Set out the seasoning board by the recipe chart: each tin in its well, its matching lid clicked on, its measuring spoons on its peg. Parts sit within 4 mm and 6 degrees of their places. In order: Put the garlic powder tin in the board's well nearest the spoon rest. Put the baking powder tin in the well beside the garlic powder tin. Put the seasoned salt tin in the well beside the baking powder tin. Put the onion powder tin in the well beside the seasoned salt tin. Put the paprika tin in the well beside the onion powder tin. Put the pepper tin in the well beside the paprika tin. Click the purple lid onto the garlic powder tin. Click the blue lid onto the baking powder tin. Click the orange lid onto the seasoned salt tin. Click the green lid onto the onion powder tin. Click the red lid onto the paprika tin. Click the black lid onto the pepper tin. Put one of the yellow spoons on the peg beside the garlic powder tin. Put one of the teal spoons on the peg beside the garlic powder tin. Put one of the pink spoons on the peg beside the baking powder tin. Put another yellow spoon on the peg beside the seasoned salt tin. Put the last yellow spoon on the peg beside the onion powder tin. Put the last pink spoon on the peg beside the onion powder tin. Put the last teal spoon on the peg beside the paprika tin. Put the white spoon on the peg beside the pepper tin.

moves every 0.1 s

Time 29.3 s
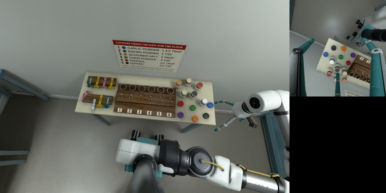C569 R616701290500600500402500518175t500404700i583548700m417548700e639647207

R498499499
R498499500t500506500i495497500m505497500
Rt500512500i490494500m510494500
R498499501t500512500i490494500m510494500
Rt500511500i491495500m509495500
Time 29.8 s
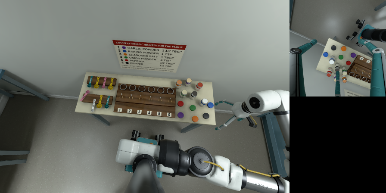C569 R616702290500600500402500518157t500415700i574542700m426542700e640647207

Rt500511500i490495500m510495500
Rt500511500i490495500m510495500
Rt500511500i491495500m509495500
Rt500511500i491494500m509494500
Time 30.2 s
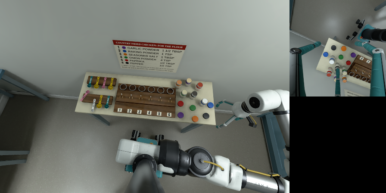C569 R616702291500600500402500518130t500429700i562536700m438536700e640647207

Rt500511500i491494500m509494500
Rt500511500i490494500m510494500
R498497499t500511500i490495500m510494500
R497497498t500511500i490494500m510494500
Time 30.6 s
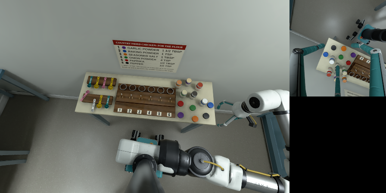C569 R616702291500600500402500518102t500444700i550529700m450529700e640647207

Rt500511500i490494500m510494500
Rt500512500i490494500m510494500
Rt500512500i490494500m510494500
Rt500504499i494497499m506497499
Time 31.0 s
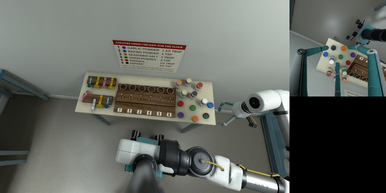C569 R615701290500600500402500518072t500459700i537521700m463521700e640647207

Rt500517496i478488495m522488495
Rt500501500i497499500m503499500 B500501501
Rt500510499i489493498m511493498 B498509510
Rt500493502i509505502m491505502 B495520523
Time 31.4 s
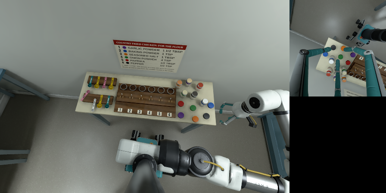C569 R614702291499600500402499518050t500467699i526516698m474515698e638647208

R494497501i506503501 B493528530
Rm492505502 B494524526
B498512513
hold
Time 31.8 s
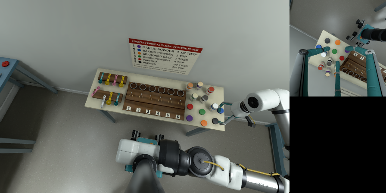C569 R616700290501600500402501517061t500463699i532518699m468519700e643647207

hold
hold
hold
hold
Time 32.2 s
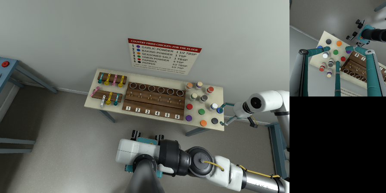C569 R616702290499600500402499518062t500463699i532518699m468519700e639647207

hold
R494501507500499499500 B500500500
R496507516501497499500
R497515528501495499500
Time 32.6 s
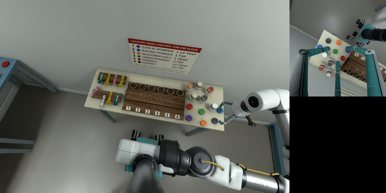C569 R615702292500600500401500517062t500463699i532519699m468519700e641647209

R496520539501492499500
R494524549502491499500
R493528556503489498500
R493529559503489498500
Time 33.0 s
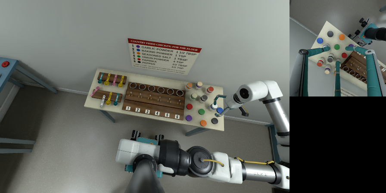C569 R614710307501600501400501507062t500463699i532519699m468519700e643649224

R492530560503489498500
R492530561503489498500
R492531560503488498500
R492530560504488498500e494514548
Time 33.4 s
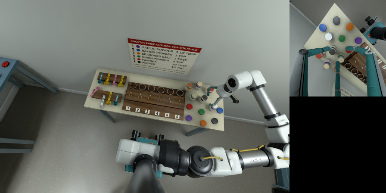C569 R612719325502600504400502496062t500463699i532519699m468519700e643655243

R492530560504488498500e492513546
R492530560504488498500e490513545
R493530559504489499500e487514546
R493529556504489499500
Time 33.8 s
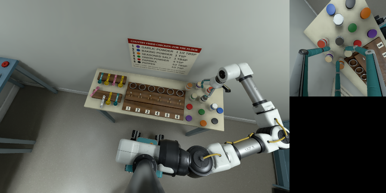C569 R610731348503600507402504480062t500463699i532519699m468519700e639659259

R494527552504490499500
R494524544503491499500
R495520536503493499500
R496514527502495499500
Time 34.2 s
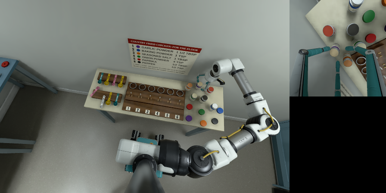C569 R609740364502599510405505470062t500463699i532519699m468519700e634664271

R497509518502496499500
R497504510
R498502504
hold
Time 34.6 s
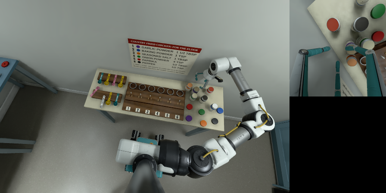C569 R608743369503599512406506467062t500463699i532519699m468519700e633665275

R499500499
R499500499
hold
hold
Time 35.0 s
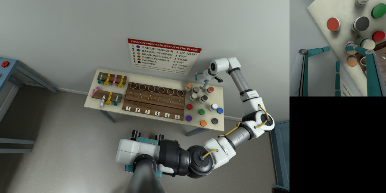C569 R608743369503599512406507467062t500463699i532519699m468519700e633666275

hold
R495495494499511500500
R491491489497522501500
R488488484496532502500
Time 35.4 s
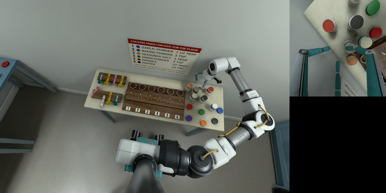C569 R607742368503599511403506476062t500463699i532519699m468519700e633665275

R486488482495536502500
R486491481496536503500
R487495482496534503500
R490500485497530503500
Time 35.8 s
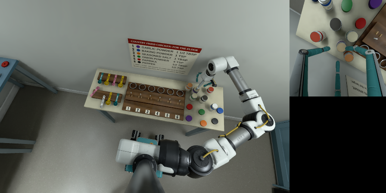C569 R603740361503600504402502521062t500463699i532519699m468519700e633665275

R492505488497526503500
R494508492498522502500
R496508495498518502500
R497506497499514502500
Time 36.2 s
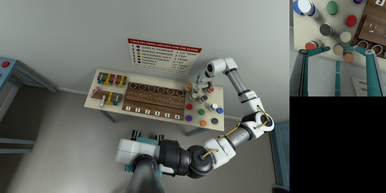C569 R601742358501600501410501544062t500463699i532519699m468519700e633667274

R498504498499510502500
R499502499499506501500
R499501499
hold
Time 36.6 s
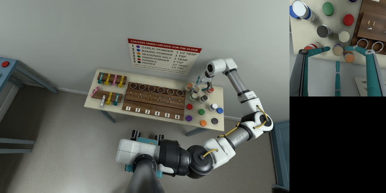C569 R601744358500600500414500551062t500463699i532519699m468519700e632667275

hold
hold
R498506499
R498514499501500500500e500502499
R498523499
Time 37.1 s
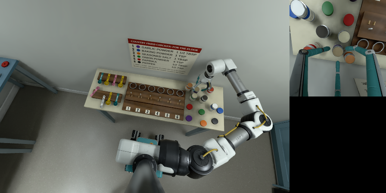C569 R601746358500600500414500551062t500463699i532519699m468519700e632668275

R499526499
R499523499
R499517499t500503500i498499500m503498500
R498510499t500508500i493496500m507496500
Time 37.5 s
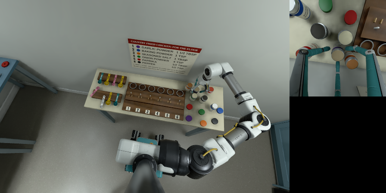C569 R601753358500600500414500551062t500463699i532519699m468519700e632670275

R498505499t500502500i499499500m501499500
Rt500505499i493496499m507496499
Rt500502500i498499500m502499500
R499499499t500505500i496498500m504498500
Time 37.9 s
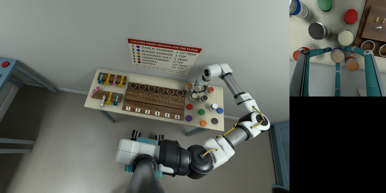C569 R601756358500600500414500551046t500470699i526515699m475515699e632671275

Rt500504501i497498501m503498501
Rt500502500i498499500m503498500
Rt500505498i492495498m508495497
R499494499t500510496i486492495m514492495
R499485499500499499500t500512497i485491495m515491495
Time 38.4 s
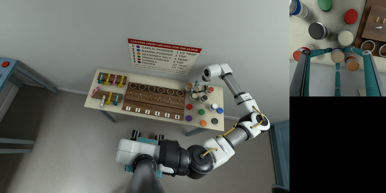C569 R601756358500600500414500551041t500473699i524513699m477513699e632671274

R499471499500497499500i486492496m514492496
R498457499500495500500
R498446499500493500500
R498441499500491500500
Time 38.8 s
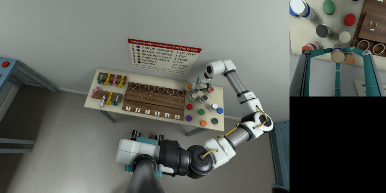C569 R601744358500600501411500546041t500473699i523514699m477513699e633667274

R491446500500491500500
R478457502499491500500
R461472503499491500500
R446486505499491499500
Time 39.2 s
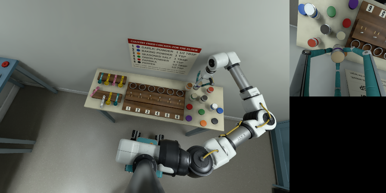C569 R595729359500600500407500537041t500473699i523514699m477514699e632662278

R437494506500490499500
R431498506500490500500e479502533
R428499507500490500500
R427500507500490500500
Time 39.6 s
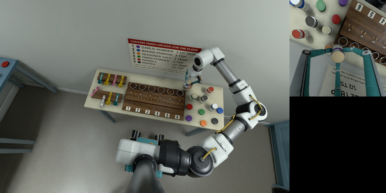C569 R574728361500600500403500526041t500473699i523514699m477514699e625663289

R427499507500489500500
R427500507500489501500
R428500507500489501500
R428500506500489501500
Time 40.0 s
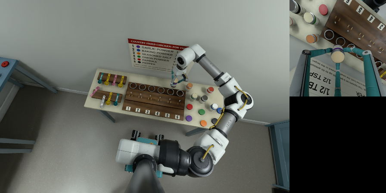C569 R551728364500600500401500514041t500473699i523514699m477514699e613664302

R428500506501489500500
R427499506501489500500
R427499507501489500500
R427500507500489500500
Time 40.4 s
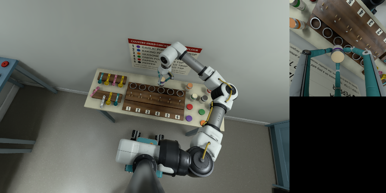C569 R527729366500600500400500501041t500473699i523514699m477514699e598665313

R428500507500489500500t500510498i486491496m513491496
R428500507500489500500
R428499507501490501500
R427499506501490501500
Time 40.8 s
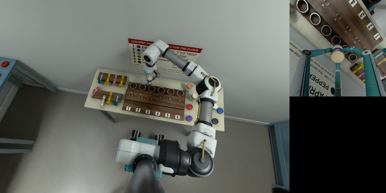C569 R504729369500600500401500489041t500473699i523513699m477513699e579665322

R429500506501490501500
R431500506501490500500
R440506505501490500500
R452516504501491500500
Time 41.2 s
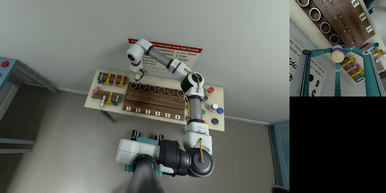C569 R482730371500600500403500477041t500473699i523513699m477513699e559664327

R468526502501492500500
R483533501501493500500
R493532500501494501500
R498525499
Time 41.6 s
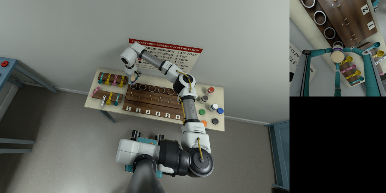C569 R474740372501600500405501469041t500473699i523513699m477513699e552668327

R499516499500497500500t500511497i487490496
R499508499
R498503499500499500500
R499501499
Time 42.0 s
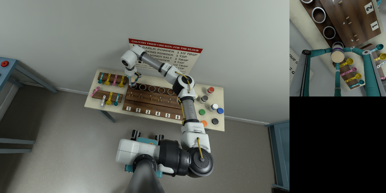C569 R474744372500600500406500466041t500473699i523513699m477513699e551670326

R499501499
hold
hold
hold
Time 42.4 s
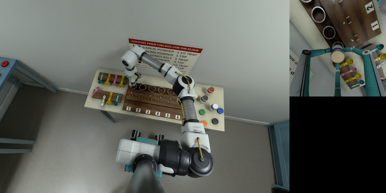C569 R474744372500600500406500466041t500473699i523513699m477513699e551671326

hold
hold
R499499498
R500499498
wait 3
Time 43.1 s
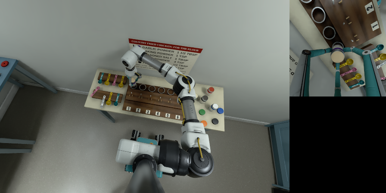C569 R474745372500600500406500466041t500473699i523513699m477513699e552671326

hold
R499500499
R499502498
R499504498
R499505498
R499505498
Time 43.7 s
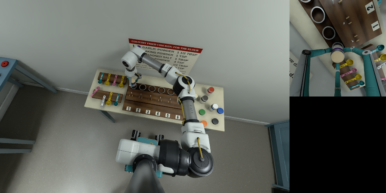C569 R474746372500600500406500466041t500473699i523513699m477513699e552671326

R500505499
R500505499
R499506499
R499506499
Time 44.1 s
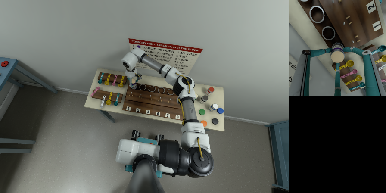C569 R474748371500600500406500466041t500473699i523513699m477513699e552672326

R498506499
R499505499
R499505499
R499506499
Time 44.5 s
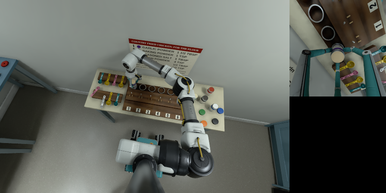C569 R474750371500600500406500466041t500473699i523513699m477513699e551673326

R499506499
R499505499
hold
hold
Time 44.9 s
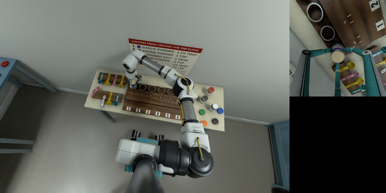C569 R474752372500600500406500466041t500473699i523513699m477513699e551674325

Ri486491495m512490496
hold
hold
Rt500505499i494495498m507496498
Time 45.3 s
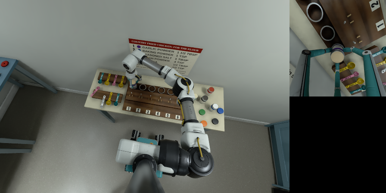C569 R474752372500600500406500466041t500473699i523513698m476512699e551675325

R499498499t500501500i501500500m501501500
Rt500499500m500501500
Rt500499500i501501500m499501500
Rt500498500i502501500m498501500
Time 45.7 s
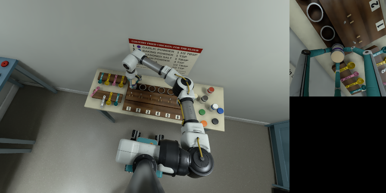C569 R474752372500600500406500466044t500471699i525514699m476514699e551674326

Rt500498500m498501500
Rt500493500i507504500m493504500
hold
Rt500495500
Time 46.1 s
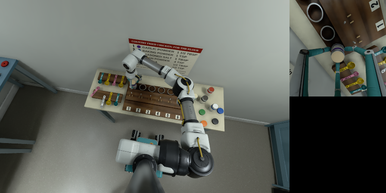C569 R474752372500600500406500466057t500465699i531517699m470517699e551674326

hold
R499494499
R499486499
R499474499
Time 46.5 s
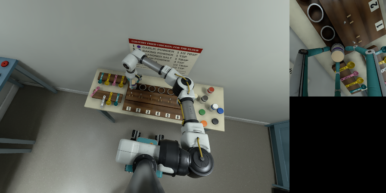C569 R474751372500600500406500466061t500463699i532518699m468518699e551674326

R499461499
R509455496500499499500
R526458491500498499500
R544469485
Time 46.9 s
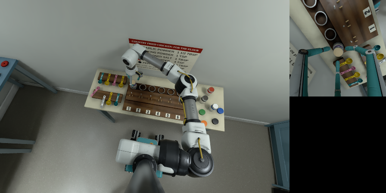C569 R478738371500600501406501465061t500463699i532518699m468518699e556667327

R557482481500498500500
R563492479499498500500
R565498478499498500500
R565502478499498500500
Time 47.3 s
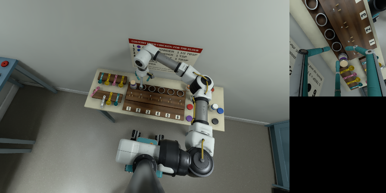C569 R497734365500600501407500463061t500463699i532518699m468518699e577666323

R565503478499498499500
R565503478499498499500
R565503478499498499500
R564503478
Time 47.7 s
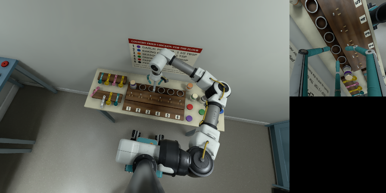C569 R519735358500600501408500461061t500463699i532518699m468518699e597667314

R564504477499498500500
R564503478
R565503478500498499500
R565503478500498499500
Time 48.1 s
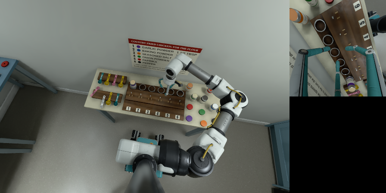C569 R538736352500600501408500460061t500463699i532518699m468518699e614667301

R565503478500498499500
R565503478499498499500
R565503478499498499500
R564503478499498499500
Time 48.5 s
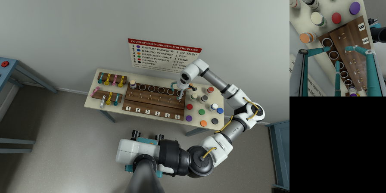C569 R562738344500600500410500457061t500463699i532518699m468518699e628666284

R564503478500498500500
R565503478500498500500e528489443
R565502479500498500500e524486445
R565503478500498499500
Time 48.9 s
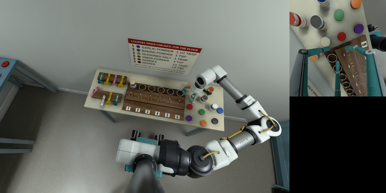C569 R584739337500600500411500455061t500463699i532518699m468518699e637663266

R565503479500498499500
R564503478500498499500
R564502478500498500500
R563503479500498500500
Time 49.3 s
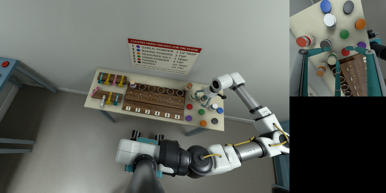C569 R603741331500600500412500453061t500463699i532518699m468518699e642659249

R560503480500498499500
R553503482
R544503485500499499500
R534502488
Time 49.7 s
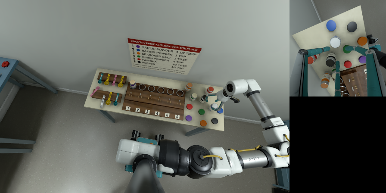C569 R622742325500600500413500451061t500463699i532518699m468518699e643657238

R525501491500499500500
R516500494
R507500497
R501500499
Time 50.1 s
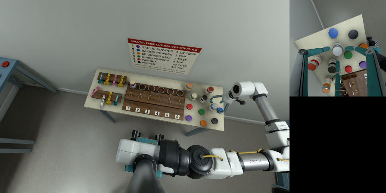C569 R631743323500600500413500450061t500463699i532518699m468518699e643656235

R499501499
hold
hold
hold
hold
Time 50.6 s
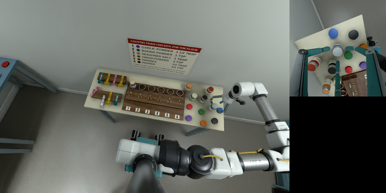C569 R631744323500600500413500451061t500463699i532518699m468518699e643656235

R498506500
R498514501
R498523500
R498526500
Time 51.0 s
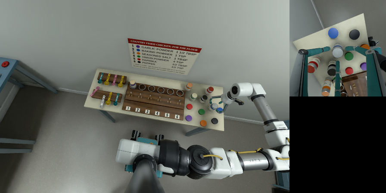C569 R631748323500600500413500451061t500463699i532518699m468518699e643657236

R498523499
R498517499t500502500i498499500m502499500
R499510499t500508500i494497500m507496500
R499505499t500511500i490495500m510495500
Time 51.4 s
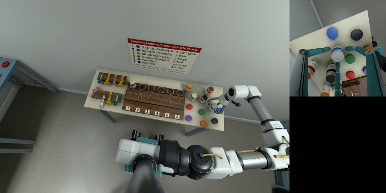C569 R631755323500600500413500451056t500466699i530517699m470517699e643659237

Rt500502500i497498500m504498500
Rt500506499i491495499m509495498
Rt500509498i487493497m513492496
Rt500511497i486492496m515491496
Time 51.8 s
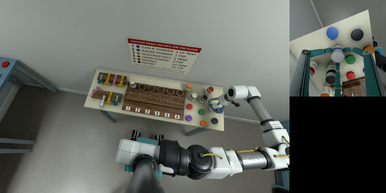C569 R631755323500600500413500451041t500473699i523513699m477513699e643659237

Rm514492496
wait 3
R498498500
hold
hold
R499488499
R498478499
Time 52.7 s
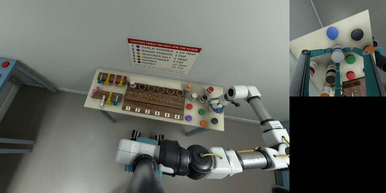C569 R631755323500600500413500450041t500473698i523513699m477513699e643659237

R492465500500501500500
R482458501
R464461503500502500500
R448469506
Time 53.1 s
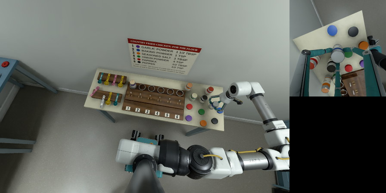C569 R626743324500600500412500452041t500473698i523513699m477513699e643657237

R435480507499502500500e499501523
R429486508499502500500
R427490507499502500500
R426492507500502500500
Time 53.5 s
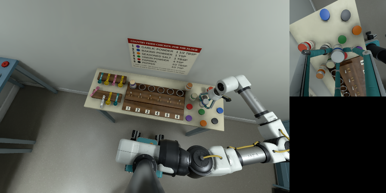C569 R604737326500600500411500454041t500473698i523513699m477513699e642658246

R426494508500502500500
R427494510500503500500
R427493512i486494496m514493496
R428493514500502501500e479507555
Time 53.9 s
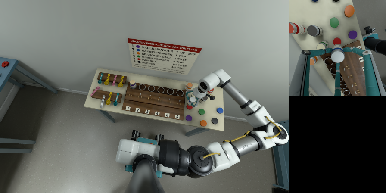C569 R581736330501600500410501456041t500473698i523513699m477513699e638662263

R428493517500502501500e475506557
R429493519500502501500
R430494521500502500500
R431494524500502500500
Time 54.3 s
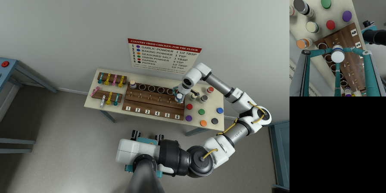C569 R557734336500600500409500458041t500473698i523514699m477514699e628664284

R431494526500502500500
R432494528501503501500
R433493530
R434493531501502500500
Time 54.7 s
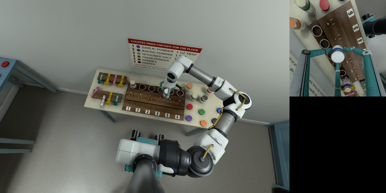C569 R536733345500600500408500461041t500473698i523514699m477514699e612666302

R435493533501502500500
R435494534501502500500
R435496534501502500500
R436499533501502500500
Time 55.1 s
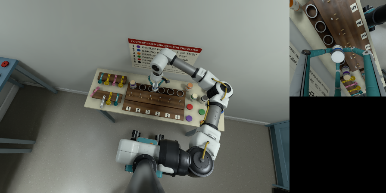C569 R515731356500600499407500463041t500473698i523514699m477514699e593666316

R440507531501502500500
R447516528501502501500
R460525521501502501500
R473529514
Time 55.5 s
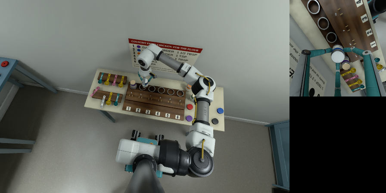C569 R497735366500600499406500465041t500473698i523514699m477514699e575668323

R485526507
R492519503501501500500
R496511501t500508499i487492496m515493496
hold
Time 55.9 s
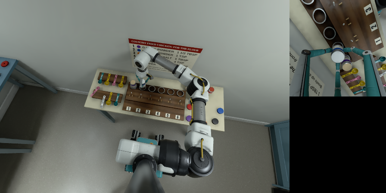C569 R494743368500600500406500466041t500473698i523514699m477514699e571671324

R499502499
R499501499
hold
Ri486494496
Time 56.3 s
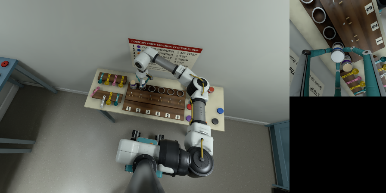C569 R494744368500600500406500466041t500473699i524513699m477514699e571672324

hold
hold
R499500498
R499502497
R499504497
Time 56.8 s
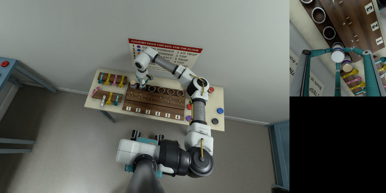C569 R494745368500600500406500466041t500473699i523513699m477514699e571672324

R499504498
R499505499
R499505499
R499505499
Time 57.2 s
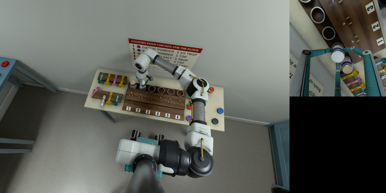C569 R494747368500600500406500466041t500473699i523513699m477514699e571673323

R499505499
R499505499
R498505499
R498505499
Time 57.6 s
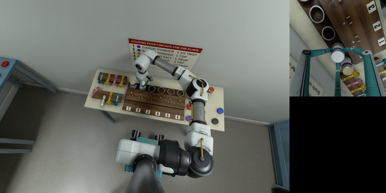C569 R494749368500600500406500466041t500473699i523513699m477514699e571674323

R499505499
R499505499
R499505499
R499505499
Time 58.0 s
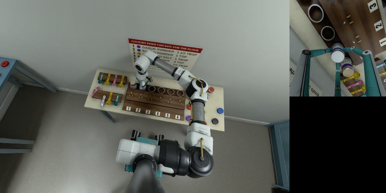C569 R494750368500600500406500466041t500473699i523513699m477514699e571675323

R499505499
R499504500
hold
hold
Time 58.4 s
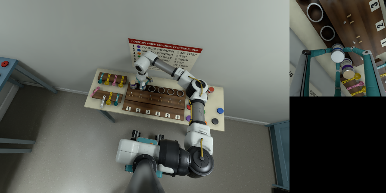C569 R494752368500600500406500466041t500473699i523513699m477514699e570676323

R499500499i485495496m514493496
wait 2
Rt500504499i493497498m507496498
R499499499t500499500i500499500m501500500
Ri501500500m499500500
Rt500498500i501501500m499501500
Rt500498500i502501500m499501500
Rt500497500i502501500m498501500
Rt500493500i506504500m493504500
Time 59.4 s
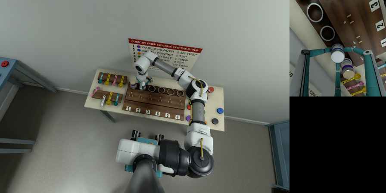C569 R494752368500600500406500466047t500470699i526515699m475515699e570676323

Ri506503500
hold
Rt500498501i502501501
R499494499
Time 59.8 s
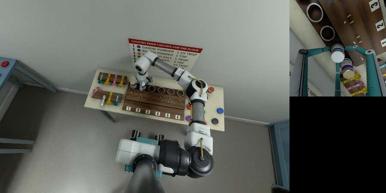C569 R494752368500600500406500466060t500463699i532518699m468519699e570676323

R499486499
R499474500
R499461499
R509456499
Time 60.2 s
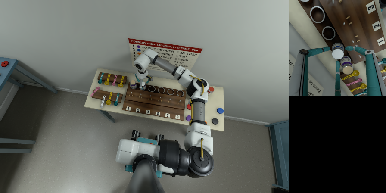C569 R494745368500600500406500466061t500463700i532518700m468519699e571672323

R527459498501500499500
R546471498
R559484497501500500500
R565495497501500500500
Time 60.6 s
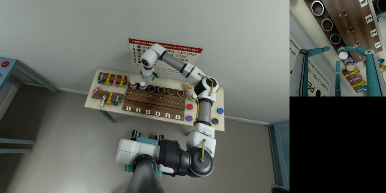C569 R506735368501600502406501466061t500463700i532518700m468519699e583667321

R567501497
R567504497501500499500
R567506497
R567506497501500499500
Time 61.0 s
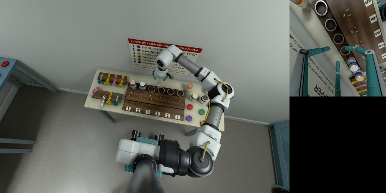C569 R526736367500600503406501466061t500463700i532518700m468519699e600667312

R567506497
R567506497501500499500
R567506497501500499500e540497464
R568506497501500499500e537496464
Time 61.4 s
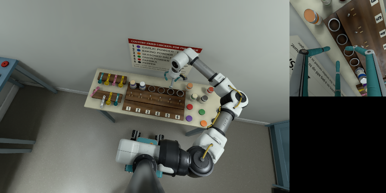C569 R551738367501600504406502466061t500463700i532518700m468519699e614667301

R568506497e535496463
R565506497501500499500e531498464
R561506497502500499500e526497468
R554506497
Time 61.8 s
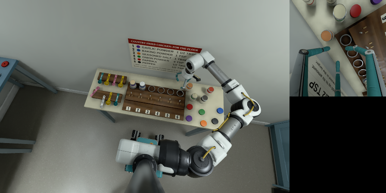C569 R571741367501600505406503466061t500463700i532518700m468519699e624666290

R546505498
R535504498
R526502499
R515501499
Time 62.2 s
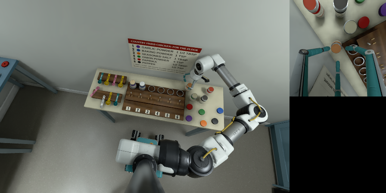C569 R586743366501600506406503466061t500463700i532518700m468519699e628665284

R507500499
R502501499
hold
hold
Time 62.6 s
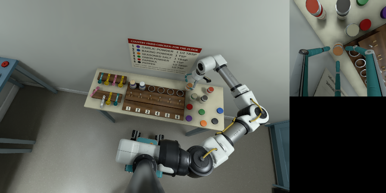C569 R589743366502600506406504466061t500463700i532518700m468519699e629665283

hold
hold
R499507499501500500500
R499515499
R499524499
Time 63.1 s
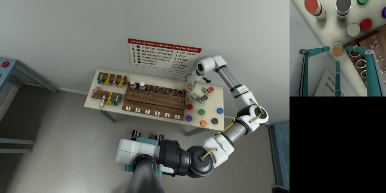C569 R589746366502600507406504466061t500463700i532518700m468519699e629666282

R499527499
R499523499
R499517499t500503500i497498500m502499501
R499510499t500509500i492496500m506496501
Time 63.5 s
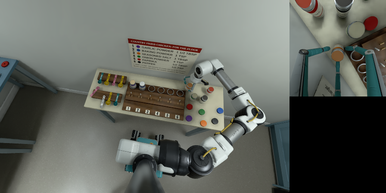C569 R589754366502600507406504466060t500463700i532518700m468519699e628669282

R499505499t500502499i498499499m501499500
Rt500506498i493496498m507496498
Rt500503500i498499500m503498500
Ri497498501
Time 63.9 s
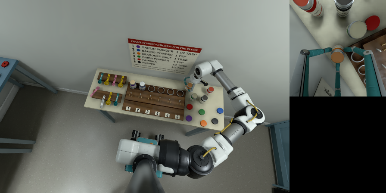C569 R589755366502600507406504466047t500470698i525515699m474515699e628670282

Rt500503501i497498501m503498501
Rt500502499i497498499m503498499
Rt500506498i491495497m509495497
R499495499t500510497i486492495m514492495
R499486499t500511497i485492495m515492495
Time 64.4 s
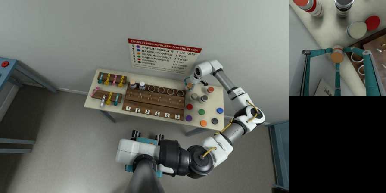C569 R589755366502600507406504466042t500473699i523513699m476513699e628670282

R496474499m514492496
R491463499i486492496
R477460499
R459467499
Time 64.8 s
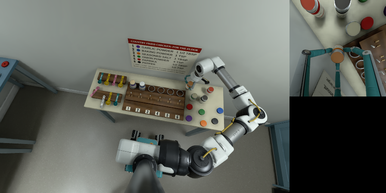C569 R588747366502600507406504467041t500473698i523514699m477513699e628667283

R443479499
R434489498500500500500
R431495498e477501530
R430498498
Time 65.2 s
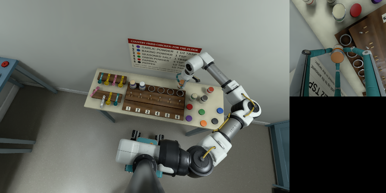C569 R567741366502600507406504466041t500473698i523513699m477513699e622666292

R430500497
R430501497500500501500
R430501497
R430501498
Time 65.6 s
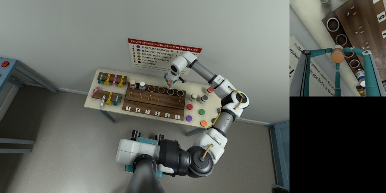C569 R544741365501600507406504466041t500473698i523513699m477513699e611668303

R432501498
R436501498
R444502497
R452503498
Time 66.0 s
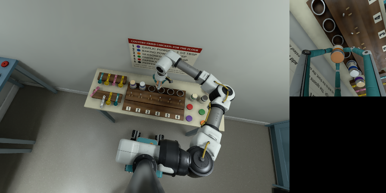C569 R523742365501600507406503466041t500473698i523513699m477513699e598670312

R463504498
R473503498
R483503498
hold
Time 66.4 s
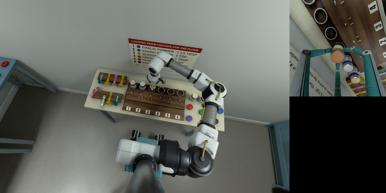C569 R514744365501600507406503466041t500473698i523513699m477513699e591672316

R496501499
hold
R499500500
R499500499
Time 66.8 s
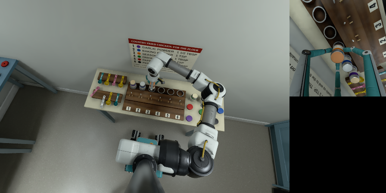C569 R513744365501600507406503466041t500473698i523513699m477513699e590672316

hold
hold
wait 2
Ri486491496m514493496
R499501499
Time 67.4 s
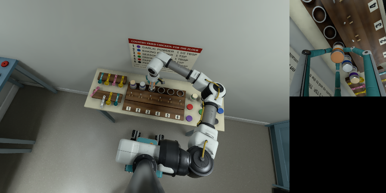C569 R513745365501600507406503466041t500473698i523513699m477513699e590672316

R499503499
R499504499
R499505499
R499505499
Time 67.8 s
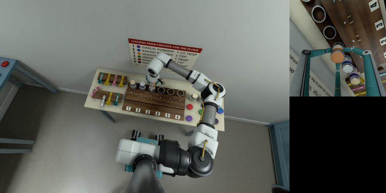C569 R513746365501600507406503466041t500474698i524513699m477514699e590673316

R499506499
R499506499
R499506499
R499505499
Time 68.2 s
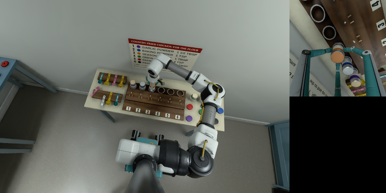C569 R513748365501600507406503466041t500474698i524513699m477514699e590674316

R498505499
R498505499
R499505499
R499505499
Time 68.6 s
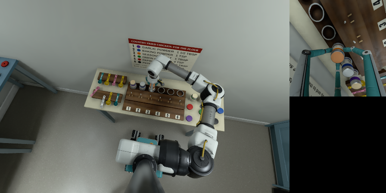C569 R513751364501600507406503466041t500474698i524513699m477514699e590675316

R499505499
hold
hold
R499500499
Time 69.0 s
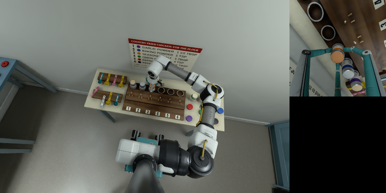C569 R513752364501600507406503466041t500474698i524513699m477514699e590676316

hold
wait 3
R499498499t500507499i489494497m510494498
Rt500502499i496498499m503498499
Rt500499500i501500500m499500500
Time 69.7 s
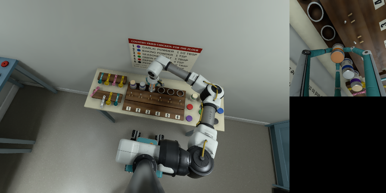C569 R513752364501600507406503466041t500473699i524513699m477514699e590676315

R499498500t500499500i501501500m499501500
Rt500498500i502501500m499501500
Rt500498500i502501500m498501500
Rt500494500i505503500m495503500
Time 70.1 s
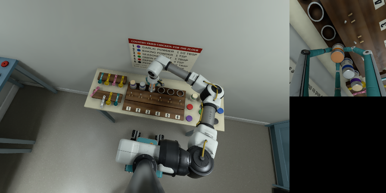C569 R513752365501600507406503466046t500471698i526515699m475515699e590676316

Rt500493500i506504500m494504500
Rt500494501m495503500
hold
R499496499
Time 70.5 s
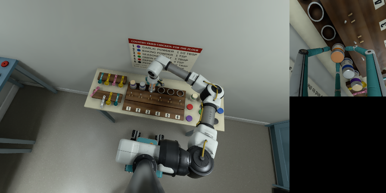C569 R513752365501600507406503466060t500463699i532518699m469518699e590676316

R499488499
R500478499
R503466498
R512462496499500500500
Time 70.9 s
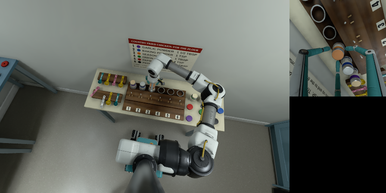C569 R513746365501600508406503466061t500463699i532518699m468518699e591673316

R530469491
R548480487498500500500
R560491484
R564497483498500500500e550493465
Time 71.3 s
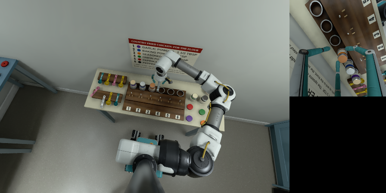C569 R527738361501600506406503466061t500463699i532519699m468518699e603669310

R564501482498500500500
R564502482498500499500
R563503482498500499500
R563503483498500499500
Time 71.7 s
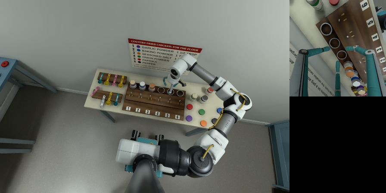C569 R546739356500600505406502466061t500463699i532519699m468518699e617667297

R564503483498500500500
R564503483498500500500
R564503483498500500500
R562503483
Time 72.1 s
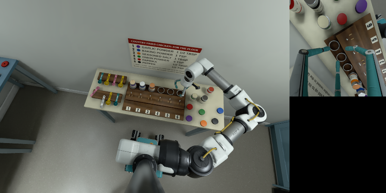C569 R570741350500600502406501466061t500463699i532519699m468518699e629666282

R559503484498500499500
R553503486
R544503488
R535502490499500500500
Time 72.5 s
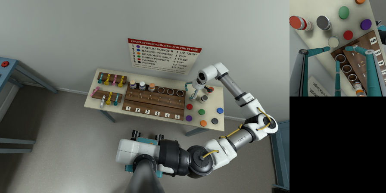C569 R586742346500600501406501466061t500463699i532519699m468518699e635665270

R525501492
R517500495
R509500497
R503500499
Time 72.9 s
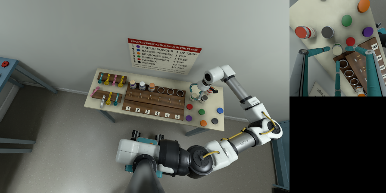C569 R595743344500600500406500466061t500463699i532519699m468518699e637664266

R500501499e501497498
hold
hold
hold
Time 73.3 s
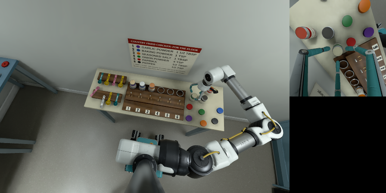C569 R595744344500600500406500466061t500463699i532519699m468518699e637664266

hold
R498506499
R498514499
R498523499
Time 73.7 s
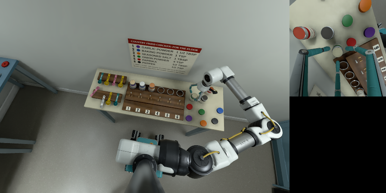C569 R595746344500600500406500466061t500463699i532519699m468518699e637664266

R499526500
R499523500
R499517499t500503500i498499500m502499500
R499510499t500508500i493496500m507496500
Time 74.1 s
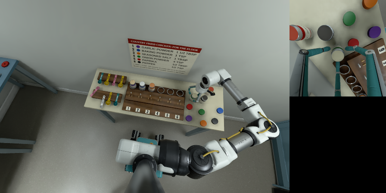C569 R595754344500600500406500466058t500465700i531518699m469518699e636667266

R498505499t500502500i499499500m501500500
R498502499t500505499i494496499m506496499
Rt500502500i499499500m501499500
Rt500505500i497498500m503498500
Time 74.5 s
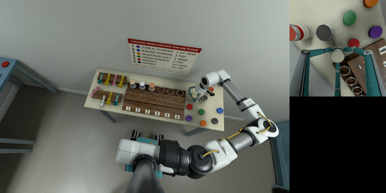C569 R595755344500600500406500466047t500471699i526515699m474515699e636668266

Rt500504501i497499501m503498501
hold
Rt500502500i499499500m501499500
R499494499t500506498i493496498m507496498
R499486499t500511497i487492496m513492496
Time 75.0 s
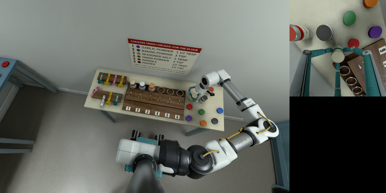C569 R595755344500600500406500466042t500474699i524514699m476514699e636668266

R496474500t500512496i485491495m515491495
R491463501m515491495
R478461505
R460468511
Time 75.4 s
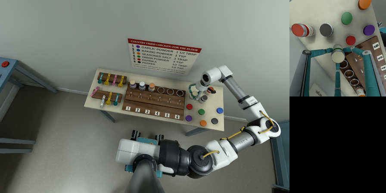C569 R591744345500600500406500466041t500474699i523514699m476514699e636665267

R445480514
R436489517e477503545
R433495517e474504546
R432498517
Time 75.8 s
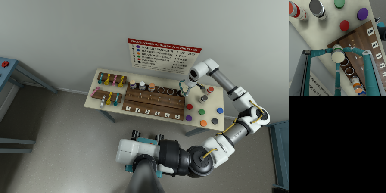C569 R574741350500600500406500466041t500474699i523514699m476514699e629665281

R432500517
R432501518
R434502517
R437502516
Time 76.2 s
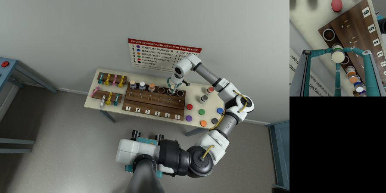C569 R552741356501600500406500466041t500474699i523514699m476514699e617668297

R444502514
R453503511
R464504508
R474504506
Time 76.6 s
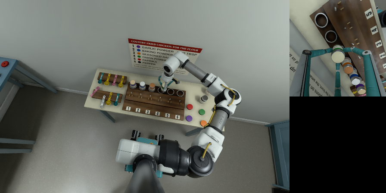C569 R536743360501600500406500466041t500474699i523514699m476514699e607670306

R484503503
R491502501
hold
R498501499
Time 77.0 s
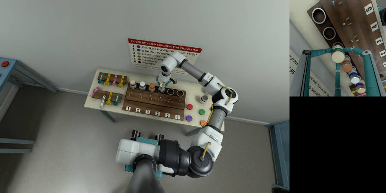C569 R532744361500600500406500466041t500474699i523514699m476514699e604671308

hold
hold
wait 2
R498500499
R498502499
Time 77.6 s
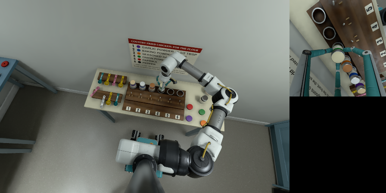C569 R532744361500600500406500466041t500474699i523514699m476514699e604671308

R497503499
R498504499
R498504499
R499505499
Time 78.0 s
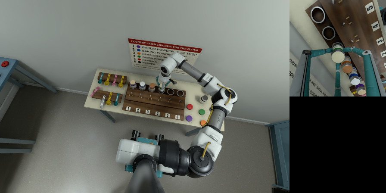C569 R532746361500600500406500466041t500474699i523514699m476514699e603672308

R499505499
R499505499
R499505500
R499504500t500510498m515491495
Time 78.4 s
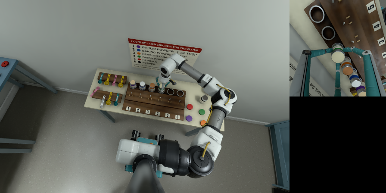C569 R532748361500600500406500466041t500474699i523514699m476514699e603673308

R499504499
R499504499
R499505499
R499505499
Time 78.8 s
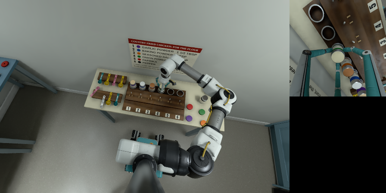C569 R532750361500600500406500466041t500474699i523513699m477514699e603674308

R499505499
R498505499
R498504499
hold
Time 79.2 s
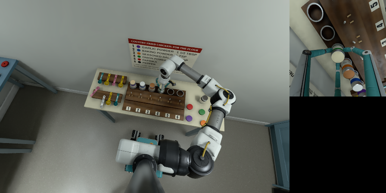C569 R532752361500600500406500466041t500474699i523513699m477514699e603675308

R499500499
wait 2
R499499499t500505499i493496498m507495498
Rt500499500i500500501m501500500
Ri501500500m499501500
Rt500499500i501501500m499501500
Rt500498500i502501500m498501500
Rt500497500i502501500m498501500
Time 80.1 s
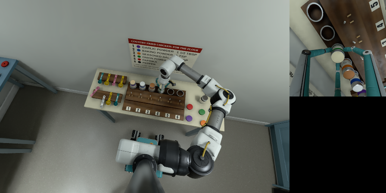C569 R532752361500600500406500466045t500471699i525514699m475515699e603675308

Rt500492500i507504500m494504500
R499498499t500493500
Rm495502500
hold
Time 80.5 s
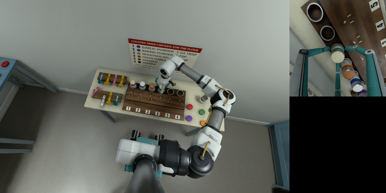C569 R532752361500600500406500466060t500464699i532518699m469518699e603675308

R499494499
R499486499t500499500
R499473500
R499460500e505479502
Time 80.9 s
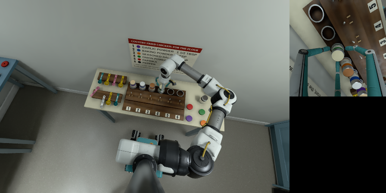C569 R532749361500600500406500466061t500463699i532518699m468518699e603673308

R510455499
R528459498
R548471497
R561485496
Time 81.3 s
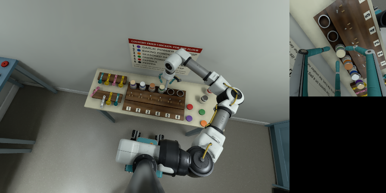C569 R538737361500600500406500466061t500463699i532518699m468518699e610666305

R567495496
R568502496
R568505496
R568505496
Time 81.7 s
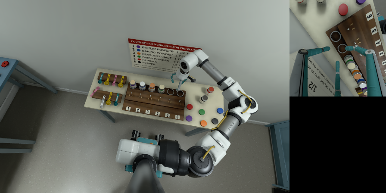C569 R562736360500600500406500466061t500463699i532518699m468518699e621665293

R568505496500501500500
R568506496
R569506496
R569506496
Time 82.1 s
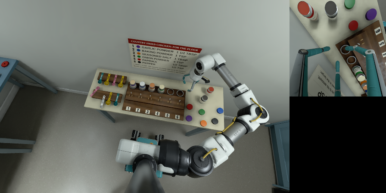C569 R585738359499600500406499467061t500463699i532518699m468518699e629664282

R569505497
R569506496
R566506496
R563506496e509496482
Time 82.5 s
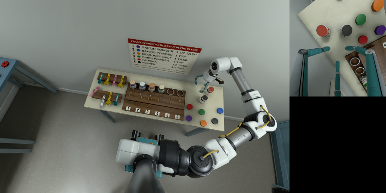C569 R608740359499600500406499467061t500463699i532518699m468518699e634664273

R556505497
R547504497
R537504497
R526502498
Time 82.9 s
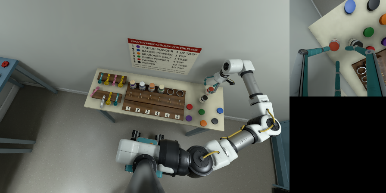C569 R625742358499600500406499467061t500463699i532518699m468518699e636663269

R516501498
R508500499
R502500499
R500500499
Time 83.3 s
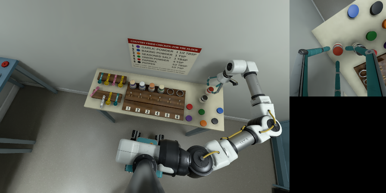C569 R629743358499600500406499467061t500463699i532518699m468518699e636663268

R499500499
hold
R498499499
hold
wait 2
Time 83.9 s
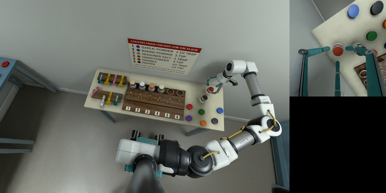C569 R630744358500600500406500467061t500463699i532518699m468518699e636663268

R498506499500499500500
R498514498
R498522498
R498525499
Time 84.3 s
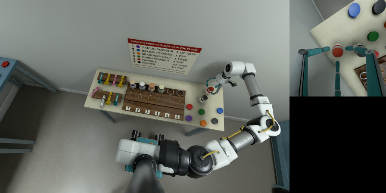C569 R629746358500600500406500466061t500463699i532518699m468518699e636664269

R498523499
R498517499t500502500i498499500m502499500
R499510499t500508500i493496500m507497500
R499504499t500511500i490495500m510495500
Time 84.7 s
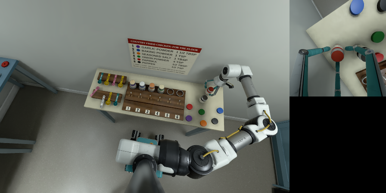C569 R629754357500600500406499466056t500465699i530517699m470517699e635667269

Rt500502500i496498500m503498500
Rt500506499i491495498m509495498
R498499499t500511497i486492496m514492496
Rt500513497i484491496m515491496
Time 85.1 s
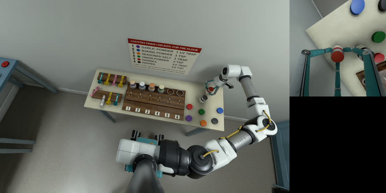C569 R629755358500600500406500466041t500472699i523513699m477513698e635667269

hold
Ri486492496
R499494499
R499487499
R491480499
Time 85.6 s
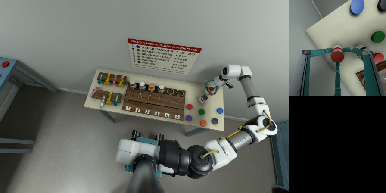C569 R629755357500600500406499466041t500473699i523513699m477513699e635667269

R476477499
R459479500500500499500
R445482500
R437485500
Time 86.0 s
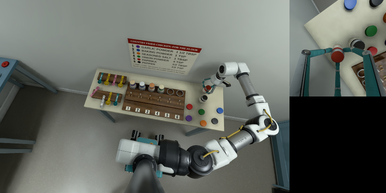C569 R619748358500600500406500466041t500473699i523513699m477513699e635665270

R433487500e493498516
R432489499
R432490499
R432490499
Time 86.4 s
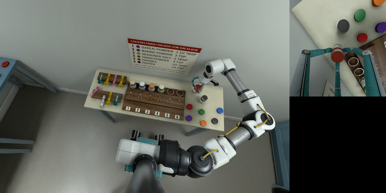C569 R597744358501600500406501466041t500473699i523513699m477513699e632665276

R432490499
R432490499
R432490499
R434492499
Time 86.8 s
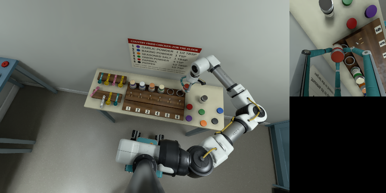C569 R575741358501600500406501466041t500473699i523513699m477513699e626666286

R438494499
R446498499i487491496m514493496
R455503499
R466507499
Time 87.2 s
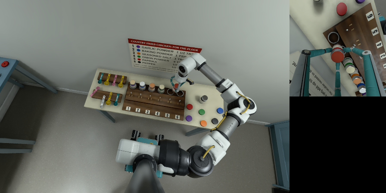C569 R558740358501600500406501466041t500473699i523513699m477513698e619668295

R478509499
R488507499
R494504499
R497502499
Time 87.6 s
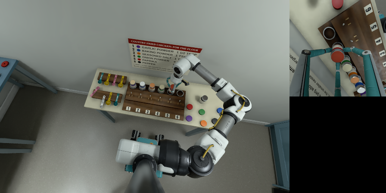C569 R552744358501600500406501466041t500473699i523513699m477513698e616670297

R498501499
hold
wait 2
R499499500
R499501500i486492496m514492496
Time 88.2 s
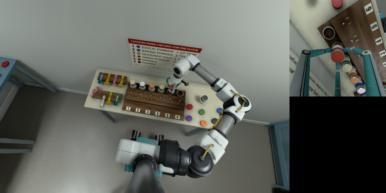C569 R551744358500600500406500466041t500473699i523513699m477513698e616670297

R499503500
R499504500
R499504500e501499499
R499504499
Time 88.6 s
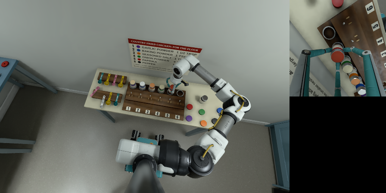C569 R551746358500600500406500466041t500473699i523513699m477513698e616671297

R499504499
R499505499
R499505499
R498505499
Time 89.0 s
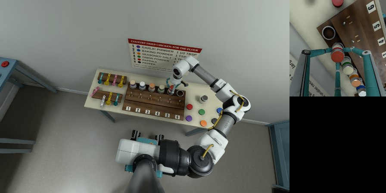C569 R551748358501600500406500466041t500473699i523513699m477513698e616671297

R498505499
R499506499
R499505499
R499505499
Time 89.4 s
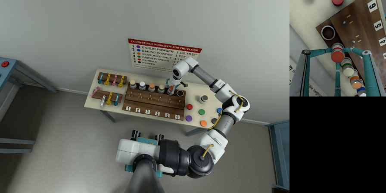C569 R551750358500600500406500466041t500473699i523513699m477513698e616672297

R499505499
R499505499
R499504499
hold
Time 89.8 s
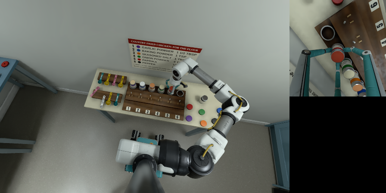C569 R551752358500600500406500466041t500473699i523513699m477513698e616673297

hold
Rt500508499i489494497m510494498
Rt500503499i496498499m504498499
Rt500499500i501500500m499500500
Rt500499500i501501500m499501500
Rt500498500i502501500m499501500
Rt500498500i502501500m498501500
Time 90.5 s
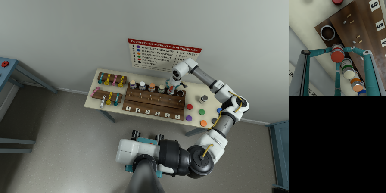C569 R551753358500600500406500466045t500470699i525514699m476514699e616673297

Rt500494500i506503500m495503500
Rt500494500i507504500m493504500
hold
Rt500498501m497502501
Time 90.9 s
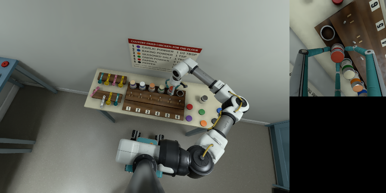C569 R551753358500600500406500466059t500464699i531518699m469518699e616673297

R499493499t500499501
R499485499
R499472500
R500458499
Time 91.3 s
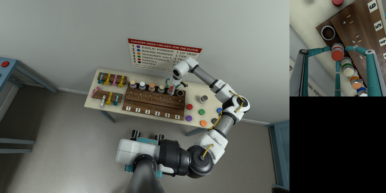C569 R551750358500600500406500466061t500463700i532518699m468519700e616672297

R511454496
R531461489
R550476484
R562490480
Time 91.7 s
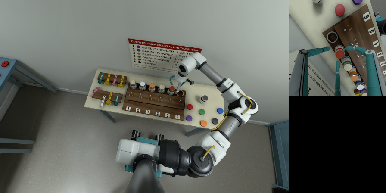C569 R560736356501600500406501466061t500463700i532518699m468519700e623666292

R566500479500500500500
R567506478
R566508479
R567509479
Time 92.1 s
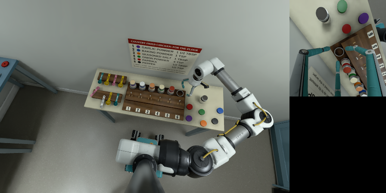C569 R582737349500600500406500466061t500463700i532518699m468519700e633664276

R565510480e521491454
R562509480e518491456
R555508482
R547507484
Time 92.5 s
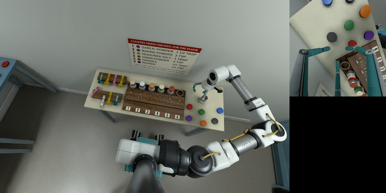C569 R603741343500600500406500466061t500463700i532518699m468519700e639662261

R537506488
R527504491
R516503494
hold
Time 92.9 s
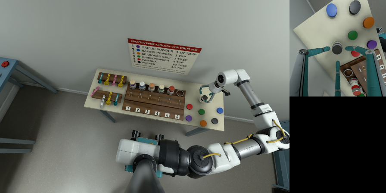C569 R613743340500600500406500466061t500463700i532518699m468519700e640661255

R502501498
R500501499
hold
hold
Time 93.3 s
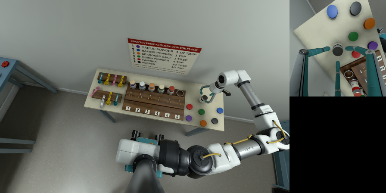C569 R614744340500600500406500466061t500463700i532518699m468519700e640661255

hold
R498506499
R499514499
R499523499
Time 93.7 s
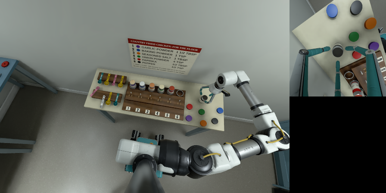C569 R615746340500600500406500466061t500463700i532518699m468519700e640662255

R499526500
R498523499
R499517500t500503500i498499501m503498500
R499510499t500509500i493496501m507495500
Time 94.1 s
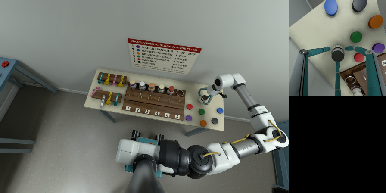C569 R614754340500600500406500466058t500465700i531518700m469518700e640664256

R499505499t500506500i495497500m505497500
Rt500505499i494496499m507496499
Rt500502500i498499500m502499500
Ri499499500m502499500
Rt500506499i493497498m507496498
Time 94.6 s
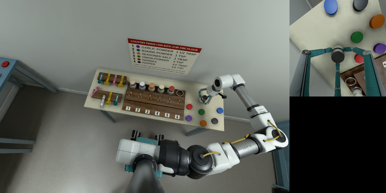C569 R615755340500600500406500466043t500472700i525514699m476514699e640665256

Rt500510497i487493496m513493496
Rt500512496i485492495m515491495
R497495500t500511497
R495489500i486491496
R486484504500501500500
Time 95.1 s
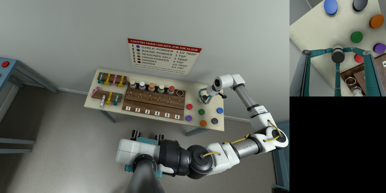C569 R614754340500600500406500466041t500474698i524514698m477514699e640664256

R472481508500502500500m515491496
R458480513
R448480517500503500500
R442480519500503500500
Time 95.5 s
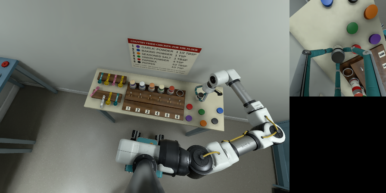C569 R605749343500600500405500468041t500474698i524513699m477514699e638665262

R439480520500504501500e485502538
R440481519e483501539
R443484518499503500500e482500538
R450489516500503500500
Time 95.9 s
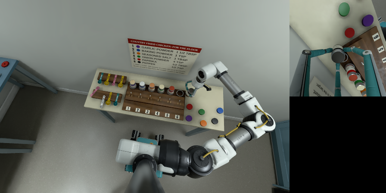C569 R584743350500600500404500472041t500474698i524513699m477514699e632665276

R457496513
R468501509500502501500
R479504505
R488505503
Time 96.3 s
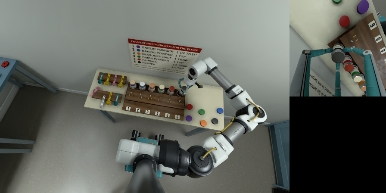C569 R572743354499600500403499474041t500474698i524513699m477514699e628667284

R494504501
R497502500
R498501499t500509498i485493496
R499500499
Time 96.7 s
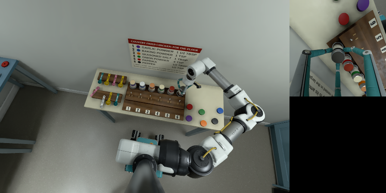C569 R571744354499600500403499474041t500474698i524514699m477514699e627668285

hold
hold
R499499499
R499501499
R499502500
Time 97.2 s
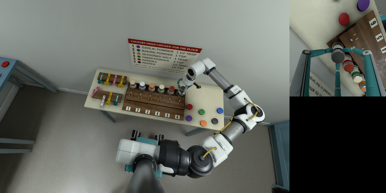C569 R571745354499600500403499474041t500474699i523514699m477513699e627668285

R499504500
R498505500500500499500i486491496m515492495
R498506499
R498505499
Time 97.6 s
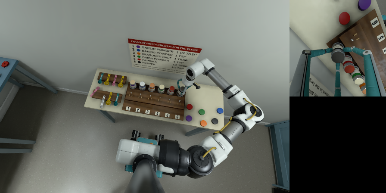C569 R571747355500600500403500474041t500474699i524513699m477514699e626669285

R499505499
R499505499
R499506499
R499506499
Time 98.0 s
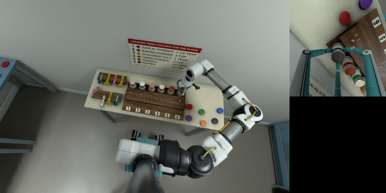C569 R571750355500600500403500474041t500474699i524513699m477514699e626670285

R499505499
R499505499
R499505499
R499505499
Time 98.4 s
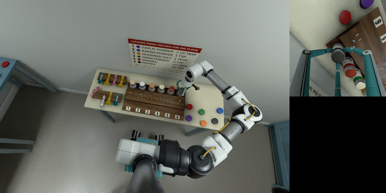C569 R571752355500600500403500474041t500474699i524513699m477514699e626671285

R499504499
Ri485493497m514491496
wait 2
R499498499t500505499i493496498m507495498
Rt500501500i500500499m501500500
Rt500499500i501500500m499501500
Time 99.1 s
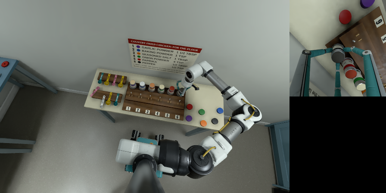C569 R571753355500600500403500474043t500473699i525514699m476514699e626671285

Rt500498500i501501500m499501500
R498498499t500498500i502501500m498501500
Rt500497500i502501500m498501500
Rt500493500i506504500m494503500
Rt500493500m494503500
hold
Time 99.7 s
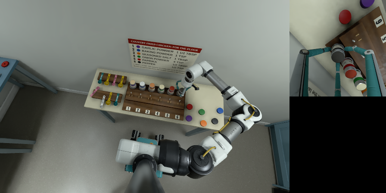C569 R571752355500600500403500474054t500467699i529517699m471517699e626671285

Rt500498500
R499495499
R499487499m499500500
R499475499500501500500
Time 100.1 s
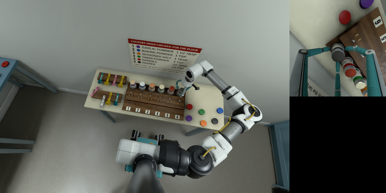C569 R571750354500600500403500474060t500464699i532518699m468518699e626671285

R499463499500503500500
R501460490500506500500
R505468474500508500500
R510485457500509500500
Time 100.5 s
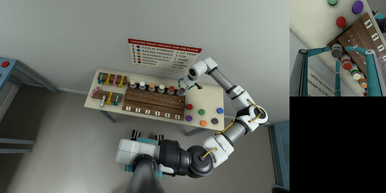C569 R573739350500600500402500481061t500464699i532518699m468518699e629666282

R513502446500510500500
R514516442500510500500
R514524441500509500500e522498448
R514527442499509500500
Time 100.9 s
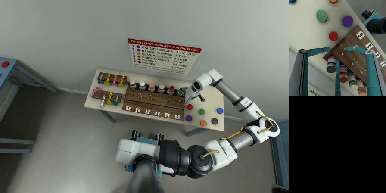C569 R577743334500600501400500491061t500464699i532518699m468518699e636666267

R513528442499510500500
R512527444499510500500
R511526447500509500500
R510523453500507500500
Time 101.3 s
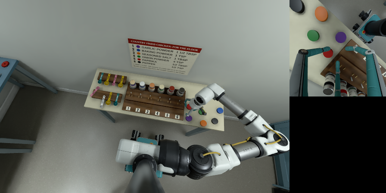C569 R582754314500600501400500503061t500464699i532518699m468518699e641665252

R508520461500506500500
R506515470499505500500
R504511479499504500500
R502507486
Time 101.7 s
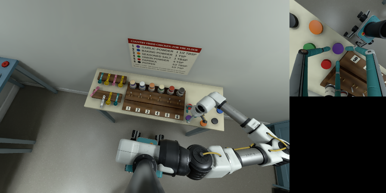C569 R584759304500600500400500509061t500464699i532518699m468518699e642663242

hold
R500501497
R499501499
R499501499
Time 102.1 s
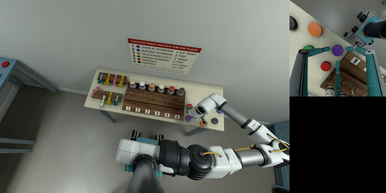C569 R585760303500600500400500509061t500464699i532518699m468518699e643663241

hold
hold
hold
R499506499
R499513499
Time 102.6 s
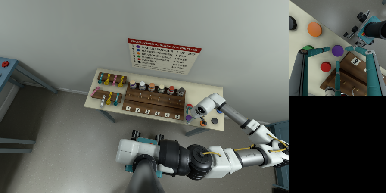C569 R585762303500600500400500509061t500464699i532518699m468518699e643663241

R499517499
R499515499
R499510499
hold
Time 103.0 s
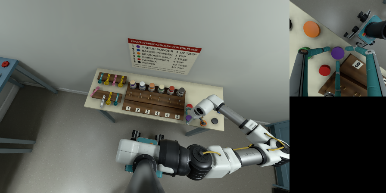C569 R585767303500600500400500509061t500464699i532518699m468518699e642665242

hold
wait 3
R498500500
R499502500
R499503500
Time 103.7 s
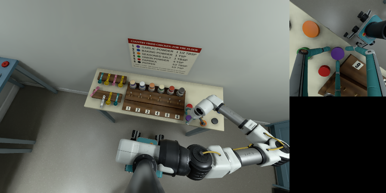C569 R585767303500600500400500509061t500464699i532518699m468518699e642666242

R499503499
R499503499
R499503499t500499501
R499499499i501501501m500501501
hold
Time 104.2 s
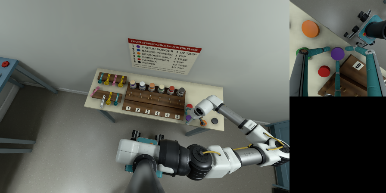C569 R585768303500600500400500509060t500464699i532518699m468518699e642666242

hold
Rt500499500
Rt500499500
Ri502501501
R499499499t500506500i496497500m505498500
Rt500511500i491495500m509495500
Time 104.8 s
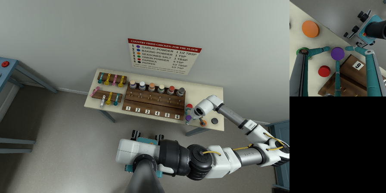C569 R585768303500600500400500509060t500463700i531518700m468518700e642666242

R499498499t500504499i494496499m506497499
Rt500511497i484491496m515491496
Rt500519494i476486492m524486492
Rt500521495i475486492m525486492
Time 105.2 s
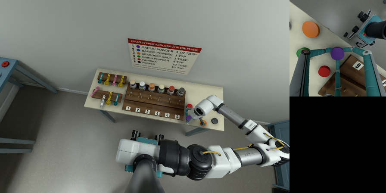C569 R585768303500600500400500509042t500472698i523513699m476513699e642666242

Rt500519495
Rm524486492
R499498500
R499491500
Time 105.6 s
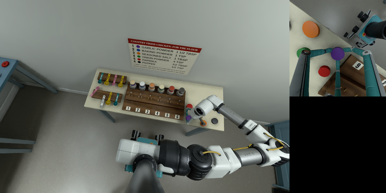C569 R585767303500600500400500509041t500473698i523513699m477514699e642666242

R497482500
R489473505500498500500
R477468512500496500500
R462470522500495499500
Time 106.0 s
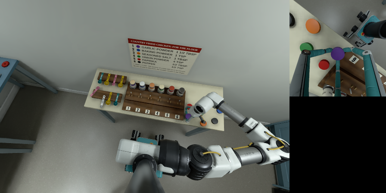C569 R582761305500600500400500507041t500473698i523513699m477514699e642665244

R450475530500494499500
R442481534500494500500
R439484537500494500500e475517569
R438486536500494500500
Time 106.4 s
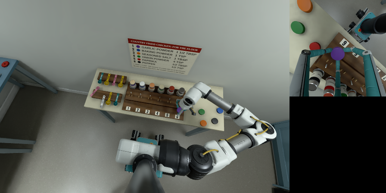C569 R562753317500600500400500500041t500473698i523513699m477514699e636671264

R438486537500493500500
R438487536501493500500
R438487536501493500500
R438487536501494500500
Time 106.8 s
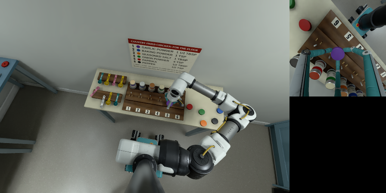C569 R542749329500600500400500492041t500473698i523513699m477514699e623676287

R437487536501494500500e451502555
R437487537501494500500
R438487537501493500500
R438487537501493500500
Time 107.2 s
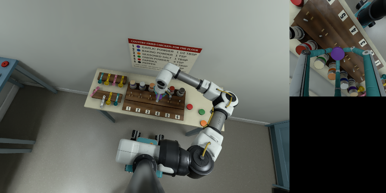C569 R522745342500600500401500484041t500473698i523513699m477514699e606676305

R438487536501494500500
R438487536501494500500
R438487536501494500500
R438487536501493501500t500517496i475487492
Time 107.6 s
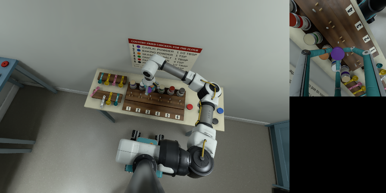C569 R505741352501600500402501478041t500473698i523513699m477514699e586675318

R438487536501494501500
R441489535501494501500
R444492533501494500500
R451498529501495500500
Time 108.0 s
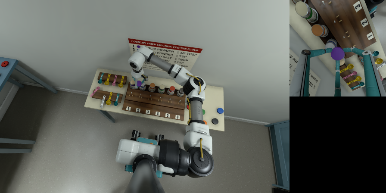C569 R486738364500600500404500471041t500473698i522514699m476514699e565671325

R459503523501496500500m525487492
R472507515501497500500
R483508509
R491507504
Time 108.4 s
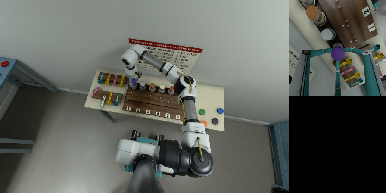C569 R476740371501600500406500467041t500473698i523514699m477514699e553670326

R496504501501499500500
R498502500
R499501499
R499501499
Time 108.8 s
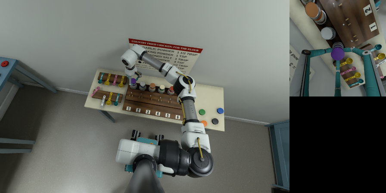C569 R475741371500600501406501466041t500473698i523514699m477514699e552671326

hold
hold
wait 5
R499500498t500525493i466480486m535481486
R499502498t500530490i460477482m541478482
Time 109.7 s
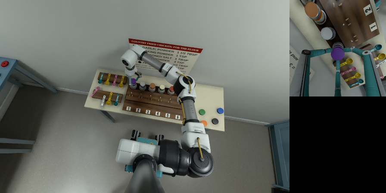C569 R475742371500600501406501466041t500474698i523514699m477514699e552671326

R499504498i460476481
R499505498i459477481
R499505499m540477482
R499505499
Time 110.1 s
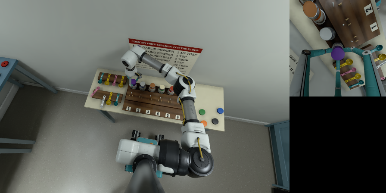C569 R475744371500600501406501466040t500474698i523514699m478515698e552672326

R499506499
R499506499
R499508499
R500509499
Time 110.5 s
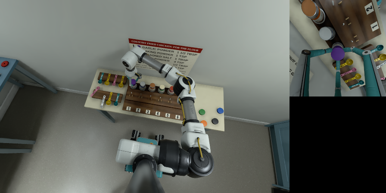C569 R474745372500600501406500466040t500474698i523513699m478514698e552672327

R500511499
R499507499
R500508498
R500510499
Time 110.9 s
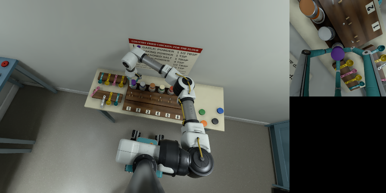C569 R474746372500600501406500466040t500474698i523513698m477514698e552673326

R500512499
R500514499
R500514498t500531490i461477483m539476483
hold
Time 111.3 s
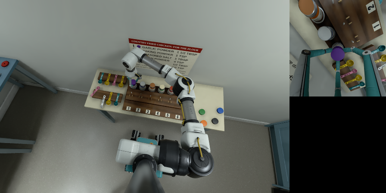C569 R474747373500600501406500466040t500474698i522513698m477514698e551674327

hold
R500506499t500517495i478487493m523486493
R500500499t500502500i498499500m502499500
R500499499t500499500i501500500m500501500
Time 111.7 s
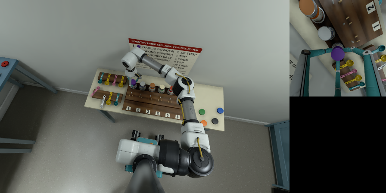C569 R474747372500600501406500466043t500473698i523514698m476515698e551673327

R500499498t500499500i501501500m499501500
Rt500498500i501500500m499500500
R500499498t500498500i501501500m499500500
Rt500493500i507503500m494503500
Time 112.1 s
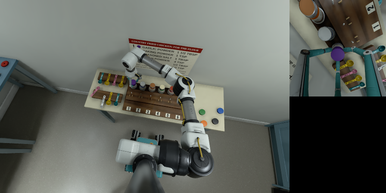C569 R475747371500600501406501466047t500470698i525515698m473516699e552673326

Rt500493501i507504501m493503501
hold
R499498499t500498501m498501501
R499490499i501500500
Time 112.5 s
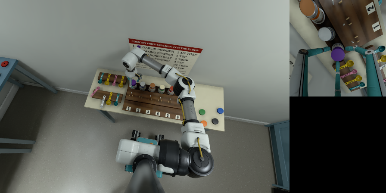C569 R475747371500600501406501466061t500463699i531518699m467519700e552673326

R500482498t500499500i501500500
R509475494t500499500
R521473488
R538480481
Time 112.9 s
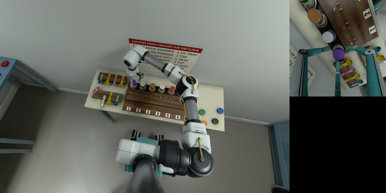C569 R479739369500600501406501466062t500463699i532518699m467519700e556670326

R551490474
R559498470
R562503468499500500500
R562505468
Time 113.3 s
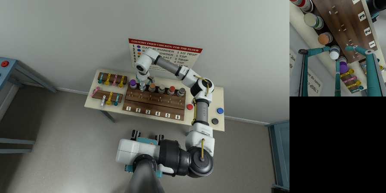C569 R498738360500600501406500466062t500463699i532518699m467519700e576671322

R561506468
R561506469
R561506469
R562507469
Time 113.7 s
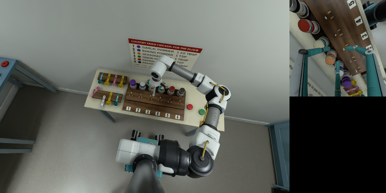C569 R519741350500600501406500466062t500463699i532518699m467519700e597673313

R562507470
R562506471
R563506472
R564506474
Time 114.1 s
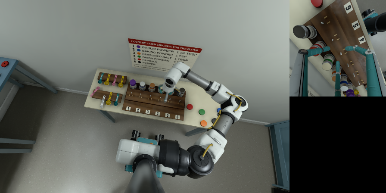C569 R537743342500600501406500466062t500463699i532518699m467519700e615673298

R564506475
R564507476
R565507477
R566506480e535486441
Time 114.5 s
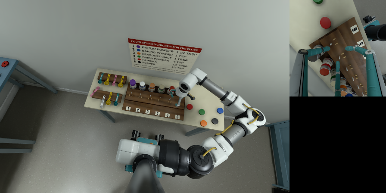C569 R561746333500600501406500466062t500463699i532518699m467519700e629671280

R566506481e531484441
R566506482
R566506483
R567506485
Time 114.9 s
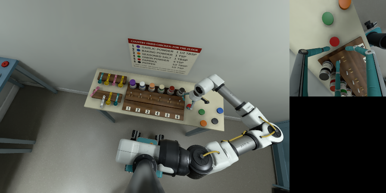C569 R584748328500600500406500466062t500463699i532518699m467519700e638666261

R567506487
R568506487
R568506489
R568506489
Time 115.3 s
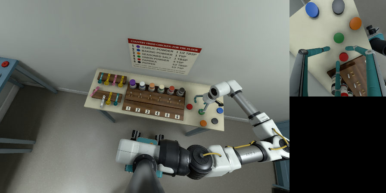C569 R606751324500600500406500466062t500463699i532518699m467519700e642662246

R568506490
R568506490
R568507490
R564507490
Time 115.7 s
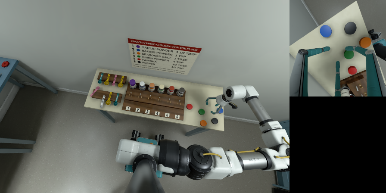C569 R629754322499600500406499466062t500463699i532518699m467519700e643659236

R559508491
R550510492
R540512494
R527511496
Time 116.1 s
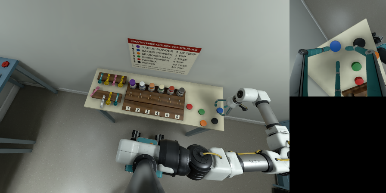C569 R644757320499600500406499467062t500463699i532518699m467519700e643658233

R516510497
R507506498
R502503499
R500501499
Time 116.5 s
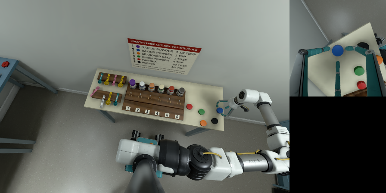C569 R649760319500600500406500467062t500463699i532518699m467519700e643659233

R499501499
hold
hold
hold
R498506499499499500500
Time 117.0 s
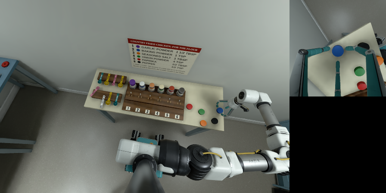C569 R649761319500600500406500467062t500463699i532518699m467519700e643659234

R498514499
R498518499
R499516499t500502500i498499500m503498500
R499510499t500508500i493496500m507495500
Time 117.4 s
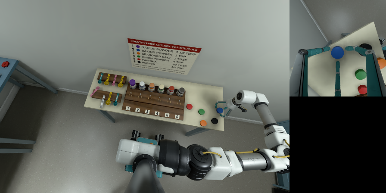C569 R649766319500600499406499466061t500463699i532518699m468519700e643661235

R499505499t500511500i490494500m510494500
Rt500503500i496498500m504497499
Rt500509498i488493497m513493496
Rt500515496i480489494m520488493
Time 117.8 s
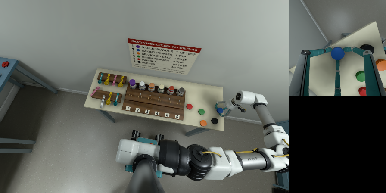C569 R649768319500600499406500466044t500471699i525514699m475514699e643661236

Rt500519495i476486492m525486492
hold
Ri477487492
Rm523487492
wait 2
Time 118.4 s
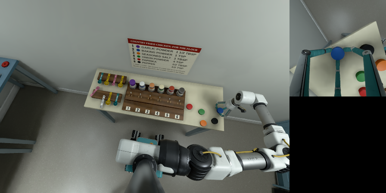C569 R649768319500600499406500466041t500473698i524513699m477513699e643662236

R498497500
hold
hold
hold
R495493499
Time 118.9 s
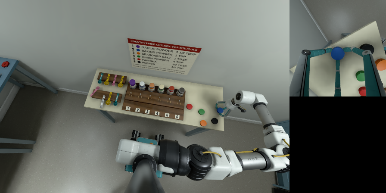C569 R649767319500600499406500466041t500473698i524513699m477513699e643661236

R489487500i476488492m523486492
R474484502
R459484504e501494503
R444484506e500497507
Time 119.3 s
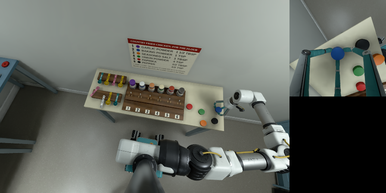C569 R642763320500600500406500466041t500473698i523513699m477513699e643660236

R436484508
R431484507
R430485508
R429485508
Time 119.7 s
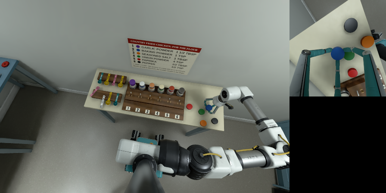C569 R621758323500600500406500466041t500473698i523513699m477513699e642661240

R430485508
R430484509
R430484510
R430484512
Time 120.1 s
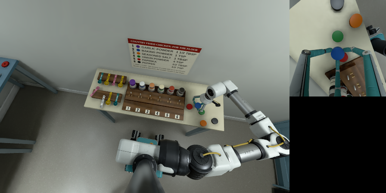C569 R598754326500600500406500466041t500473698i523513699m477513699e641664250

R430485513e487509546
R431485515
R432485517
R432485519
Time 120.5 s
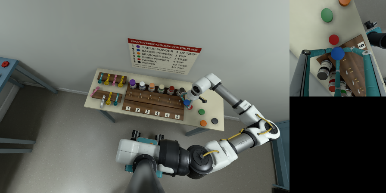C569 R575749331500600499406500466041t500473698i523513699m477513699e636668267

R433484521
R433485522
R434485524
R434485525501501501500
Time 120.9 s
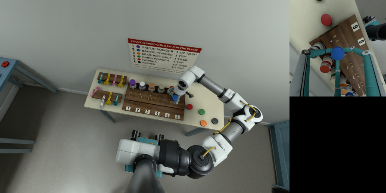C569 R556745337500600499406500466041t500473698i523513699m477513699e625671287

R435485527e456501551
R435485528e454497549
R436485529e452496546
R436486530
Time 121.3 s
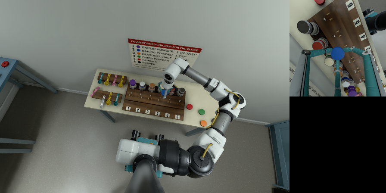C569 R533740348500600500406500466041t500473698i523513699m477513699e609671304

R437485531
R437486531
R438487531
R440491530
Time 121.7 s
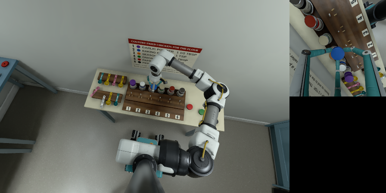C569 R512736358500600499406499466041t500473698i523513699m477513699e591670317

R444497527
R453506522
R464513517
R477515510
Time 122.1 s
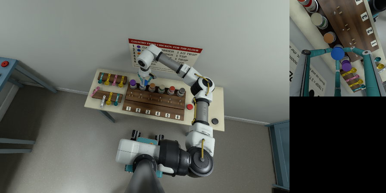C569 R497737366500600499406500467041t500473698i523513699m477513699e575670323

R488513505
R495509502
R498505500501500500500
R498503499
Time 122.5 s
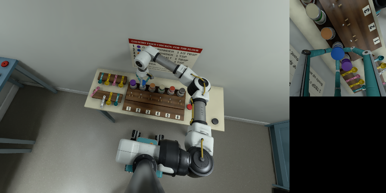C569 R494741368500600500406500466041t500473698i523513699m477513699e572671324

hold
hold
R499500499
hold
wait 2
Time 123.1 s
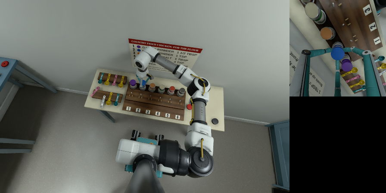C569 R494741368500600500406500467041t500473698i523513699m477513699e572672323

hold
hold
R499499499
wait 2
R499500499t500526492i465482485m534481486
R499502498t500530490i460479482m539479483
R499503498m540478483
R499504498m540478482
R498505499i460478482
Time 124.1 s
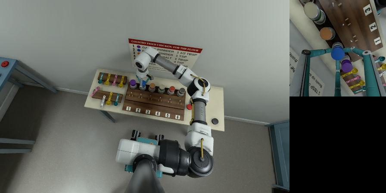C569 R494742368500600500406500467040t500474698i523514699m477513699e572672323

R498506499
R498506499
R499506499
R499506499
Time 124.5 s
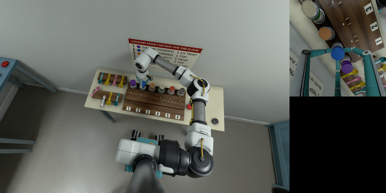C569 R494745368500600500406500466040t500474698i523514699m477513699e572673323

R499506499
R499506499
R499506499
R500507499
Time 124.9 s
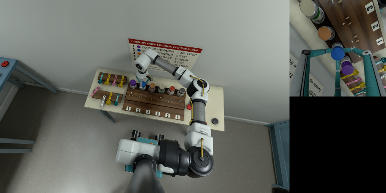C569 R494746368499600501406500466040t500474698i522514698m477513698e571674323

R500509499
R500511499
R499513499
R499513499t500530490i462477483
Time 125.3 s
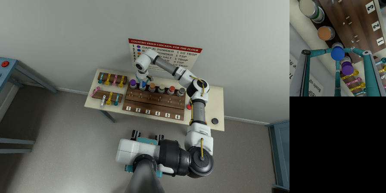C569 R494747369499600501406499466040t500474698i522514698m477513698e571674324

hold
hold
R500505499t500515496i480488494m521488494
R500499498t500500501i499500500m500500501
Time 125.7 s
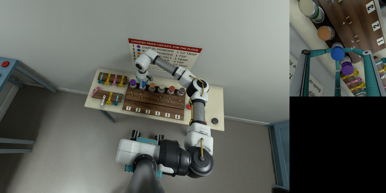C569 R493747369499600501406499466040t500474698i522514698m477513698e571674324

R500498498t500499500i501500500m499500500
Rt500499500i501501500m499501500
Rt500499499i501501500m499501499
Rt500498500i502501500m499501500
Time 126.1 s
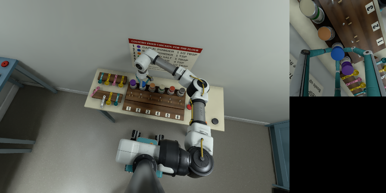C569 R494746368500600500406500466045t500471698i524515698m474515699e571674323

R499499499t500492500i507503500m494504500
Rt500492501i507503501m493504501
Rt500495501m495503501
hold
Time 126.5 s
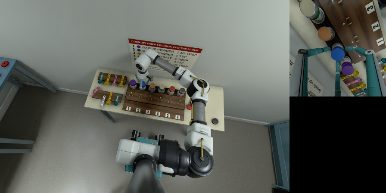C569 R494747368500600500406500467061t500463699i531518699m467519699e572674323

R499494499t500500501i501500500
R499486499m501500500
R504478496t500499500
R514474489
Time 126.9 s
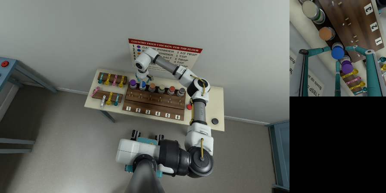C569 R494743367500600500406500467062t500463700i532518699m467519700e572672323

R529478480
R543488472
R553499466
R557506463
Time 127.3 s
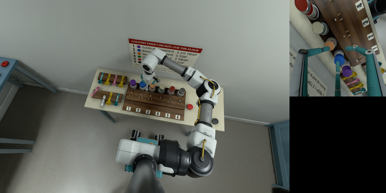C569 R507738360499600501406500467062t500462699i532518699m468519700e587671319

R557509462
R557510461499500499500
R557510461
R557511461
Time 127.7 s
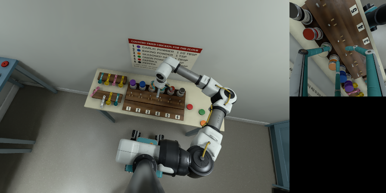C569 R526742348500600501406500467062t500462699i532518699m468519700e605673307

R558510462
R558511462
R557510462
R557511462
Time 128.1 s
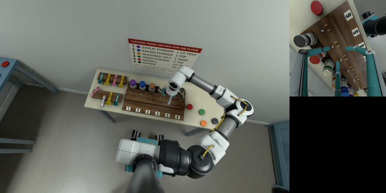C569 R545746335500600501406500466062t500462699i532518699m468519700e622673290

R557510461
R557510462
R558510461e534484432
R558510462e530481430
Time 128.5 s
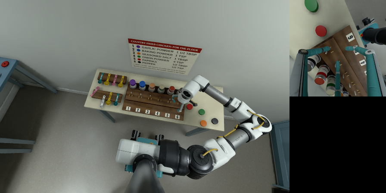C569 R565750323500600501406500467062t500462699i532518699m468519700e635670269

R557511462e525478430
R557511462e519479430
R557510462499499499500
R558510462
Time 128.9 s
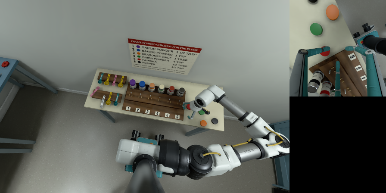C569 R584754311500600500406500466062t500462699i532518699m468519700e642663246

R556510463
R553510465
R547509469
R540508473
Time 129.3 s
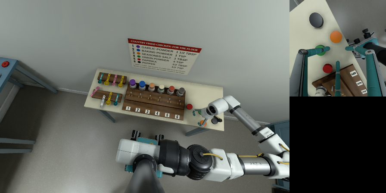C569 R602758300500600500406500466062t500462699i532518699m468519700e643656227

R531506479
R522504484
R514503490
hold
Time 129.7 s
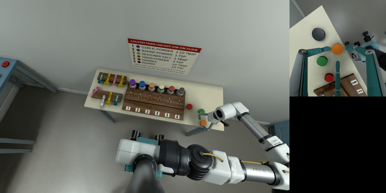C569 R610760295500600500406500466062t500462699i532518699m468519700e642652219

R502501497
R499501499
hold
hold
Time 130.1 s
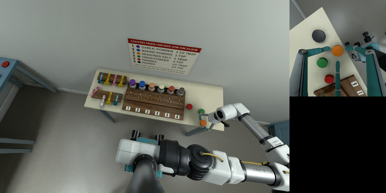C569 R612760294500600500406500466062t500462699i532518699m468519700e642651219

hold
R499499499
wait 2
R499507499
R499514499501501501500
R499518499
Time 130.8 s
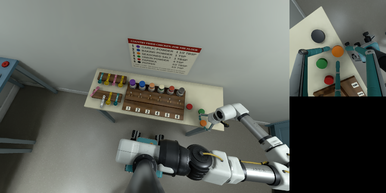C569 R612763294500600500406500466062t500462699i532518699m468519700e642652219

R499516499t500502500i498499500m502498500
R498510499t500508500i493496500m507496500
R498505499t500511500i490494500m510494500
Rt500502500i497498500m504498499
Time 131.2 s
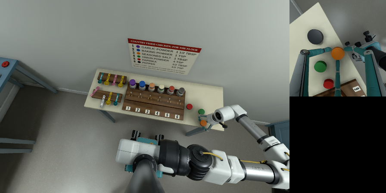C569 R612767293500600500406500467048t500470699i526515699m473515700e643653221

R499500500t500508498i489494497m511493497
Rt500515496i481489494m520489494
Rt500520495i476486492m525486492
Rt500518495
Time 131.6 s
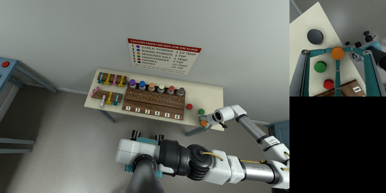C569 R612767294500600500406500467043t500472698i524513699m477514699e643653221

Rm523486492
R498494499i476487492m522486492
R498486499t500516496
R494477503
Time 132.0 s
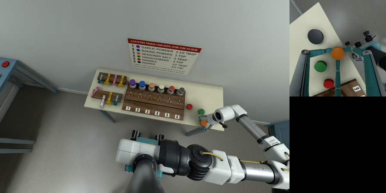C569 R612766294500600500406500467042t500473698i524514699m477514699e642653220

R486470509
R474469517
R461472527
R451478534
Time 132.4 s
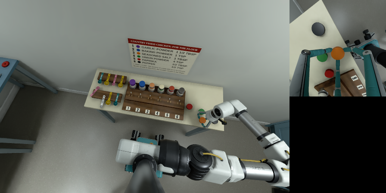C569 R607758298500600501406500467042t500473698i524514699m477514699e643654224

R446482537
R444485539e497523560
R444486538e493520563
R444486539e489518565
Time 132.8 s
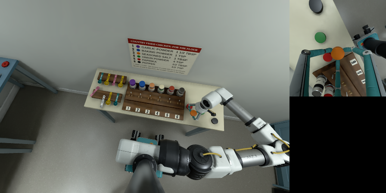C569 R587752311500600500406500467042t500473698i524514699m477514699e642662244

R444487538e484516566
R443487539
R443487539
R443487538
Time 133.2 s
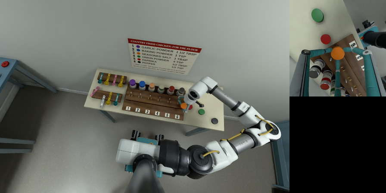C569 R569748324500600500406500466042t500473698i524514699m477514699e636668267

R444486538
R444487538
R444486539
R444487539
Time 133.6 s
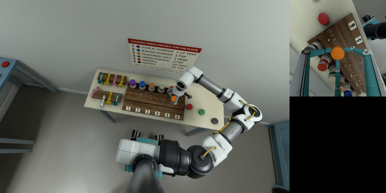C569 R551743337500600500406500467042t500473698i524514699m477514699e624671287

R444487538
R443487538i476488492m523486492
R443487538e452495545
R445489537
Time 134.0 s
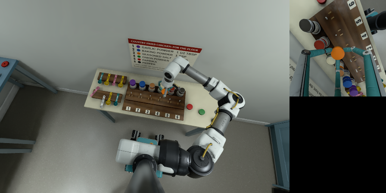C569 R533740350500600500406500467042t500473698i524514699m477514699e609671304

R449491535501499500500
R455496531
R462501526
R471505519
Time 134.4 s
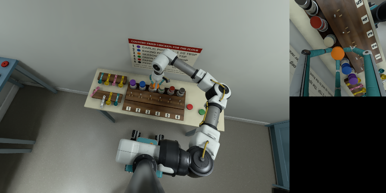C569 R518738361500600500406500466042t500473698i524514699m477514699e594670315

R481508512
R489507506
R495505502
hold
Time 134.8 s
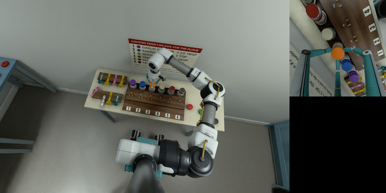C569 R514741364500600500406500466042t500473698i524514699m477514699e589671317

R498501499
hold
R499500499
hold
hold
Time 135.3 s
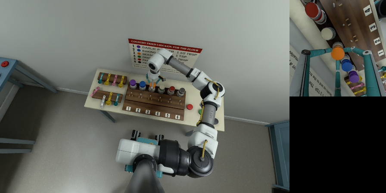C569 R513741364500600500406500466042t500473698i524514699m477514699e589672317

R499500499t500525492i465481486m535480485
R498501499t500529490i461479483m539478482
R498503499i460478482
R498504499m540477482
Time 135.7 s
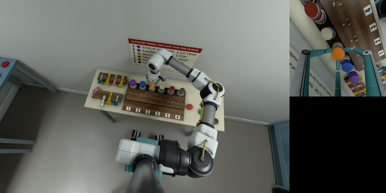C569 R513742364500600500406500466041t500474698i523514698m477515699e589672317

R498505499
R499506499
R499506499
R499506499
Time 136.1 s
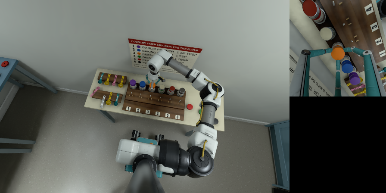C569 R513744364500600500406500466041t500474698i524514698m477515699e589673317

R499506499
R499506499
R499506499
R499505499
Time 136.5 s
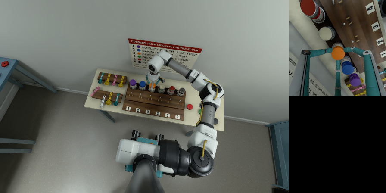C569 R513746365500600500406500466041t500474698i523514698m477515699e589674317

R499507499
R499509499
R499511499
R499513499499500499500
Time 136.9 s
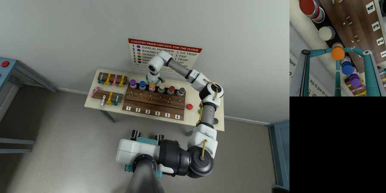C569 R513746365499600501406500466041t500473697i523514698m477514698e589674318

R500514499
R500515499t500530490i462478484m538477483
R500516499
hold
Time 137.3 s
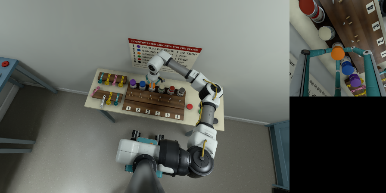C569 R513747366499600500406499466041t500473697i523513698m477514698e588675319

R499500500500500500500
hold
hold
R500501499500500499500
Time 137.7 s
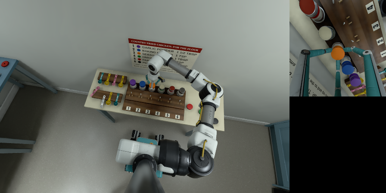C569 R513746365499600500406499466041t500473697i524513698m478514698e588674317

hold
hold
R500501498t500520495i474485491m525484491
Rt500505499i493496499m506496499
R500500498t500499500i501500500m499500500
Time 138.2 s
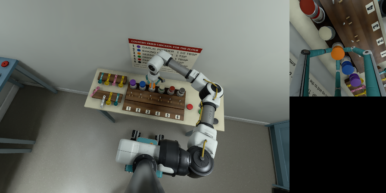C569 R513746365500600500406500466043t500472698i525514699m477515698e589674317

Rt500499500i501501500m499501500
Rt500499500i501501500m499501500
Rt500498500i501501500m499501500
Rt500493500i506503500m494503500
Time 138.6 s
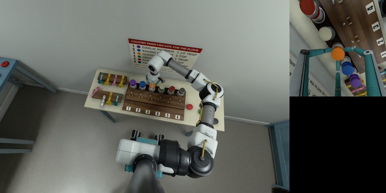C569 R513746365500600500406500466048t500470698i526515699m474516698e589674317

Rt500493501m493503501
Ri505503501
R499494499
R499486499t500499501
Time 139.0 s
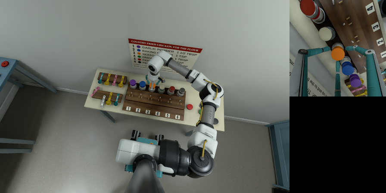C569 R513746364500600500406500466061t500463699i532519699m468519699e589674317

R505478496
R515473491
R530476484
R545485477
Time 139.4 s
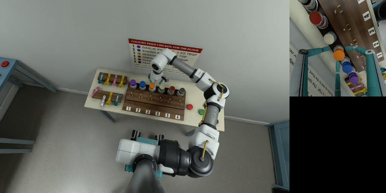C569 R518739362500600500406500466062t500463699i532519699m468519699e594671315

R555494471
R560501468
R562504468
R562506468
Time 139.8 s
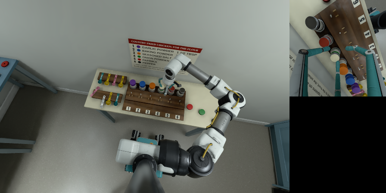C569 R540738352500600501406500466062t500463699i532519699m468519699e611670303

R561507468
R561506468499500499500
R561506468
R561506468
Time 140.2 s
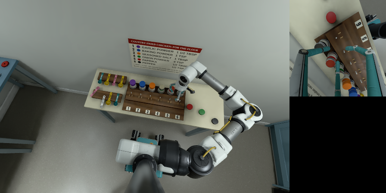C569 R560741342500600500406500466062t500463699i532519699m468519699e626669286

R562506468
R562506468
R562506467e528484437
R561506467
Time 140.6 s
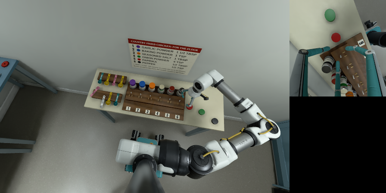C569 R581744331500600500406500466062t500463699i532519699m468519699e637666266

R561507468
R561509468
R558514470
R552521473
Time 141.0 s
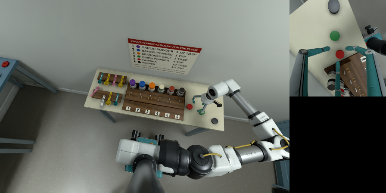C569 R599747323500600500406500466062t500463699i532519699m468519699e642661246

R542527478
R530530484
R518528490
R509522494
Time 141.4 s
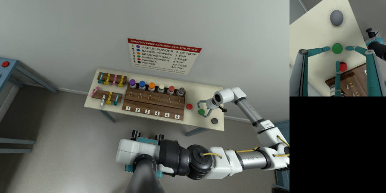C569 R611757317500600500406500466062t500463699i532519699m468519699e643660237

R503514497
R500508499
hold
R498501500
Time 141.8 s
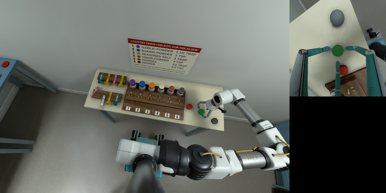C569 R612761316500600500406500466062t500463699i532519699m468519699e643661237

R499500499
hold
hold
hold
R498506499
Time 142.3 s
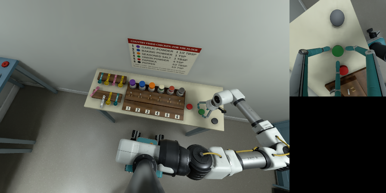C569 R612761316500600500406500466062t500463699i532519699m468519699e643661237

R498514499
R498517499
R499515499t500503500i498499500m502498500
R499510499t500508500i493496500m507496500
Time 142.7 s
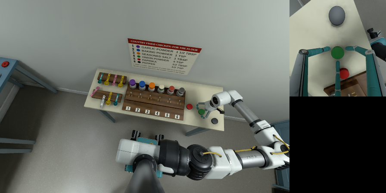C569 R612766316500600500406500466059t500464699i531518700m469518699e643662239

R499505499t500502500i499499500m501499500
Rt500506499i492495499m508496499
Rt500502500i498499500m502499500
Rt500504500i496498500m504498500
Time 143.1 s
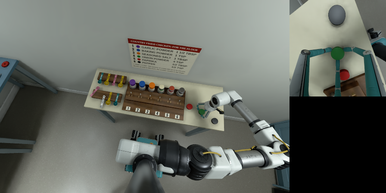C569 R612767316500600500406500466046t500470699i525515699m475515699e643663239

Rt500504500i497498500m503498500
Rt500502500i497498500m502498500
Rt500508498i488493497m511493497
R499495499t500516495i480488493m520488493
R499487499t500519494i476486491m525486491
R497475501m524487492
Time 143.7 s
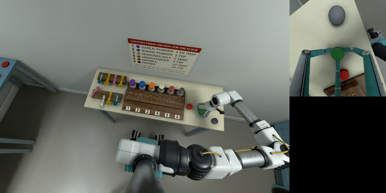C569 R612766316500600500406500466041t500473698i523514699m476514699e643662238

R494463502
R483457508500501500500
R468459516m523486492
R455466524e496503535
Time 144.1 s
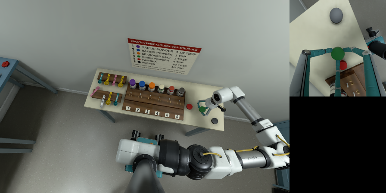C569 R607754319500600500406500467041t500474698i523514699m477514699e643661240

R447474529e493507546
R443479531
R441482531
R441483532
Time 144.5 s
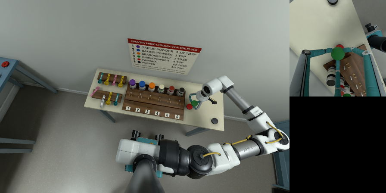C569 R590747329500600500406500467041t500474698i523514699m476514699e640664256

R441484532
R441484532
R441484532
R440484532
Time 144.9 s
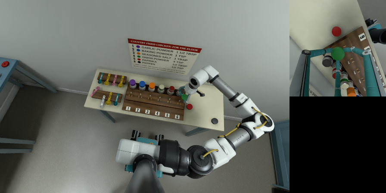C569 R571742340500600500406500467041t500474698i523514699m476514699e632668276

R440484532
R440484531e465498551
R441485531e461499549
R443488530501500500500e460498545
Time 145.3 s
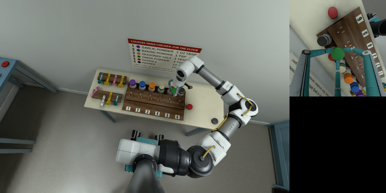C569 R554737349500600499406500467041t500474698i523514699m476514699e620668294

R446493529
R453501525
R462509520
R473514513
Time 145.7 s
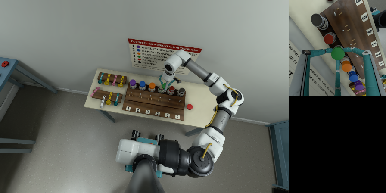C569 R536737359500600500406500467041t500474698i523514699m476514699e607669306

R484514507
R493511503
R497507500
Rt500516496m524486491
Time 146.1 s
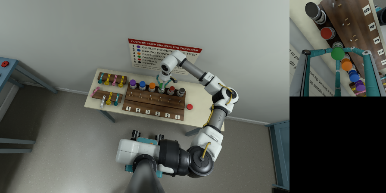C569 R532741361500600500406500467041t500474698i523514699m476514699e604671308

R499502499
hold
hold
hold
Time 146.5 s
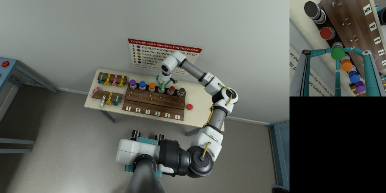C569 R532742361500600500406500467041t500474698i523514699m477514699e604671308

Rt500520495i472484489m528484490
R498500499t500527491i463479483m537479484
R499502499t500528491i462478483m538478484
R499504499
R499505499m538478483
R499506499
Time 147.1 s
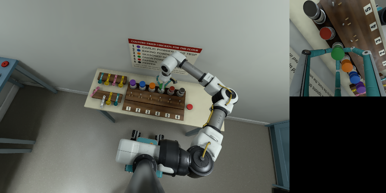C569 R532743361500600500406500467040t500474698i523514699m477514699e604672308

R498506499
R498506499
R499506499
R499505499
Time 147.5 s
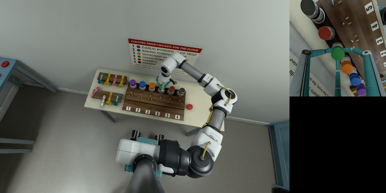C569 R532745361500600500406500467040t500474698i523514699m477514699e604673308

R499505499
R499506499
R499508499
R499509499
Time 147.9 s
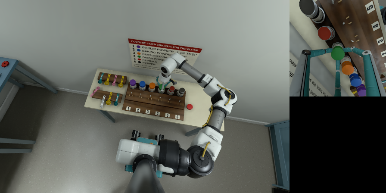C569 R532746362500600501406500467040t500474698i523513698m477514698e604674308

R499511499
R499513499t500529491i462478483m538478483
R499515499t500530489
Ri461478483
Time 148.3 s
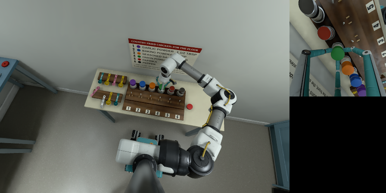C569 R532747363500600501406500467040t500474698i523513698m477513698e604674309

hold
hold
R500506499t500523493i470483489m530483489
R500500499t500508498i489494497m510494497
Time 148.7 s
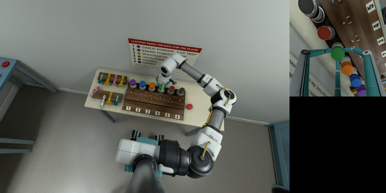C569 R532747363500600501406500467040t500474697i523513698m477513698e603674309

R500499499t500499500i500500501m500500501
Rt500499500i501500500m499500500
R499499498t500498500i501500500m499500500
Rt500498500i501501500m499501500
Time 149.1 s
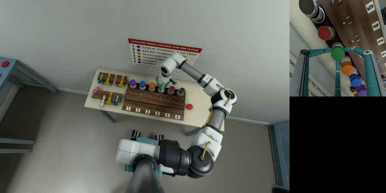C569 R532747361500600500406500467046t500471697i525515698m475515698e604674308

Rt500494500i506503500m495503500
R499499499t500493501i507504500m493504500
Rt500495502i506503501m494503501
Rt500497502
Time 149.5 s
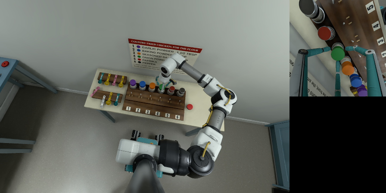C569 R532747361500600500406500467060t500464698i531518699m469518699e604674308

R499495499
R499487499
R505481495500502500500
R516480488500505500500
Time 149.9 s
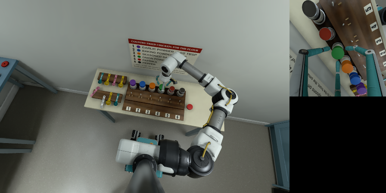C569 R533744361500600500406500467062t500463699i532519700m468519699e604673308

R531484480500507500500
R544490472500508500500
R551495467500509500500
R554498465499510500500
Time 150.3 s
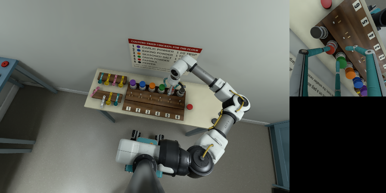C569 R548740352500600501403500477062t500463699i532519700m468519699e616671298

R555499465499510500500
R555500465499510500500
R555501465499510499500
R555501465499510499500e534488444
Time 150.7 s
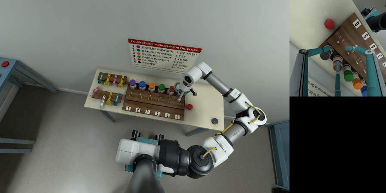C569 R564740342500600500401500487062t500463699i532519700m468519699e629669281

R554506465499510499500
R552513467500510500500
R546523470500510500500
R537532476500509500500
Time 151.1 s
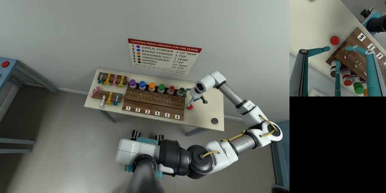C569 R581744332500600500400500499062t500463699i532519700m468519699e638666263

R526536483499508500500
R515536489499506500500
R508530494500505499500
R503522497500504499500
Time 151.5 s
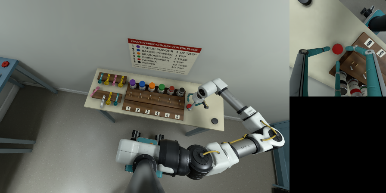C569 R588756327500600499400500507062t500463699i532519700m468519699e639668256

R500513498
R499507499
hold
R498502499
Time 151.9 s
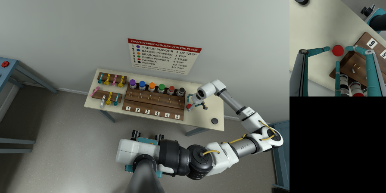C569 R589760327500600499400500509062t500463699i532519700m468519699e639669256

hold
hold
R499499499
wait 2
R499507499501500500500
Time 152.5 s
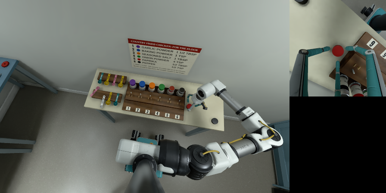C569 R589761327500600500400500509062t500463699i532519700m468519699e639669256

R498514499
R498518499
R499516499t500503500i498499500m502499500
R499511499t500508500i493496500m507496500
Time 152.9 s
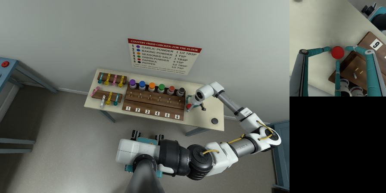C569 R589766327500600500400500509061t500464700i532518700m468519699e639671257

Rt500502500i499499500m501499500
Rt500506499i492495499m508495499
Rt500502500i498499500m502499500
R499499500t500505500i496498500m504498500
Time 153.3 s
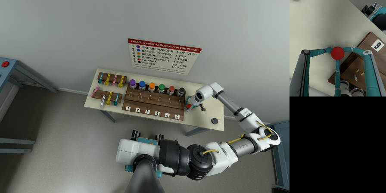C569 R589768327500600500400500509047t500470699i526515699m474515699e638672257

Rt500501500
Rt500508498i489494497m511494497
Rt500514496i480488494m520488494
R499494499t500519494i475486491m524486491
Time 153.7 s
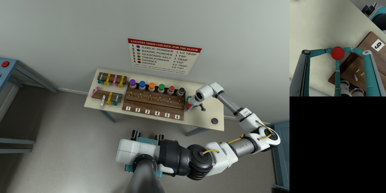C569 R589768327500600500400500509043t500473699i524514699m476514699e638672257

R499486499500499500500t500518495
R498472499500497500500i477486492
R498459500500494500500t500516496m524487492
R491450506500491500500e502484504
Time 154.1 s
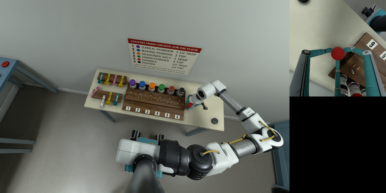C569 R589758327500600500400500505042t500473698i524514699m476514699e639669256

R479448516500489500500e497488519
R466454526500487500500e490493536
R456463535499487500500
R450471540499486500500
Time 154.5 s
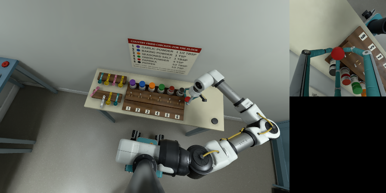C569 R578744336500600500400500490042t500473698i524514699m476514699e636667266

R447478542500487500500
R447483542500487500500
R449487540501488500500
R454492536501489500500
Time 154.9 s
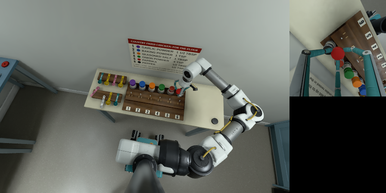C569 R561739350499600500403499476042t500473698i524514699m476514699e626668286

R461498531501491500500
R470503523501493500500
R480506514501494500500
R489507507
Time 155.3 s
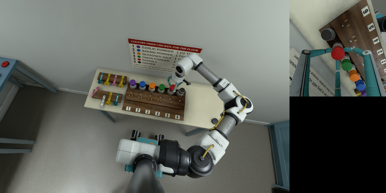C569 R553740357499600500405499468042t500473698i524514699m476514699e618670296

R495505502
R498503500
hold
R499501499
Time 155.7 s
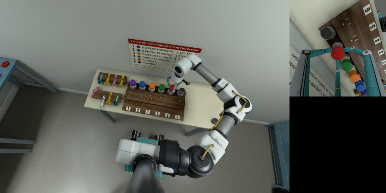C569 R552741358499600500406500467042t500473698i524514699m476514699e617671297

hold
hold
hold
Rt500520494i472483489m528484489
R499500499t500528491i462477483m538478484
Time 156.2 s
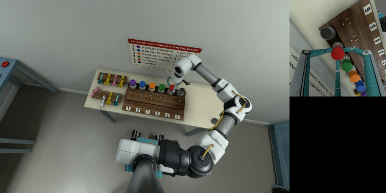C569 R552742358499600501406500467041t500473698i524514699m476514699e617671296

R499502500t500529490i461477482m539477482
R500504500t500529490
R499505499i461476482m539477482
R499505499
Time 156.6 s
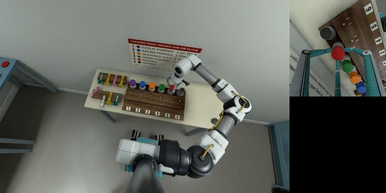C569 R552743358499600500406500467041t500474698i523514699m477514699e617671296

R499505499
R499506499
R499506499
R499506499
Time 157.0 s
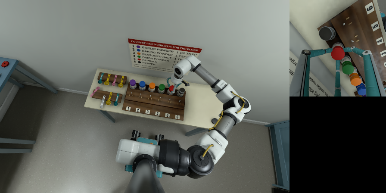C569 R552746358499600500406499467041t500474698i523514699m477514699e617672296

R498505499
R498506499
R499507499
R499509499
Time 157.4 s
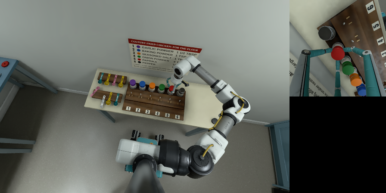C569 R552746359499600501406499467041t500474698i523513698m477514698e617673297

R499511499
R499513499499500499500
R500514499t500530490i461478483
R500514499
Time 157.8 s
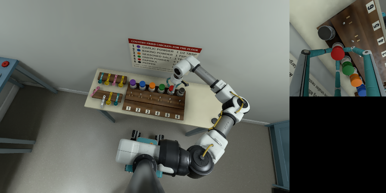C569 R552747359499600501406500467041t500474697i523513698m477513698e617673298

hold
hold
R500506499t500515496i479488494m520488494
R500499499t500499500i500500501m500500501
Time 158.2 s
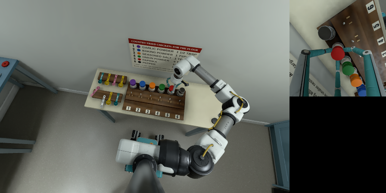C569 R552747359500600500406500467041t500473697i524514698m476514698e617673298

R500498499i501500500m499500500
Rt500499500i501500500m499501500
Rt500498500i501500500m499500500
Rt500497500i502501500m499501500
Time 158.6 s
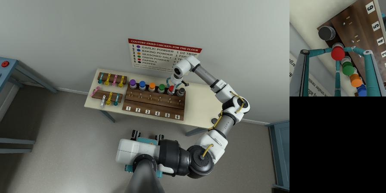C569 R552747358500600500406500467047t500471698i526515699m474515699e616673297

Rt500493501i506504500m494503500
Rm493504501
Ri504503501
R499494499t500498501m498501501
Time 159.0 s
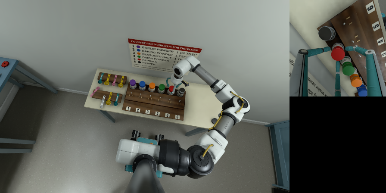C569 R552747358500600500406500467061t500464699i532519699m467519699e616673297

R499486499
R504478495t500499501
R513474488e516485487
R527478478
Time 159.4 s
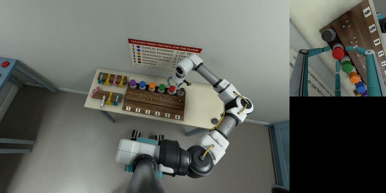C569 R555740356500600500406500467062t500463700i532519700m467519700e619670295

R540489469
R549500462
R553507459
R554510458
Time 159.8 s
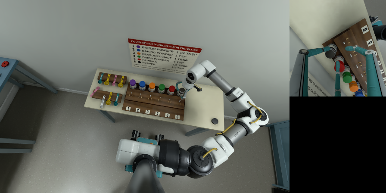C569 R569740346500600500406500467062t500463700i532519700m467519700e630667281

R554512458
R554512458
R554512458
R554512458500499500500
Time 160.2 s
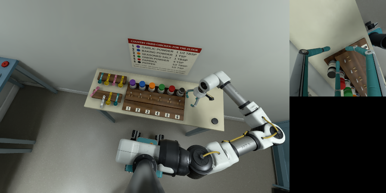C569 R587744333500600500406500467062t500463700i532519700m467519700e639665260

R554512458
R555512459
R554511459
R554512458
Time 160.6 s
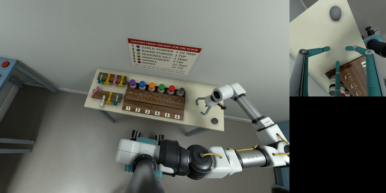C569 R607749318499600500406499466062t500463700i532519700m468519700e643660240

R554512458
R553512459
R550513462
R544514467
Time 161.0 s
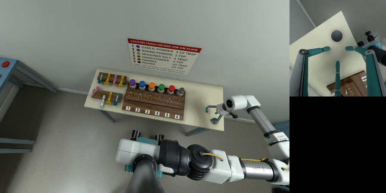C569 R625754305499600500406499466062t500463700i532519700m468519700e643653223

R536515472
R526515479500500499500
R517513486
R509509492
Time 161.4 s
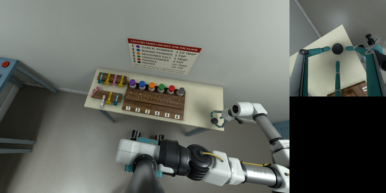C569 R634759298500600500406500466062t500463700i532519700m468519700e642650217

R503505496
R500502498
R499501499
hold
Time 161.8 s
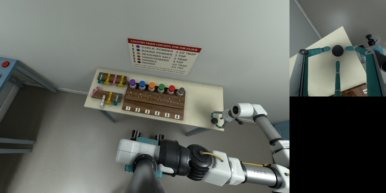C569 R635760298500600500406500466062t500463700i532519700m468519700e642650217

R498500500
hold
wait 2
R498506499
R498514499
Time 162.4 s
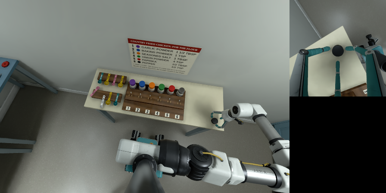C569 R635761298500600500406500466062t500463700i532519700m468519700e642650217

R498518499
R499516499t500503500i498498500m503498500
R499511500t500509500i493495500m507496500
Rt500502500i498499500m502499500
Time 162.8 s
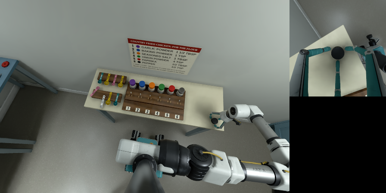C569 R634767298500600500406500466055t500467700i530517700m470517700e642652219

Rt500507498i491495498m509495498
Rt500503500i498499500m502499500
R498499499t500504500i496498500m504498500
Ri497498500m504498500
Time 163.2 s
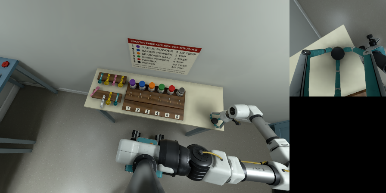C569 R634767298500600500406500466045t500471699i525515699m475515700e642652220

Rt500509497i486492496m514492496
Rt500516495i478487492m522487492
R497495500t500518494i476487491m524486491
R495489503t500517495i477487492
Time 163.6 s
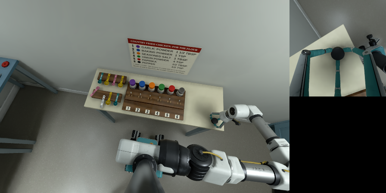C569 R634767298500600500406500466041t500473698i523514699m477514699e642652220

R487483510
R475479521t500516496
R463478531
R455477539
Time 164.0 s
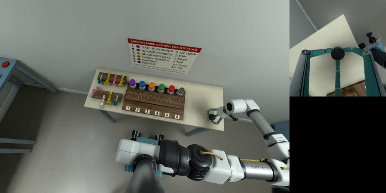C569 R626761306500600500406500466041t500473698i523514699m477514699e643654223

R450477543e502517542
R448475545
R448475545
R448475544
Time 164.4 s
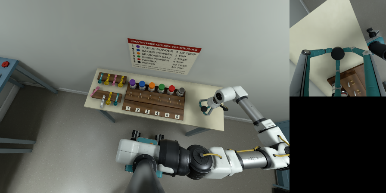C569 R609753320500600500406500466041t500473698i523514699m477514699e643659238

R448475544
R448475544
R448476545
R448476545
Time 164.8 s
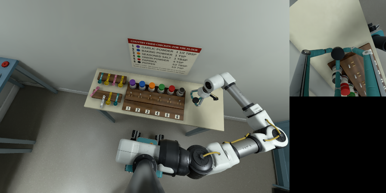C569 R595746333500600500406500466041t500473698i523514699m477514699e639664257

R449477544e479505558
R450480541e477502555
R455484537
R461491532
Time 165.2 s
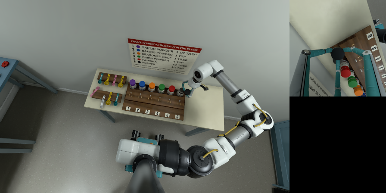C569 R579740347500600500406500466041t500473698i523514699m477514699e632666276

R470498524
R480503516
R489505508
R495504503
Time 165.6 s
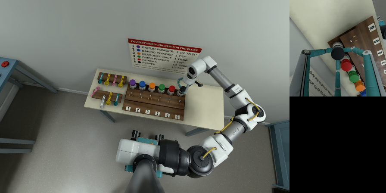C569 R572740354500600500406500466041t500473698i523514699m477514699e627667285

R497503500
hold
hold
R499500500
hold
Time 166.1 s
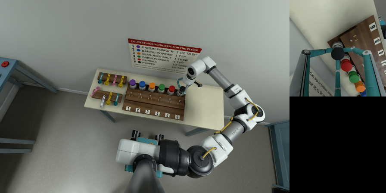C569 R571741354500600500406500466041t500473698i523514699m477514699e627667285

R499499499
hold
Rt500515496i476488492m524487492
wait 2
R499499499t500524493i466481486m535481486
R499501499t500528491i461478483m539478483
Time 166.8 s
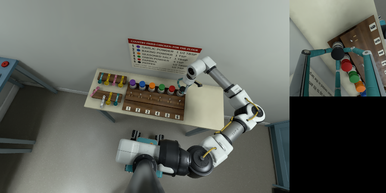C569 R571741354500600500406500466041t500474698i523514699m477514699e627667285

R500503498i461478482m540478482
R499504498
R499505499t500528491i461478482
R499505499
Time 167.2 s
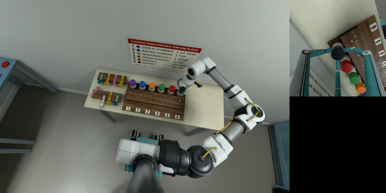C569 R571743354500600500406500466040t500474698i523514698m477514699e627668285

R499506499
R499506499
R499506499
R498506499
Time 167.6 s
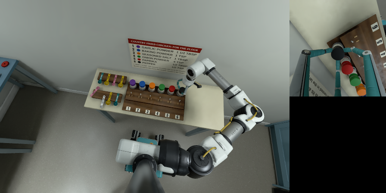C569 R571745354500600500406500466040t500474698i523514698m477514699e627669284

R498506499
R499506499
R499507499
R499509499
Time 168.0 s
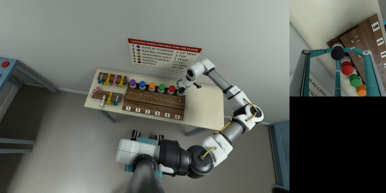C569 R571746355500600500406500466040t500474698i523514698m477514698e627670285

R499511499
R500513499
R500514499t500529490i462478483m538478483
hold
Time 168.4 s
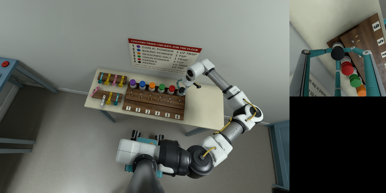C569 R572747356500600501406500466040t500474698i523513698m477514698e627670286

hold
hold
R500505498t500522493i471483489m529483489
R500499498t500508499i490494498m510494498
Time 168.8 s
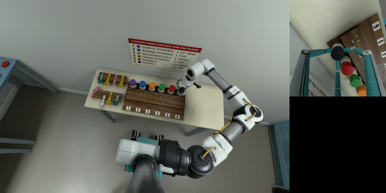C569 R572747356500600501406500466041t500473697i523513698m477513698e627670286

R500498499t500499500i500500501m500500501
Rt500499500i501501500m500501500
Rt500498500i501501500m499501500
Rt500498500i501501500
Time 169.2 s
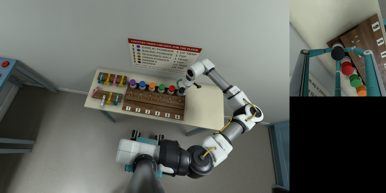C569 R571746354500600500406500466046t500471698i525515698m475515699e627670285

Rt500494500i505503500m495503500
Rt500494501i507503500m493503500
Rt500495502i506503501m493503501
Rm497501501
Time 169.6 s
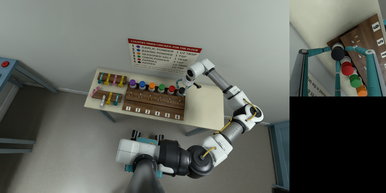C569 R571747354500600500406500466059t500465699i531518699m468518699e627670284

R499495499t500498501
R499490499
R499483499
R498479499
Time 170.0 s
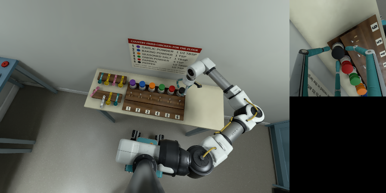C569 R572743354500600500406500466062t500463700i532519699m468518699e627669284

R498478499
R498481499
R499486499
R499491499
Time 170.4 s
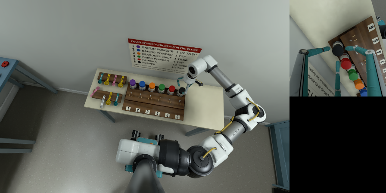C569 R571738354500600500406500466062t500463700i532519699m468518699e627667285

hold
hold
hold
hold
B500505500
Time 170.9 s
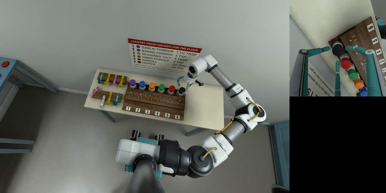C569 R571737354500600500406500466062t500463700i532519699m468518699e627666285

B500516500
B500528499
B500539499
B500549500
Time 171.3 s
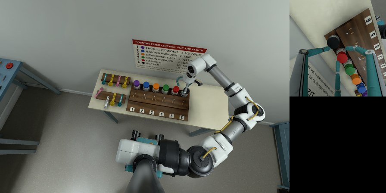C569 R567737355499600500406500466062t500463700i532519699m468518699e624666286

B499556500
B499561499
B500563499
B500563499
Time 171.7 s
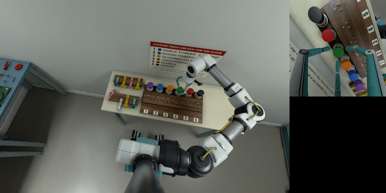C569 R569737355500600500406500466062t500463700i532519699m468518699e629666286

B499561499
B499557499
B500551500
B500543500
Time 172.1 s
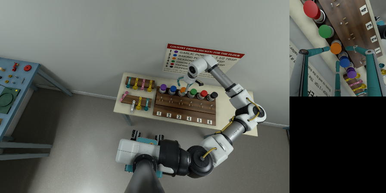C569 R572737354500600500406500466062t500463700i532519699m468518699e629666285

B500533499
B500522500
B500510500
hold
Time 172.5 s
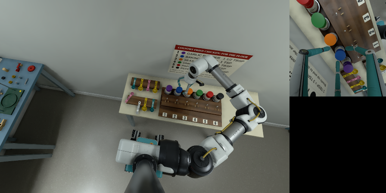C569 R574737354501600500406500466062t500463700i532519699m468518699e632666283

hold
hold
hold
hold
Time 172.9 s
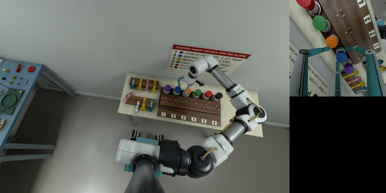C569 R572737354500600500406500466062t500463700i532519699m468518699e627666284

hold
hold
hold
hold
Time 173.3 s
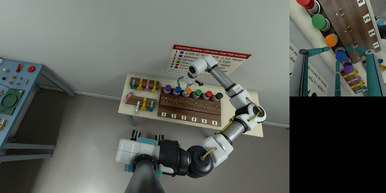C569 R571737354500600500406500466062t500463700i532519699m468518699e627666285

R491499500t500502500i499499500m501499500
R480499501t500503499i497498499m504498499
R465499502t500514497i483490496m517490496
R453499504t500502500i497499500m502499500
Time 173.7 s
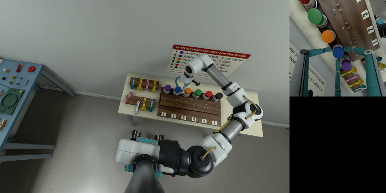C569 R564737355500600500406500466041t500472698i523513697m478513697e625667288

R442499505t500510499i488493498m512493498
R435499506t500495501i507504502m493504502
R431499506t500496501
R430501506i508505502
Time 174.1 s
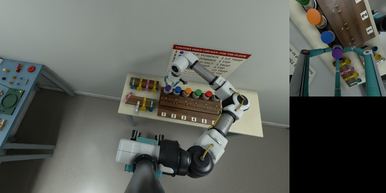C569 R544737357500600500406500466050t500468699i527515699m473515699e614669300

R431506505
R434514505
R443525504
R454534503
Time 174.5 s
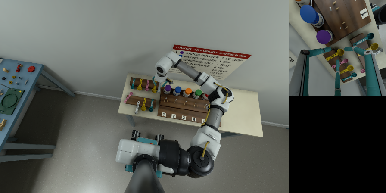C569 R524743359501600500406500466053t500467700i528517699m472516699e600673311

R469538502
R481536500
R491528500
R495520499
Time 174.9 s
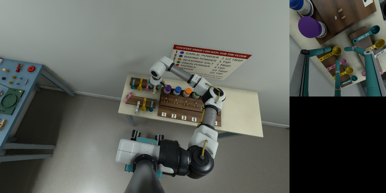C569 R518755359500600500406500466053t500467700i528517699m472516699e593679313

R498512499
hold
R499502499
R499501499
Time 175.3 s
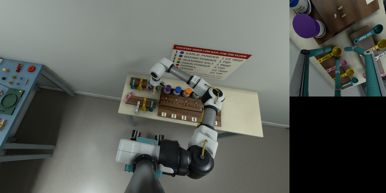C569 R517757359500600500406500466053t500467700i528517699m472516699e593681312

hold
hold
hold
R499505500500499500500
R499511500
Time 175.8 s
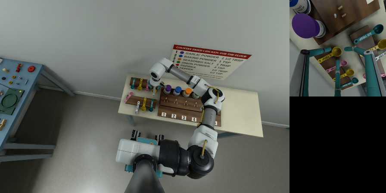C569 R517758359500600500406500466053t500467700i528517699m472516699e593681312

R499515500
R499515499t500503500i498498500m502499500
R499510499t500509500i493496500m507496500
R499506499t500502500i497498500m502499500
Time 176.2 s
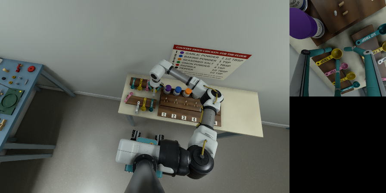C569 R517762360500600500406500465050t500469700i527516699m473515699e592683312

Rt500506498i492495498m508495498
Rt500504500i498499500m502499500
Rt500504500i497498500m503498500
Rt500499500
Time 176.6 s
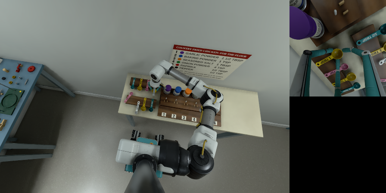C569 R517763360500600500406500465037t500475699i521512699m478513699e592684312

Rt500503498i494496498m508495498
Rt500508497i489494496m512492496
Rt500509498i488494496m512493496
hold
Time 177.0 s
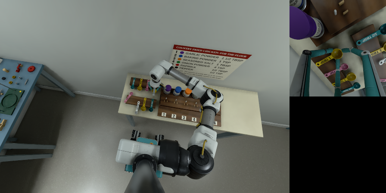C569 R517763360500600500406500465033t500475698i519510698m480512698e592684312

R499495499t500505499i494497499m506496498
R499489499
R501483495e507490500
R506480486m507495498
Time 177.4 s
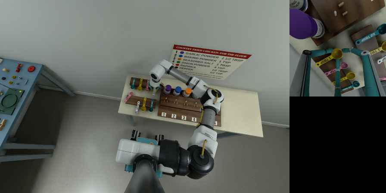C569 R517761359500600500406500465034t500475698i519511699m480512699e593682312

R513481473
R520484459499500500500
R525487449
R527489443498501500500
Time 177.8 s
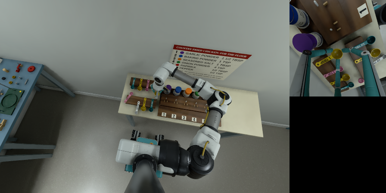C569 R523756348500600500406500465034t500475698i519511699m480512699e602680307

R528491442
R526493445t500506499i493496498m508494497
R523495451t500507499i491495498m510493497
R519497458t500508498i490494497m511492496
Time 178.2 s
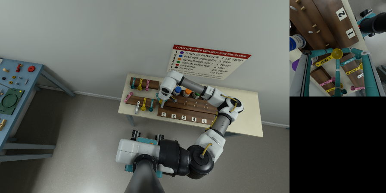C569 R532753330500600499406499466034t500475699i519511699m480512698e614679297

R515498467t500507498i492496497m509493497
R510499476t500505499i495497499m507495498
R506500485
R502501492499501500500i495497499
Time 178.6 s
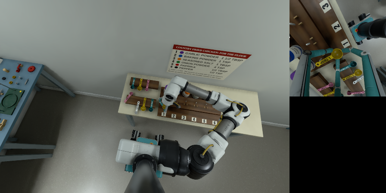C569 R537753321500600499406499466034t500475699i519511699m480512698e619679291

R500501496i494497498
R499501498499500500500
hold
hold
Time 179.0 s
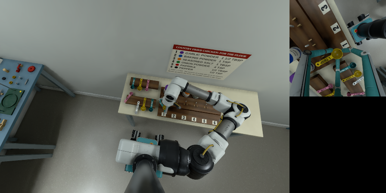C569 R537754320500600498406499466034t500475699i519511699m480512698e620679290

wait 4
R498499500
hold
hold
hold
R499501500502500500500
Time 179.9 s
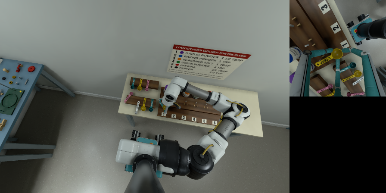C569 R537754321500600498406499466034t500475699i519511699m480512698e620679290

R499503500
R499507499
R499509499501501499500i495497499m506494498
R499511499
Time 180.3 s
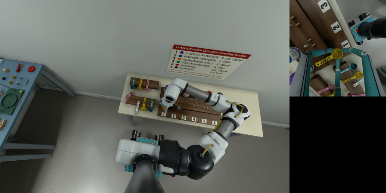C569 R537756321500600500406500466034t500475699i519511699m480511698e620680290

R499511499e501501498
R499510499
R499508500
R498506500
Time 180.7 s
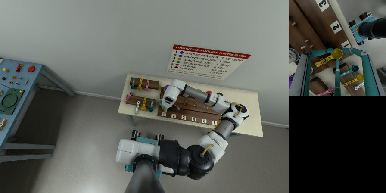C569 R537760321500600500406500467034t500475699i519511699m480511698e619681290

hold
R499501499
hold
hold
hold
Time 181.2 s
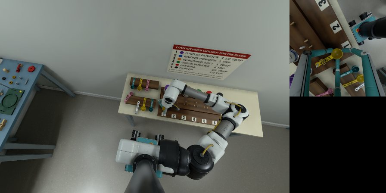C569 R537761321500600500406500467034t500475699i519511699m480511698e619681290

Rt500504499i496498499m505496499
R499500499t500501500i499499500m502499500
Rt500499500i501500500m499500500
R499499499t500499500i501501500m499500500
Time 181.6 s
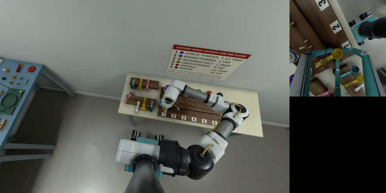C569 R537761321500600500406500467036t500474699i520511699m479512699e619681290

Rt500498500i502501500m498501500
Rt500498500i502501500m498501500
Rt500496500i505503500m496502500
Ri506504500m496502500
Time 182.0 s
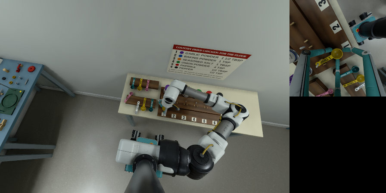C569 R537761321500600500406500467044t500470699i524513699m475514699e619681290

Rm497502500
hold
R498495500t500501500i497498500m502499500
R497488499t500506499i491495498m508496499
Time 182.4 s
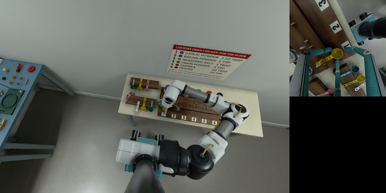C569 R537760321500600500406500467047t500470699i525514699m474514699e619681290

R487485499500499500500t500501500i499500500m501500500
R472487498t500505499i495497499m506497499
R458492497t500498501i504502501m497502501
R449495496
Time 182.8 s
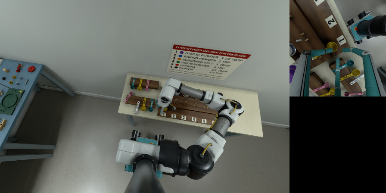C569 R528757320500600500406500466040t500473699i523513699m478513699e614682295

R447497496
R452499496500499500500
R461500496e471506520
R472500497
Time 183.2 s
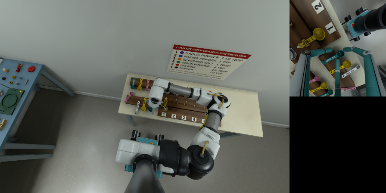C569 R513757319500600500406500465044t500471699i525514699m476514699e602686305

R482500498
R490500498
R495501498
hold
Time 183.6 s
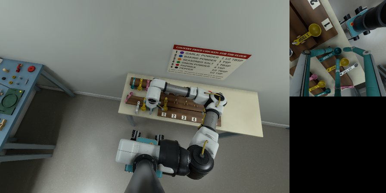C569 R510757319500600500406500465044t500471699i525514699m476514699e598686307

R499501499
hold
hold
hold
R499505500
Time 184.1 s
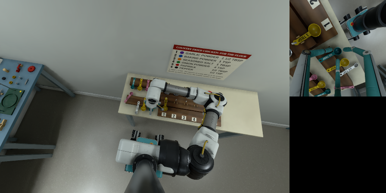C569 R510757319500600500406500465044t500471699i525514699m476514699e598687307

R499511500501500500500
R499515500
R499515500t500503500i498499500m502499500
R499510499t500508500i493496500m504498500
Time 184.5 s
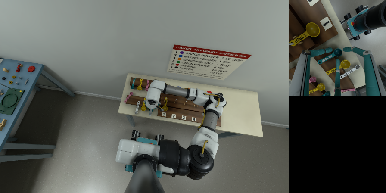C569 R510762319500600500406500465044t500472699i525514699m476514699e598688306

R499506499t500505500i491495500
Rt500505500i496498500m504498500
Rt500504500i497499500m504498500
Rm504498500
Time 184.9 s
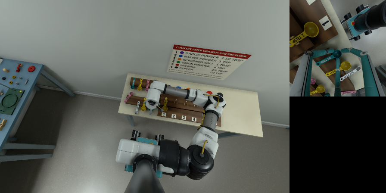C569 R510763319500600501406500465030t500479700i518510699m481512699e598689306

Rt500502499i496498499m503498499
Rt500506498i491495497m508494497
Rt500509497i488493496m512492496
Rm512493496
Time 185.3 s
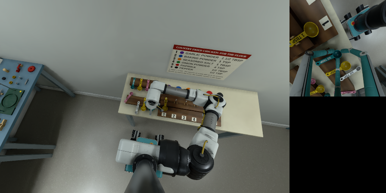C569 R510763319500600501406500465027t500480699i516509699m481511699e598689306

Rt500506498i493496498m509495497
R499496499
R499491499
R505487500499500500500
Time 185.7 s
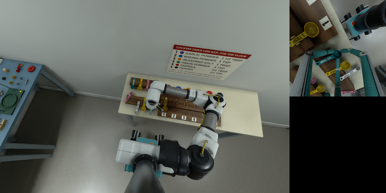C569 R510762319500600501406500465026t500481699i515509699m482511699e598689306

R515486501
R527485501498500501500
R538483502497501501500
R544482502497500501500
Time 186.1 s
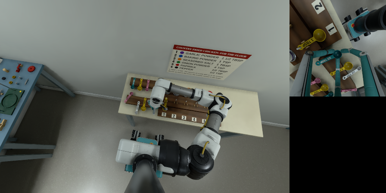C569 R518758320499600498406499465026t500481699i515509699m482511699e606685302

R545483502497500500500
R541485502497500500500
R535488502497500500500
R527492501
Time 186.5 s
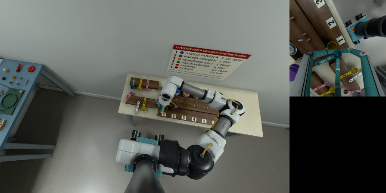C569 R532753320498600495406497466026t500481699i515509699m482511699e616680294

R519495501
R512497500499500499500e510492492
R506499500
hold
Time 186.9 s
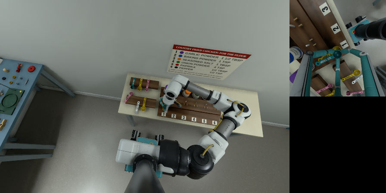C569 R537752321499600494406496466026t500481699i515509699m482511699e620678291

R499501499
hold
hold
hold
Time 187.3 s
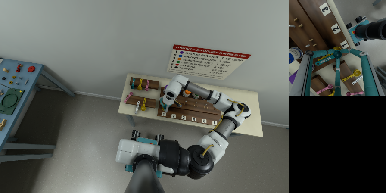C569 R537752321499600493406497466026t500481699i515509699m482511699e620678291

Rt500505499i492497498m509494497
hold
hold
R499501500500498500500
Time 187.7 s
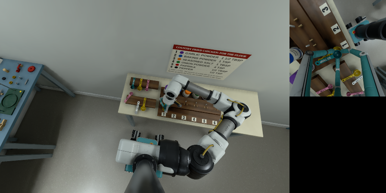C569 R537752321499600493406497466026t500481699i515509699m481510699e620678291

R498502500499497500500
R498506499
R498510499
R499512499
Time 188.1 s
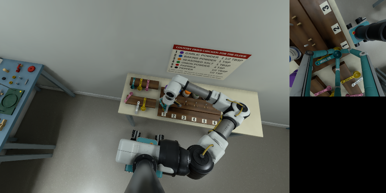C569 R537755321499600492407496463026t500481699i515509699m481510699e619679291

R499511499
R499507499
R499504499
hold
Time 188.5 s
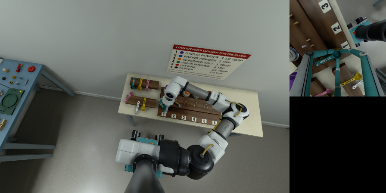C569 R537758321499600492407496463026t500481699i515509699m481510699e619680291

hold
hold
Rt500504499i495497498m508495497
R499498499t500501499i498499499m503498499
Rt500499500i500501500m499500500
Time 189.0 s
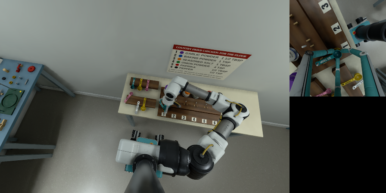C569 R537758321499600492407496463027t500480699i516509699m481511699e619680291

R498497500t500499500i501501500m499501500
R498497500t500498500i502501500m498501500
R498497500t500498500i502501500m498501500
R499497499t500495500i506504500m496502500
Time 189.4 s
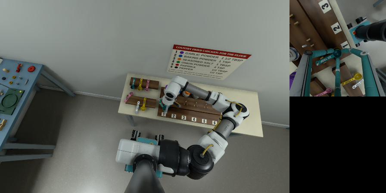C569 R537757321499600492407496463032t500478699i518510699m479512699e619680291

Rt500495500m497502500
Ri505503500
hold
hold
hold
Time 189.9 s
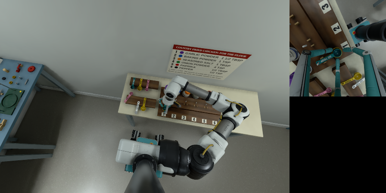C569 R537757321499600492407496463042t500473699i524514699m476514699e619680291

R498493500
R497487502
R489487511501500500500
R480492521
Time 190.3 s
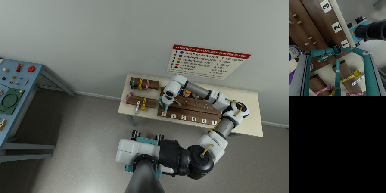C569 R536754323499600493407496463042t500473699i524514699m476514699e618679292

R470498533502500500500
R463501541502501500500
R459502546503501500500
R458502547503501500500
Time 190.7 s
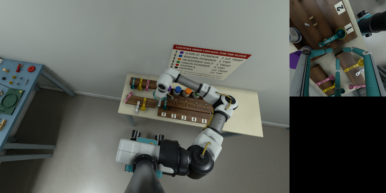C569 R524754336499600495407497464042t500473699i524514699m476514699e608681302

R458503548504501499500
R458503547
R460503544503501500500
R464503540503501500500
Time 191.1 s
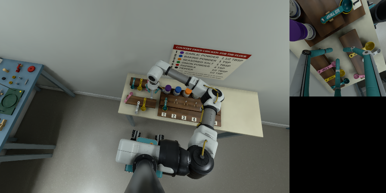C569 R511755352499600497406498465042t500473699i524514699m476514699e592681312

R470503534
R475503528503500500500
R481502520
R486501514502500500500
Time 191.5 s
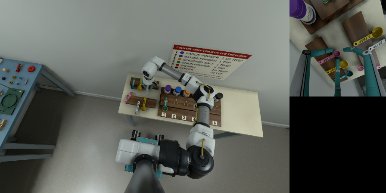C569 R504757361500600499406499465042t500473699i524514699m476514699e582681317

R492500508
R496500503
R498501500
hold
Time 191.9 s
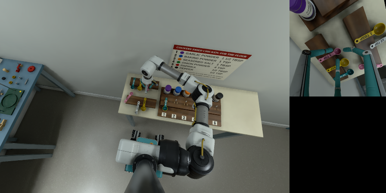C569 R502757363500600500406500465042t500473699i524514699m476514699e580681318

hold
hold
R499506500
R499512501
R498516500
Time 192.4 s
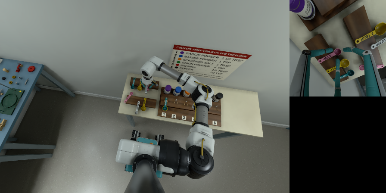C569 R503758363500600500406500465042t500473699i524514699m476514699e580682318

R498515500t500501500i498499500m502499500
R498510499t500507500i494496500m507496500
R499505499t500502500i499499500m501499500
Rt500504500i495497499m506497499
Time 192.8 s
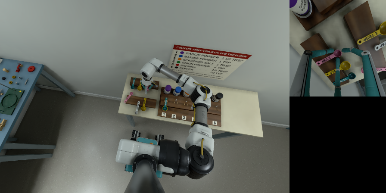C569 R502763363500600500406500465033t500478699i520512699m480511699e579684317

Rt500501500i499499500m502499500
Rt500504500i497498500m504498500
Rt500503501i498499501m503498501
Rt500503501i497498501
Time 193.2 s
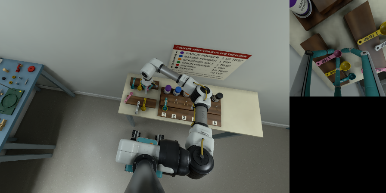C569 R502763363500600500406500465028t500480699i518510699m483510699e579684317

Rt500503500i497498500m502499500
Ri496498498m504497498
Rt500507497i491495496m510494496
R500496499t500510496i487493495m514492494
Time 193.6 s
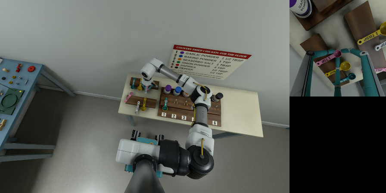C569 R502763363500600500406500465023t500482699i516509699m485508699e579684317

R501491497i488493496m513493495
R506488490
R513488478t500507498i490494497m510493497
R522489464t500505499i492496498m507494498
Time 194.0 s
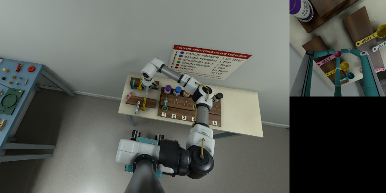C569 R504761360500600500406500465022t500483698i516509699m486509699e583683316

R530489452e544495481
R536489444
R539489441t500507498i492495497m510494496
R542489442t500508498i491494497m512494496
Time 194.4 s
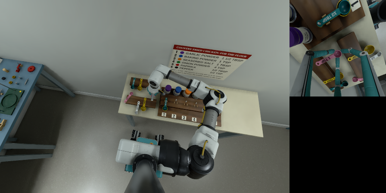C569 R516757344499600501406500465022t500482699i515509699m485508699e598682309

R546488445499500499500t500509497i489493496m513493495
R551487450
R555487456
R558487464
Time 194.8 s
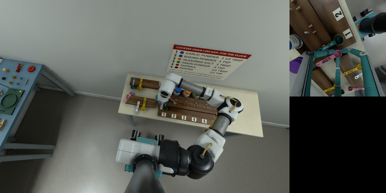C569 R532753327500600501406500465022t500483699i515509699m486509699e616679296

R559488472t500505499i493496498m507495498
R555492479
R548498484e533483453
R536503489m508494497
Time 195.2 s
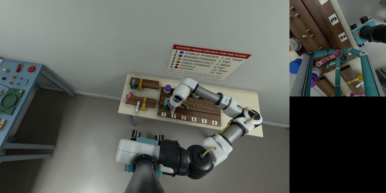C569 R550751320500600501406500465022t500482699i516509699m485508699e629674279

R522507493
R511507496
R504506498
hold
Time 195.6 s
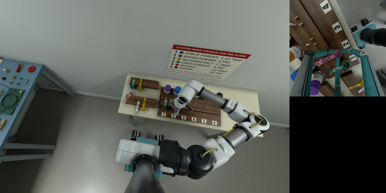C569 R556754318500600500406500465022t500482699i516509699m485508699e632672273

R499502499
hold
R499500500
R499499500
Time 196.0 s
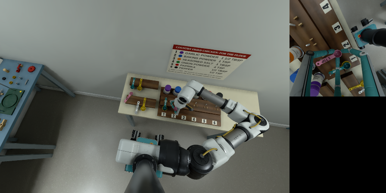C569 R557754318500600500406500465022t500482699i516509699m485508699e632673273

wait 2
R499501499499500500500
R498503500499499500500
R498506500
R498508499
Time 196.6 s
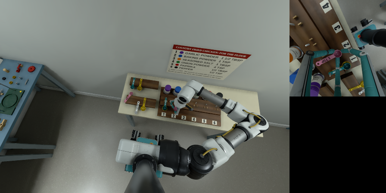C569 R557755318500600499406500465022t500482699i516509699m485508699e632673274

R499510499
R499510499
R499510499
R499508499
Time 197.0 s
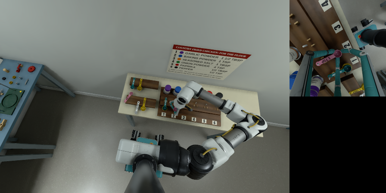C569 R557759318500600499407500464022t500482699i516509699m485508699e632675273

R499506499
hold
hold
hold
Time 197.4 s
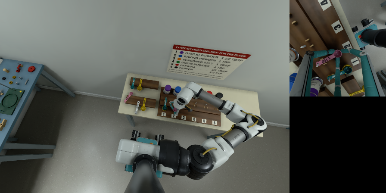C569 R557761318500600499407500464022t500482699i516509699m485508699e632675273

hold
R498500499t500503499i497497499m504498499
Rt500501500i500500501m500500501
Rt500499500i501501500m499500500
Rt500498500i501501500m499500500
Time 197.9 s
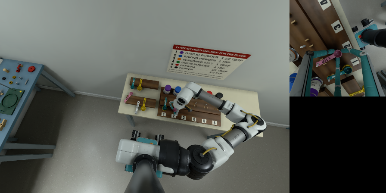C569 R557761318500600499407500464025t500481699i517510699m484509700e632676273

R499498499t500497500i502501499m498501499
Rt500497500i502501500m498501500
Rt500496500i504502500m495503500
Rt500496500m495503500
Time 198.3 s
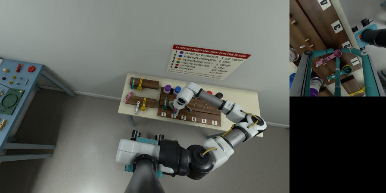C569 R557761318500600499407500464031t500477699i519511699m482510699e632676273

R499499500i503502500
hold
R499495500t500495500i505503500m496503500
R499487499t500492500i507504500m494504500
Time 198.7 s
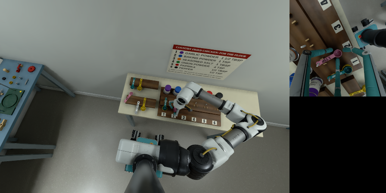C569 R557760318500600499407500464043t500472699i524514699m476514699e632675273

R491480499
R477478500t500497500
R458481502
R443487502e469509546
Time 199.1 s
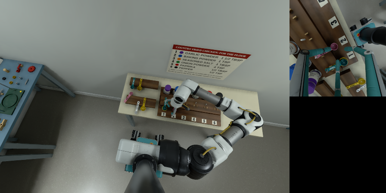C569 R548754319500600499407500464053t500467699i529516699m472516699e629675279

R433493503500501500500e460513552
R428496503e453514554
R426497502
R426498502
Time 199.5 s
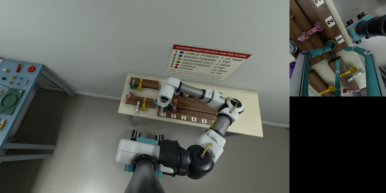C569 R525753320500600499406500465053t500467699i529516699m472516699e614680297

R428499502
R431501502
R439503502
R448506501
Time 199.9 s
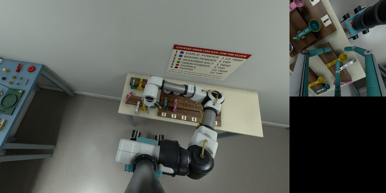C569 R504753321500600499406500465053t500467699i529516699m472516699e594685310

R461508500501501500500
R474509500
R485507500
R492505499
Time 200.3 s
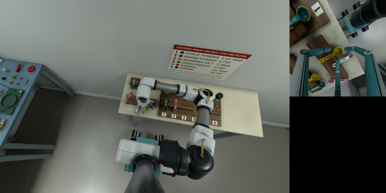C569 R496756321501600500406500466053t500467699i529516699m472516699e584688314

hold
R498502499
hold
hold
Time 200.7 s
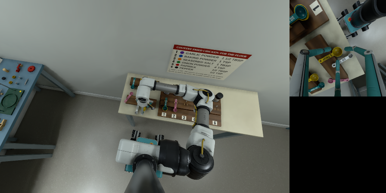C569 R496757321500600500406500466053t500467699i529516699m472516699e584688314

hold
R499506500500499500500
R498512500
R498516500500499501500
R498514499t500502500i498499500m502499500
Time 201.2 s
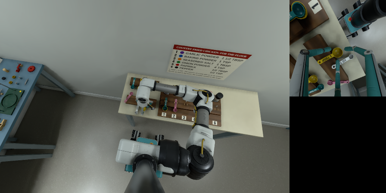C569 R495760321500600500406500465053t500467699i529516699m472516699e584690313

R499510499t500508500i493496500m507496500
R499506499t500501500i498499500m502499500
Rt500505499i493496498m508496498
Rt500503500i498499500m503499500
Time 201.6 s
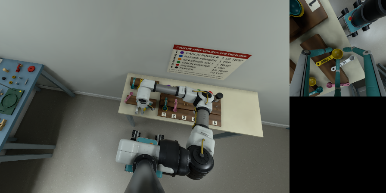C569 R495763321499600500406499465043t500471699i524514699m477514699e584691313

Ri497498501m503498501
Rt500503501i498499501m501499501
Rt500501500i499499500
Rt500505499i494496498m507496498
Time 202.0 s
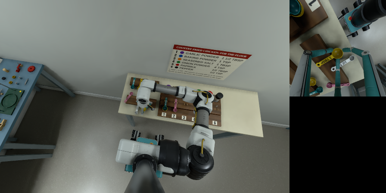C569 R495763321499600500406499465037t500475700i522513700m479512700e584691313

Rt500509497i489493496m512493496
Rt500510497i488493496m513492496
R499496499m511493496
R499489499e501492503
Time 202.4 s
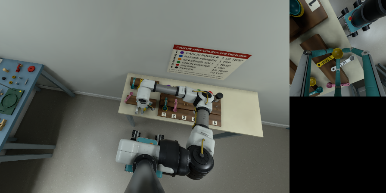C569 R495763321499600500406499465033t500476699i520512699m482512699e584691313

R502481499m510492496
R509474499
R524473497
R543478496500501499500
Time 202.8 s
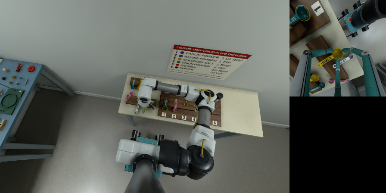C569 R497757321499600500406499465033t500476699i520512699m481511699e588687313

R558486494
R566492493500502500500
R569496492
R570497492499501500500
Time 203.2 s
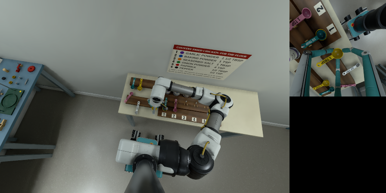C569 R519753319499600500406499467033t500476699i520512699m481511699e607683302

R570498493499501499500e560480448
R569498493499501499500
R569498493
R569498493499501499500
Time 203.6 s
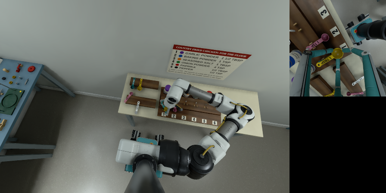C569 R542753317499600499405499468033t500476699i520512699m481511699e625676285

R568499493
R565499493500501499500
R558500494500501499500
R549501495
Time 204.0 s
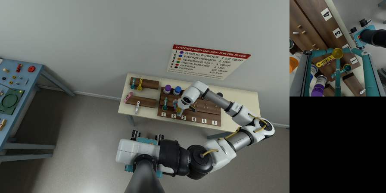C569 R564753316499600499405499469033t500476699i520512699m481511699e636670266

R538501496500501499500
R527502497i490492497
R516501497
R507501498
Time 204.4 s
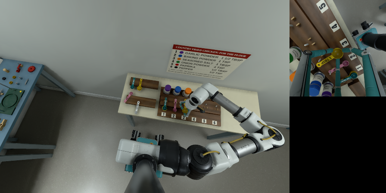C569 R574753315500600499405499469033t500476699i520511699m482511699e639667257

R502501499
hold
hold
R499500499i489493497m509492497
hold
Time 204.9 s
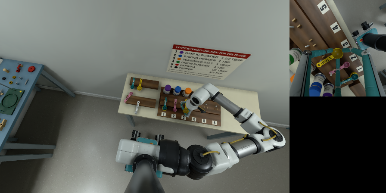C569 R576754315500600499405500469033t500476699i520511699m482511699e640667256

hold
hold
R498501500499502501500
R498502501498503501500
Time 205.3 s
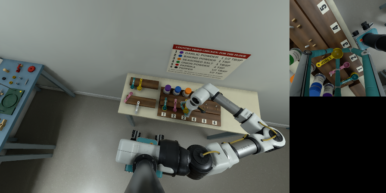C569 R576754315500600499405500470033t500476699i520511699m481511699e640667256

R498504500
R499506499
R499506499
R499504499
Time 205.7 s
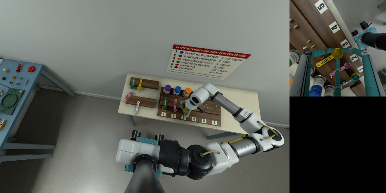C569 R576756315499600497404498472033t500476699i520511699m481511699e639668256

R499502500
R499502501
hold
R499501501
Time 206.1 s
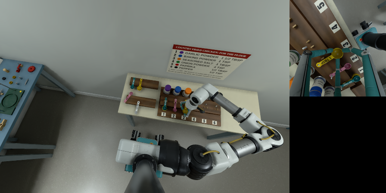C569 R576758315499600497404498472033t500476699i520511699m481511699e639669257

R499501500
R498502499
R498505499t500510497m508491497e501497499
R498508499
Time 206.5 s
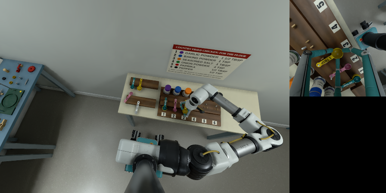C569 R575759315499600497404498472033t500476699i520511699m481511699e639669257

R499507499
hold
hold
R499500499
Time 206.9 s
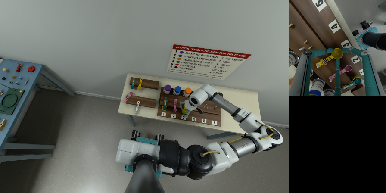C569 R575761315499600497404498472033t500476699i520511699m481510699e639669257

hold
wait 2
Rt500505499i495496499m505496499
R499500499t500499500i500500501m500500501
Ri501500500m499500500
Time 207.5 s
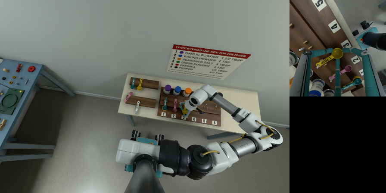C569 R575761315499600497404498472035t500475699i520512699m480511700e639669257

R499499499t500499500i501501500m499500500
Rt500498500i502501499m498501499
Rt500497500m498501500
Rt500495500i505503500m494503500
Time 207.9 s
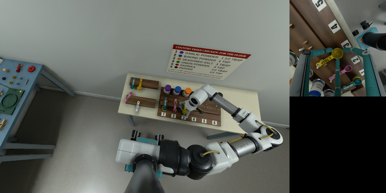C569 R576761315499600497404498472040t500472699i523513699m478512699e639669257

Rm495503500
Rm496503500
Rm497502500
R498494500t500498500i502501500m495503500
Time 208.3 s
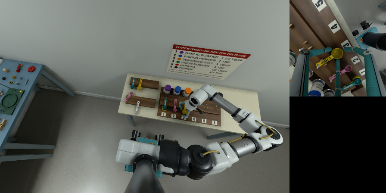C569 R576761315499600497404498472048t500469699i526515699m475515699e639669257

R498487500t500498501
R495478502m496502501
R488471505m500500501
R475471513500499500500m501499500
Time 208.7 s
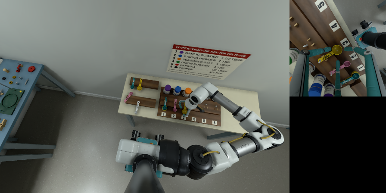C569 R573754316499600497404498472054t500467700i528516699m470518700e639668258

R459479521
R446488529501499500500
R439494533501499499500
R438498533501499499500e463514562
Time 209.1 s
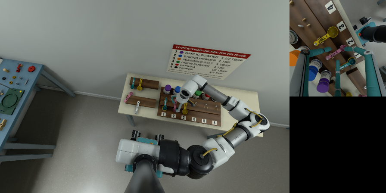C569 R557750326499600498404499471053t500467700i528516699m471517699e632671275

R437499533e460512559
R437500534501498500500e457511555
R437501534e455510551
R438501533
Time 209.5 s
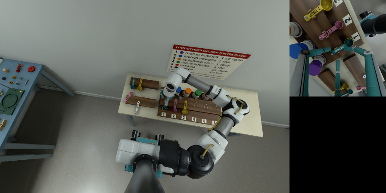C569 R537751337500600498405499469053t500467700i528516699m471517699e617675295

R438501533501499500500
R437500533
R437500533502498500500
R437501534
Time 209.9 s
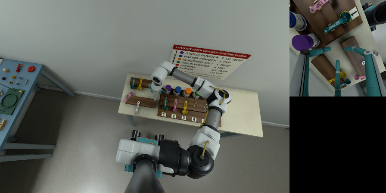C569 R517751348500600498405499468053t500467700i528516699m471517699e599678310

R438501534
R440502532501499500500
R443503530
R449506526502499500500
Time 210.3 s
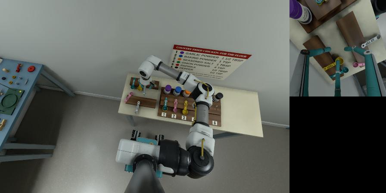C569 R500752358500600498406500467053t500467700i528516699m471517699e579679319

R457508522
R468509517502499500500
R479509511
R488508506
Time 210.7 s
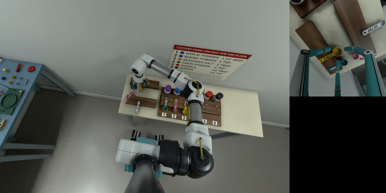C569 R488756365501600499406500466053t500467700i528516699m471517699e567679323

R494505502
R497503500
hold
R499501499
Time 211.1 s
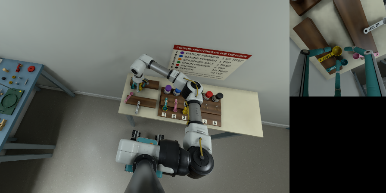C569 R487757365500600500406500466053t500467700i528516699m471517699e565680323

hold
hold
hold
R499506498
R500512497500499501500
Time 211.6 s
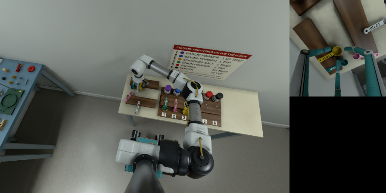C569 R487757365500600500406500466053t500467700i528516699m471517699e565680323

R500516497
R500515498t500503500i498499500m502499500
R499510499t500509500i493496500m507496500
R499506499t500502500i498499500m502499500
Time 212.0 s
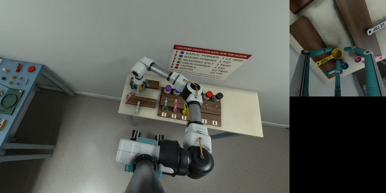C569 R487763365499600500406499465047t500470700i526515699m474515699e566683322

Rt500506498i492496498m508495498
Rt500504500i498499500m502499500
Ri497498500m503498500
Rt500499501i501500501m500500501
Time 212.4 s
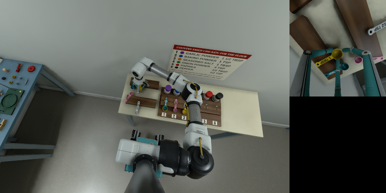C569 R487763365499600500406499465037t500476700i521512699m477514699e566683321

Rt500502499i495497499m507495498
Rt500503498i494497498
Ri496498499m504497499
Rt500504499i496498499m505497499
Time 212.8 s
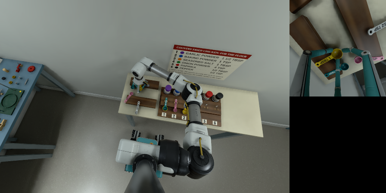C569 R487763365499600500406499465035t500475699i519511698m479512699e566683321

R498495499t500506499i494497499m507496498
R498489499
R501481497i494496498m507495498
R506474493
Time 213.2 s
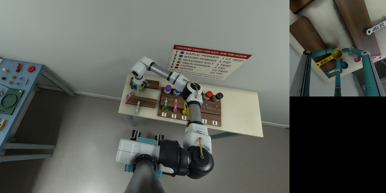C569 R487762365499600500406499465034t500476699i519511699m479513699e566682322

R518472485
R532477474
R544484463499501500500
R550491457
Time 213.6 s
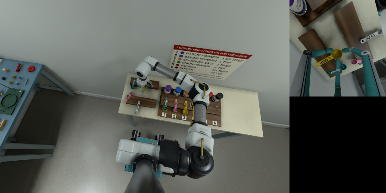C569 R496753357499600501406499465034t500476699i519511698m479512699e578679319

R553494455i494496498m508495497
R553496455t500507498i492495498m510494497
R554496456499500499500t500508498i491494497m511493497
R554496457i490494497m511493497
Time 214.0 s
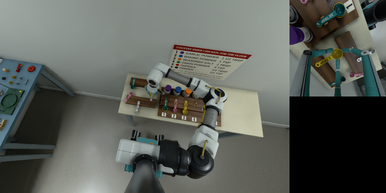C569 R514752343499600500406499466034t500476699i519511698m480512699e598679310

R556496458e555491461
R557497460
R558497463t500506498i492496497m508494497
R559497465t500505499i494497498m506495498
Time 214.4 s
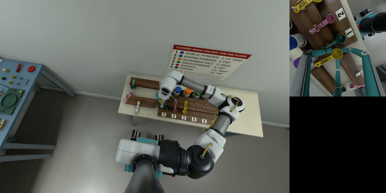C569 R533751330499600500406499466034t500476699i519510698m480512699e616677296

R561496468
R563496470498500500500
R564496474
R565496478
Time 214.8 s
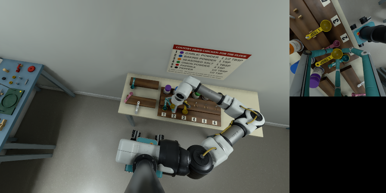C569 R554750321499600499406498466034t500475699i519511698m480512699e631672277

R566496480
R566496482499500499500e527474435
R565497483e522476436
R561499485e516480441
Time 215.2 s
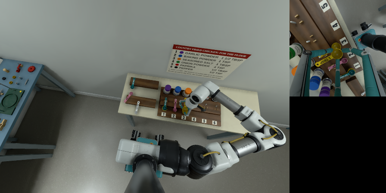C569 R576749315499600498406498466034t500475699i519511698m480512699e640665256

R554503487500501499500e511484449
R545506489
R534508492
R521509495
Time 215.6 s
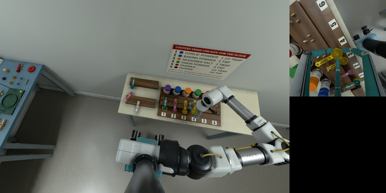C569 R592751311499600498406498467034t500475699i519511698m480512699e643660242

R511508497
R504505498
R501503499
R499501499
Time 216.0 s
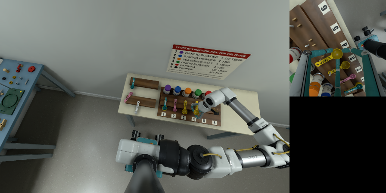C569 R595754311499600498406499467034t500475699i519511698m480512699e643660240

hold
Ri495496499m506495498
hold
hold
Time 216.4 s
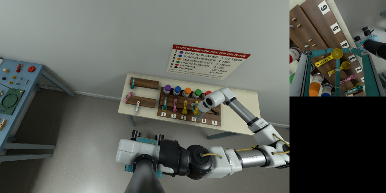C569 R595754311500600498406499467034t500475699i519510698m480512699e643660240

R498501500500499500500
R498503500
R498506500
R498506499
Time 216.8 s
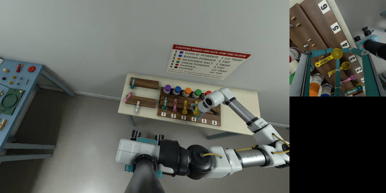C569 R595755311499600498406499466034t500475699i519510699m480512699e643661240

R499505499
R499504499
R499503500
R499502501
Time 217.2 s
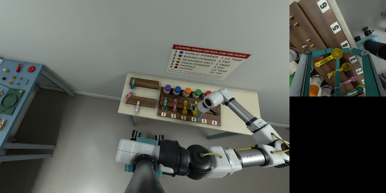C569 R595757311499600498406499466034t500475699i519510699m480512699e643661241

R499501501
R499501501
R499501500
R499502499
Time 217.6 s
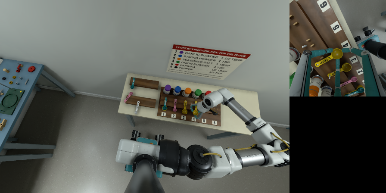C569 R595758311499600498406499466034t500475699i520510699m480512699e643662241

R499505498
R498508498
R498507499
R498504499
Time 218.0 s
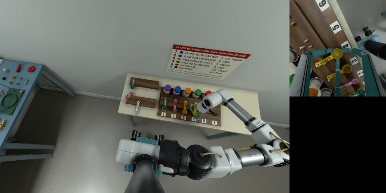C569 R595761311499600498406499466034t500475699i520510699m480512699e642662242

hold
hold
R499499499
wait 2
Rt500503499i497498499m503497499
R499500499t500500499i500500501m500500501
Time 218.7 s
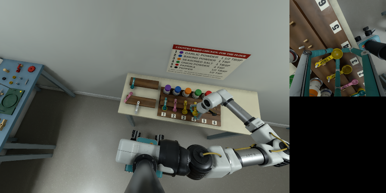C569 R595761311499600498406499466035t500475699i520510699m479512699e642663242

Rt500499500i501501500m499500500
R499499499t500498500i502501500m499501500
Rt500498500i502501499m498501499
Rt500497500i503501500m498501500
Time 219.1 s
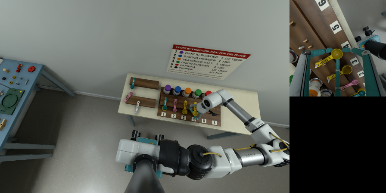C569 R595761311499600498406499466040t500472699i522512699m477513699e642663241

R498498500t500496500i505503500m496502500
Rt500497501i505503501m496502501
hold
Ri502502500
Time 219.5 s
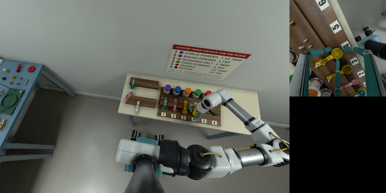C569 R595761311499600498406499466049t500469700i527515700m473515700e642663242

R499494499500499500500i499500500m501500500
R499487499500498500500t500505499i493497499m506497499
R493481501500493500500t500503500i498499500m502499500
R481479505500485500500t500502500i498499500m502499500
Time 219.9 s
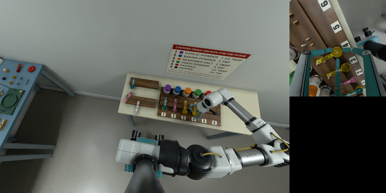C569 R594757311499600498408499462042t500472699i523513699m477513699e643662241

R466481511500476500500t500506499i494496499m507496499
R451486516500468500500t500501500i500500501m500500501
R441491520500464500500m499501500e488512553
R436495521500462500500i503502501
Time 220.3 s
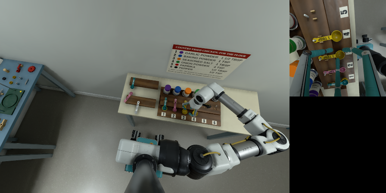C569 R579753317500600498427498432040t500474699i523513700m478513700e640665253

R434497521500461500500i501501500
R433498521501461500500
R433497521501461500500
R433497521501462500500
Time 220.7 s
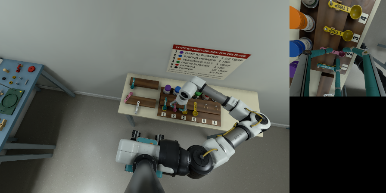C569 R557753324501600498464499407041t500473699i523513700m477514699e632670275

R434498521500462500500
R434498521500461500500e459506556
R434498521501461501500
R434497521501461501500
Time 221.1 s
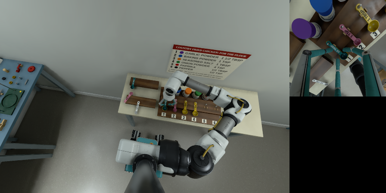C569 R536752331501600499508499400041t500473699i523513700m477514699e618673295

R434497521501461501500
R434497521501461501500
R434498521501461501500
R434498521501461501500
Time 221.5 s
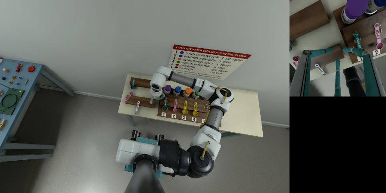C569 R517752338501600499546499411041t500473699i523513700m477514699e600674310

R434498521501462500500
R434498521500462500500
R435498521500462500500
R436498520501462501500
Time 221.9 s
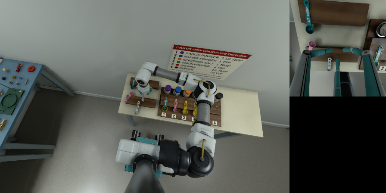C569 R494751346501600499583498444041t500473699i523513700m477514699e580673321

R440499519501465501500
R446501517501468501500
R454504514501472501500
R462507512501477501500
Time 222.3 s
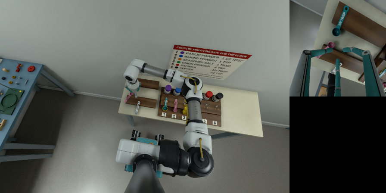C569 R477752351501600500597499477041t500473699i523513700m477514699e563672325

R472508508501482501500
R481508505500486501500
R489506503500491500500
R495504501
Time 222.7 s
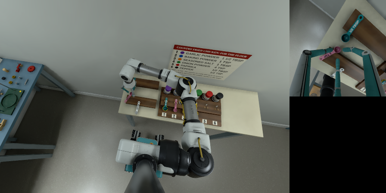C569 R471755354500600499600499493041t500473699i523513700m477514699e555673326

R497502500
R498502499
hold
hold
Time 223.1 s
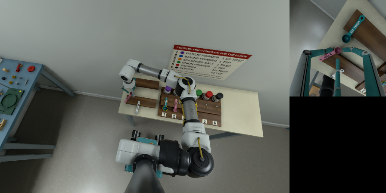C569 R471756354501600500600499493041t500473699i523513700m477514699e554673326

hold
R499507499501501501500
R499514500
R499519500
R499518500500501500500t500503500i497498500m502499500
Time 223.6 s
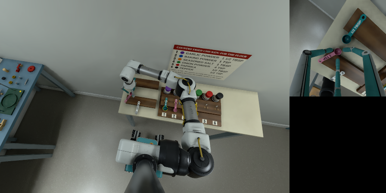C569 R471759354500600500600500492041t500473699i523513700m477514699e555675325

R498513499t500508500i495497500m507496500
R498507499t500505500m508495500
R499505500t500505500i495497500m507495501
Rt500504500i495497500m503497501
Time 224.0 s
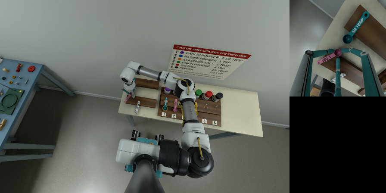C569 R470762354500600500600500492030t500480699i518510700m481513699e554677326

Rm503497501
Rt500499500i499500500
Rt500498500
hold
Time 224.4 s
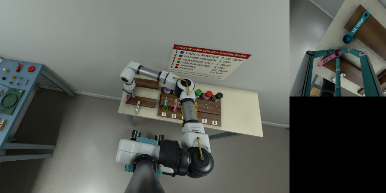C569 R470762354500600499600500492027t500481700i516509700m481512699e553677326

hold
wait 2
Rt500504499i495496498m503497499
Rt500508498i489493496m508494498
Rt500511496i485491494m513491496
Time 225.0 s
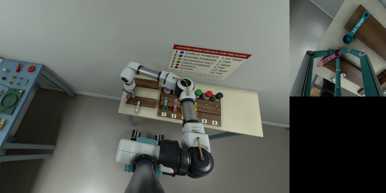C569 R470762354500600499600500492023t500484699i513508699m482512698e553677326

hold
R499501499
R499495499501502500500t500505499
R502489499501505500500
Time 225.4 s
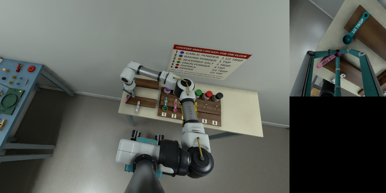C569 R470762354500600500600500492017t500487697i512506699m485509697e553677325

R511483495501512500500
R524481490501520500500
R540484485501528499500
R552489481501534499500
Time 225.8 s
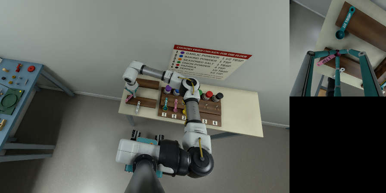C569 R477757352500600501596500472015t500487698i511506698m486508697e563675325

R560493478501538498500
R563495477500539498500
R564496477500540498500
R564496477500540498500
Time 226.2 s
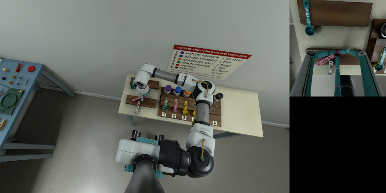C569 R495755346502600502579500438015t500487698i511506698m486508697e582674320

R563496477500541498500
R563496477499541497500
R564497477499540497500
R564497478499540497500
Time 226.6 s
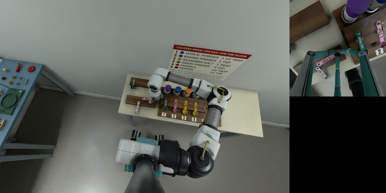C569 R519754337505600501537499407015t500487698i511506698m486508697e600675310

R564496478499540498500
R564496477498540498500
R564496477498540498500
R564496478498540498500
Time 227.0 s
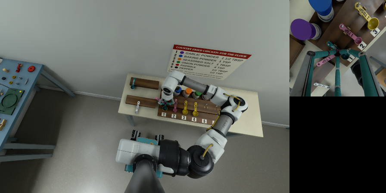C569 R541753330506600497491497400015t500487698i511506698m486508697e617674296

R564496478498540498500e543489447
R564496478498540498500e541487444
R564496478498540498500e538486441
R564496478498540498500e534486439
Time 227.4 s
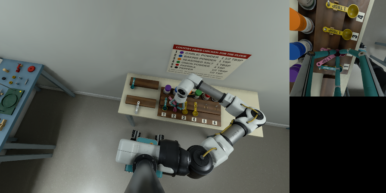C569 R562752323505600492448496415015t500487698i511506698m486508697e631670278

R562496478498538499500
R558497479498536499500
R552498482498532499500
R546499484498528499500
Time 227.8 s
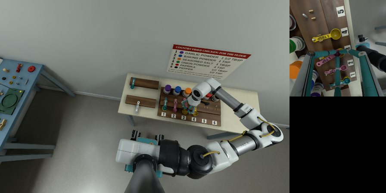C569 R580752317502599489420495441015t500487698i511506698m486508697e639666259

R538499487498524499500
R530500489499519499500
R522500492499515500500
R515501494500510500500
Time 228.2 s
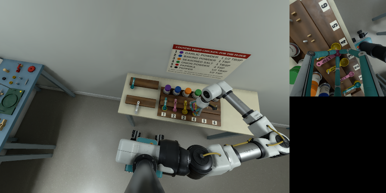C569 R593752313499599487406495466015t500487698i511506698m486508697e641663249

R507500497500506500500
R502501498
hold
R499501499
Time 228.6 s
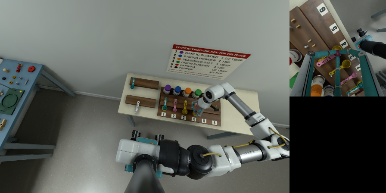C569 R595753312498599487404494471015t500487698i511506698m486508697e642663247

hold
hold
hold
R498499498502500500500
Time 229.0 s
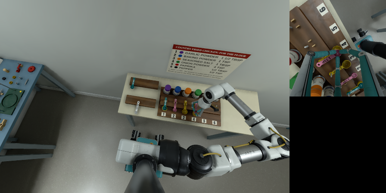C569 R595753312498599487404495471015t500487698i511506698m486508697e642663247

R498500497504501499500
R498504496
R498508497
R499511499
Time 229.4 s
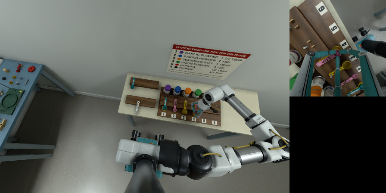C569 R595755312499600491404496472015t500487698i511506698m486508697e642662245

R499511500
R499508500
hold
hold
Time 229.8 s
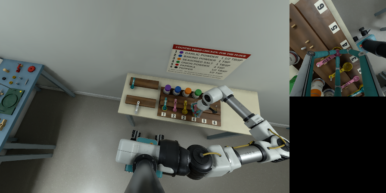C569 R595758312499600491404496472015t500487698i511507698m486508697e642663246

R499500499
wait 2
Rt500504498i491495496m507496498
R499498499t500497500i499499499m501500500
R499497499t500490502i507504501m494503502
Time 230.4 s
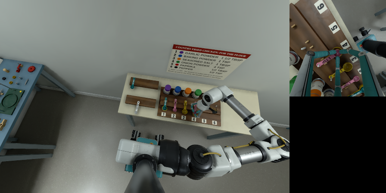C569 R595758312499600491404496472016t500487697i512506698m486508697e642663245

Rt500488502i511507501m492505502
R498496500
hold
Ri501501500
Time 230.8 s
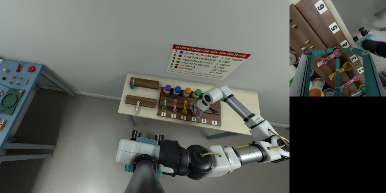C569 R595757312499600491404496472038t500475699i522513699m478512699e642663246

hold
hold
R499491499t500496500i503501500m497502500
R497483500
R488479504501499500500
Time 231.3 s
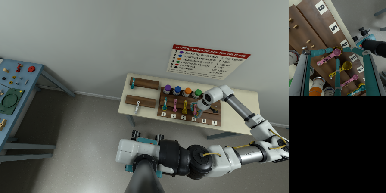C569 R595755312499600491404496472043t500472699i524514699m476514699e642663245

R475479509
R459485517501499500500e494504532
R447491523
R440496527501499500500
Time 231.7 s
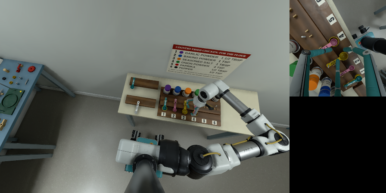C569 R584750317499600492404497471045t500471699i525514699m475514699e640664255

R437498527
R436499527502499500500
R436500527
R436500527
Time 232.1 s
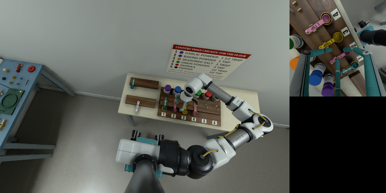C569 R564750326499600493405497470045t500471699i525514699m475514699e632670275

R436500528502499500500e464512554
R436500528e461510552
R437500528502499500500e458508550
R437500527
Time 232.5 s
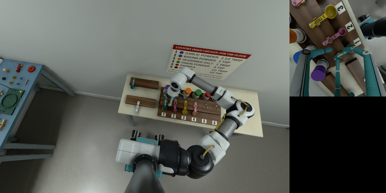C569 R543750335500600494405498469045t500471699i525514699m475514699e619674293

R436501527502499500500
R436501527
R436500527502499500500
R436500527
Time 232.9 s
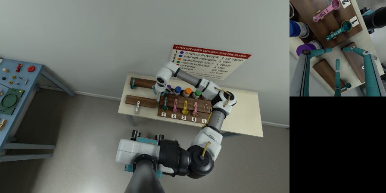C569 R523751345500600495405498468045t500471699i525514699m475514699e602677308

R436500527503499500500
R437500528
R437500528
R437500528502499500500
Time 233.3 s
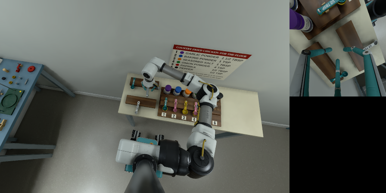C569 R502751354500600497406499467045t500471699i525514699m475514699e582678318

R437501527
R440502525503499500500
R445504523
R453506519
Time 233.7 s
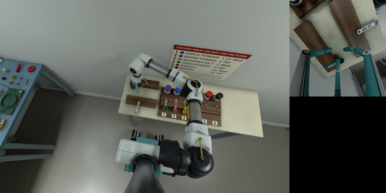C569 R483752363501600498406500466045t500471699i525514699m475514699e562677324

R462509516502499501500
R474510511
R484509506
R491506503
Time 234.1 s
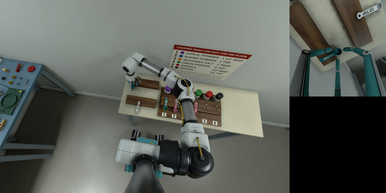C569 R473755368500600499406500465045t500471699i525514699m475514699e552678325

hold
R498502500
hold
hold
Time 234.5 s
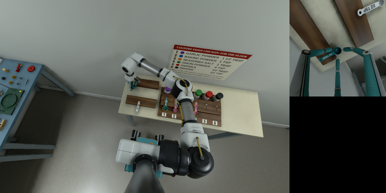C569 R472757368500600500406500465045t500471699i525514699m475514699e550678325

hold
hold
R499506498
R499513497
R499517497
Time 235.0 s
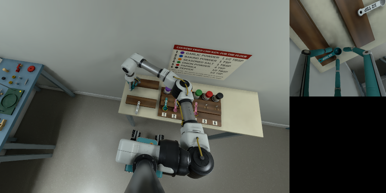C569 R472758368500600500406500465045t500471699i525514699m475514699e550679324

R499516498t500502500i498499500m502499500
R499511498t500508500i493496500m507496500
R499506499t500501500i498499500m502499500
Rt500505499i492496498m507496498
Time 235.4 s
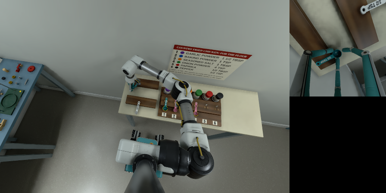C569 R472763368500600500406500465035t500476699i521512699m480512699e550681324

Rt500503500i497499500m503499500
Ri496498500m503498500
Rt500503501i498499501m502499501
Rt500502499i497498499m503498499
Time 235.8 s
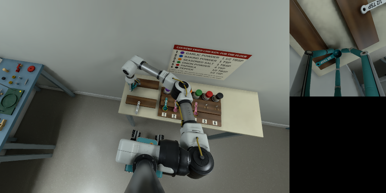C569 R472763368500600500406500465029t500478699i518511699m482511699e550681324

Rt500506498i492495497m508495497
Rt500509496i487492495m512493495
Ri488493496
R499496499
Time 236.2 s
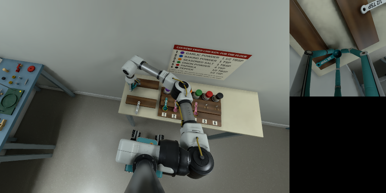C569 R472763368500600500406500465025t500480698i516509698m484510698e550681324

R499490499i490494496m510493497
R502482497
R506474494
R518473487
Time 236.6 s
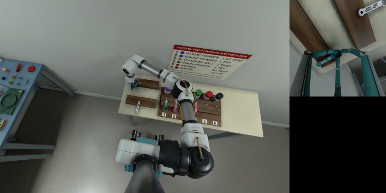C569 R473759367500600500406500465025t500480698i515509698m484510698e552679324

R532478477
R546486469
R554492464499501499500
R557496461
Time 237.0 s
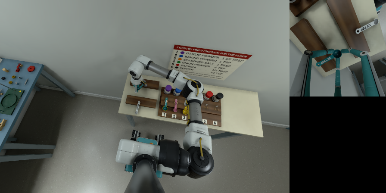C569 R486753359500600501406500465025t500480698i515509698m484510698e569678323

R557498461
R557499461
R557499461
R557499462
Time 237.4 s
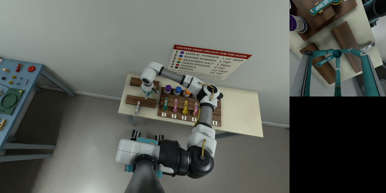C569 R503753348500600501406500466025t500480698i515509698m484510698e589679315

R557499463
R558499464i491493497m509492497
R559498466
R560498467e555488455
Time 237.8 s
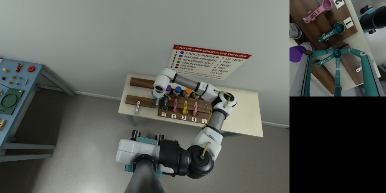C569 R525753335500600500406500466025t500479698i515509698m484509699e608678303

R561498469
R562498471
R562499472
R563499474499501500500
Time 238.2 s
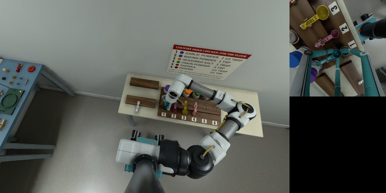C569 R545753325500600500406500466025t500479698i516509698m484509699e625673286

R563499476
R564498478
R565498479499500499500
R565498482
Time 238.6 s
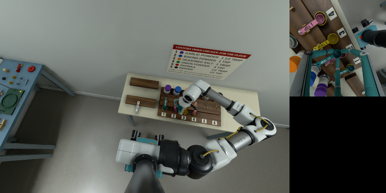C569 R564753319500600500406499467025t500479698i516509698m484509699e637668265

R565498483
R566499484
R567499484
R565499485
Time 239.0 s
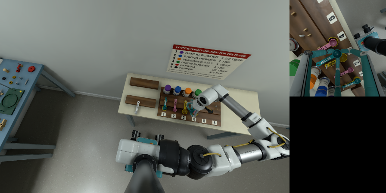C569 R589753313500600499406499467025t500479698i516509698m484509699e642662245

R561499486
R554500488
R545501490
R535501492
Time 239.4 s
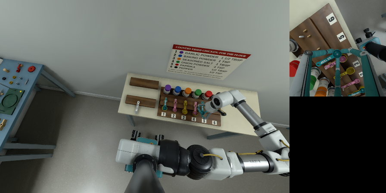C569 R608753309500600499406499467025t500479698i516509698m484509699e643657232

R525501494t500509498i492492497m510493496
R515501496500501499500
R507501497
R502501499
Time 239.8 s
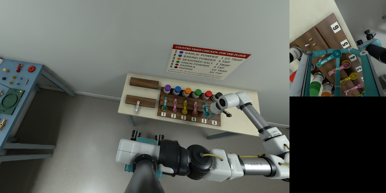C569 R615754308500600499405500467025t500479698i516508698m485509698e643655228

R500501499
R499500499500500500500
Ri490494497m508493497
hold
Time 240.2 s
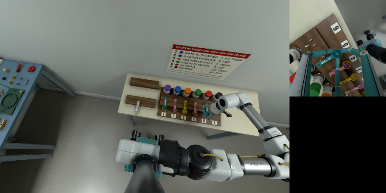C569 R615754308500600499405500467025t500479698i516508698m484509698e643656228

hold
R498501500501502500500
R497502500501504500500
R497504499
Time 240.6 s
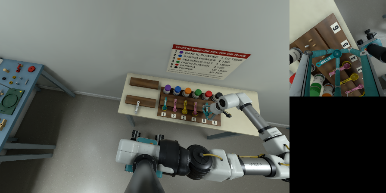C569 R615755308500600499405500469025t500479698i516508698m484509698e643656228

R497505498
R498505498
R498504499
R499503500
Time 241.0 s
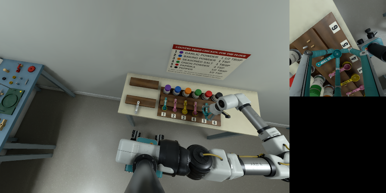C569 R614757308500600499404500471025t500479698i516508698m484509698e643656229

R499502501
R499501501
R499501501
R498501500
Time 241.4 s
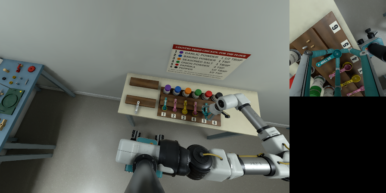C569 R615758308500600499404500471025t500479698i516508698m484509698e643656229

R498502499m508492497
R498505499
R498507498
R499506499
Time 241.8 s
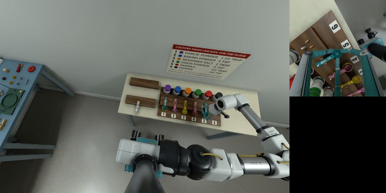C569 R614760308500600499404500471025t500479698i516508698m484508698e643657230

R499504499t500508498i493495498m506493498
Rt500507498i496496498m504495498
hold
hold
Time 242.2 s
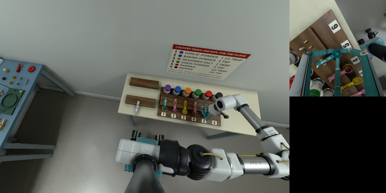C569 R614761308500600499404500471026t500479698i516509698m483509698e643657230

hold
Rt500505499i496497499m504496499
R499500499t500502500i499499500m501499500
R499499499t500499500i501500500m499500500
Rt500499500i501500500m499500500
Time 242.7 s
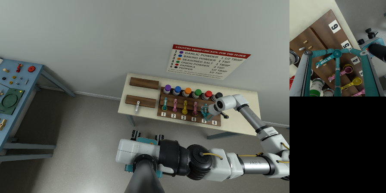C569 R615761308500600499404500471029t500477699i517509699m482509699e643657230

Rt500498500i502501500m498501500
Rt500498500i502501500m498501500
Rt500497500i503502500m497502500
Ri504503500m496502500
Ri504503500m496503500
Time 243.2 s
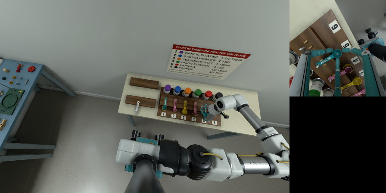C569 R615761308500600499404500471036t500474699i521511699m479511699e643657230

Rt500499501i503502501
R498493499m499501501
R498485499
R498472499
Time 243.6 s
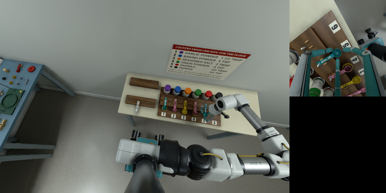C569 R614759308500600499404500471041t500473700i524514700m476513700e643657229

R499459500
R499452500
R499452499m500501500
R498459499
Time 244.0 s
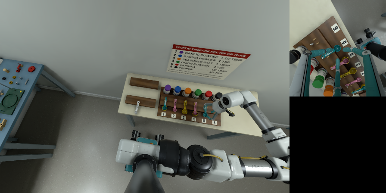C569 R615744308500600500404500471041t500473700i524514700m477514700e643654226

R498469499t500499500
R498479499
R499488499
hold
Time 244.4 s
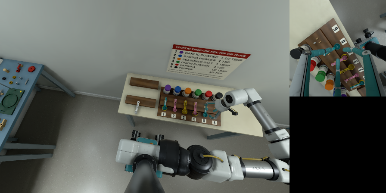C569 R614738308500600500404500471042t500472700i524514700m477514700e643652225

hold
hold
hold
B496502500
B486507501
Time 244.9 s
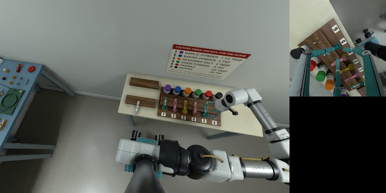C569 R614737308500600499404500471042t500472700i524514700m477514700e643652224

B476512502
B475513502
B484509501
hold
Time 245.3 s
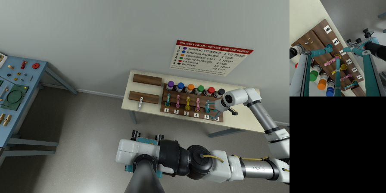C569 R614736309500600500404500471042t500472700i524514700m477514700e644652227

hold
R504502500
hold
hold
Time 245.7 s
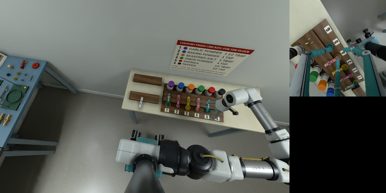C569 R615737308500600499404500471042t500472700i524514700m477514700e643652225

hold
R496498500t500501500m500499500 B500500500
R490499500500496500500
R481501501499491500500
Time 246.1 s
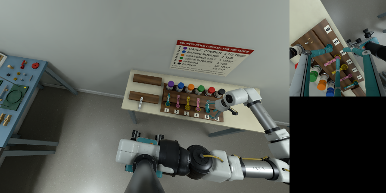C569 R614737308500600499405500470042t500473700i524514700m477513700e643652225

R467504503498483500500
R454505505497477499500
R442507506497471499500
R435508507496467499500
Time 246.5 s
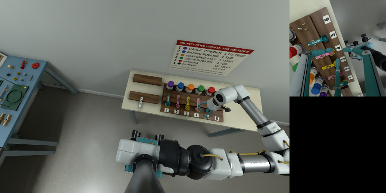C569 R601739310501600497414499449041t500473700i524514700m477513700e643657235

R431509507496465498500
R429508507496464498500e488523564
R429508507497464497500
R429508506497464497500
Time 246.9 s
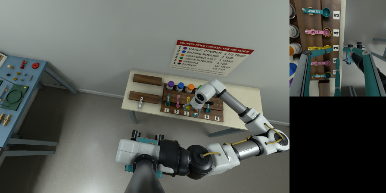C569 R579742312505600493442498419041t500473700i524514700m477513700e639665257

R429508506497464497500
R429509506498464497500
R429509506498464497500
R429509506499465497500e451518566
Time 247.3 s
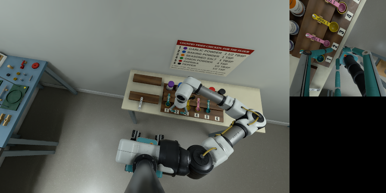C569 R559745314511599494475497403041t500473700i524514700m477513700e628673281

R429508505499465496500e445514565
R428508505499464496500e441503564
R428508505500464496500e437495561
R429509505500464496500e434494554
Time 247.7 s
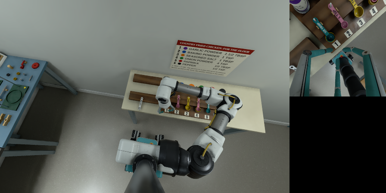C569 R533749316518598499521495402041t500473700i524514700m477513700e607676304

R430509504501464496500
R430509504501464496500e431493541
R432508504501465497500e430485536
R435508504502466497500e433485529
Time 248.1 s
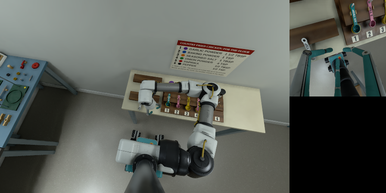C569 R511752319522597507558493419041t500473700i524514700m477513700e583674319

R440508503502469497500e439491521
R447508502502473498500e448496514
R455507502502477499500
R464506502502481499500
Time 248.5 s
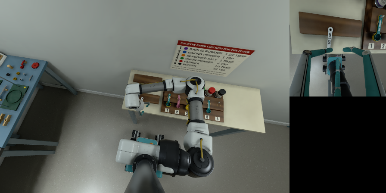C569 R494755320521596516581492442041t500473700i524514700m477513700e565671325

R473504501501485499500
R480503501501489500500
hold
R494501499
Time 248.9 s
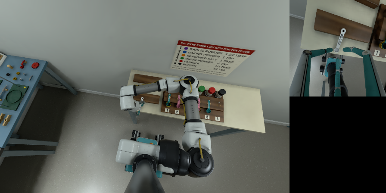C569 R486756321519596520589492454041t500473700i524514700m477513700e558671326

R498501499
hold
R499501499
hold
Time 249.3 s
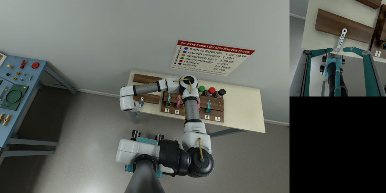C569 R486757321519596521589492455041t500473700i524514700m477513700e558671326

hold
hold
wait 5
R496498497495500505500t500495500i504502500m496503500
R493497496490500511500t500489500i509505500m491506500
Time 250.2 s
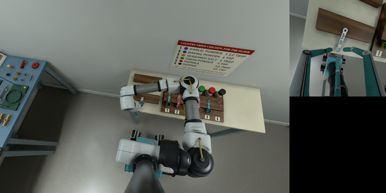C569 R485757321516597518589493455046t500470700i525515700m475515700e559671326

R491496495486500516500t500485500i513508500m487508500
R490496495485500519500t500483500i515509500m485509500
R489496495485500520500t500483500i515509500m484509500
R489497495485500519500t500483500i516509500m484509500
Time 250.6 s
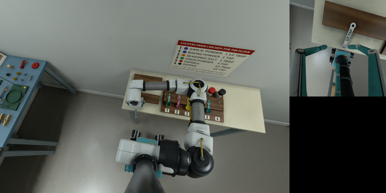C569 R481756318495600501589504455089t500448700i544525700m456526700e571676323

R490497495485500518500t500488500i512507500m488506500
R491498495486500516500
R492498496489500513500
R494499497492500510500
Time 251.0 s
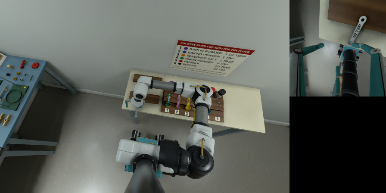C569 R477755316478597486588513454109t500439700i553531700m447530700e580683318

hold
R497499499498500503500
R498499499
hold
hold
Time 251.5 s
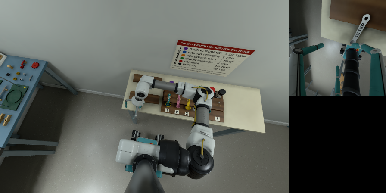C569 R476755315474595483587515454109t500439700i553531700m447530700e582685316

R499506499
R498512500
R498516500
R498515500
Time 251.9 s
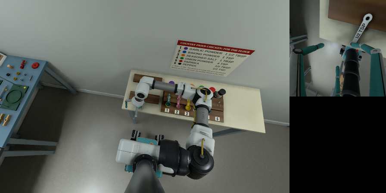C569 R475759315475595483587515454109t500439700i553531700m447530700e582687316

R496512499
R494508498
R491504496
R489501495
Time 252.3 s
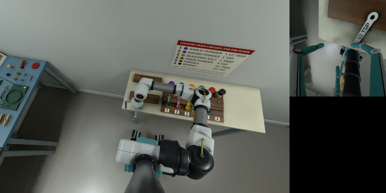C569 R474762315475595483587515454109t500439700i553531700m447530700e580689315

R489499495
R490497496
R494491497
R498484499500500501500
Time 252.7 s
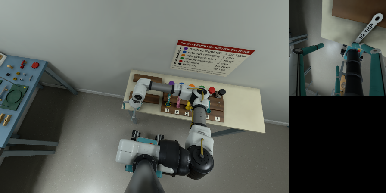C569 R471760314475595483587515454109t500439700i553531700m447530700e578689316

R500480499
R501482500
R501488500
hold
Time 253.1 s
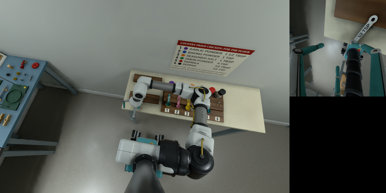C569 R472755314474595483587516454109t500439700i553531700m447530700e579686317

R499497499
hold
hold
hold
R501499500503504497500t500505500i496497500m504498500
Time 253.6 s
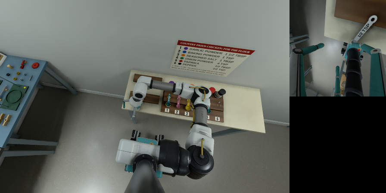C569 R472755314474595483587516454109t500439700i553531700m447530700e579686317

R504499501506508495500t500510500i491495500m509495500
R506499501509510493500t500511500i490494500m510495500
R507499501510511491500t500511500i490494500m510495500
R507498501510511491500t500512500i490494500m510494500
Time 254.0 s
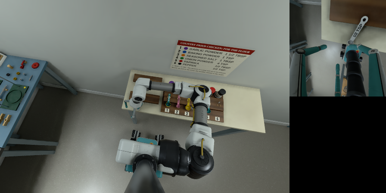C569 R474755315479598494583514446086t500451700i543525700m457525700e578683319

R506498502509512491500t500512500i490494500m510494500
R506499502509512491500t500512500i489494500m511494500
R506500501509512490500t500513500i489494500m511494500
R506500502508511490500t500506500i490494500m510494500
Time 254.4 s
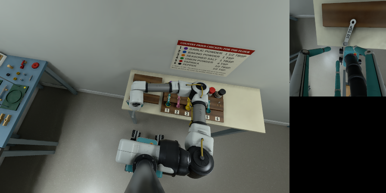C569 R477755317489599506577512437055t500468700i530517700m470517700e573679321

R506499502508511490500t500505500i495497500m505497500
R506500502508511489500t500504499i496498499m504498499
R506500502508511489500t500502500i499499500m501499500
R505501502507511490500
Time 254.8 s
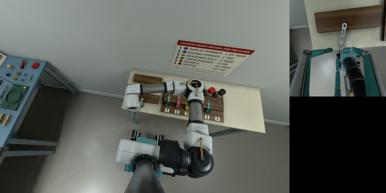C569 R481755319502599516569510428041t500474699i523513699m477514700e566677324

R504501502506509491500
R503502501505507493500
R501501501503505494500
R501501500
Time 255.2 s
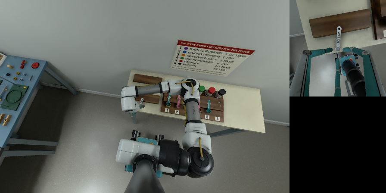C569 R483756320513597521563508423042t500473700i523513700m476513700e560676325

R500500499501502498500
hold
hold
hold
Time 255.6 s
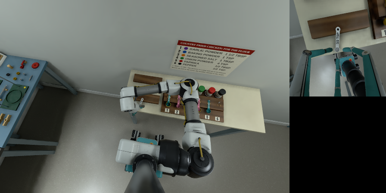C569 R484756320514597521562508422042t500473700i523513700m476513700e559676325

R499506501500501500500
R500514503499502500500
R501521505499504501500
R502524506499504501500
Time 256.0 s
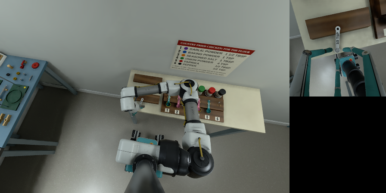C569 R484760321515597520560507420042t500473700i523513700m476513700e560678324

R501522505
R501518503t500504500i497498500m504498500
R500512502500501500500t500510500i492496500m508496500
hold
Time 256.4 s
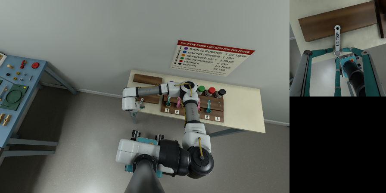C569 R485766322515597519558507419037t500475700i522512700m478512700e561682323

Rt500506498i493496498m507496498
Rt500508497i489494496m512493496
Rt500509496i487493495m515491494
R500500500
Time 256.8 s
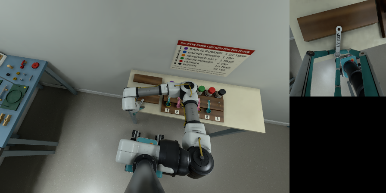C569 R484767322514597519558507419019t500485698i511508698m483510699e561682323

Rt500507498i492493497m515491495
Ri493492497m515491495
hold
Rm515492495
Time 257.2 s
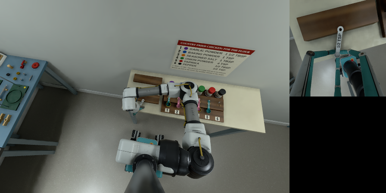C569 R485767322514597519558507419018t500486698i510508698m484509699e561682323

R500495502
R500489502
R507483501500499500500
R518480498500498500500t500506498i494495497m508494497
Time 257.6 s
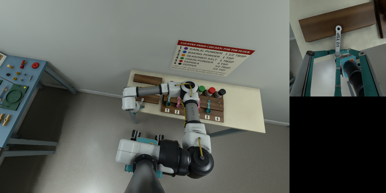C569 R485765322514597519558507419017t500485698i511506698m487509699e562681323

R535482497499497501500t500505498i495497498m505495498
R552486496498496501500
R564490496498496501500
R570493496498495501500t500506499i496496499
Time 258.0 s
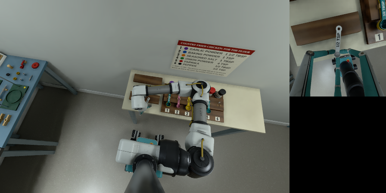C569 R500760321512598518561507421017t500484698i512506698m486508699e579676321

R572494495498495500500
R572495495498495500500
R571495495498495500500e575477457
R571495494497495501500
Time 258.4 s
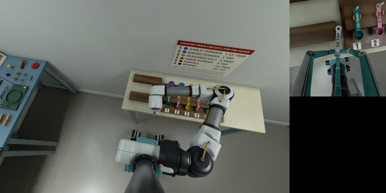C569 R524758320510598517566506425018t500484698i512506698m486508699e603670309

R571495495497495500500
R572495494497496500500
R572495495498496500500m505495498
R571495495498495500500e555480425
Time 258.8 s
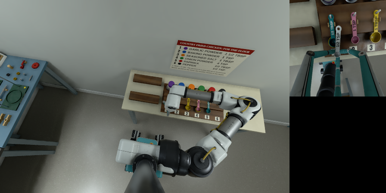C569 R545757319509599514569504428018t500484698i512506698m486508699e625663289

R571495495498495500500e547481423
R571495496498495500500e540482422
R571495496498495501500e532486421
R572495496498495501500e524488424
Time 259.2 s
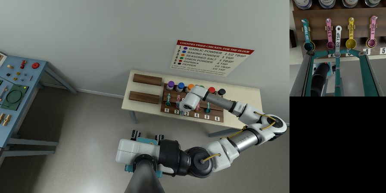C569 R568756318507599513573503432018t500484699i512506698m486508699e638657265

R572495496498495500500i495495498m504495499
R572495496498495500500
R572495495498495500500
R572495495498495500500
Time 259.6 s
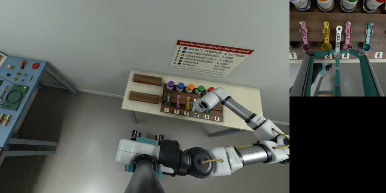C569 R592755317505599510577502436018t500484699i512506698m485508699e643655243

R572495495498495500500
R572495496498495500500
R570495496498496500500
R567495496498496500500
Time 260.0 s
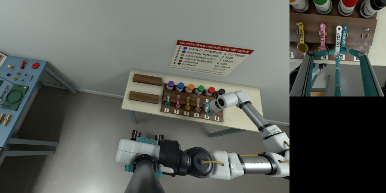C569 R619754316504600507581501441018t500484699i512506698m485508699e643654230

R561497496498496500500
R552498496499496499500
R540499497499497499500
R529500497
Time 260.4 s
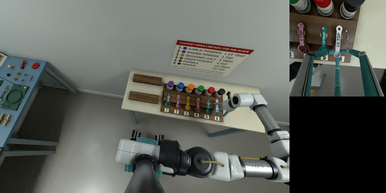C569 R638754315503600506583501445018t500484699i512506698m485508699e643653225

R517500498
R508501499
Rt500507498
R500501499500499500500
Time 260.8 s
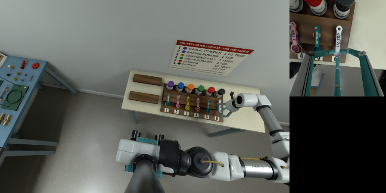C569 R642754314503600505584500445018t500484699i512506698m485508699e643653225

hold
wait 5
R498498499
hold
hold
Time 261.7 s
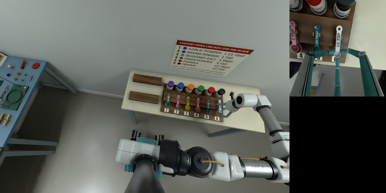C569 R642755314503600505584500446018t500484699i512506698m485508699e643653225

Rm504496499
hold
hold
R497500498500503500500
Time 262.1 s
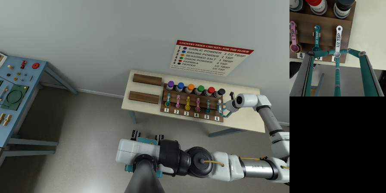C569 R642755314503600505584500446018t500484699i512506698m485508700e643653225

R496501497500504500500
R496504496500504500500
R497505496
R498505497
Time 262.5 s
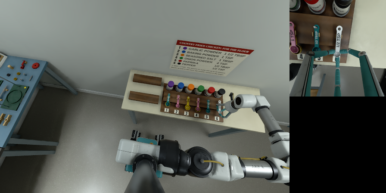C569 R642756313503600505582500442018t500484699i512506698m485508700e643654225

R498504499
R499502500
R499501501
R499501501
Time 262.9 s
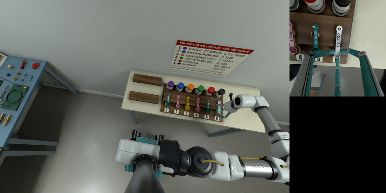C569 R642757313503600505582500442018t500484699i512506698m485508700e643654226

R499501501
R498501500
R498502499
R498504498
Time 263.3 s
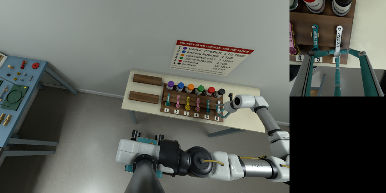C569 R642759314503600505582500442018t500484698i512506698m485508700e643654226

R498507498
R499506499
R499504499
hold
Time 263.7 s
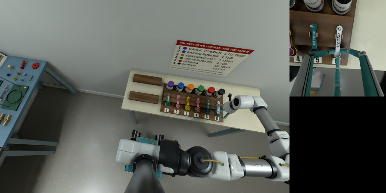C569 R642761313503600505582500442018t500484698i512506698m485508700e643654227

R498500499
hold
hold
Rt500504499i498497499m502498499
R498499499t500501500i500500501m500500501
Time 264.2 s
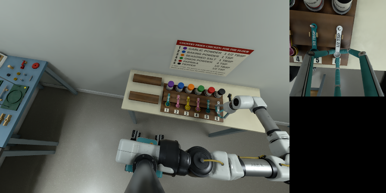C569 R642761313503600505582500442018t500484699i512506698m485508700e643654227

Rt500499500i501501500m499500500
Rt500498500i501501500m498501500
R499498499t500497500i502501499m498501499
Rt500497500i503501500m497501500
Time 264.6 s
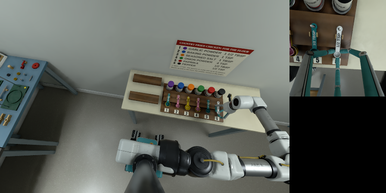C569 R642761313503600505582500442022t500482699i513507698m483509700e643654227

Rt500497500i505503500m497502500
Rt500497500i505503501
hold
hold
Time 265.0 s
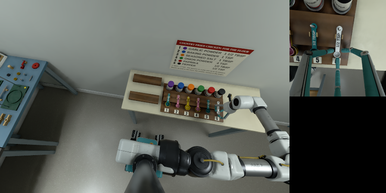C569 R642761313503600505582500442032t500478699i519511699m480511700e643654227

R499491500t500494501i506503501m496503500
R498483499t500489501i510506501m492505500
R496471497499500500500i509505500
R494462494498500501500t500495500
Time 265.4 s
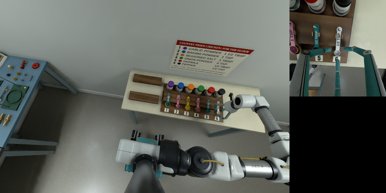C569 R641755313503600505582500442051t500468700i528516700m473516700e643654225

R488455487
R481451480497500502500
R477452475e495498473
R476455474497500502500
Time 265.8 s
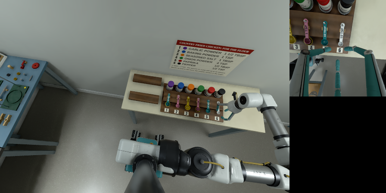C569 R636740307502600503582500442053t500467700i529516699m472516700e642652218

R478463476
R481469480498500501500
R485477484498500501500
R489483489
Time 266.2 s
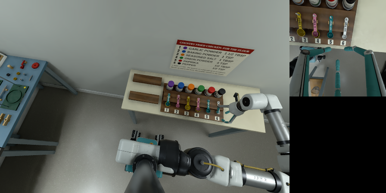C569 R630730300500600501582500442053t500467700i529516699m472516700e641651212

R493490493
R496494496
R498497498
Re500504500
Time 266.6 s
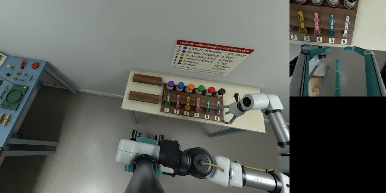C569 R629728299500600500582500442053t500467700i529516699m472516700e641651211

hold
hold
hold
hold
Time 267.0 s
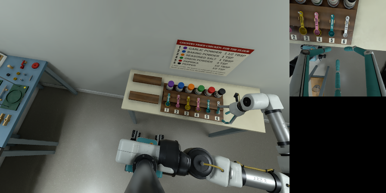C569 R629728299500600500582500442053t500467700i529516699m472516700e641651211

hold
hold
hold
hold
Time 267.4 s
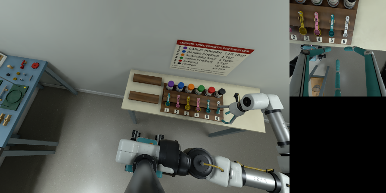C569 R629728299500600500582500442053t500467700i529516699m472516700e641651211

hold
hold
hold
hold
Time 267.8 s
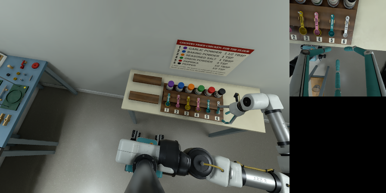C569 R629728299500600500582500442053t500467700i529516699m472516700e641651211

done
